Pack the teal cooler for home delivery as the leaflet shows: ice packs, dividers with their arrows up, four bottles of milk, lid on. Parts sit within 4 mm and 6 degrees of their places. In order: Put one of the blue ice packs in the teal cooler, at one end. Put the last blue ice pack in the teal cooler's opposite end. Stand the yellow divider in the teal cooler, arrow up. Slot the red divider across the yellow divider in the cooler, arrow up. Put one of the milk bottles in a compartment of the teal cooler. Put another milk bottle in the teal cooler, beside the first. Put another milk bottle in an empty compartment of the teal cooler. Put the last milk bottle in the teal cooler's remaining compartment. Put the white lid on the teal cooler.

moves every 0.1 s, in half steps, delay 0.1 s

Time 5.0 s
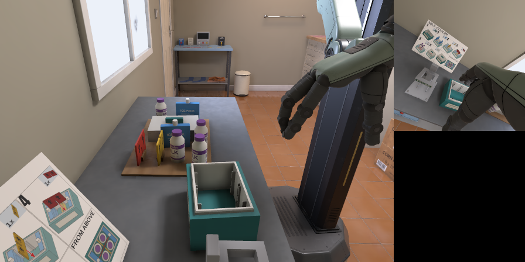C527 R554554341496600497401497516115t519487648i527625649m505626650r484626645e600537417

hold
Rm500498500
Ri497500500m500477498r500488501
Ri495500500m501448482r500451492
Ri493500499m502436455r502430465
Rm502454450r503441438
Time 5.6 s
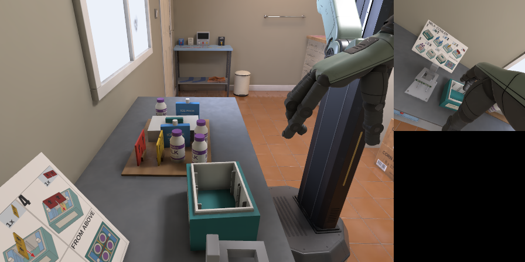C527 R554554341496600497401497516098t519487648i523624649m506585640r483591643e600537417

Rm502480465r504473445
Rm501496486
Rm500498492r500500491
Rm500500494
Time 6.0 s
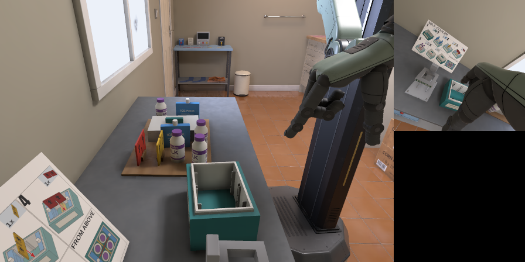C527 R554554341496600497401497516081t520487647i520621650m508553595r487549581e600537417

R500494500
R500482500e500482500
R500468500e499466502
R499454502e500456500
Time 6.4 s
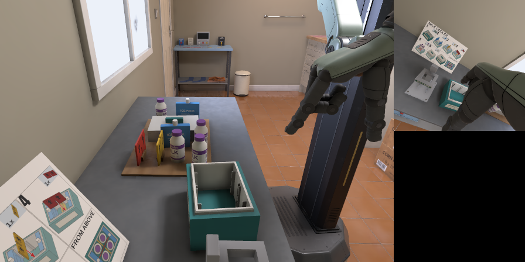C527 R554551340496600497401497516081t520487647i520621650m508553590r487549580e600535417

R501448503e499454497
R500450500e501456498
R500458500e501458498
R500462500e500460500
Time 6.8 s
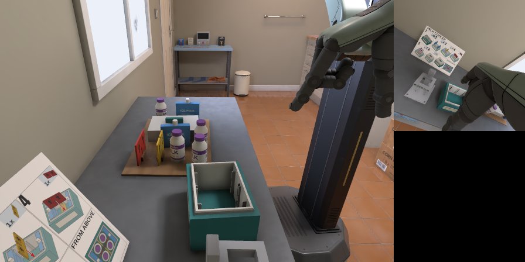C527 R554540341496600497401497516081t520487647i520621650m508553590r487549580e600525416

R500462500e500460500
R499464502e499462502
R499472502e501466504
hold
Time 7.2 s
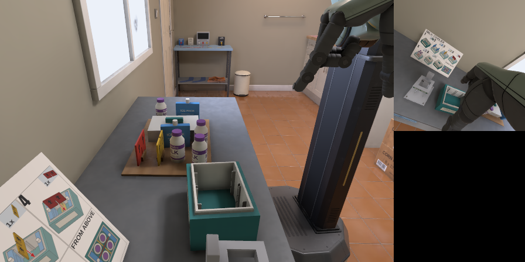C527 R554532341496600497401497516081t520487647i520621650m508553590r487549580e600516417

hold
hold
hold
hold
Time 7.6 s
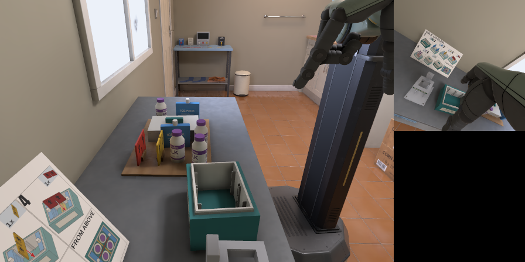C527 R554531341496600497401497516081t520487647i520621650m508553590r487549580e600514417

R492504518498502499500t500502500i500499500
R480514538496504501500t500505501i500496500
R467526559494506500500t500508501i500493500
R456534574494508500500t500509501i500494499
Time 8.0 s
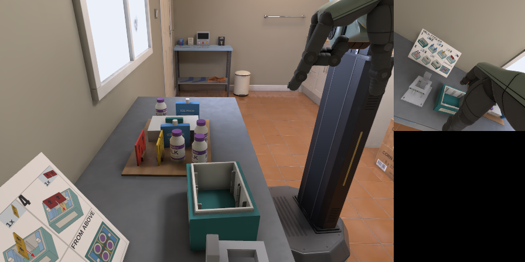C527 R551533346496600495402497518074t520491648i520614652m508553590r487549580e599518420

R451540581493510502500t500510500
R451540583493512502500t500510500i500495499
R453540584493510502500t500511500i500493500
R453540584493510502500t500511500i500491500
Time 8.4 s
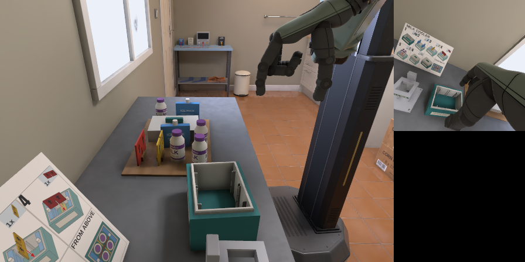C527 R540542364495599489403498526058t520503649i520607650m508553590r487549580e596531434

R452542585493510502500t500511500i500490500
R451540583493510502500t500510500i500489500
R451540583495512503500t500510500i500489500
R453540584495512503500t500510500i500489500
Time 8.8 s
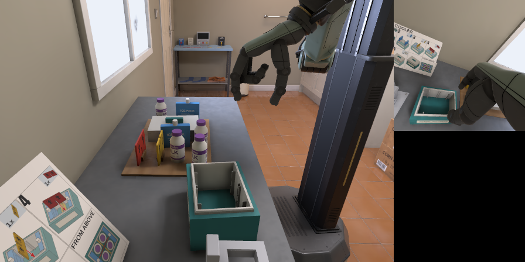C527 R529551382492598484406498533038t520516649i520594650m508553590r487549580e594541450

R453542584493510502500t500509500i500495500
R453542584492510504500t500502500i500495500
R453540584492510504500t500503500
R453540584492510504500t500502499i500495499
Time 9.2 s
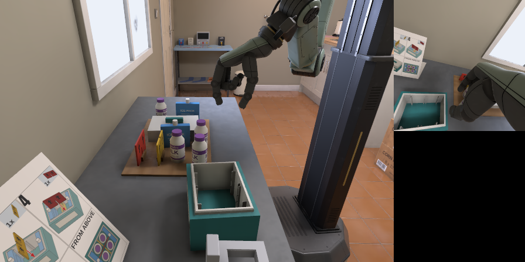C527 R518560401489597479408499540026t520525649i520586650m508553590r487549580e595548465

R453540584494510505500t501514498i501486497m500500497r500500497
R451540583494510505500t500501500i499500500m500499500r499500500
R451542583492512504500m500500501r500500501
R453542584492512504500
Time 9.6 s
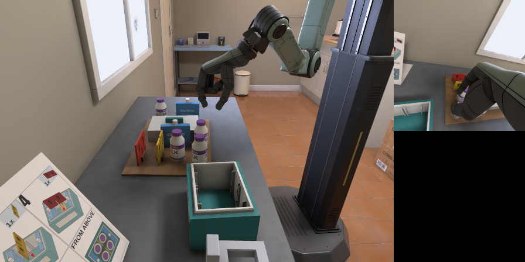C527 R507569419485596474412499547015t520531648i520580649m508552589r486548579e598552479

R453540584494510505500
R453540582494510505500
R453542584494510505500
R453542584494510506500
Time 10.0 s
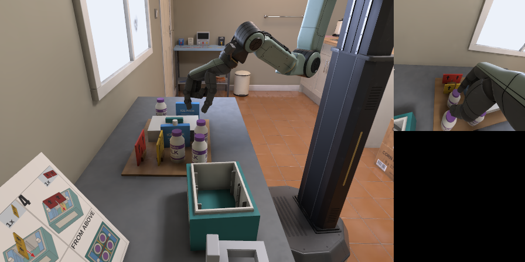C527 R496579438481594470416500554022t520527649i520584650m508553590r487549580e601553488

R453542582494512506500
R453542582494512505500
R454540578494510505500
R457540570496508505500
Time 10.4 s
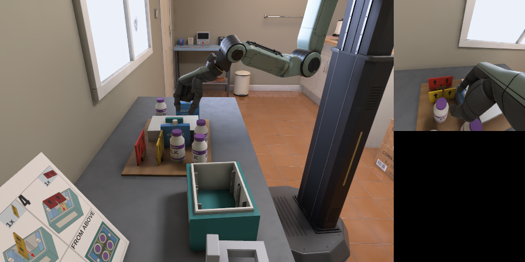C527 R486588456476591467420501560022t520527649i520584650m508553590r487549580e604554492

R465536558496508505500
R472530548496508505500
R479528533
R486526523499504502500
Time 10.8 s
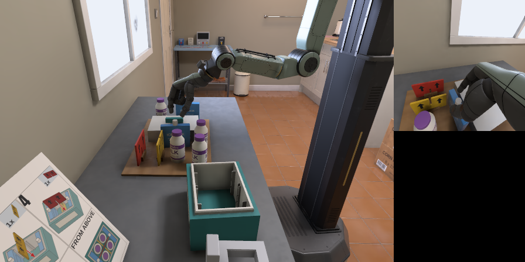C527 R478596468472589465423501564022t520527649i520584650m508553590r487549580e603554494

R493516510
hold
R500500500
hold
R500502500t500502500i500498500
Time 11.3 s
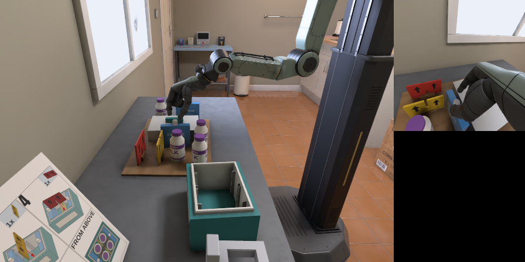C527 R477598470471589465424500565022t520527649i520584650m508553590r487549580e602554494

R500510500t500505500i501494500
R502518501t500505500
R502522501t500505500i501494500
R500522500t500504500i501494500
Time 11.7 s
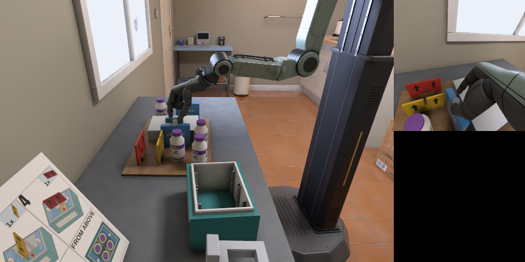C527 R477601470471589465424500565015t520532649i521579650m508553590r487549580e603554494

R500520500t499504500i500495500
R500518500t499504500i500494500
Rt500504500i500494500
Rt500504500i500499500
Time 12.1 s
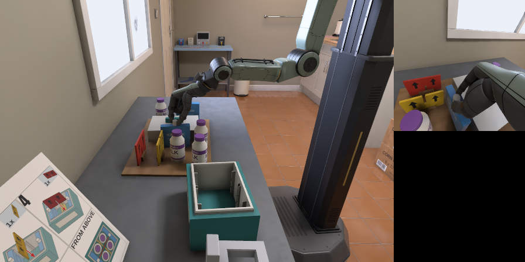C527 R477606470471589465424500565007t519536649i521573651m508553590r487549580e603554494

R500500500t501504499i501495498r500500499
Rt501510497i502489496m500500497r500500497
Rt502516495i503482494m500499496r500500496
Rt502517495i503482494
Rt502517495i503482494m500500496r500500497
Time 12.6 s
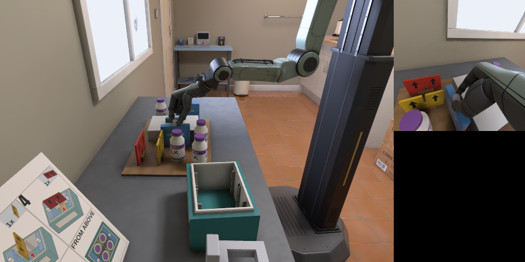C527 R477606470471589465424500565004t519538648i521571650m508552587r487549577e603554494

Rm500500496r500500497
Rm500500496r500500497
Rm500500496r500500497
R500496500m500500496r500501497
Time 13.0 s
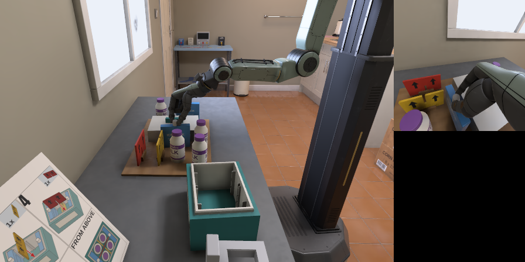C527 R477606470471589465424500565004t519538649i522570650m508552582r487549573e603554494

R500478500
R500452500m500500497r500501497
R500426500
R502406501m500501497r500501498
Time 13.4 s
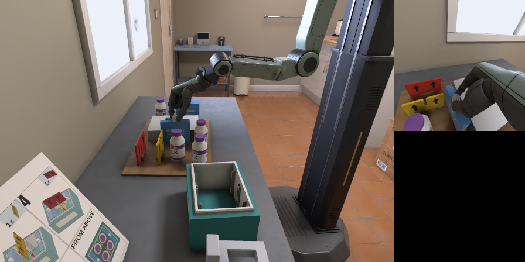C527 R477599470471589465424500565005t519538649i522570650m508553578r487550570e603554494

R504396495
R507398483t502518494m500501499r499502499
R518412457
R529428434
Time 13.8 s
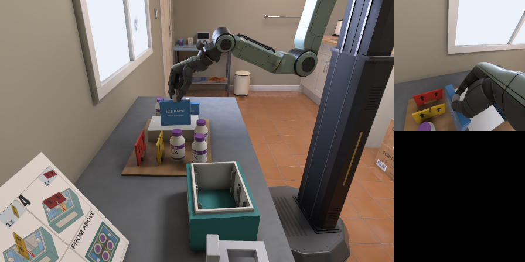C527 R478577468470589465424500566005t519538648i522570650m508554576r486551568e600554493

R537450417
R542470408
R545486405498500499500
R543494403
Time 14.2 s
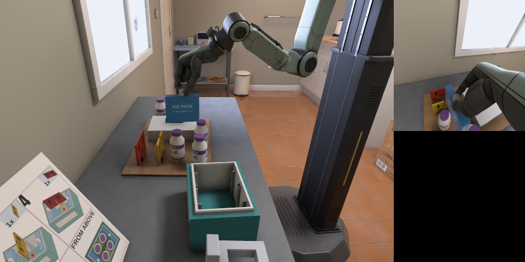C527 R487568449470589466425500566005t519538648i522571650m508554576r486552568e599553490

R543500403498498499500
R545502403
R545506405
R543506404496500499500
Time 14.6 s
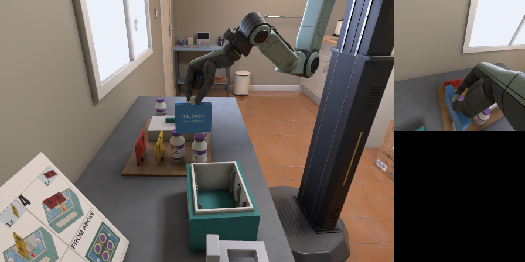C527 R497568428470589465424500566005t519538648i522571650m508554576r486552568e599553484

R542508408
R542510415
R533512429
R526512445
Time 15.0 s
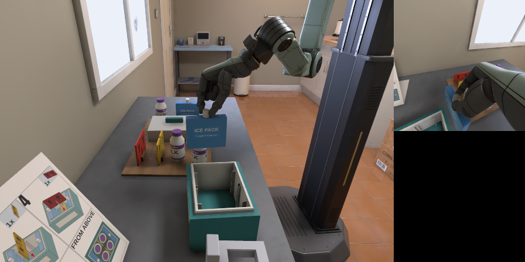C527 R506571408470588464425501566005t519538648i522571650m508554576r486552568e598551476

R522512457
R518516464
R512522475
R507526485
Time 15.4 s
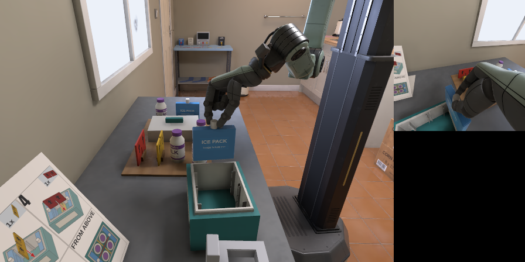C527 R510574398470588464425501566005t519538648i522571650m508554576r486552568e597550471

R504518495t504517495
hold
hold
hold
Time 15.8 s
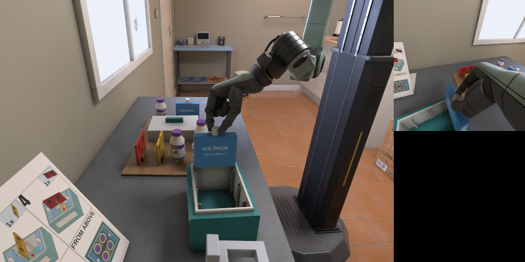C527 R511578397470588464425502566005t520538648i522571650m508554576r486552568e598550471

hold
R500496500499496504500
hold
R502500501501498504500
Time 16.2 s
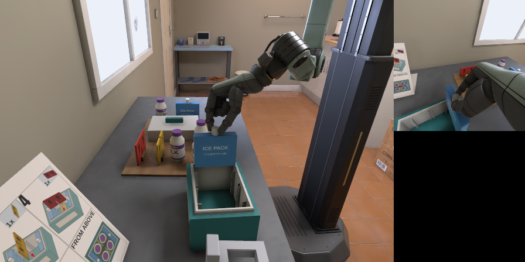C527 R511578397470588463423501564005t520538648i522571650m508554576r486552568e598550472

R502504501
R502510501
R500512500
R500514500
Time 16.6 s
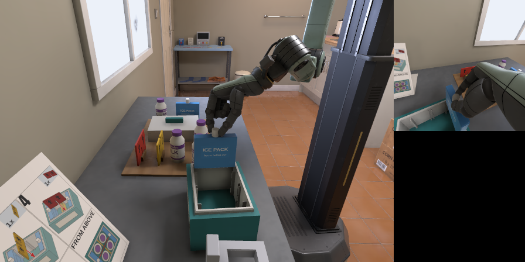C527 R511579397469588463423499564005t520538648i522571650m508554576r486552568e599551472

R499516502
R501518503
R502518501t502517495
R502510501
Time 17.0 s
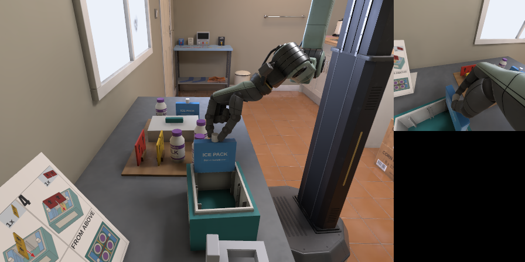C527 R511583397469588463423499564005t520538648i522571650m508554576r486552568e599551473

hold
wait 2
R500498500
R500508500
R500524500501498498500
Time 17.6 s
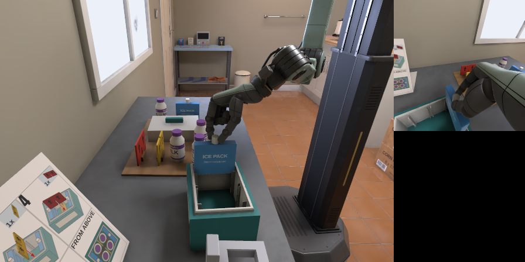C527 R511584397469588463423499564005t520538648i522571650m508554576r486552568e600551473

R499542502
R499558502
R499562502
R502552501
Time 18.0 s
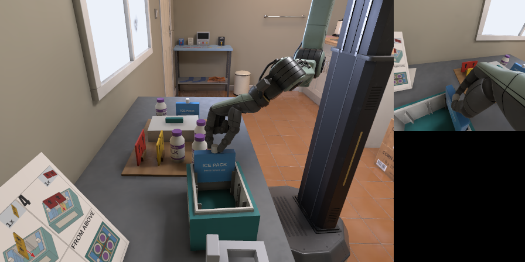C527 R511594397470588463423500563005t520538648i522571650m508554576r486552568e600551474

R502538501
R502528501
R500516500
hold
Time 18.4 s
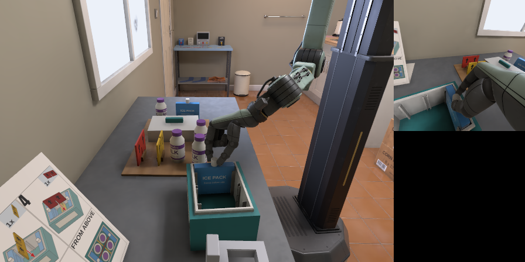C527 R511604397470588463423500563005t520538648i522571650m508554576r486552568e600551474

hold
R500500500t501513496i502487495
Rt500504499i500496499
Rt500499500i500501500
R500496500
R500478500t500499500i500501500
R500458506
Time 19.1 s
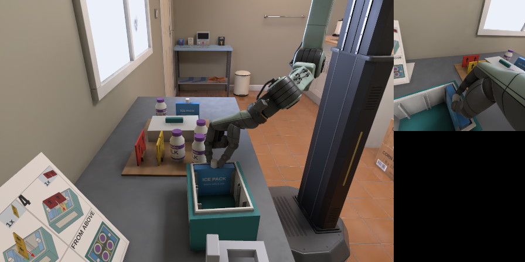C527 R511603397470588463423500563008t520536649i521572651m508554576r486552568e600551474

R495450534500502500500t501497500i500503500
R489454568t500494500i499508500m500501504r500498505
R484470591500504500500t500491500i499511500m500500506r500499506
R482486603i498509500m500499509r500499506
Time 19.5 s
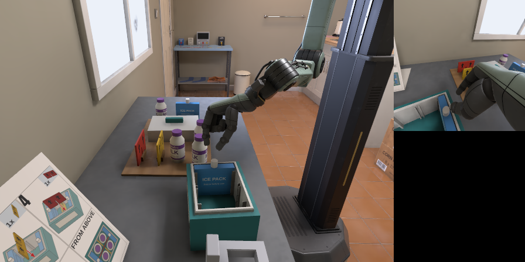C527 R509593407469588463423500564015t520532649i521578650m508554578r486551570e602552479

R481496605500504500500m500499505r501499506
R483500606t499500500m500501504r501498505
R483502606502504501500m500500503r501498504
R483504608502506501500t500501500
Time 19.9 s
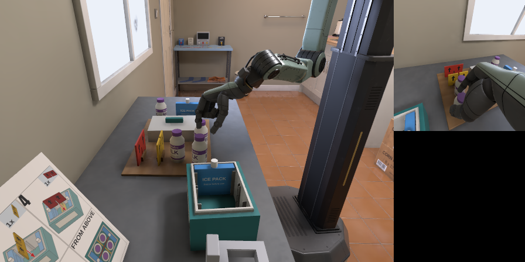C527 R505592431469588464425500566023t519527649i520585650m508554585r487549578e609554492

R481504607m500500502r500500501
R481504605502504501500m500500502
R483504606
R483502606502504501500
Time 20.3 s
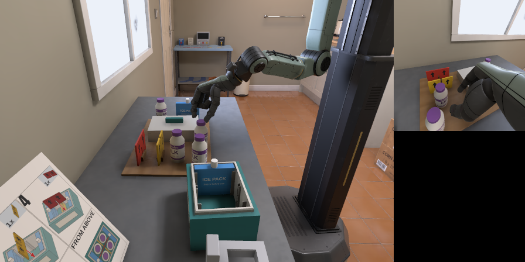C527 R501593454468588465427500568022t520528649i520585650m508553588r487548579e617555499

R481502605502506501500m500500501
R481502605502506501500
R481504605
R481504605502504501500
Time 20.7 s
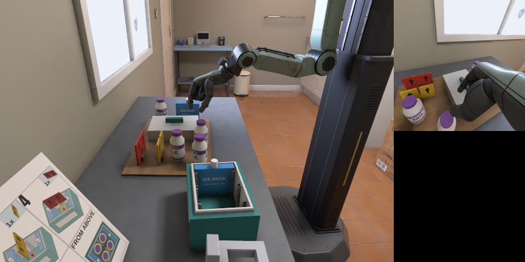C527 R497593478468588466428500570022t520528649i520585650m508553589r487549579e623554500

R481504605503506499500
R481504605503506499500
R481504607
R481504607502504501500
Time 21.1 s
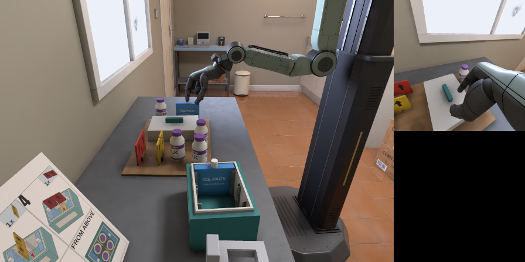C527 R493594502467589468430501572022t520528649i520585650m508553589r487549579e622555497

R482504603502506501500
R484506596
R487508582503504499500
R488510565
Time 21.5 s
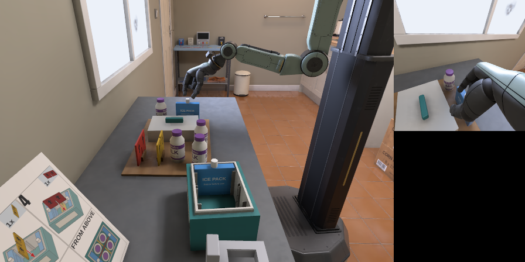C527 R489595524466589468432500573022t520528649i520585650m508553589r487549579e615555497

R491514548
R494518534500502500500
R497512516
R499502504502502501500
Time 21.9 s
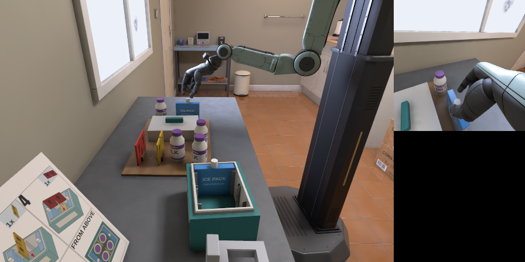C527 R487599534466589469433501574022t520528649i520585650m508553589r487549579e610555499

hold
hold
R502514501t500501500i501496499
R502530501t500505500i501493499
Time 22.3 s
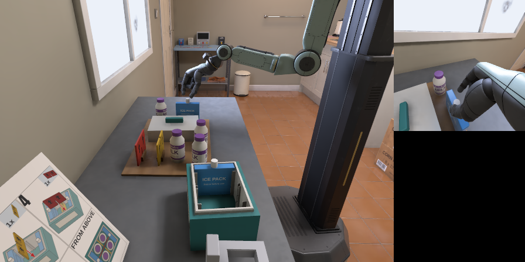C527 R487599534466589470433500575022t520528649i520585650m508553589r487549579e610555499

R502532501i501494500
R500526500t500504500i500496500
R500516500t500504500i500496500
Ri501495500
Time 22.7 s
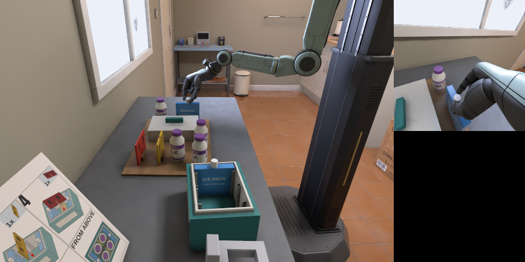C527 R488606534466589470433500575014t520533649i521578650m508553589r487549579e610555499

Rt500504500
Rt500504500i501496500
Rt500504500i500495500
Rt499504500i499500500
Rt500503499i500496499
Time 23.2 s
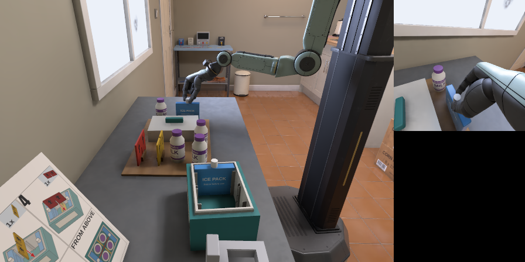C527 R488606534466589470433500575007t520537649i521573651m508553589r487549579e610555499

Rt501510497i502490496m500500497r500500497
Rt502515495i503482494m500499496r500500496
Rt502516495
R500496500t502517495i503483494m500500496r500500497
R500476500m500500496r500500497
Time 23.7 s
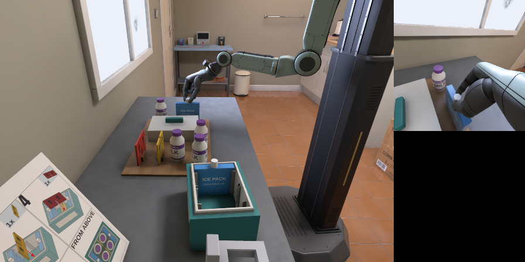C527 R488606534466589470433500575004t520539648i521572650m508552586r487549576e610555499

R500452500m500500496r500500497
R500424500m500500496r500501497
R501404498m500500496r500501497
R501394492
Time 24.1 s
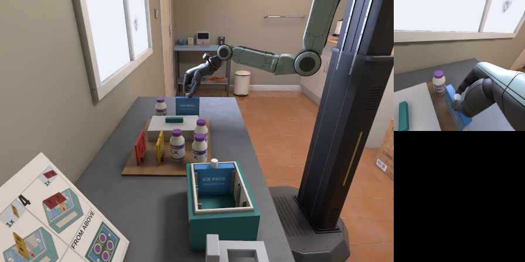C527 R488596534466589470434500575004t519539648i522572650m508553581r487549572e610555499

R502396480m500500497r500501497
R506410454
R510428428m500501498
R514450410498498499500r499501499
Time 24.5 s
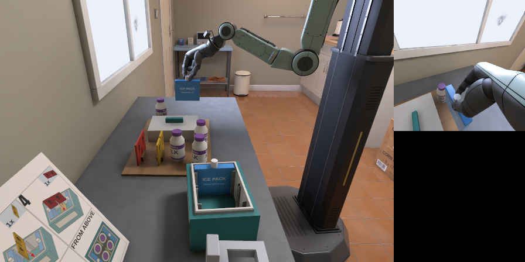C527 R488574529466589470434500575004t519539648i522572650m509553577r487550569e608555500

R515468400498496499500
R515484394
R515492394
R515498394498496499500
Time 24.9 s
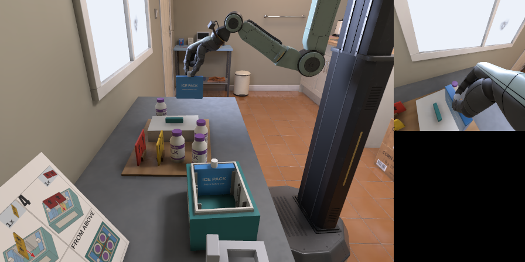C527 R491567508466589470433500574004t519539648i522572650m509554576r486551568e611555498

R515500394
R515502394498496499500
R517502394t504517495
R517502394498496499500
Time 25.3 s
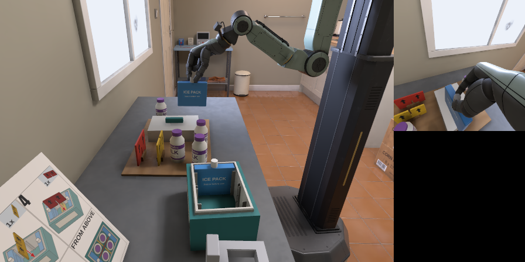C527 R495567484467589469432500573004t519539648i522572650m509554576r486551568e614555497

R515502394
R515500394498496499500
R515500394
R514502395500496500500
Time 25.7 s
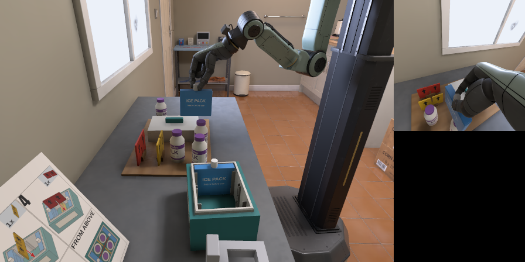C527 R498567460467589468430500572005t519539648i522572650m509554576r486551568e610555495

R514502395
R514500395
R516500396499496497500
R516500396
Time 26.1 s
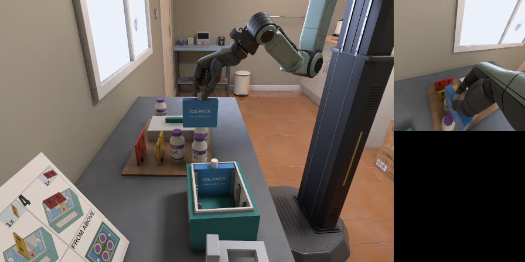C527 R502568437467589469430499571005t519539648i522572650m509554576r486551568e604554488

R517500394498496499500
R516502396
R516502396
R514500395498496499500
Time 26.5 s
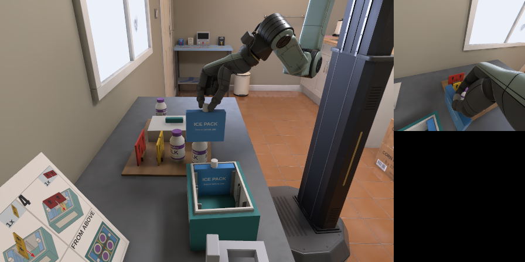C527 R505569413468589468428500570005t520539648i522572650m509554576r486551568e598551476

R514498395
R516500396
R516502396498498499500
R515504400498496499500
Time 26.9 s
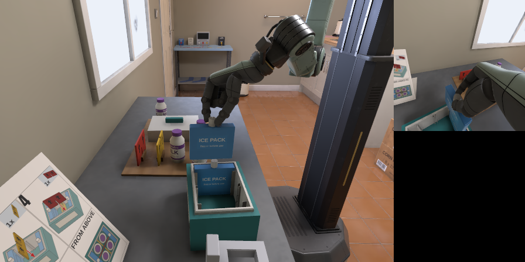C527 R508569389469589467427500569005t519539648i522572650m509554576r486551568e593546461

R514504404
R513506420t505517495
R511508438500498500500
R509512452
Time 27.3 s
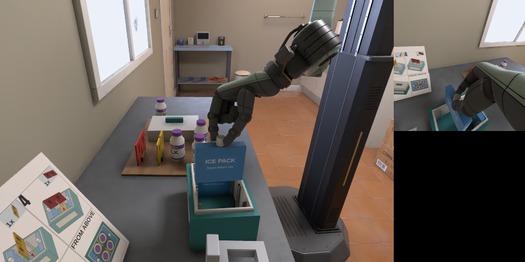C527 R512571368469589466426500568005t520539648i522572650m509554576r486551568e590538446

R507514458498498499500
R503520471498498499500
R503524484
R502516494
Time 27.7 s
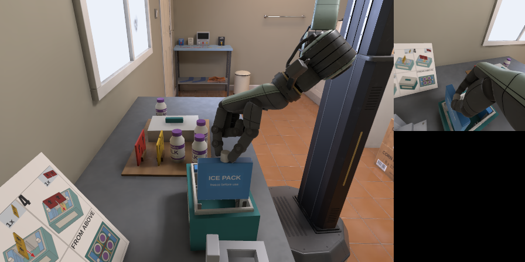C527 R513575358470589466426500567005t522539649i522572650m509554576r486551568e589533439

Rt502517494
hold
R501498503
hold
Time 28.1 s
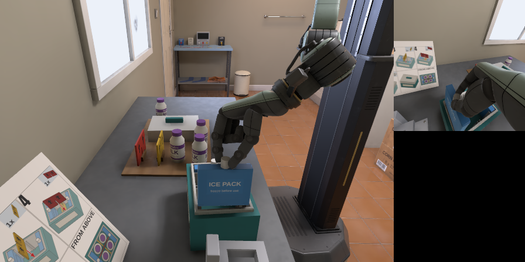C527 R513577358470589466425500567005t521539648i522572650m509554576r486551568e590532439

hold
R502504501499498502500
R502508501501496503500
R501512503
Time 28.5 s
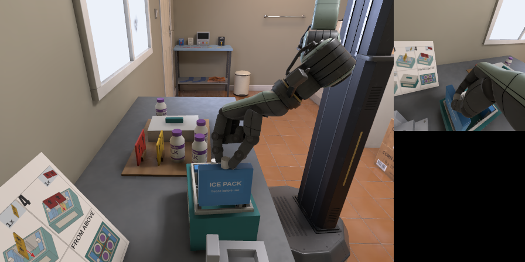C527 R513578358470589465425500566005t521539648i522572650m509554576r486551568e590533439

R499512502
R499516502
R500516500
R502518501
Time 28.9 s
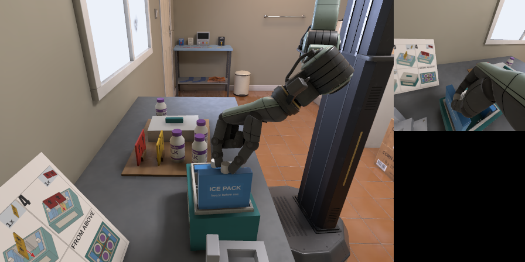C527 R513581358470589466424499565005t521539648i522572650m509554576r486551568e590533439

R502516501
R501508503
hold
R500498500
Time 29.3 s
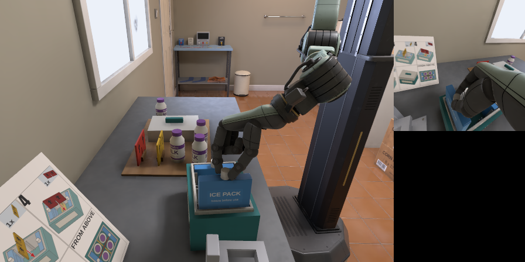C527 R513585358470589466424499565005t521539648i522572650m509554576r486551568e590533439

Rt501517495
hold
R501500503
R501514503499500502500
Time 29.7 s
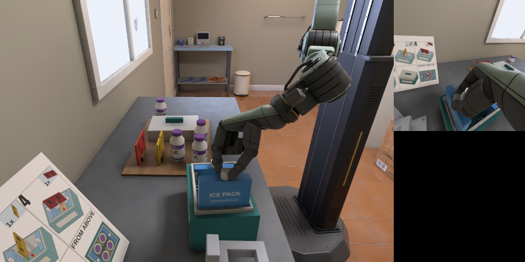C527 R513585358470589466424499565005t520539648i522572650m509554576r486551568e590533439

R501532503
R500550500
R500562500
R499558502
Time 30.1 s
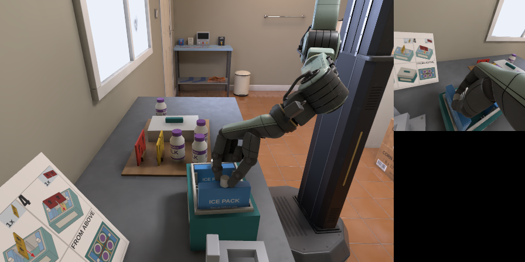C527 R513592358469589466424499565005t520539648i522572650m509554576r486551568e590533439

R499544502
R502530501
R502522501
R502510501
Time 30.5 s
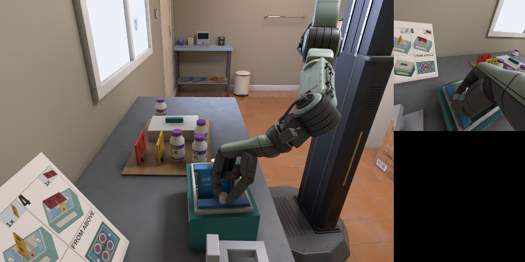C527 R513603358469589466424499565005t520539648i522572650m509554576r486551568e589531437

hold
hold
R500502500t501508498i501491498
R500502500500498500500t500501500i500499500
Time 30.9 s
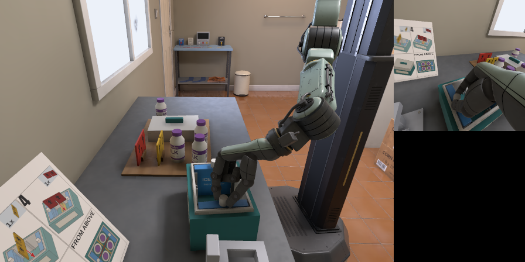C527 R513604358469589466424499565004t520539648i522572650m509554576r486551568e589530436

Rt500499500i500501500
R500500500500500500500
R500492500t500499500
R500484500t500499500i500501500
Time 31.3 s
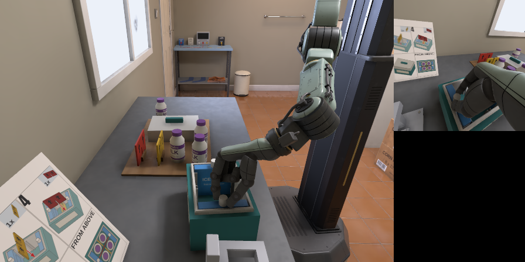C527 R513604358469589465424499565007t521537649i522574650m509554576r486551568e589530436

R502482501t500495500i500505500m500500501r500500501
R501484503t499492500i498510499m500498504r500498505
Rt499492500m500498509r500499506
Ri498506500m500498509r500499506
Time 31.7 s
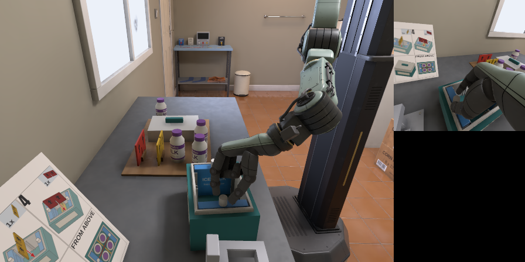C527 R513601358469589465424499565014t520533649i521579650m509553578r486551569e589532438

R498500499m499500508r501499506
Rt500499500m499502504r501499505
Rm500501502r500499504
Ri500499500m500501502
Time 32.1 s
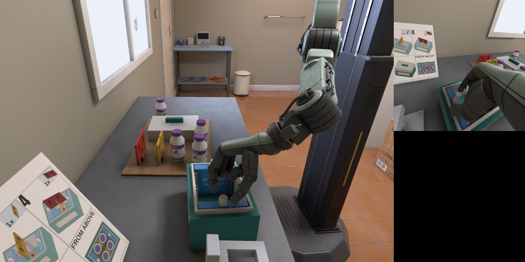C527 R513601358469589465424499565021t519528649i520586650m508552588r487549577e589532438

Rt500498500i500501500m500500502
Rt500490502i501511502m499501512
Rt500476502i505526502m498517541
Rt500469500i509533499m498543555
Rt500470497i507524498m499567545
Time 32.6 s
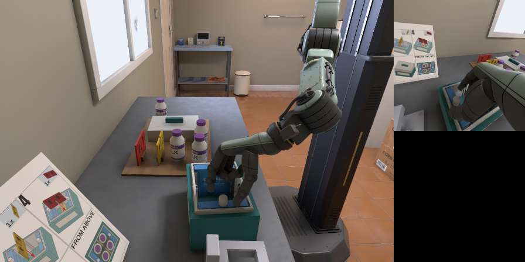C527 R513601358469589465424499565039t519517650i521598652m507553606r486548579e589532438

Ri506515497m502550519
Rm502530502
Rm502513499
hold
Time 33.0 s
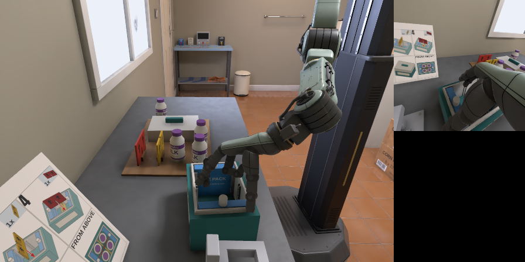C527 R513601358469589465424499565114t519488648i530625649m507618650r486548579e589532438

hold
R500496500t500502501m500499500
R496480505t500508501i500496501m500495500
R491464514503498499500t500511501i500493501m500492500
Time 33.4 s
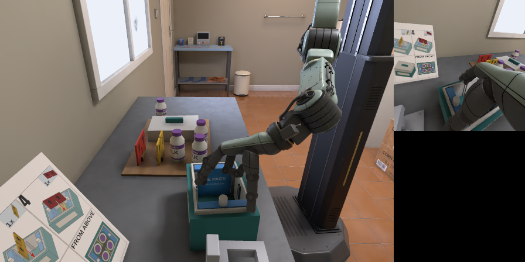C527 R513600358469589465424499565115t519488648i530625649m508625650r486548579e589532438

R480458536506492494500t500511500i500491500m500490500
R467458559511488491500i501490499m500489500
R457466577514486490500t501506500i501490499m500489500
R452478585516484490500i500490500m500489500
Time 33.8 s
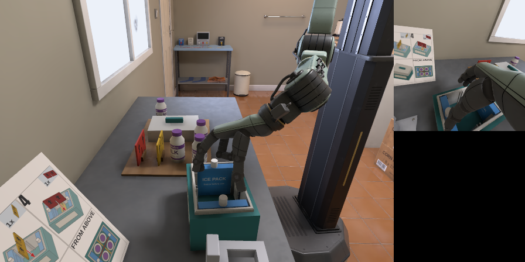C527 R509592366474591468420499561095t519500650i530614650m508613650r486548579e589537445

R449488587516482490500t500502498i500490500m500489500
R449494587518482489500t500505499i500490500m500489500
R451498589520482490500t500508500i500489500m500489500
R451500589519482491500t500510500i500489500m500489500
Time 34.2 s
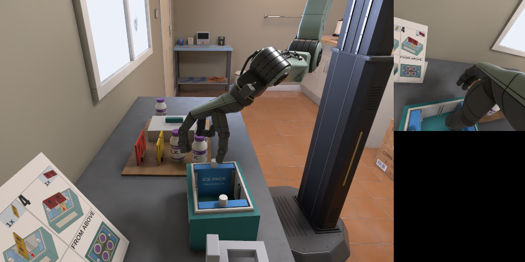C527 R499589385486596477413499549076t520505648i531601650m508599650r486548579e585542457

R451500589519482491500t500511500i500489500m500489500
R449500587519482491500t500511500i500489500m500489500
R451500587519482493500t500511500i500490500m500495500
R451502587519482493500t500511500i500496500m500496500
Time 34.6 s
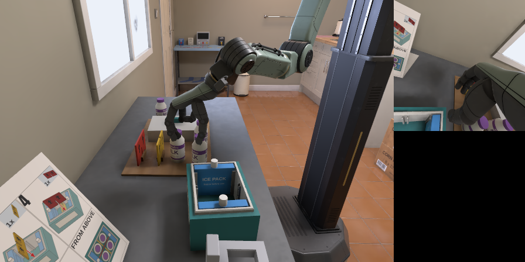C527 R488589406496599490407499536049t520518648i531587650m508585650r486548579e581543464

R453502588521482494500t500510500i500497500m500498500
R451502587520482496500t500501500m500497500
R452504585520482496500t500499500i500501500m500499500
R454508586520482496500t500501500i500499500
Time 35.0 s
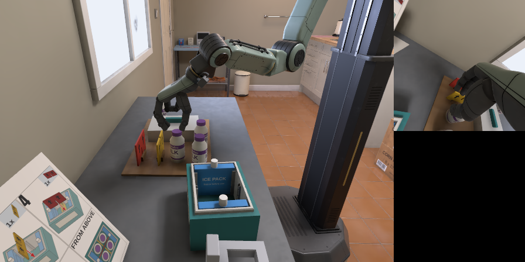C527 R477589426501600505402500522033t520529649i531581650m508581650r486548579e577544470

R458516581520484498500m500499500
R463522572519486500500t500509499i499496500m500496499r500500498
R469526559515488500500t500501500i500500501m500501500r500500501
R475532547511490499500t500502500i500499500m501500500r500500501
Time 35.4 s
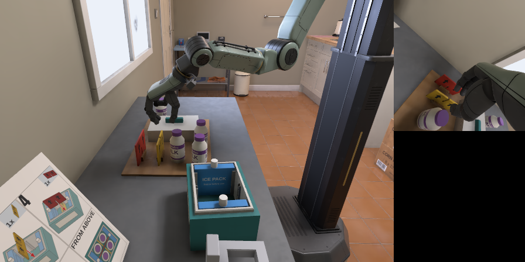C527 R468592445502598520400500509030t520531648i531580650m508579649r486548579e573543475

R481540534508494501500t500499501i500501500m500502501
R486546525506496502500
R493546515504496501500i500501500
R498540506
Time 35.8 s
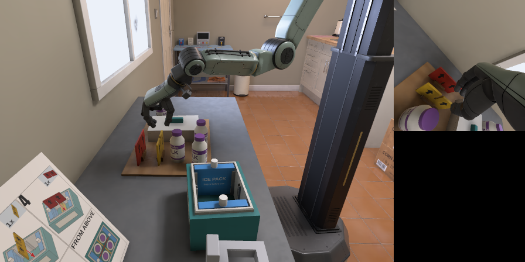C527 R463601453501596527400500504029t520532649i530580650m508580650r486548580e571543477

R500524500
hold
hold
hold
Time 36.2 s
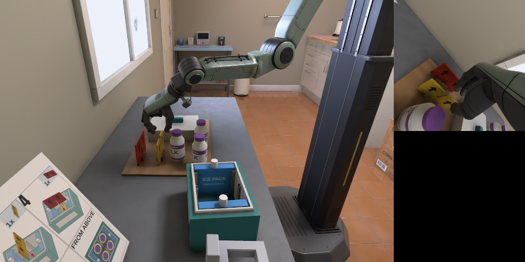C527 R463607454501596527400500503030t520532649i530580650m508580650r486548580e571543477

R500510500t500502500i500499500m500498500
R499520502t500506500i500496500m500495500
R501522503t500506500i500495500m500494500
R502522501t500506500i500495500m500494500
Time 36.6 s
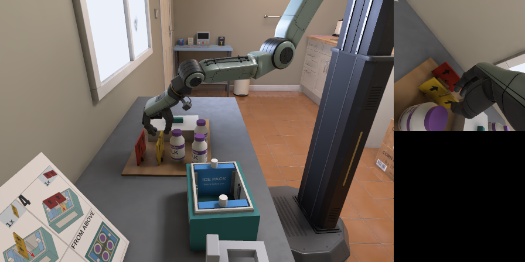C527 R463610454501596527400500503023t520535649i530578650m508577650r486548580e571543477

R500520500t500506500i500495500m500494500
R500516500t500505500i500495500m500494500
R500510500t499505500i500495500m500494500
Rt499505500i500495500m500494500
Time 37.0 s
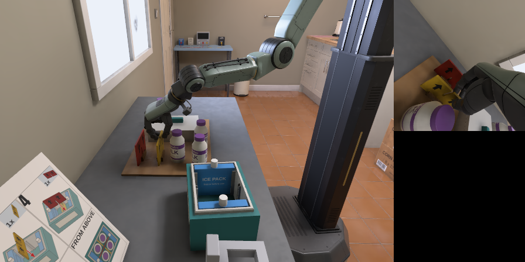C527 R463614454501596527400500503010t520542649i530572650m508570650r486548580e570542477

Rt500506500i500495500m500494500
Rt500501499i500495500m500499499
Ri500494500
Rt500506498i500499499m500496498
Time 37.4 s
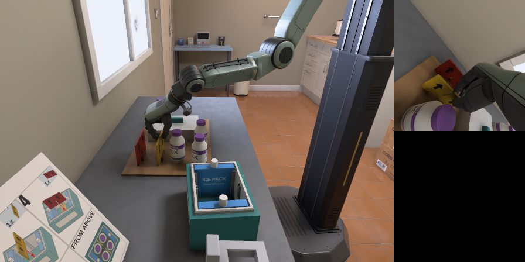C527 R463614454501596527400500503004t519544649i531567651m508566651r486548580e570542477

Rt501512497i499498498m500494498r500500498
Rt502517496i499496498m499492498r500500496
Rt501516495i499494498m499492497
Rm499491496r500500496
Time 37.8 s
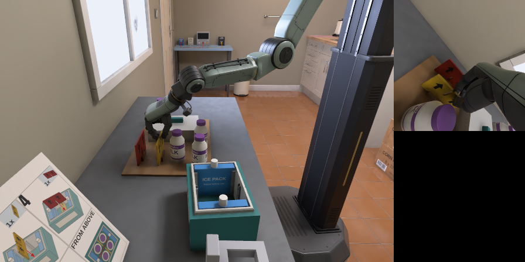C527 R463614454501596527400500503001t520546649i531567650m508566651r486549577e570542477

R500496500r500500497
R500478500r500500497
R500454500r500501497
R500426500
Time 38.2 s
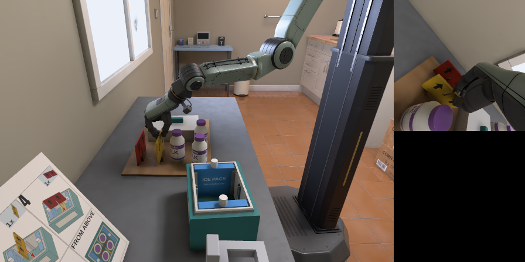C527 R463611454501596527400500503001t519546649i531566650m508566651r486549573e571543477

R501406498r500501497
R505398491500496500500
R510400480502488501500r500501497
R522414463503478499500
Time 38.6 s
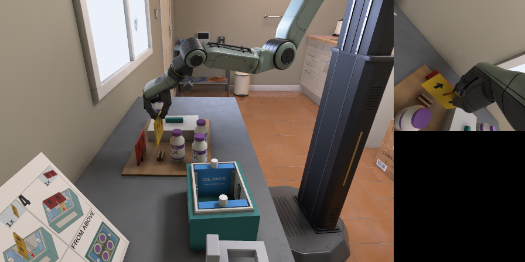C527 R464590453499596527400499500001t520546649i531566650m508565651r486550570e572543478

R531432449503468499500
R533454441503464499500r500501499
R534470439503462499500
R534482439501462498500
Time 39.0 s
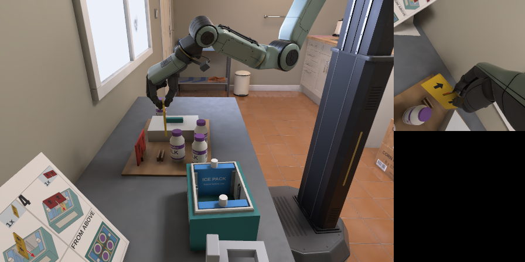C527 R470577441492596528403499476001t520546649i531566650m508565651r486551568e575545476

R533488441500464500500
R536492440500464500500
R535494442500464500500
R533496441500462500500
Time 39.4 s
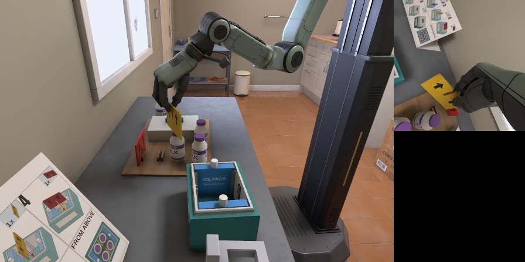C527 R477574428484595526414499450001t520546649i531566650m508565651r486551567e579546476

R533496441500462500500
R533496441500464500500
R533496443500464500500
R535494444500464500500
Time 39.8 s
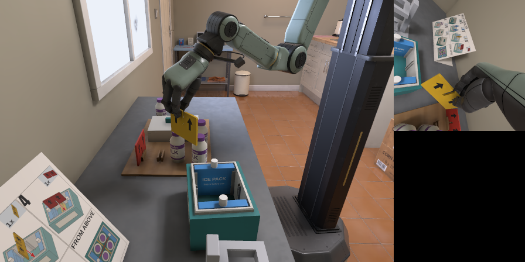C527 R484573415477595521432499427001t520546649i531566650m508565651r486551567e581546474

R535494444500464500500
R533494443500464500500i498493497m499490495
R533494443500464500500
R533496443500462500500
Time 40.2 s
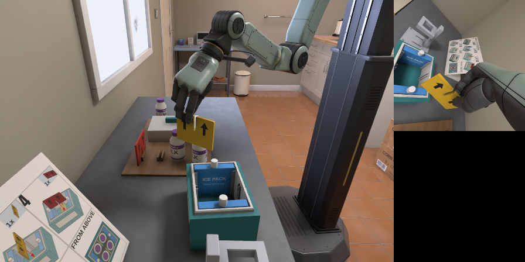C527 R492572402471595515455500411001t519546649i531566650m508565650r486551567e582546472

R533496443500462500500
R533500443500464500500
R532504445498464499500
R528508450498468499500
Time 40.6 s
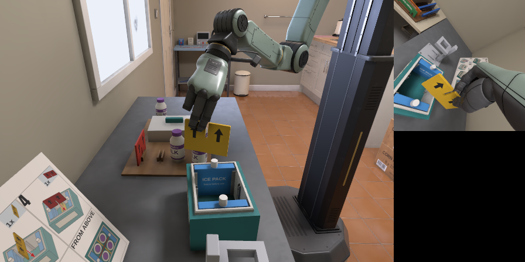C527 R499572388468594506482500402001t519546649i530566650m508565650r486551567e580545469

R522512457497474501500
R519516466499478502500
R517520474500482500500
R513530479498486499500
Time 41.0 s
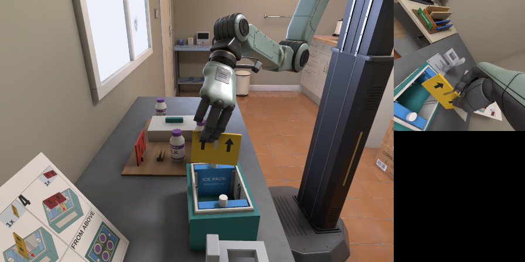C527 R504575379466594500502500400001t519546649i530566650m508565650r486551567e579543465

R509538484498488499500t501514496i499494498
R505540491
R501534496500498500500
R502520501
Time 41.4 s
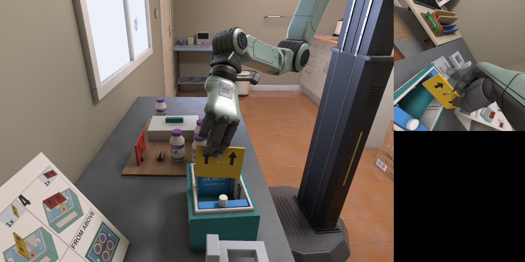C527 R506583376466594497509500400001t520546649i531567650m508565650r486551567e579543465

hold
hold
R500500500
hold
R500500500503494499500
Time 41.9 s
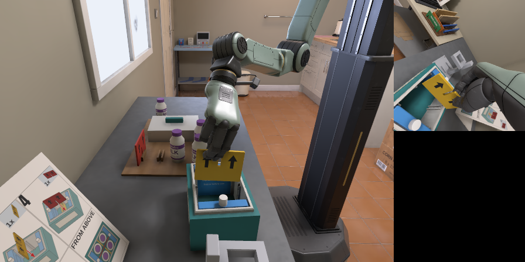C527 R506585376466594497509500400001t520546649i531567650m508565650r486551567e580543465

R501500498503488499500
R501504498503492499500
R500510500
R500514500
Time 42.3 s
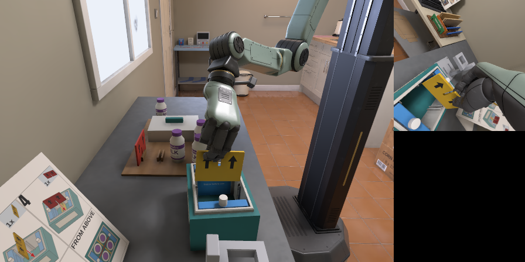C527 R506585375467594497514502401001t520546649i531567650m508565650r486551567e578542464

R502512501
R504508501
R506506502
R504504501501500498500
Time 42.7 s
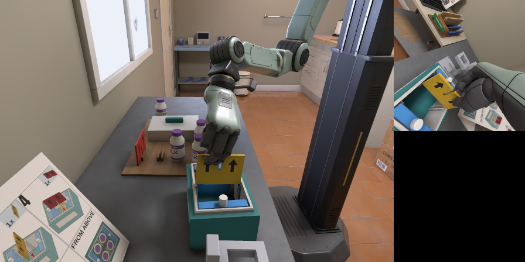C527 R507588376467594497514502401001t520546649i531567650m508565650r486551567e579542464

R498504499499500496500
R494506500500500494500
R494510500500500494500
R494512500500500494500
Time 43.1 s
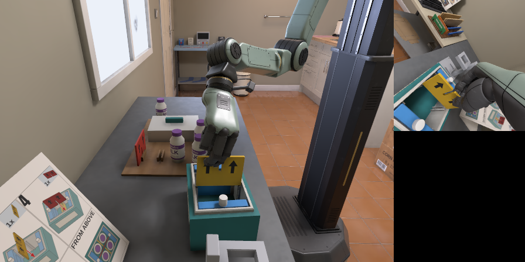C527 R506589376471596497514501401001t520546649i531567650m508565650r486551567e578542464

R494514500
R496516499501500498500
R500516500
R500508500
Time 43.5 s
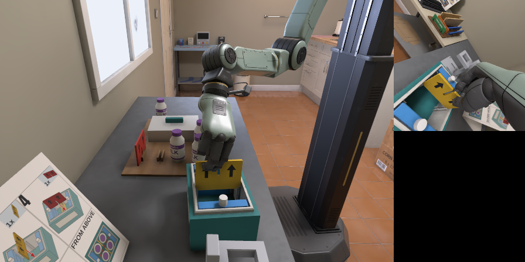C527 R505593375473596497514501401001t520546649i531567650m508565650r486551567e576541463

hold
Rm499490495
hold
R500504500
R500518500
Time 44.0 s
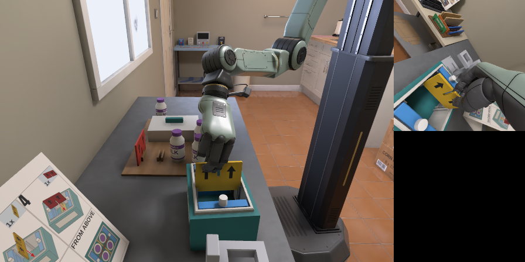C527 R505594375473596497514501401001t520546649i531567650m508565650r486551567e576541463

R500532500500498500500
R500550500
R500560500
R502556501
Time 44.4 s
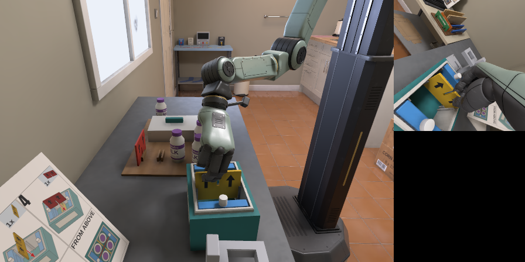C527 R505603375473596497515501401001t520546649i531567650m508565650r486551567e575541463

R501546503
R499534502
R500522500
R500510500
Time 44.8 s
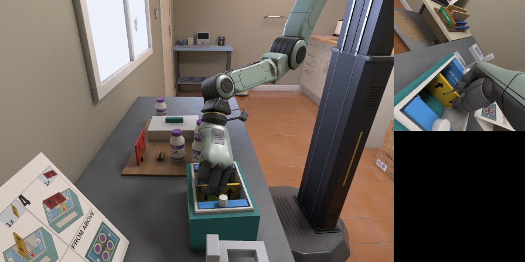C527 R505612376473596497515501401001t520546649i531567650m508565650r486551567e575540462

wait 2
Rt500507498i499497499m500495497
Rt501500500i500499500m500499500
Rt500499500i500501500m500501500
R500498500
R500478500t500500499i500501500m500501500
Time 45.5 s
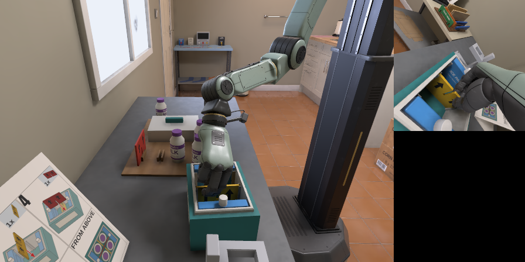C527 R505613376473596497515501401004t520543650i531568650m508566650r486551567e575540462

R497456501500502500500t500499500i500502500m500501500
R488444513501512498500t500495500i500505500m500505500r500500501
R474446528500522494500t500492500i500508500m500509500r500498505
R463464539501528492500t500491500i500510500m500511500r500499506
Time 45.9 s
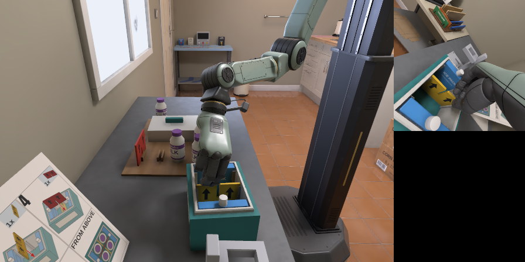C527 R503603378474597499509501400010t520541650i531571650m508569650r486551568e576541464

R455484542501534492500t500492499i500509500m500510499r500499506
R453496544499536491500i500505500r500499506
R455498544499536491500m500503500r500499505
R454500546500536494500r500499504
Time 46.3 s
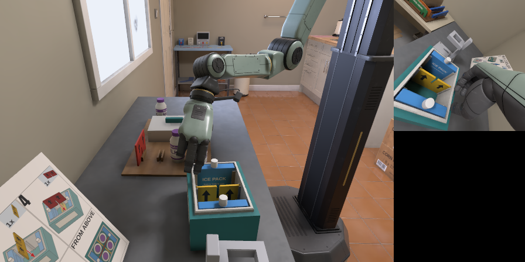C527 R494600387482598504483501401030t519532649i531581650m508580649r486549576e574541467

R455502544498536493500
R454502546498536493500
R454502546498536493500
R456502547495536494500
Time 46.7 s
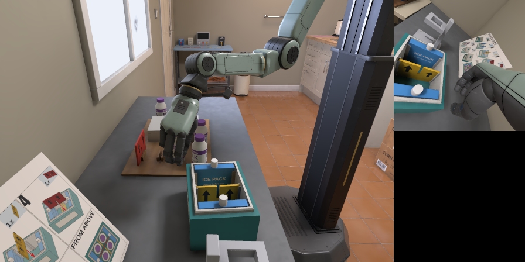C527 R484600398489599506456501410030t519531648i531581650m508581650r486549579e572541470

R456504547495536494500
R456504547495536494500
R454502546495536494500
R456504547495536494500
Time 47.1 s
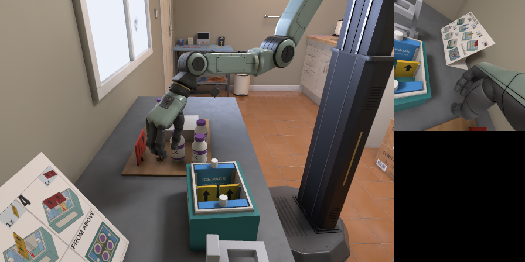C527 R474601408496600504433500426030t519531648i531581650m508581650r486549579e569541472

R456504547495536496500
R456502547492536498500
R455502549492536498500
R458502547495536496500
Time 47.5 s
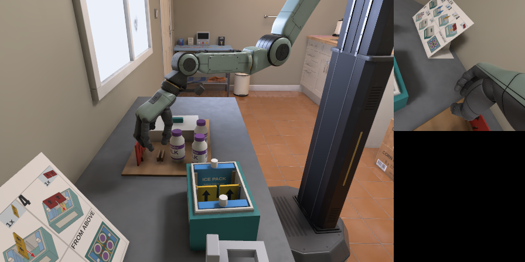C527 R464602419501600499415500447030t519531648i531581650m508581650r486549579e566540475

R456502547495536496500
R456504547492536498500
R458504547492534499500
R460506546494534500500
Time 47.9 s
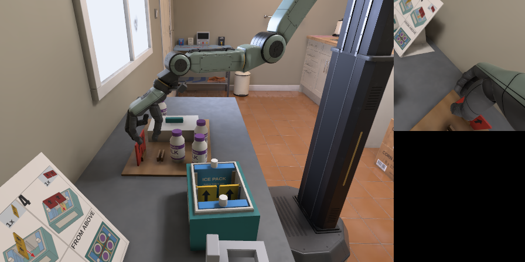C527 R455602429503600493404501473030t519531648i531581650m508581650r486549579e561537476

R461508544494532500500
R468508536494528500500
R474508529496522501500
R481514521497516501500
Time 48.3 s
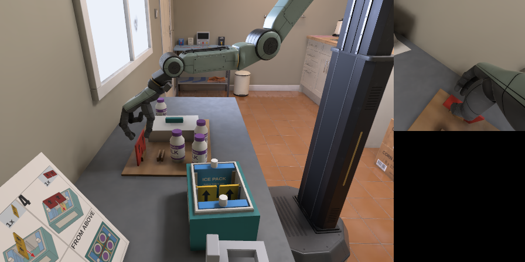C527 R447604438501599487400500496030t519531648i531581650m508581650r486549579e557535478

R487516515497512501500
R493512508
R497504503502502501500
hold
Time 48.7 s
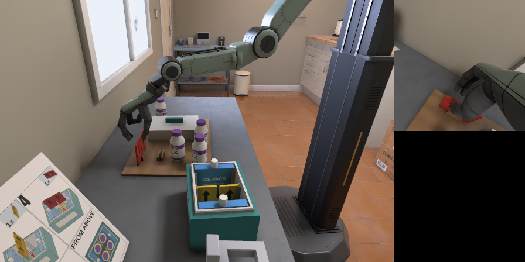C527 R444607441500599486400500503030t519531648i531581650m508581650r486549579e555533478

R503500499500500500500
hold
R500502500t500501500i500498500m500498500
R500514500t500505500i500494500m500495500
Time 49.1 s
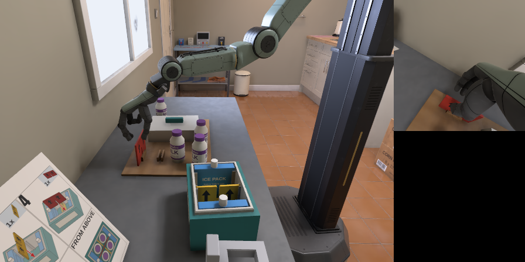C527 R444607440499599486400500503030t519531648i531581650m508581650r486549579e555533478

R502526501m500495500
R502530501t500504500i500494500m500495500
R500526500t500504500i500494500m500495500
R500516500i500494500m500495500
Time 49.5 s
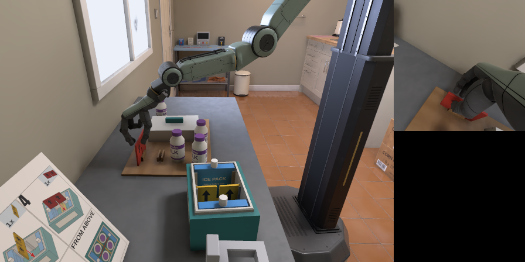C527 R444613441500599486400500503019t520536648i531574650m508575650r486549579e554532478

Rt500504500i500494500m500494500
Rt500504500i500494500m500494500
Rt500504500i500494499m500494499
Rt500504500i500494499m500494499
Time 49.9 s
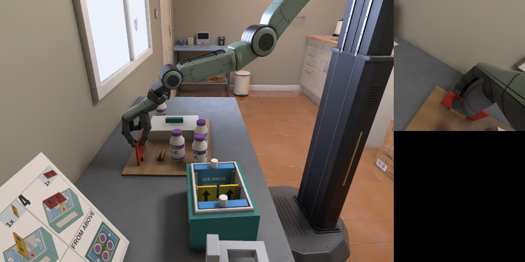C527 R444614441500599486400500503007t520541649i531567650m508568650r486549579e553532477

Rt500504500m500495500
Rt500504498i499498499m500499499
Rt501509497i499497499m500498498r500500497
Rt501513496i498495498m500496497
Rr500500496
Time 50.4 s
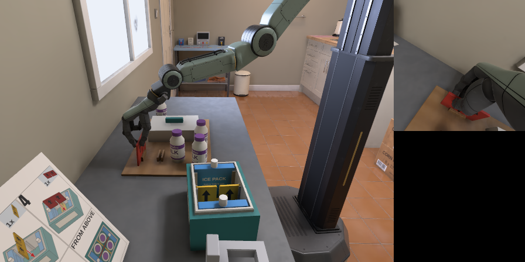C527 R444614441500599486400500503003t520543648i531564650m508565650r486549579e553532477

R500496500i499493498m499494498r500500497
R500476500r500500497
R503454499m499494497r500501497
R512436487t501512496r500501497
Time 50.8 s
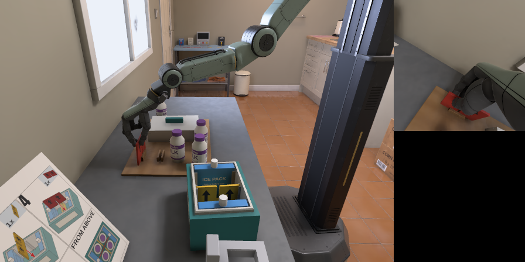C527 R444612440499599486400500503001t520544648i531564650m508565650r486549574e554532478

R526426472
R545436451501498498500r500501497
R560452435
R568464425501496498500
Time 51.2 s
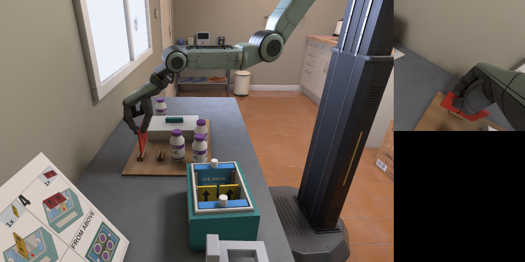C527 R450597435499599486400500503001t520544648i531563650m508565650r486550571e561537477

R568468423r500501498
R570472424
R570474424501496496500
R571476422
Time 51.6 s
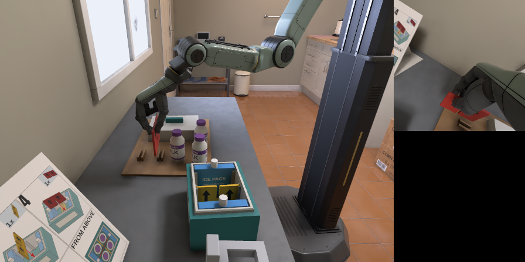C527 R465589418500599486400500501001t520544648i531563650m508565650r486551568e570541472

R569474421499498497500
R570476424499496497500
R570476424
R570474424501498498500
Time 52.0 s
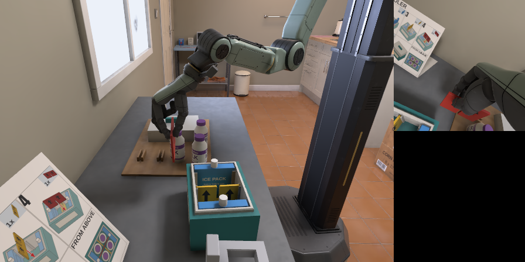C527 R481584401502599486400501499001t520544648i531563650m508565650r486551568e576542467

R570474424501498496500
R568478425499496496500
R567482427499496497500
R558486436
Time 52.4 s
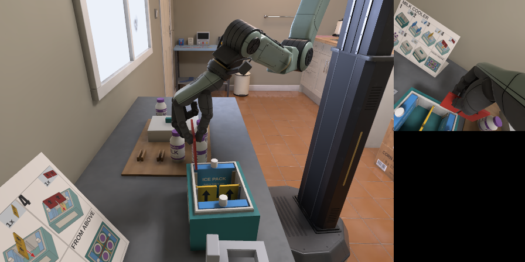C527 R496579384503599487400503497001t520544648i531563650m508565650r486551568e581541459

R547490450501498498500
R538498460
R530504465
R522516476
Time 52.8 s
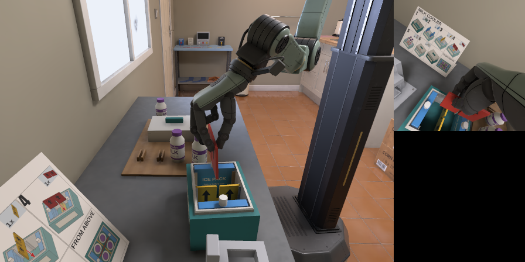C527 R508577372504599487400503496001t520544648i531563650m508565650r486551568e584540454

R513522485498498499500
R506516494
hold
hold
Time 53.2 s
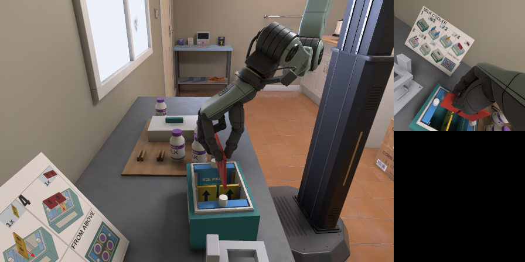C527 R511580368504599486400504495001t520544648i531563650m508565650r486551568e585540452

hold
hold
R502500501500504506500
R504502501498506512500
R504506501
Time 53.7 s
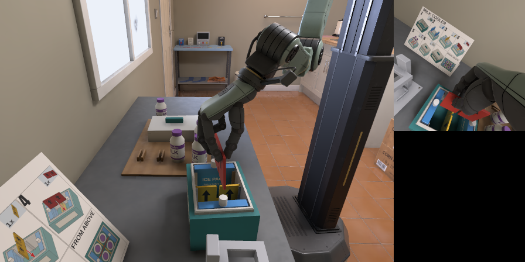C527 R511580368502599486400502496001t520544648i531563650m508565650r486551568e586540453

R502510501t502512497i498493497
R500516500
R500522500
R500522500499500502500
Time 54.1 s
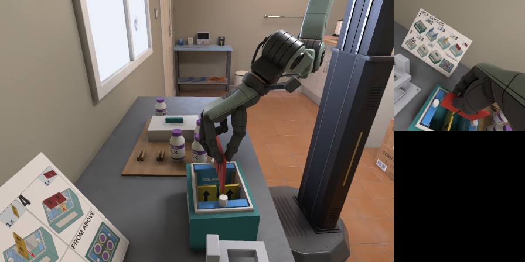C527 R511583368499599485400498497001t520544649i531563650m508565650r486551568e587541454

R500520500
R500520500
R500522500
R499522502
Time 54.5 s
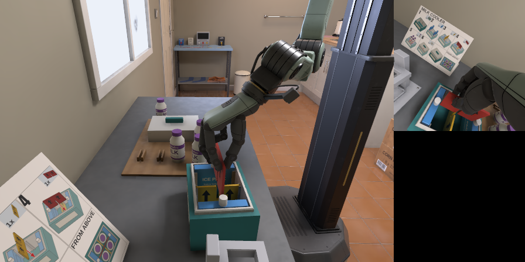C527 R511588368498599485400498497001t520544649i531563650m508565650r486551568e588541454

R499520502
R500512500
hold
hold
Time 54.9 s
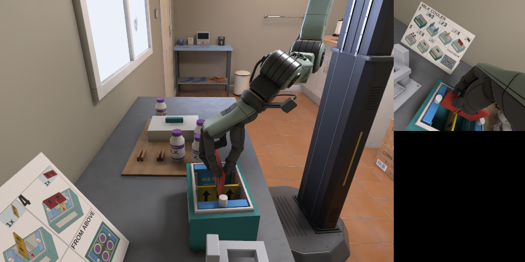C527 R511592368498599485400498497001t520544649i531563650m508565650r486551568e588542455

hold
R500506500503500499500
R500514500503500497500
R498524499
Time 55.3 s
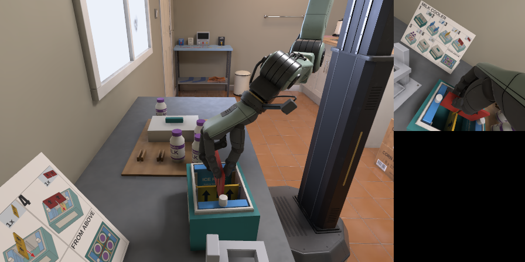C527 R511593368499599486400498497001t520544649i531563650m508565650r486551568e588541454

R498530499501500498500
R500528500
R502524501
R501522503
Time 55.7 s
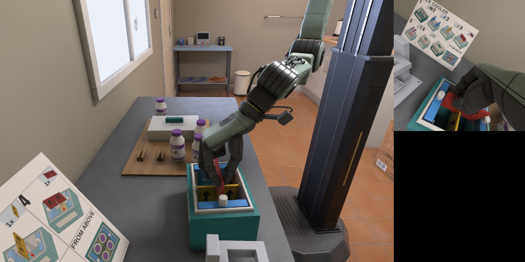C527 R511599368500599487400500497001t520544649i531563650m508565650r486551568e587541453

R499518502
R500518500
R500516500
hold
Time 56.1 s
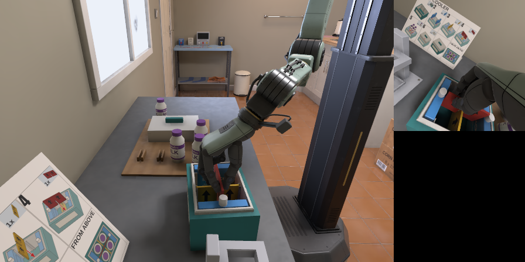C527 R511603368500599487400500497001t520544649i531563650m508565650r486551568e587541453

R500502500
hold
hold
R500512500
R501524498
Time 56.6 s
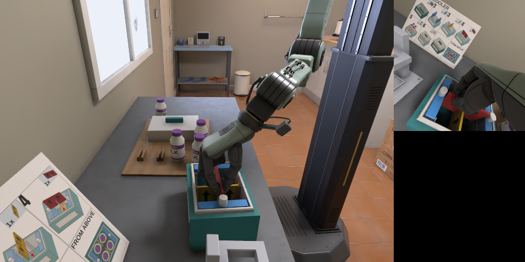C527 R511604368500599487400500497001t520544649i531563650m508565650r486551568e587541453

R500528500
R500526500499500502500
R502522501
R502518501
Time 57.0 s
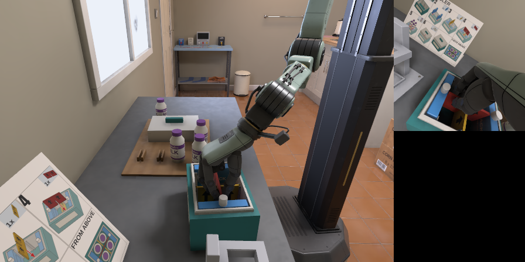C527 R511610368500599487400499497001t520544649i531563650m508565650r486551568e587540453

hold
hold
hold
R500502500t502509497i499495498m500496498
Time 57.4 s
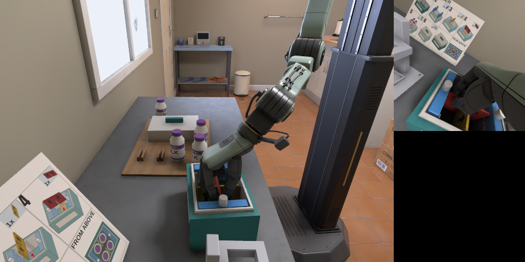C527 R511612368499599487400499497001t520544649i531563650m508565650r486551568e587540452

Rt501503499i500498499m500499499
Rt500499500i500501500m500501500
R500498500
R500478500t500499500i500501500m500501500
R499452502t500499500i500501500m500501500
R499426510498504499500t500497500i500503500m500503500
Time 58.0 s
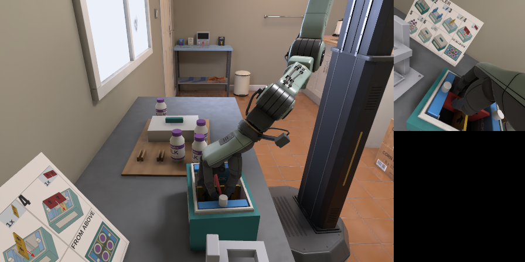C527 R511609368499599487400499497005t520542649i531565650m508566650r486551568e587540453

R497416524496508499500t500494500i500508500m500507500r500499503
R490434558492516499500t500492500i500512500m500510500r500498507
R486460592487526500500t500490500i500513500m500512500r501497508
R483478608487530500500t500490500i500512500m500512500r500498508
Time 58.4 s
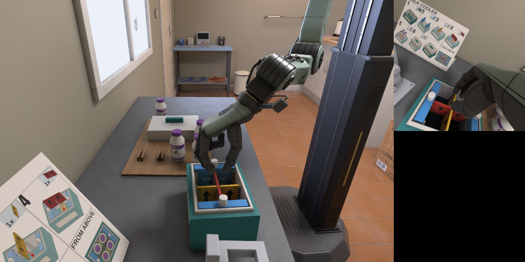C527 R510594377498598482400499507021t520535649i531575650m508575650r486549572e589544459

R483484612487532502500t500489500i500511500m500511500
R483490612486532504500t500493500r500500503
R483496612486532504500t500497500m500504500
R483498612486532504500
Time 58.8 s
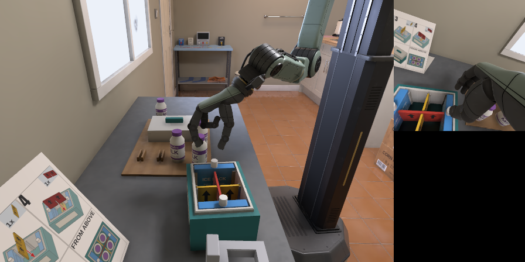C527 R506590401490595472405499530045t519524649i531587650m508587650r486548579e596550475

R484500610486532506500r500500501
R486506603487530507500
R488512591490528505500
R491518575492524506500
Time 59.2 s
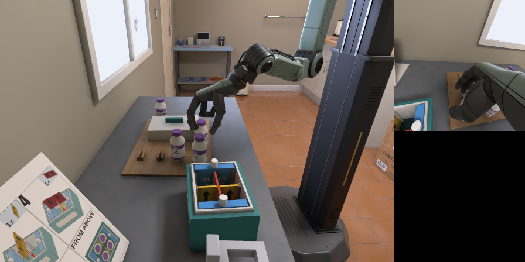C527 R502590424480591465414500551045t519524649i531588650m508588650r487548580e604554488

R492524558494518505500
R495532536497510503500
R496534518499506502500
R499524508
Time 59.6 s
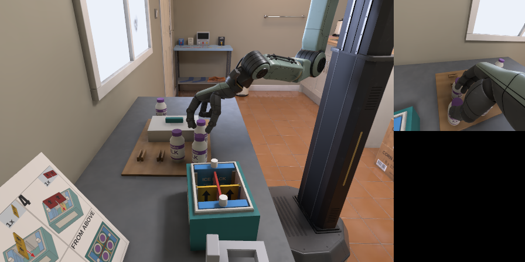C527 R501596435473589463420501561045t519524649i531588650m508588650r487548580e609555493

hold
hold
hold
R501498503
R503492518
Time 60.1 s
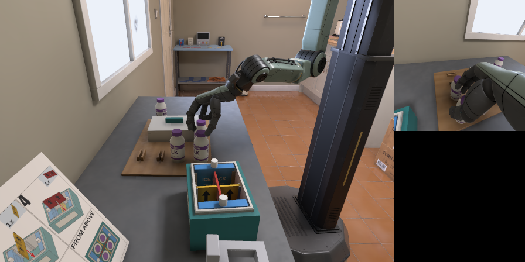C527 R501598435472589464421500561045t519524649i531588650m508588650r487548580e610555494

R507488532
R508496534
R506508527
R502508513
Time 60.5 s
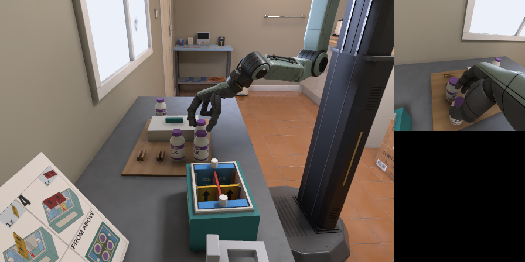C527 R502597441473589464421500561045t519524649i531588650m508588650r487548580e613555496

hold
R500502500
hold
Rt500503500i500498500m500499500
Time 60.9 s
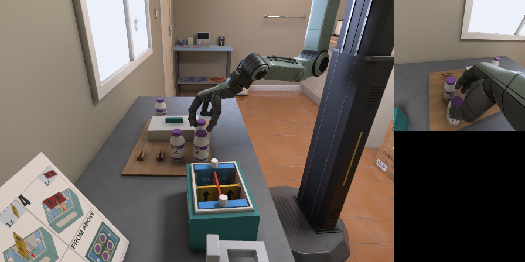C527 R502598442473589464421500561045t519524649i531588650m508588650r487548580e614555497

R501510503t500506500i500494500m500495500
R499520502
R499524502t500505500i500494500m500495500
R500522500t500504500i500494500m500495500
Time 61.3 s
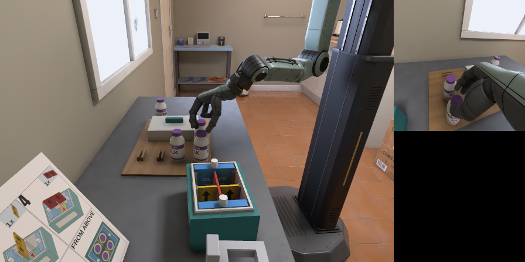C527 R502600443473589464421500561036t520529649i531583650m508584650r487548580e614555497

R502520501t500504500i500494500m500495500
R500516500t499500500i499494500m500495500
R499512502t500504499i499498499m500499500
Rt501512497i499495498m500497499r500501498
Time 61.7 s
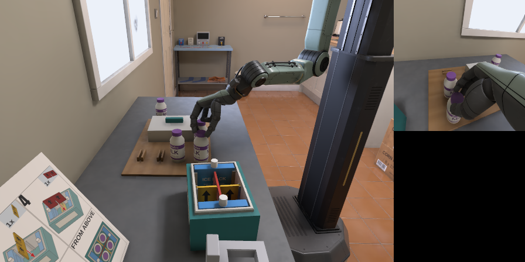C527 R502604443472589464421500561030t520530649i531578651m508579650r487548580e615555497

Rt502520495i499492498m500495498r500500496
Rt501521494i498490497m500493497
Ri498489497m500492497r500500496
Rt501520495r500500497
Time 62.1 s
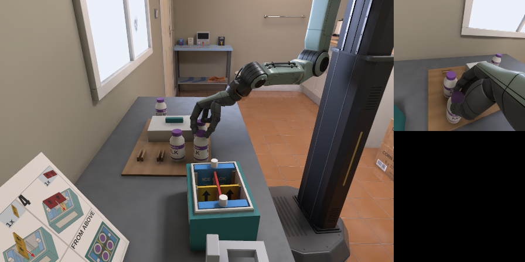C527 R502605443472589464421500561028t520532648i531578650m508579650r487548576e615555497

R500502500r500500497
Rr500501497
hold
Rm499492497r500501497
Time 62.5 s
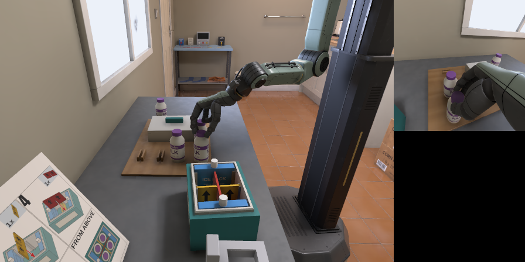C527 R502605443472589464421500561027t520532649i531578650m508579650r487549573e615555497

R500498500
R500478500r500501497
R500452500t502517496i499491498m500493498
R500422500499500502500t502519495i499490497m500492497r500501498
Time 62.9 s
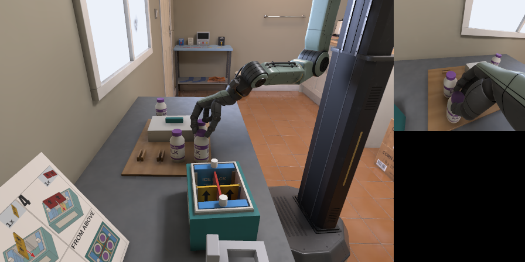C527 R502603443473589464421500561027t519532649i531578650m508579650r487550569e615555497

R501400498t503520495i498489497r500501499
R499392489m500491497
R500396475500498500500
R500412446500494500500
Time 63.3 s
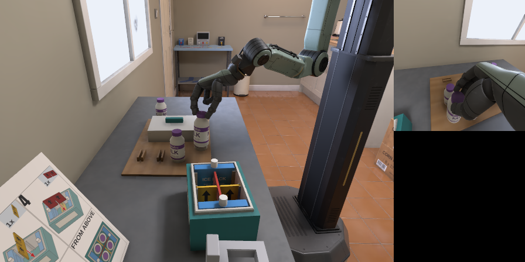C527 R502583442472589464421500562027t519532649i531578650m508579650r487551567e613555496

R501432418500492500500
R502454402502492501500
R503474392501492498500
R503488390501492498500
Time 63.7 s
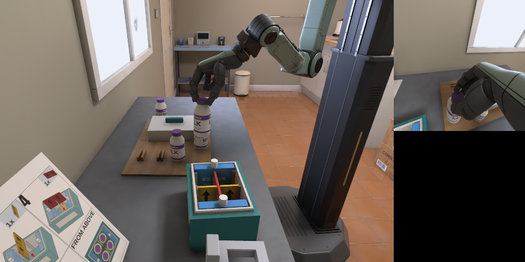C527 R503568426473589463418499558027t519532649i531578650m508579650r487551567e603554486

R503498392500490500500
R503502392497490501500
R503504392498492499500
R502508394500492500500
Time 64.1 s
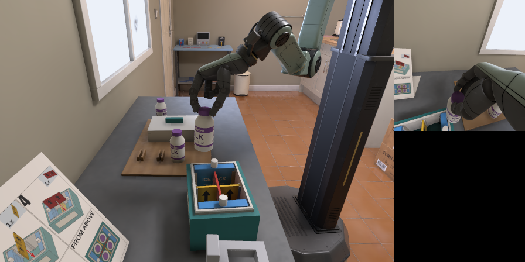C527 R503568401476589462415499552027t519532649i531578650m508579650r487551567e595550473

R503510398500490500500
R502510415498492499500
R502510434497494501500
R501512450497494501500
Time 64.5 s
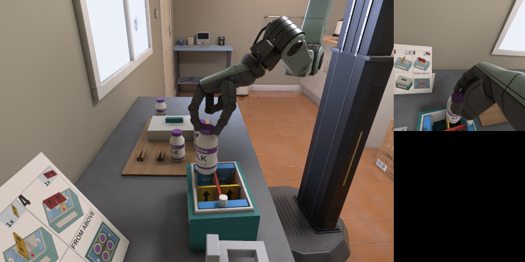C527 R504570379479590461412499547027t519532649i531578650m508579650r487551567e590544460

R501516458
R501524471500498500500
R501528484500498500500
R500516494
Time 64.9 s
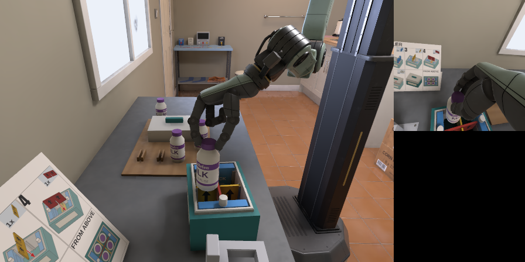C527 R504574369479590461411499545027t519532649i531578650m508579650r487551567e589541454

R500502500
hold
hold
R500498500
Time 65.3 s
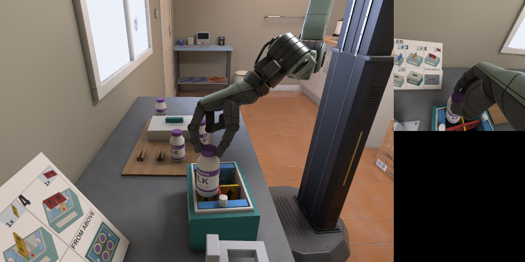C527 R504577368480589460410499544027t519532649i531578650m508579650r487551567e589541454

hold
R500502500
R500512500501500498500
R503522499
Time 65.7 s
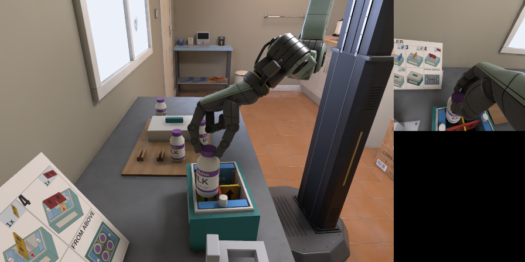C527 R504577368480589460410499544027t519532649i531578650m508579650r487551567e589541454

R501528498
R500538500
R501550503
R501560503
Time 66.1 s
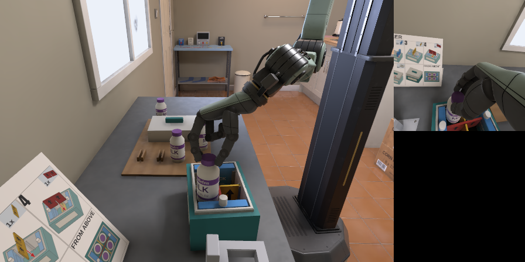C527 R504584367480590461410500544027t519532649i531578650m508579650r487551567e589541454

R499562502
R499556502
R502542501
R502530501
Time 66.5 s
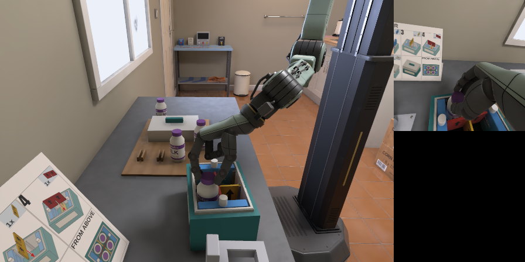C527 R504598368480590461410500544027t519532649i531578650m508579650r487551567e589541454

R500522500
R499514502
hold
hold
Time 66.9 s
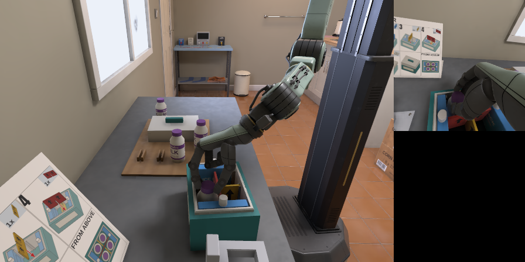C527 R504603368480590460410500544027t520532649i531578650m508579650r487551567e588541453

hold
R500504500t502515497i499492498m500493498
Rt500505499i500497499m500498499
Rt499500500i500501500m500501500
R502502501t500499500
R502484501502500501500i499501500m500501500
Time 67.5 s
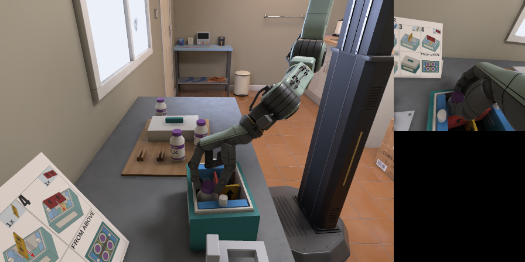C527 R504603368480590460410500544030t520531649i531579650m508580650r487551567e588541453

R499462504t500499500m500501500
R491448529500502500500t500498500i500503500m500503500
R482448557500504500500t500494500i500508500m500506500r500499503
R475462580500506500500i500508500m500507500r500498507
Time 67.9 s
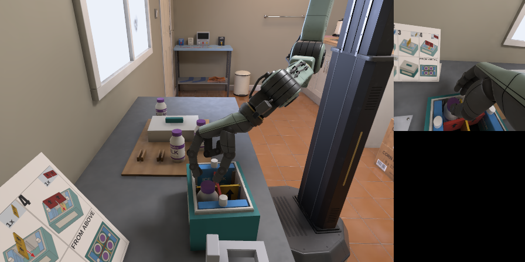C527 R503595372479590461411499545034t520529649i531581650m508583650r487551567e589542456

R470478593498508499500r500497508
R469490599498508499500m500502500r500498508
R469494597500508500500
R471496598502508501500r500500503
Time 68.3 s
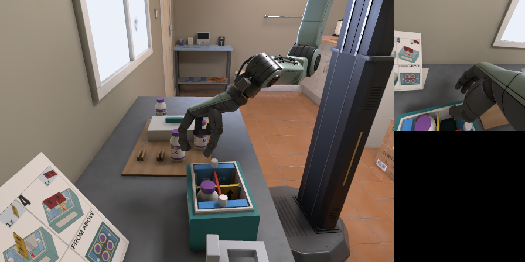C527 R496590393478590461413500550045t520524649i531588650m508588650r487548577e591548468

R471496600500508500500
R469498599499508502500r500500501
R469500597499508502500
R469502597500508500500
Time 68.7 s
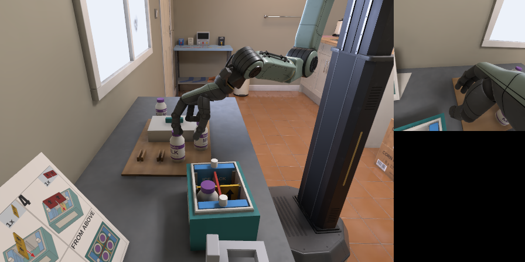C527 R490589415475589462416500555045t520524649i531588650m508588650r487548579e594551479

R470504595500510500500
R473508586501508503500
R479512573502506501500
R481518561500506500500
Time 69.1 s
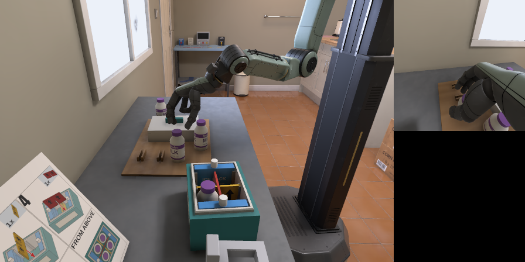C527 R483591435473589464420500559045t520524649i531588650m508588650r487548579e597553486

R484524550
R490532532502504501500
R495532515
R499520504
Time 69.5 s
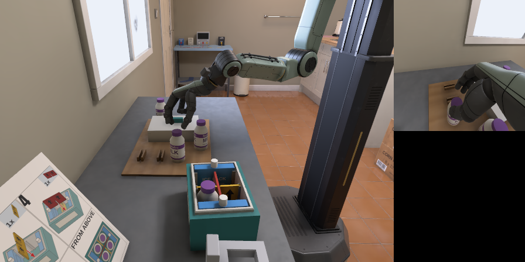C527 R480597444472589464421500562045t520524649i531588650m508588650r487548579e598553489

hold
hold
R500500500
R500502500t500503500i500497500m500498500
R500514500t500506500i500494500m500495500
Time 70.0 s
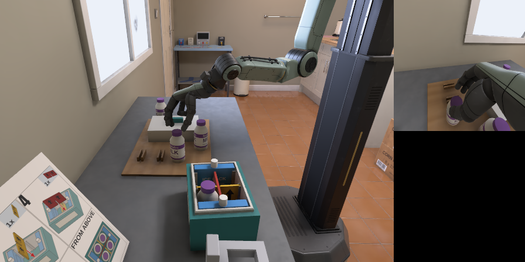C527 R480598445472589465421500562045t520524649i531588650m508588650r487548579e599553489

R500526500i500494500m500495500
R500530500t500505500i500494500m500495500
R500526500t500505500i500494500m500495500
R500514500t500501500i500494500m500495500
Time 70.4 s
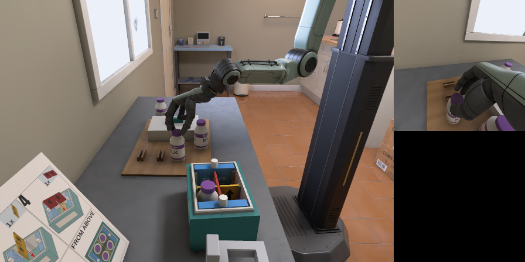C527 R480603444472589465421500562033t520530649i531582650m508583650r487548579e599553489

Ri500498500m500495500
Rt500506499i500496499m500499499
Rt501514497i499494498m500497498r500501497
Rt501521494i499491497m500493497r500500496
Rt501521494i498490497m499492497
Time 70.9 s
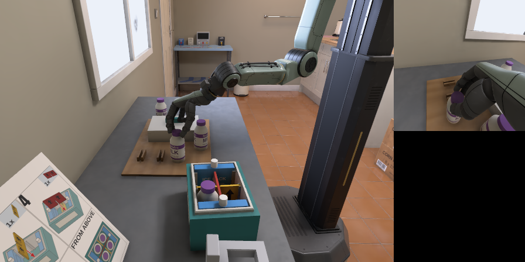C527 R480605445472589465421500562029t520531649i531579650m508580650r487548579e599553489

Ri498489497m499491497r500500497
Rr500500497
Rr500500497
Rr500501497
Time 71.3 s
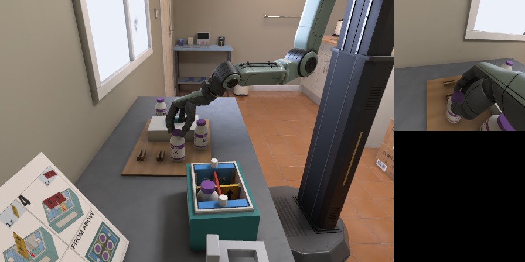C527 R480605444472589465421500562027t519533649i531579650m508580649r487548574e599553489

R500498500r500501497
R500480500
R501456498r500501497
R505432483499498502500
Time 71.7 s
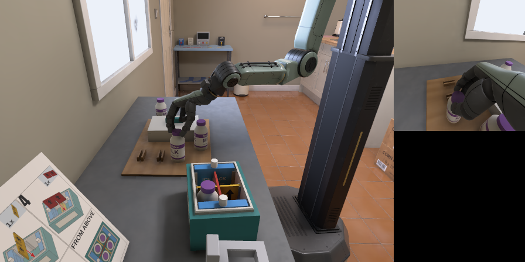C527 R480603445472589465422500562027t519533649i531579650m508580649r487549570e599553489

R514418462499496502500
R523420442500494500500t503520495r500502499
R527432427501492498500
R530444417501492498500
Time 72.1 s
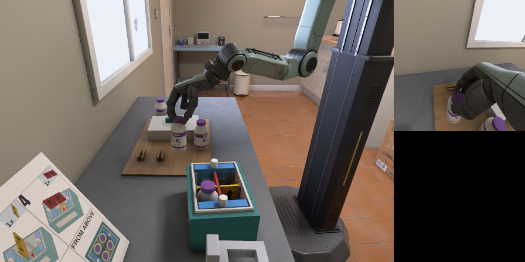C527 R483587437472589464420499560027t519533649i531578650m508580650r487551568e598553487

R532450412500490500500
R535454410498490499500
R535456410498490499500
R535462410500490500500
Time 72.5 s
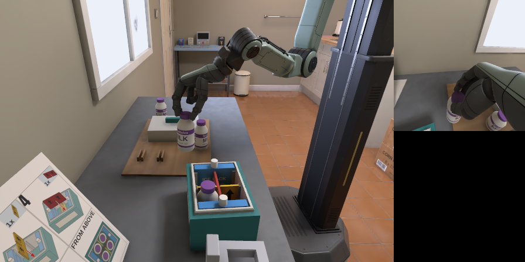C527 R490576418475589463416499555027t520533649i531579650m508580649r487552568e595551480

R535466410500490500500
R533474416498490499500
R528484425499492497500
R524494438501494498500
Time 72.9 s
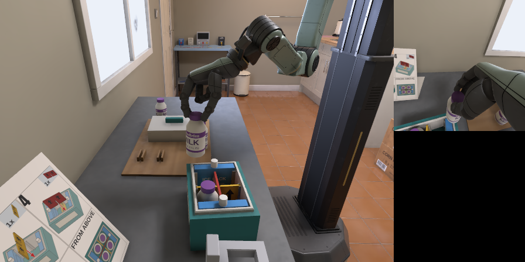C527 R498569398477589461413499549027t520533649i531579650m508580650r487552568e592549471

R519502454500494500500
R515516465
R510526474498496499500
R505532485
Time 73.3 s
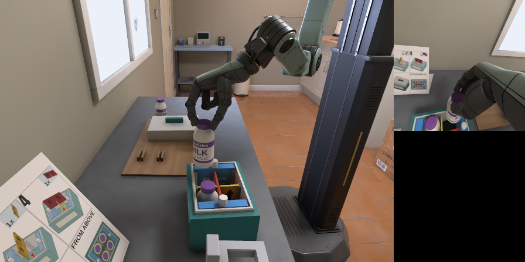C527 R502570386479590461411499545027t520533649i531579650m508580650r487552568e591547465

R501532496
R502520501
hold
hold
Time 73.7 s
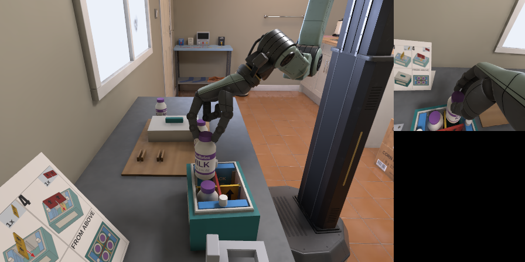C527 R503577384480589460410500544027t520533649i531579650m508580650r487552568e592547466

hold
R499506502502500501500
R497516501504500501500
R500524500
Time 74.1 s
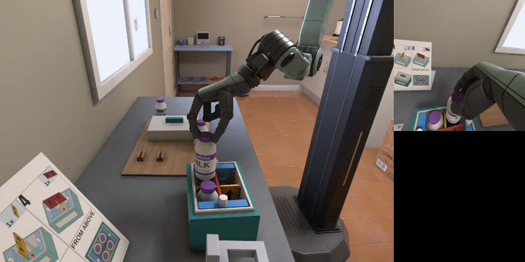C527 R503577384480590460410499544027t520533649i531579650m508580650r487552568e592547466

R500530500
R502544501
R500554500
R499562502
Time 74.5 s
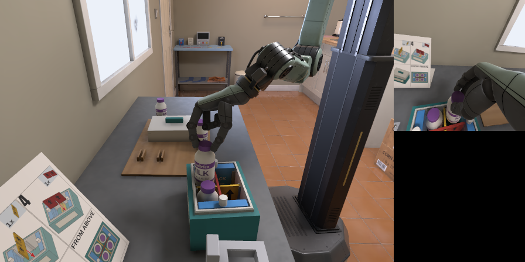C527 R503585384480590461410499544027t520533649i531579650m508580650r487552568e593548466

R499564502
R501554503
R502538501500500500500
R502526501
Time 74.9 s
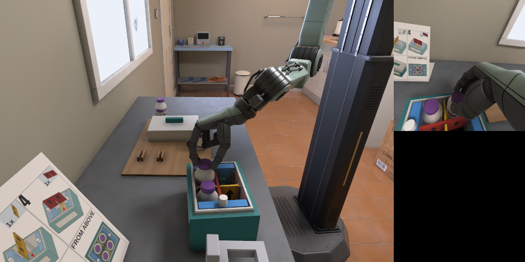C527 R503599384480590461410499544027t520533649i531579650m508580649r487552568e593548467

R500520500
R500510500
hold
hold
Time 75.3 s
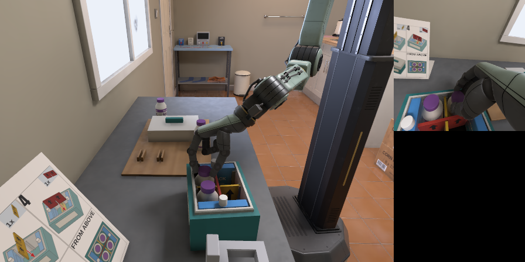C527 R503603384479590461410499544027t520533649i531579650m508579649r487552568e593548467

hold
Rt500510498i499494499m500496499
Rt499500500i500499500m500499500
R499504502t500499500i500501500m500501500
R500500500
R502482501t500500499i500501500m500501500
R501460504500502500500t500499500i500501500m500501500
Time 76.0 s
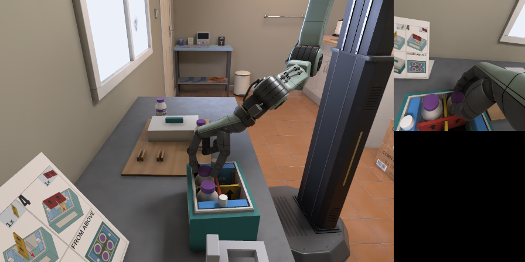C527 R503603384480590461410499544031t520530649i531580651m508581650r487552568e593548467

R500448532500508500500t500496500i500505500m500505500r500500501
R500448561500516500500t500493500i500508499m500508500r500498505
R501462584500522500500m500506500r500497508
R501480597500526500500r500497508
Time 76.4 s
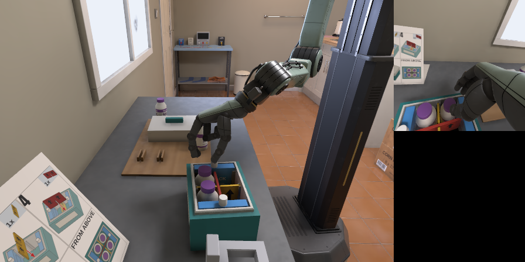C527 R503593391477590463413499550039t520527649i531585650m508586650r487551569e595549470

R501490603498528499500i500501500r500499506
R501494603498530499500r500500504
R500496605500530500500
R500498605502530501500t499500500m501500500
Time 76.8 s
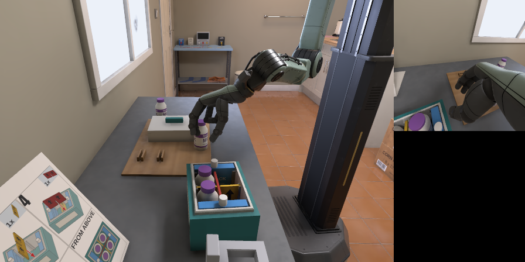C527 R503590414470589467425500567046t520524649i531589650m508588650r487549578e600552480

R500498605502530501500
R501498603500528500500
R501502603500528500500
R499506602500530500500
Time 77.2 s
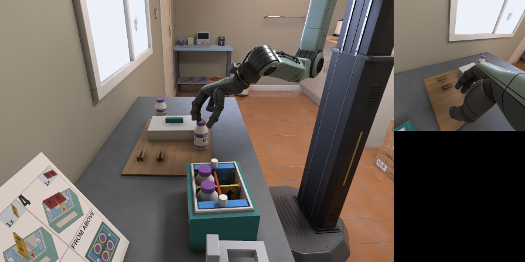C527 R503589437464589474441500581046t519523649i531588650m509588650r487549579e606554489

R498508592502526501500
R501512578502522501500
R500520565500520500500
R500526552502516501500
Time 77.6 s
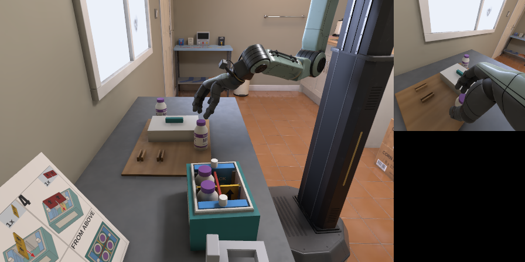C527 R503591458459589481458500591046t519523649i531588650m509588650r487549579e610555494

R500532534501510503500
R499532516
R501520504
R500506500
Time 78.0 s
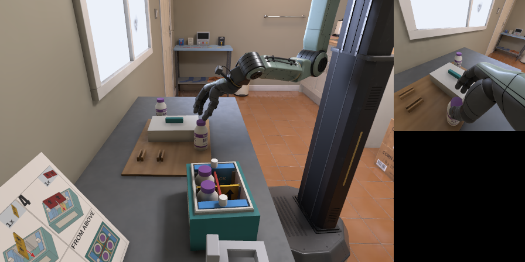C527 R503597466457589484465500594046t519524649i531588650m509588650r487549579e612555496

hold
R500500500
R500502500t500502500i500499500m500498500
R500514500t500505500i500496500m500495500
R500526500i500496500
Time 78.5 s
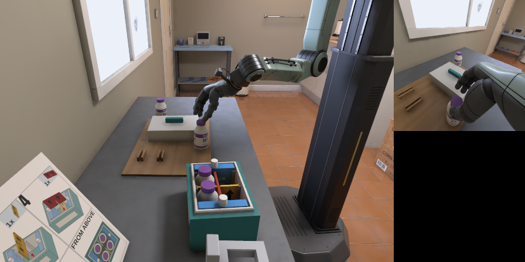C527 R503598466457589484465500594045t519524649i531588650m509588650r487549579e612555496

R503530499t500504500i500496500m500495500
R502526501t500504500i500496500m500495500
R500514500i500496500m500495500
R500504500t500504500i500496500m500495500
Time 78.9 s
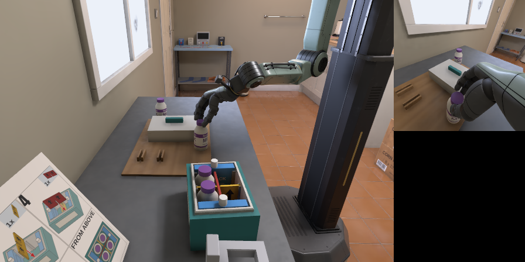C527 R503604466457589484465500594034t519529649i531583650m509581650r487549579e613555496

Rt500499500i500496500m499500500
Ri500496500
Ri500495500m500501500
Rt501506499i499499499m500497499
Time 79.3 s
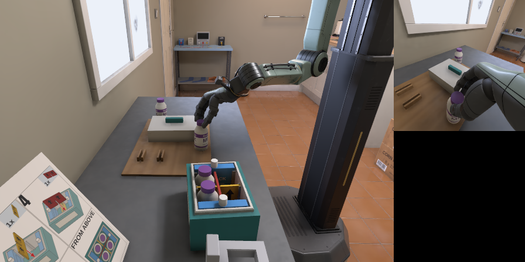C527 R503605466457589484465500594032t519529649i531579650m508580650r487549579e613555496

Rt501513498i499497499m500494498r500500497
Rt501516497i499496499m500493498
Ri499494499r500500496
Ri499493498m500493498r500500497
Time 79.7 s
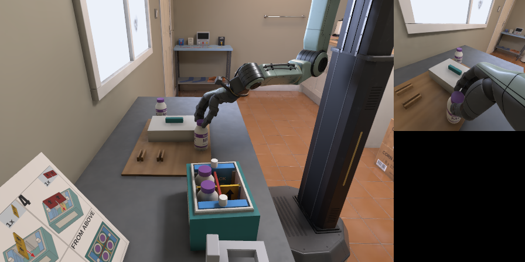C527 R503605466457589484465500594029t520531649i531579650m508579650r487549577e613555496

R500496500r500500497
R500478500r500500497
R499454497t501514496m500492497r500501497
R502428488t502516496i499493498m500491497r500501497
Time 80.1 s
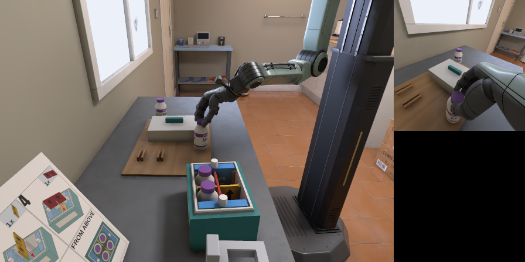C527 R503603466457589484466500594028t519531649i531578650m508579650r487549573e613555496

R507412473500496500500t502518496i499492498r500501497
R509414451501492498500t502519495i499491497m499490496r500501497
R512426430501490498500
R513440414500488500500r500501498
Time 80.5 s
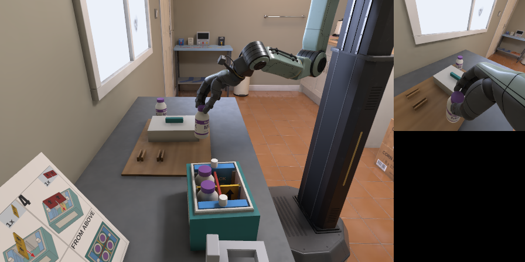C527 R504586460458589483463500593028t519531649i531578650m508579650r487550569e610555494

R516454404500486500500
R517464400500484500500
R517470399500484500500
R519476399498484499500
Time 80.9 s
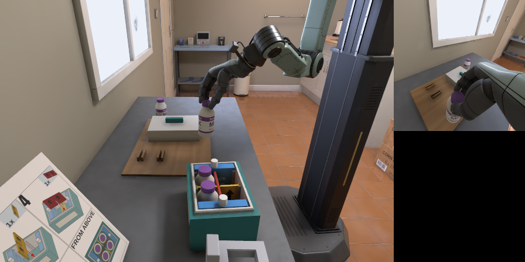C527 R508575439460589480454499589028t519531649i531578649m508578650r487551567e604554486

R517478399498484499500
R517478399498484499500
R518478397498484499500
R519480399500484500500
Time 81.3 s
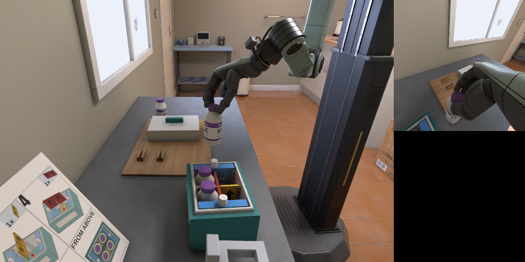C527 R512570416462589475444499583028t519531649i531578649m508578650r487551567e599551474

R519480399500482500500
R517482399498482499500
R517486400498484499500
R516494411498486499500
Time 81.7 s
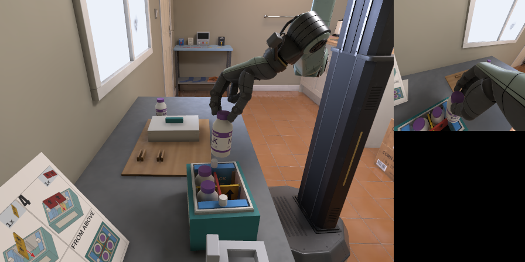C527 R516567393466589471434499575028t519531649i531578649m508578650r487551567e596547461

R513502425498488499500
R510508440498490499500
R510514455498492499500
R508524467500494500500
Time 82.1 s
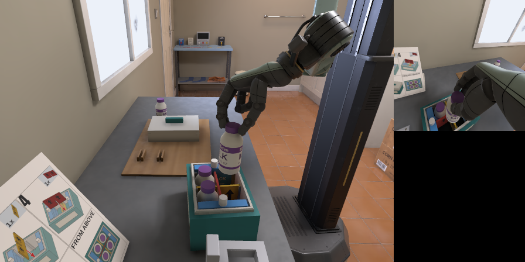C527 R519567375469589468427499569028t519531649i531578649m508578650r487551567e595542451

R504530474499496502500
R502534486
R501532496498498499500
R501520503
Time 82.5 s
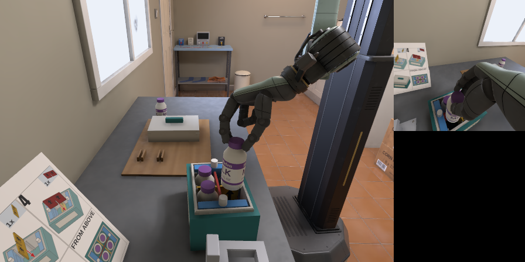C527 R520574369469589467425499566028t519531649i531578649m508578650r487551567e595541449

hold
hold
hold
R500502500503500499500
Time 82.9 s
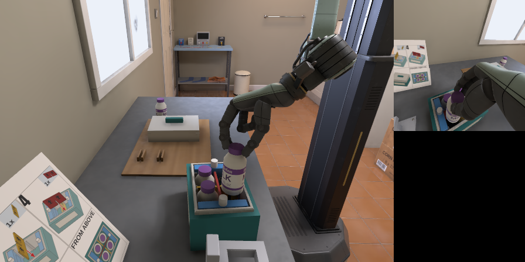C527 R520577369470589466425500566028t519531649i531578649m508578650r487551567e595541450

R499510497503500497500
R498520499501500496500
R499530502
R501542503
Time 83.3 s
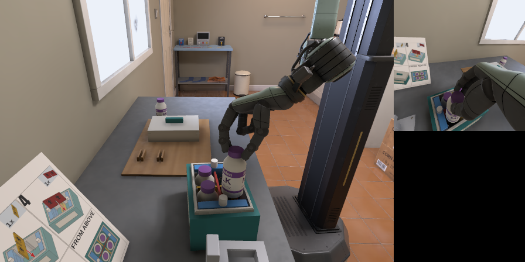C527 R520579369472590467425500566028t519531649i531578649m508578650r487551567e595541449

R502552501
R502562501
R502566501
R502558501
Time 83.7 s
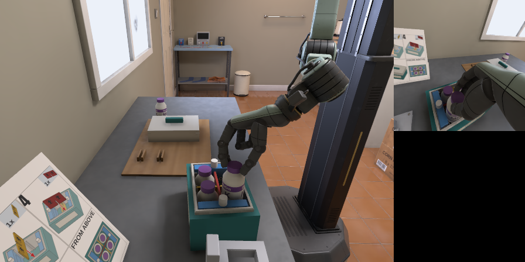C527 R520591369472590467425500566028t519531649i531578649m508578650r487551567e595541450

R500544500
R499530502
R501522503
hold
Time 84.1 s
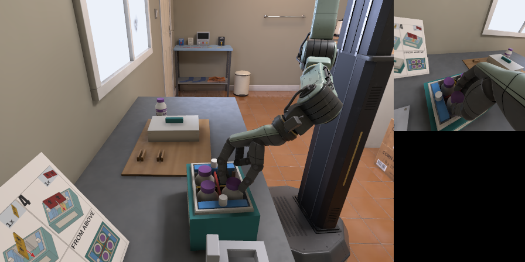C527 R520602369472590467425500566028t519531649i531578649m508578650r487551567e595540449

R502502501
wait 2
R500504500t500510498i499496499m500495499
Rt499500500i500499500m500499500
Rt500499500i500501500m500501500
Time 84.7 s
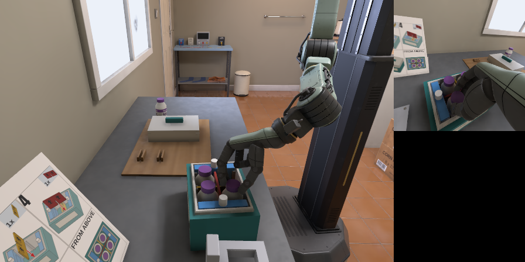C527 R520603369472590467425500566028t520531649i531579649m508579650r487551567e595540449

R500500500
R500482500t500499500i500501500m500501500
R498460506i500501500m500501500
R488448530t500496500i500505500m500506500r500500501
R477450558t500494500i500507500m500508500r500498506
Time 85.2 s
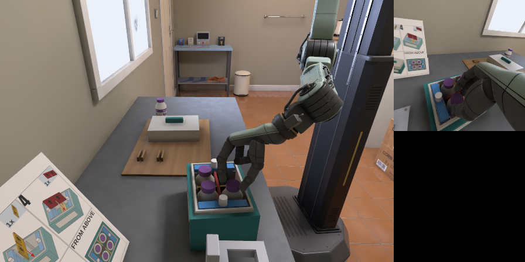C527 R520599369472590467425500566032t519529649i531580650m508580650r487551567e595541450

R468464580t500495500i500506500
R460480592t500498500r500499506
R458490598i500502500r500499507
R460494599
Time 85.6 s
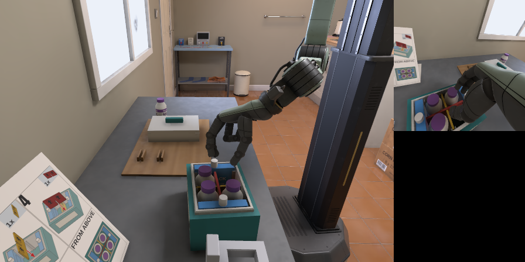C527 R514591385472590467425501566044t519524649i531587650m508588650r487549573e596547463

R461498597r500499504
R461498597
R460498599r500500501
R461498597499502502500
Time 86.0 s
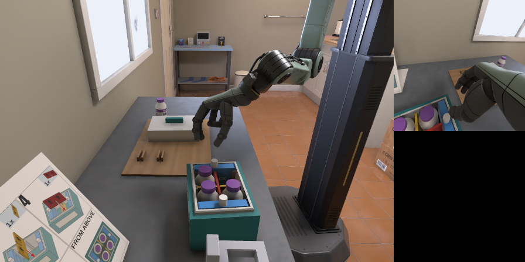C527 R505590407472590467424501566045t519524649i531588650m508588650r487548579e598551477

R461500597
R461500597
R461498597
R461498597
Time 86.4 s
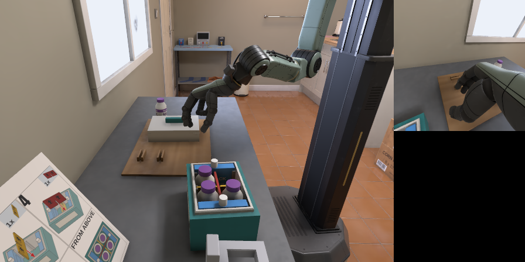C527 R496590429472590466425501566045t519524649i531588650m508588650r487548580e602553487

R463498597
R461498597
R461498597501502503500
R461498597
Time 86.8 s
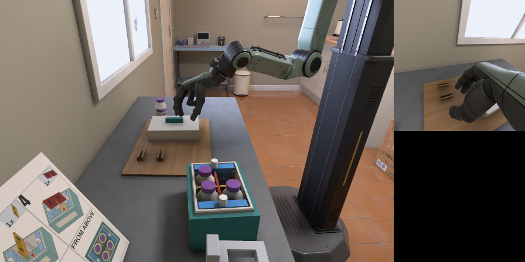C527 R487590451472590466425501566045t519524649i531588650m508588650r487548580e604554492

R461498597
R461498597
R461498597
R461498597
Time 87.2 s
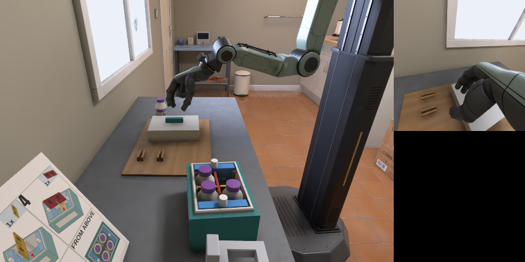C527 R478589473471590466425501566045t519524649i531588650m508588650r487548580e603554495

R461498597499500502500
R461500597
R461498597
R463500597
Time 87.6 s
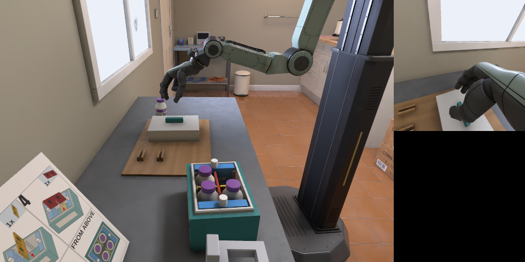C527 R470589494471589465424501566045t519524649i531588650m508588650r487548580e597553497

R461502597
R462504595
R467508586
R471512573
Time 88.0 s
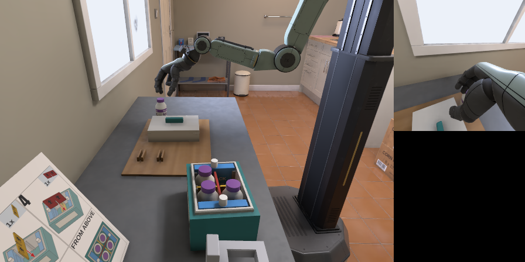C527 R461589516471589465425501566045t519524649i531588650m508588650r487548580e587551503

R477518560
R480524548
R488532530
R495534515
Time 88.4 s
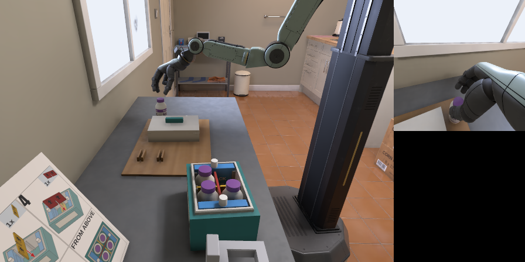C527 R455593530471589466425501566045t519524649i531588650m508588650r487548580e580548508

R499522504
hold
hold
hold
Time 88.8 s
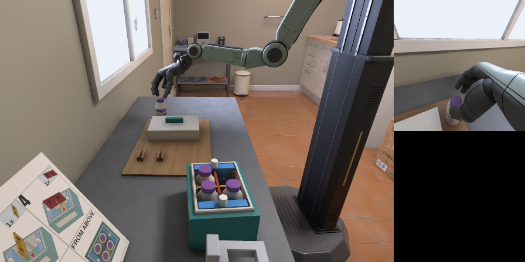C527 R455598532471589466425500566045t519524649i531588650m508588650r487548580e579548509

R500514500t500502500i500499500m500498500
R500526500t500506500i500496500m500495500
R498530499
R500526500499502502500t500505500i500496500m500495500
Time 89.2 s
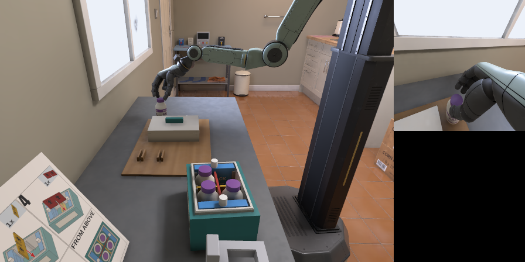C527 R455601532471589466425500566041t519526649i531587650m508586650r487548580e579548509

R500514500t500504500i500496500m500495500
R500504500500500500500t500499500i500496500m500495500
R500500500i500496500m500495500
Ri500496501m501500500
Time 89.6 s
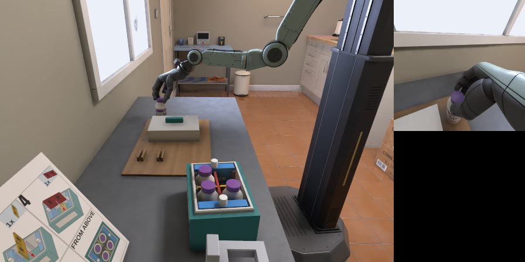C527 R454605532470589466425500566032t519530649i531582650m508580650r487548580e579548509

Ri500496501
Ri500495500
Rt500505499i499497499m500497499
Rt501511498i499495498m499494498r500500497
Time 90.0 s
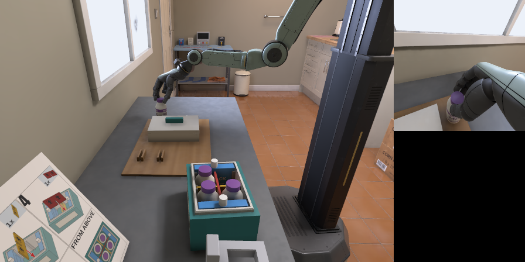C527 R454605532470589466425500566032t519528649i531578651m509580650r487548580e579548509

Rr500500496
Rt501512498i499494499
R500496500t501514497i499493498m500494498r500500497
R500478500r500500497
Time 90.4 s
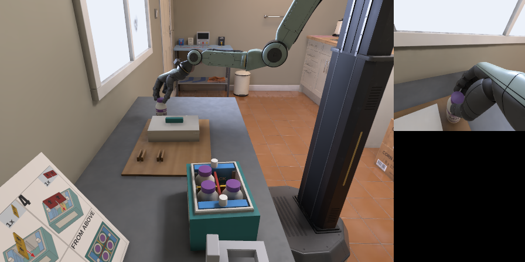C527 R454605532470589466425500566029t519530649i531577650m508578650r487548576e579548509

R500454500t501514497i499492498m500493498r500500497
R501424498t502516496i499491497m500492497r500501497
R502406494500498500500t502518495i499490497m500491497r500501497
R509402478500490500500t503520495m500490497r500501497
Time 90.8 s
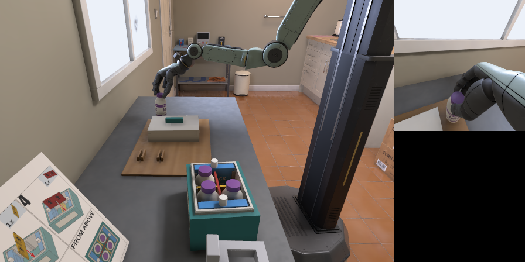C527 R455596532470589466425500566028t519530649i531577650m508578650r487549572e579548508

R518410457500484500500i498490497r500501497
R526426437500476500500
R532442420498470499500r500501498
R537460411498468499500
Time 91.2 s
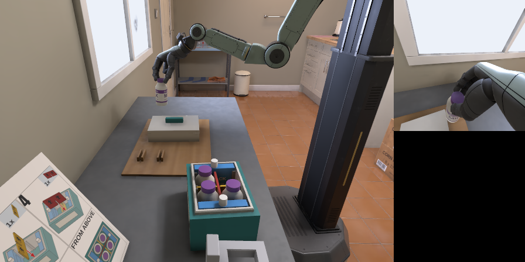C527 R458577523474589464418499558028t519530649i531576650m509578650r487550569e581549507

R538474407498466499500
R538482405498464499500
R538488405498464499500
R539490403498464499500
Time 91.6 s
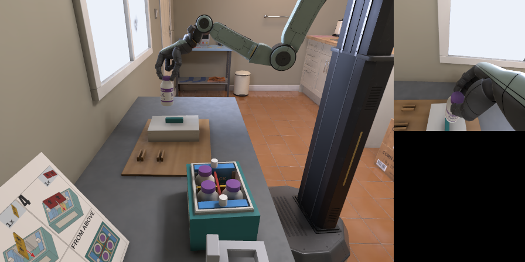C527 R467570503484589458407500536028t519530649i531577650m509578650r487551568e586550503

R540492401499462497500
R539492403499462497500
R539490403498464499500
R539492403498464499500
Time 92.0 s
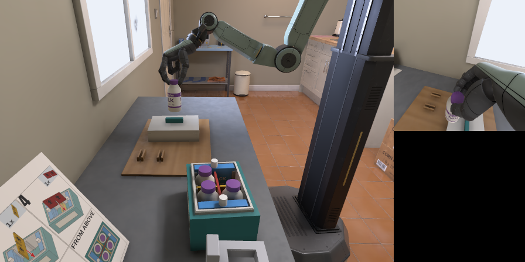C527 R476569481497590456400501509028t519530649i531576650m509578650r487551568e588551500

R540492401498464499500
R538490401498464499500
R540492401498464499500
R540492401498464499500
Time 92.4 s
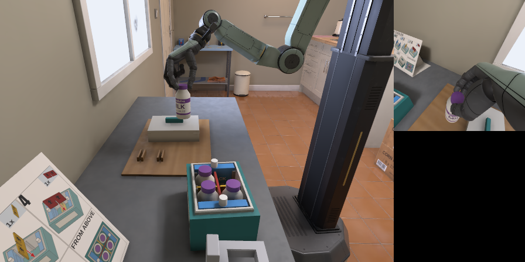C527 R485567460508590456402501482028t519530649i531577650m509578650r487551568e589551497

R540490401498464499500
R538490401498464499500
R538490401498466499500
R540492401498466499500
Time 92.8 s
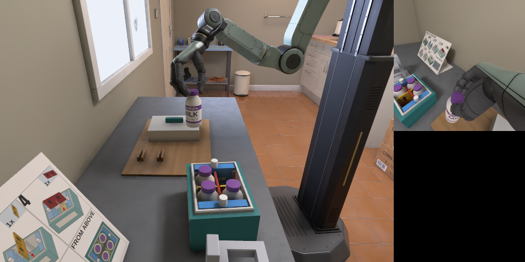C527 R495565438520590460410501456028t519530649i531576650m509578650r487551568e586551492

R540492401498464499500
R540492401500464500500
R540492401500466500500
R540496401498466499500
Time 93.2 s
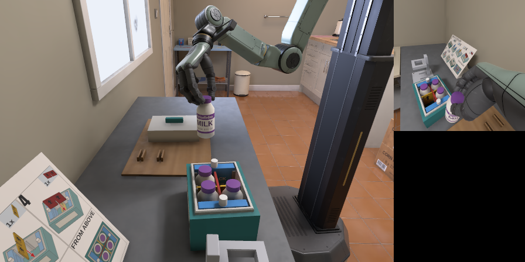C527 R504564416530590467425501434028t519530649i531577650m509578650r487551568e581548485

R537502403498466499500
R533506416498470499500
R526510431498476499500
R521516446498482499500
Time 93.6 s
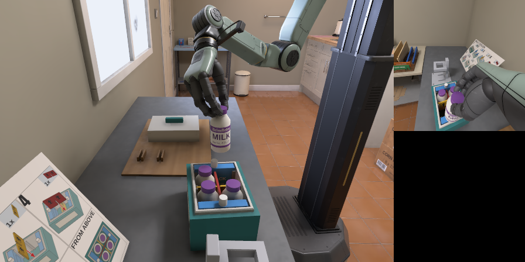C527 R513565396538590476444502417028t519530649i531577650m509578650r487551568e575545476

R517520459498486499500i499491498m499490496r500501500
R513528471500490500500
R508532475500492500500
R505534485
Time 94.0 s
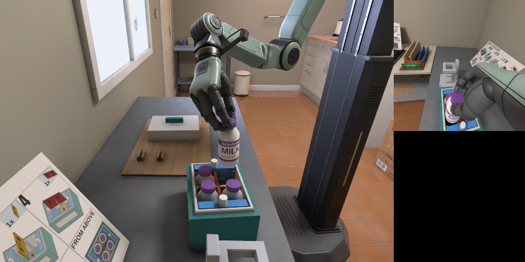C527 R517570387541589481454502411027t519531649i531577650m508578650r487552568e574543471

R502532494
R502520501
hold
hold
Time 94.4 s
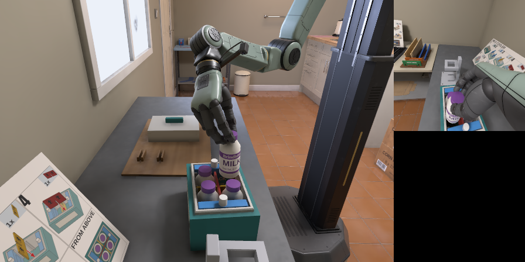C527 R517577385541589482456502410027t519530649i531577650m508578650r487552568e574543471

hold
R501502503499500504500
R501508503498500506500
R501518503499500504500
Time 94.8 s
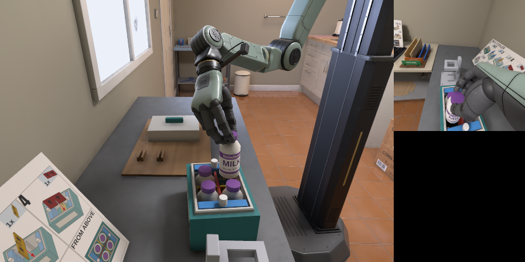C527 R518577385540590481455501410027t519530649i531577650m508578650r487552568e575543471

R501528503
R501542503
R500552500
R500562500
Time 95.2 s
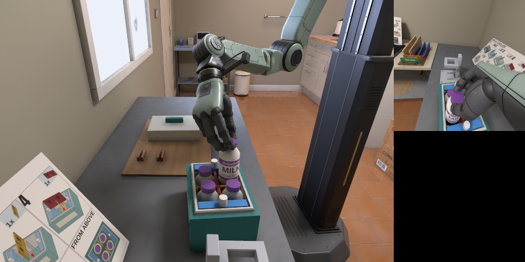C527 R518584385539590481456500410027t519530649i531577650m508578650r487552568e576544472

R500568500499500502500
R499560502
R499546502
R499534502
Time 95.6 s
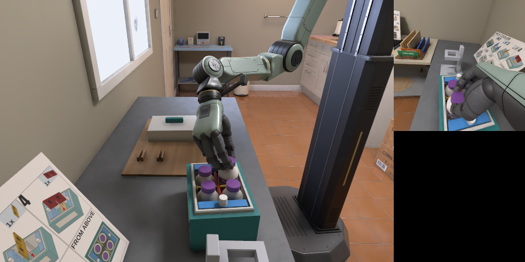C527 R518598385538590481456500410027t519530649i531577650m508578650r487552568e577544473

R500522500
R500510500
hold
hold
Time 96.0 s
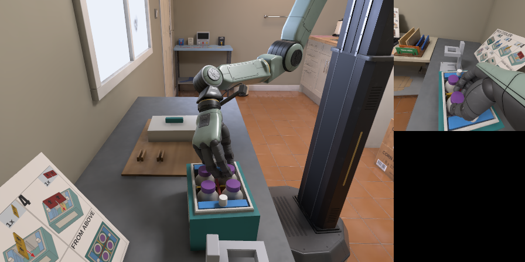C527 R518603385538590480456499410027t520530649i531577650m508577650r487552568e576544472

hold
Rt501510498i499495499m500495498
R502504501500498500500t499500500i500500501m500500501
Rt500499500i500501500m500501500
R499500502
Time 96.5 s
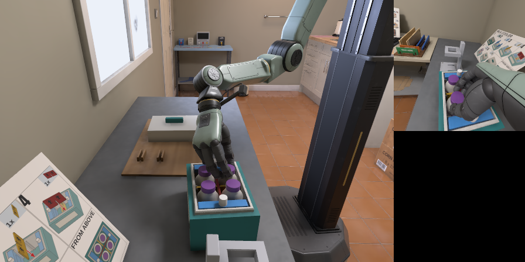C527 R518603385538590480456499410030t520529649i532578651m508578650r487552568e576544472

R499482502t500500499i500501499m500501499
R501460504500504500500t500499500i500501500m500501500
R496450520500514500500t500495500i500505500m500505500r500500501
R488456538502524501500t500496500i499508500m500507500r500498505
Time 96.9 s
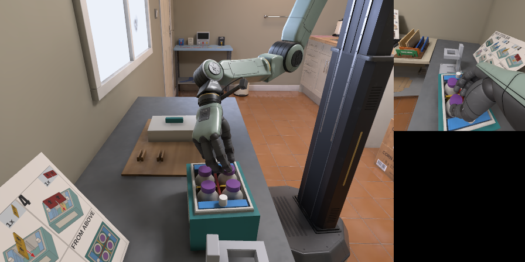C527 R517598386537590479454499411032t520528649i532579651m508580650r487552568e577545473

R484474551502532501500t500498500i499506499m500505500r500497508
R482490557502536501500t500501500r500497508
R480500557502536501500r500499506
R481504555502536501500r500500504
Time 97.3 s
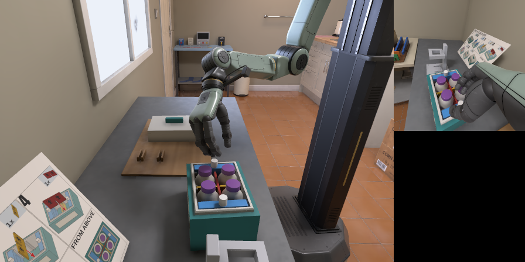C527 R513593397530591472433499426041t520525649i531586650m508585650r487548576e586549480

R481506555501536503500t499501500
R482508557501536503500
R482508557504536501500r500500501
R483508555504538501500
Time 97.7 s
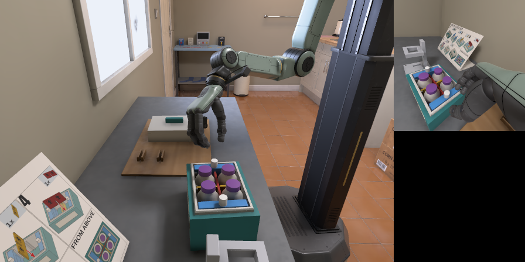C527 R508594409520592465415499447040t519526649i531586650m508585650r487549579e595552487

R481508555504538501500
R481508555502536501500
R481508555502536501500
R481508555504536501500
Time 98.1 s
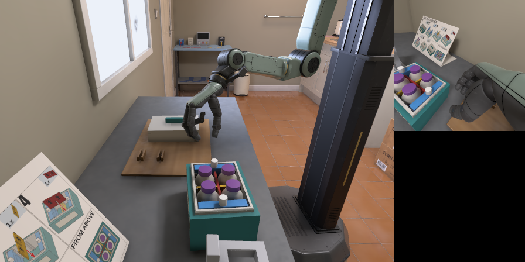C527 R504595421510592462403500474040t519526649i531586650m508585650r487549580e602554492

R481508553504536501500
R481508553504538499500
R481508553504538499500
R481508553504536501500
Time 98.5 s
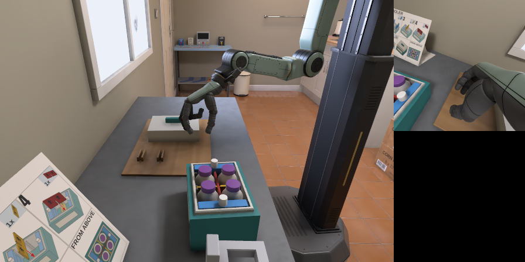C527 R499597434499593463400500502040t519526649i531586650m508585650r487549580e607554494

R481508555504536501500
R481508555503538499500
R481508553503538499500
R481508553504536499500
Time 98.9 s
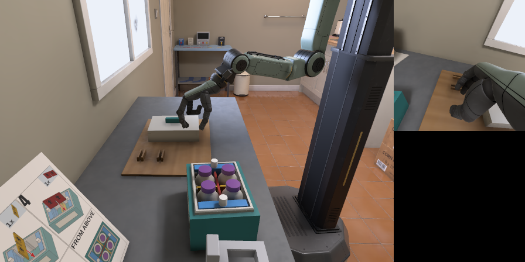C527 R494599446489593466405500531040t519526649i531586650m508585650r487549580e609555495

R481508553504536499500
R479508552503536499500
R479508552503538497500
R479508552503538497500
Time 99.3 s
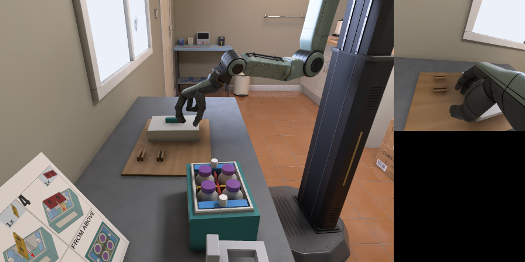C527 R489600458481594472417500556040t519526649i531586650m508585650r487549580e608555494

R479508552503536499500
R479508552503536499500
R479506552503538497500
R479506552503538497500
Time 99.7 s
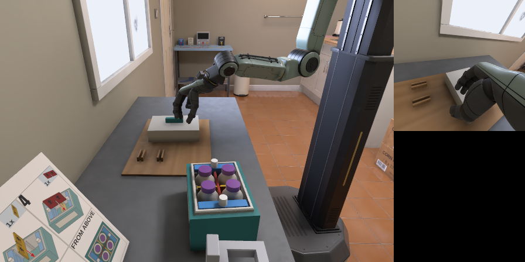C527 R485602470475595479436501577040t519526649i531586650m508585650r487549580e602554493

R479506552503536499500
R479508552503536499500
R479508552503538497500
R479508552503536497500
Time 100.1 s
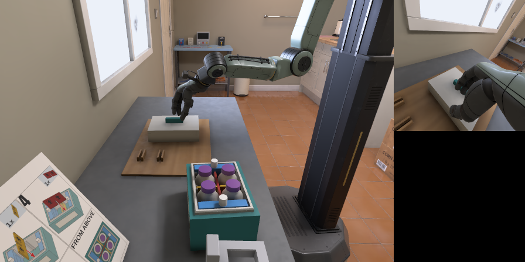C527 R480604483472595488461500592040t519526649i531586650m508585650r487549580e595553491

R480508548501534498500
R481510546501534498500
R484510539501528498500
R485512533501522498500
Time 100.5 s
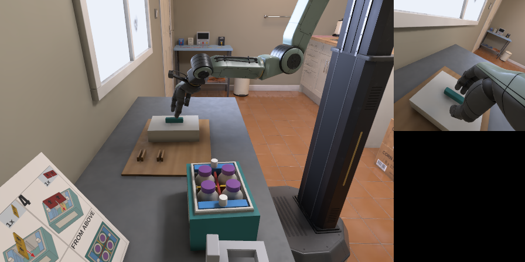C527 R475606494471596496486501599040t519526649i531586650m508585650r487549580e584550489

R490516524501518498500
R495518517503514499500
R497510510
hold
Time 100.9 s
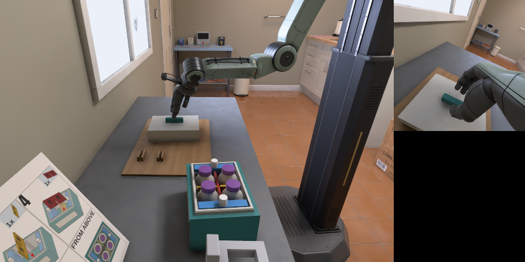C527 R473609499472596500499500600040t519526649i531586650m508585650r487549580e578548488

R500500500
hold
R500502500t500502500i500499500m500498500
R500514500t500505500i500496500m500495500
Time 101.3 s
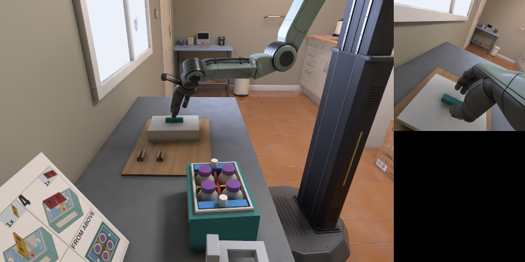C527 R473609499472596500499500600040t519526649i531586650m508585650r487549580e577547488

R500526500m500495500
R501528498t500504500i500496500m500495500
R501524498t500504500i500496500m500495500
R500514500t500504500i500496500m500495500
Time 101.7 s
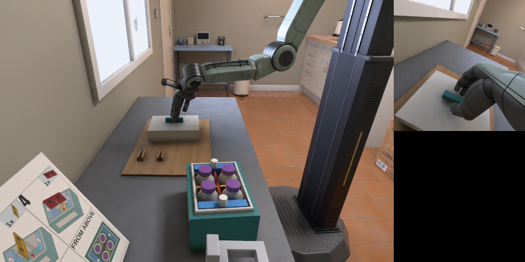C527 R474615499472596500499500600030t519532649i531581650m508579650r487549580e577547488

R500504500498500499500t500504500i500496500m500495500
Rt500504500i500496500m500495500
Rt500504500i500496500m500495500
Rt500504500i500496500m500498500
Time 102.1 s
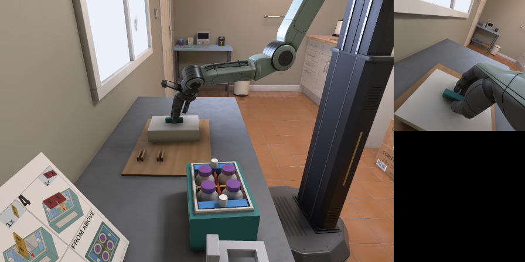C527 R473616499472596499499500600019t520537649i531576650m508573650r487549580e576547488

R500500500t500501500i500496500m500501500
Rt500499500i500496500
Ri500496500
Rt500507498i500499499m500496498
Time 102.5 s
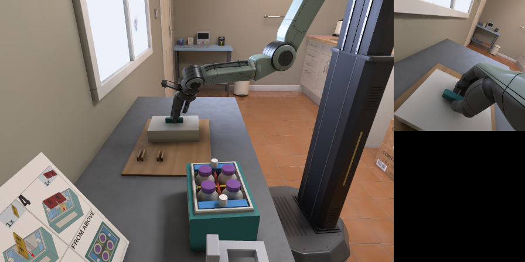C527 R473616499472596499499500600017t520537649i531572650m508574650r487549580e576547488

Rt501517495i499495498m499492497r500500497
R500496500t502526491i498491496m499488495r500500496
R500476500t503525491i498489496m499488495
R501452496500498500500t503524492r500500497
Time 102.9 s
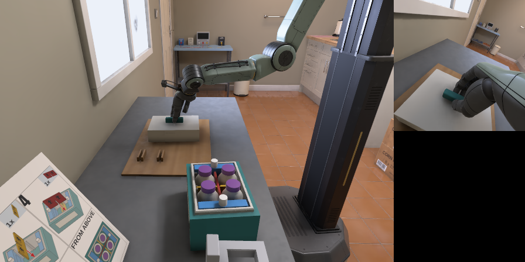C527 R474615499473596499499500600012t519540648i531572649m508572649r487549577e576547488

R506432475500490500500r500500497
R515422452500482500500r500500497
R522430431502474501500r500501497
R527444414500466500500r500501497
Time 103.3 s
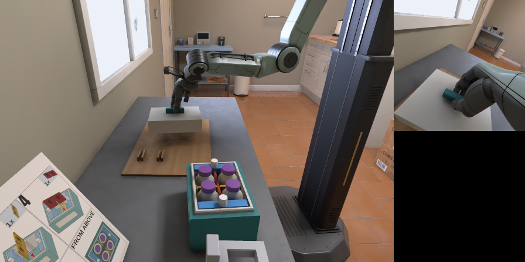C527 R476600491472596497489500599012t520540648i531572649m508572649r487549573e581549488

R530456407500464500500
R528464404500464500500r500501497
R529470402500462500500
R529472402498460499500
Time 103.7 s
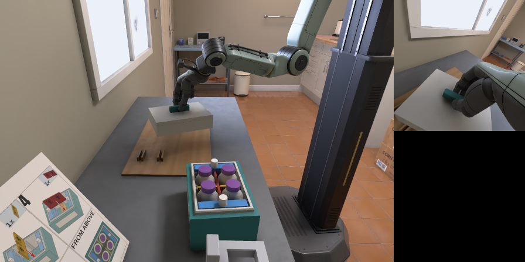C527 R482591470474596490462499593012t520540648i531572649m508572650r487550569e588551486

R529472402498462499500r500501498
R529472402498462499500
R529474402498462499500
R529474402498462499500
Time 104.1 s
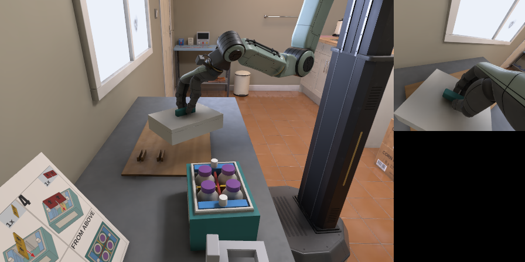C527 R489585448479596483437500578012t520540648i531572649m508572650r487551567e593552484

R529474402500460500500
R529474402498460499500
R529474402498462499500
R527472402498462499500
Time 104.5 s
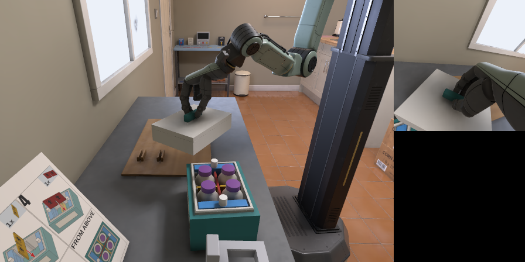C527 R496579426485596478417500556012t520540648i531572649m508572650r487551567e594551480

R527472402498462499500
R527474402498462499500
R527476402498462499500
R528480404498462499500
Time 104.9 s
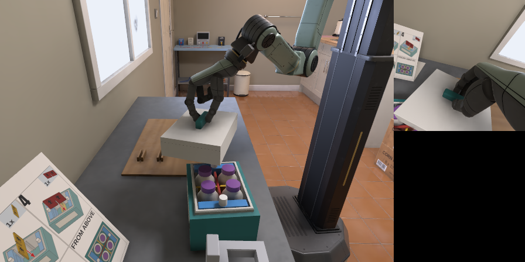C527 R502573404492596474404500529012t520540648i531572649m508572650r487551567e592550474

R526486412497466501500
R523494421498470499500
R518502436498474499500
R513510452498480499500
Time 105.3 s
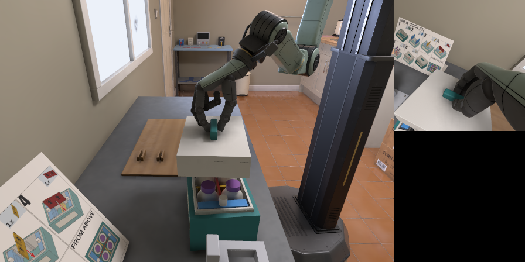C527 R508571385499596473400500504012t520540648i531572649m508572650r487551567e590547467

R510522463498486499500
R507532471498490499500
R505536485500494500500
R502534494
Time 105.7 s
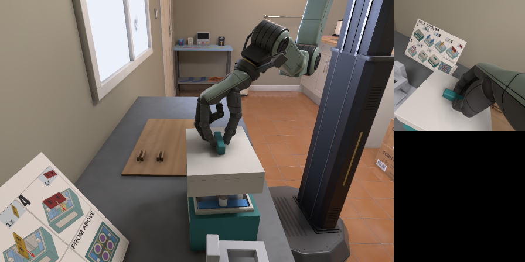C527 R511577377502596473400500494012t520540648i531572649m508572650r487551567e590546465

R500520500
R499506502497500501500
hold
hold
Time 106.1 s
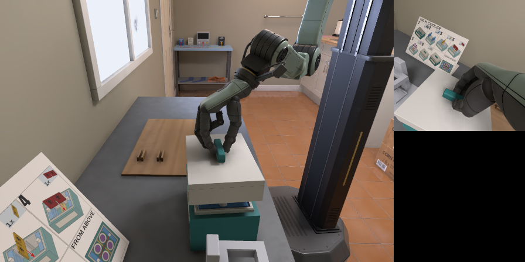C527 R511581377502596473400500493012t520540648i531572649m508572650r487551567e590547466

hold
hold
R502508501
R502518501501498503500
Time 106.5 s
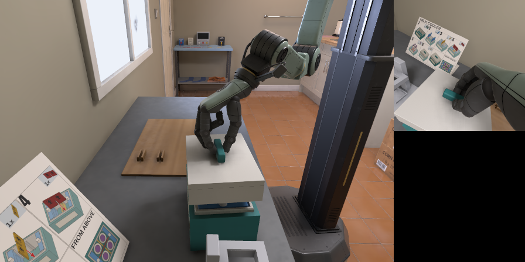C527 R511581377501596472400500493012t520540648i531572649m508572650r487551567e591547466

R502526501
R502528501
R500524500t502522492m500487494
R500518500
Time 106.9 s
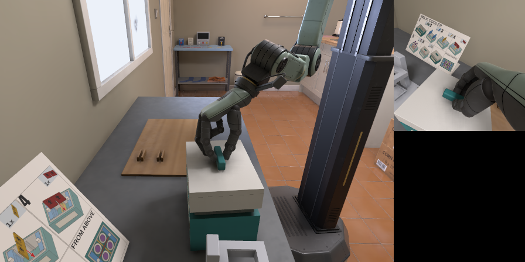C527 R511587377501596473400499492012t520540648i531572649m508572649r487551567e591547467

R499514502
R501514503
R502514501
R500512500
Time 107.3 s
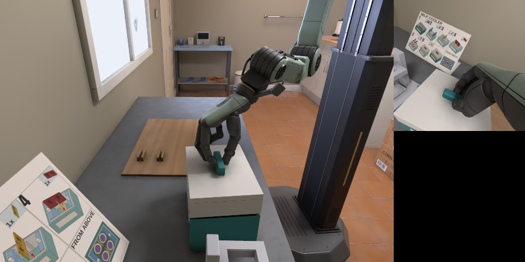C527 R511591377501596473400499492012t520540648i531572649m509572649r487551567e592548467

R500506500
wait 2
Rt501512496i499494498m499494497
R500502500t499500500i500499500m500499500
Rt500499500i500501500m500501500
R500498500i500501500
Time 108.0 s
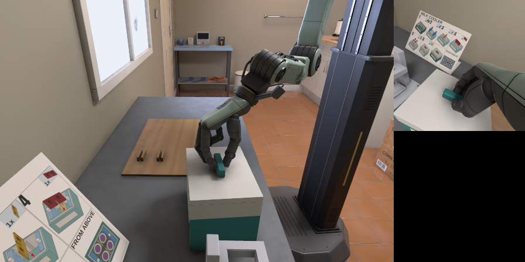C527 R511592377501596473400499493014t520539648i531572650m509572650r487551567e592548467

R500482500t500500499i500501500m500501500
R501458503i500501500m500501500
R508430509t500496500i500505500m500505500r500500501
R517416518t500492501i500509500m500509500r500498506
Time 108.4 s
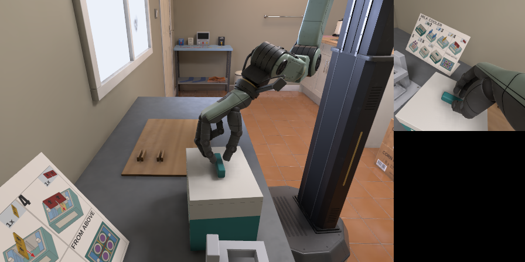C527 R511586377501596473400499493017t520538648i531574650m509574650r487551567e592548467

R535420534t500489501i500511500m499511500
R549430549t500488500i500512500m499512500r500499506
R558442556t500488500i500512500m499511500r500499507
R558454556t500488500i500512500m500511500r500499506
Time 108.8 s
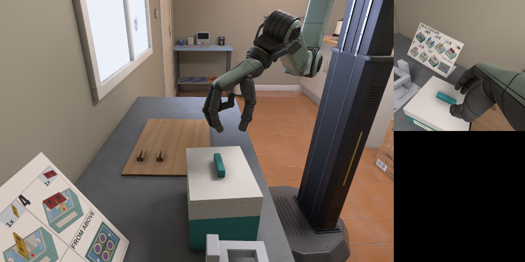C527 R520569386500596472400498493043t520525649i531588650m508587650r487549574e595549471

R545470544t500490500i500509500m500509500
R531482529t500494500i500505500
R514490515r500500501
hold
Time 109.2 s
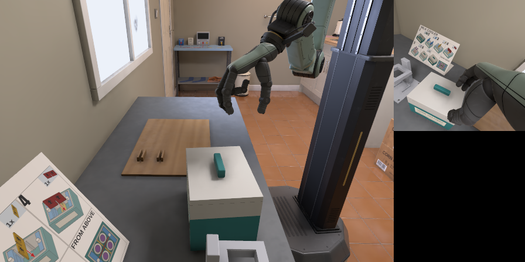C527 R529562394500596473400498493064t519514649i531598650m508598650r487548579e601552477

R500500500
hold
R500500500
hold
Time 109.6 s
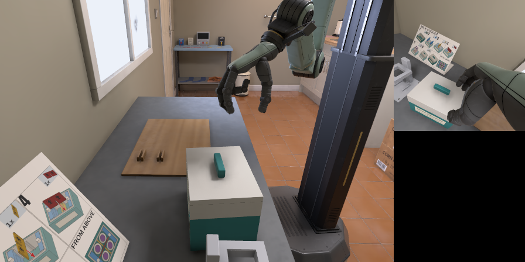C527 R529562394501596473400499493065t519514649i531598650m508598650r487548580e601552478

hold
hold
hold
hold
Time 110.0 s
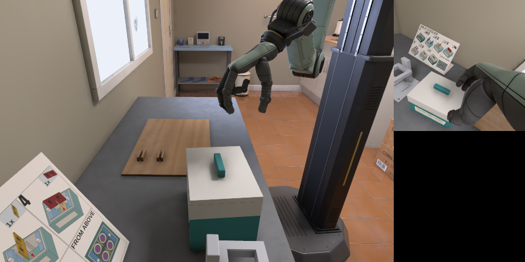C527 R529562394501596473400499493065t519514649i531598650m508598650r487548580e601552478

done
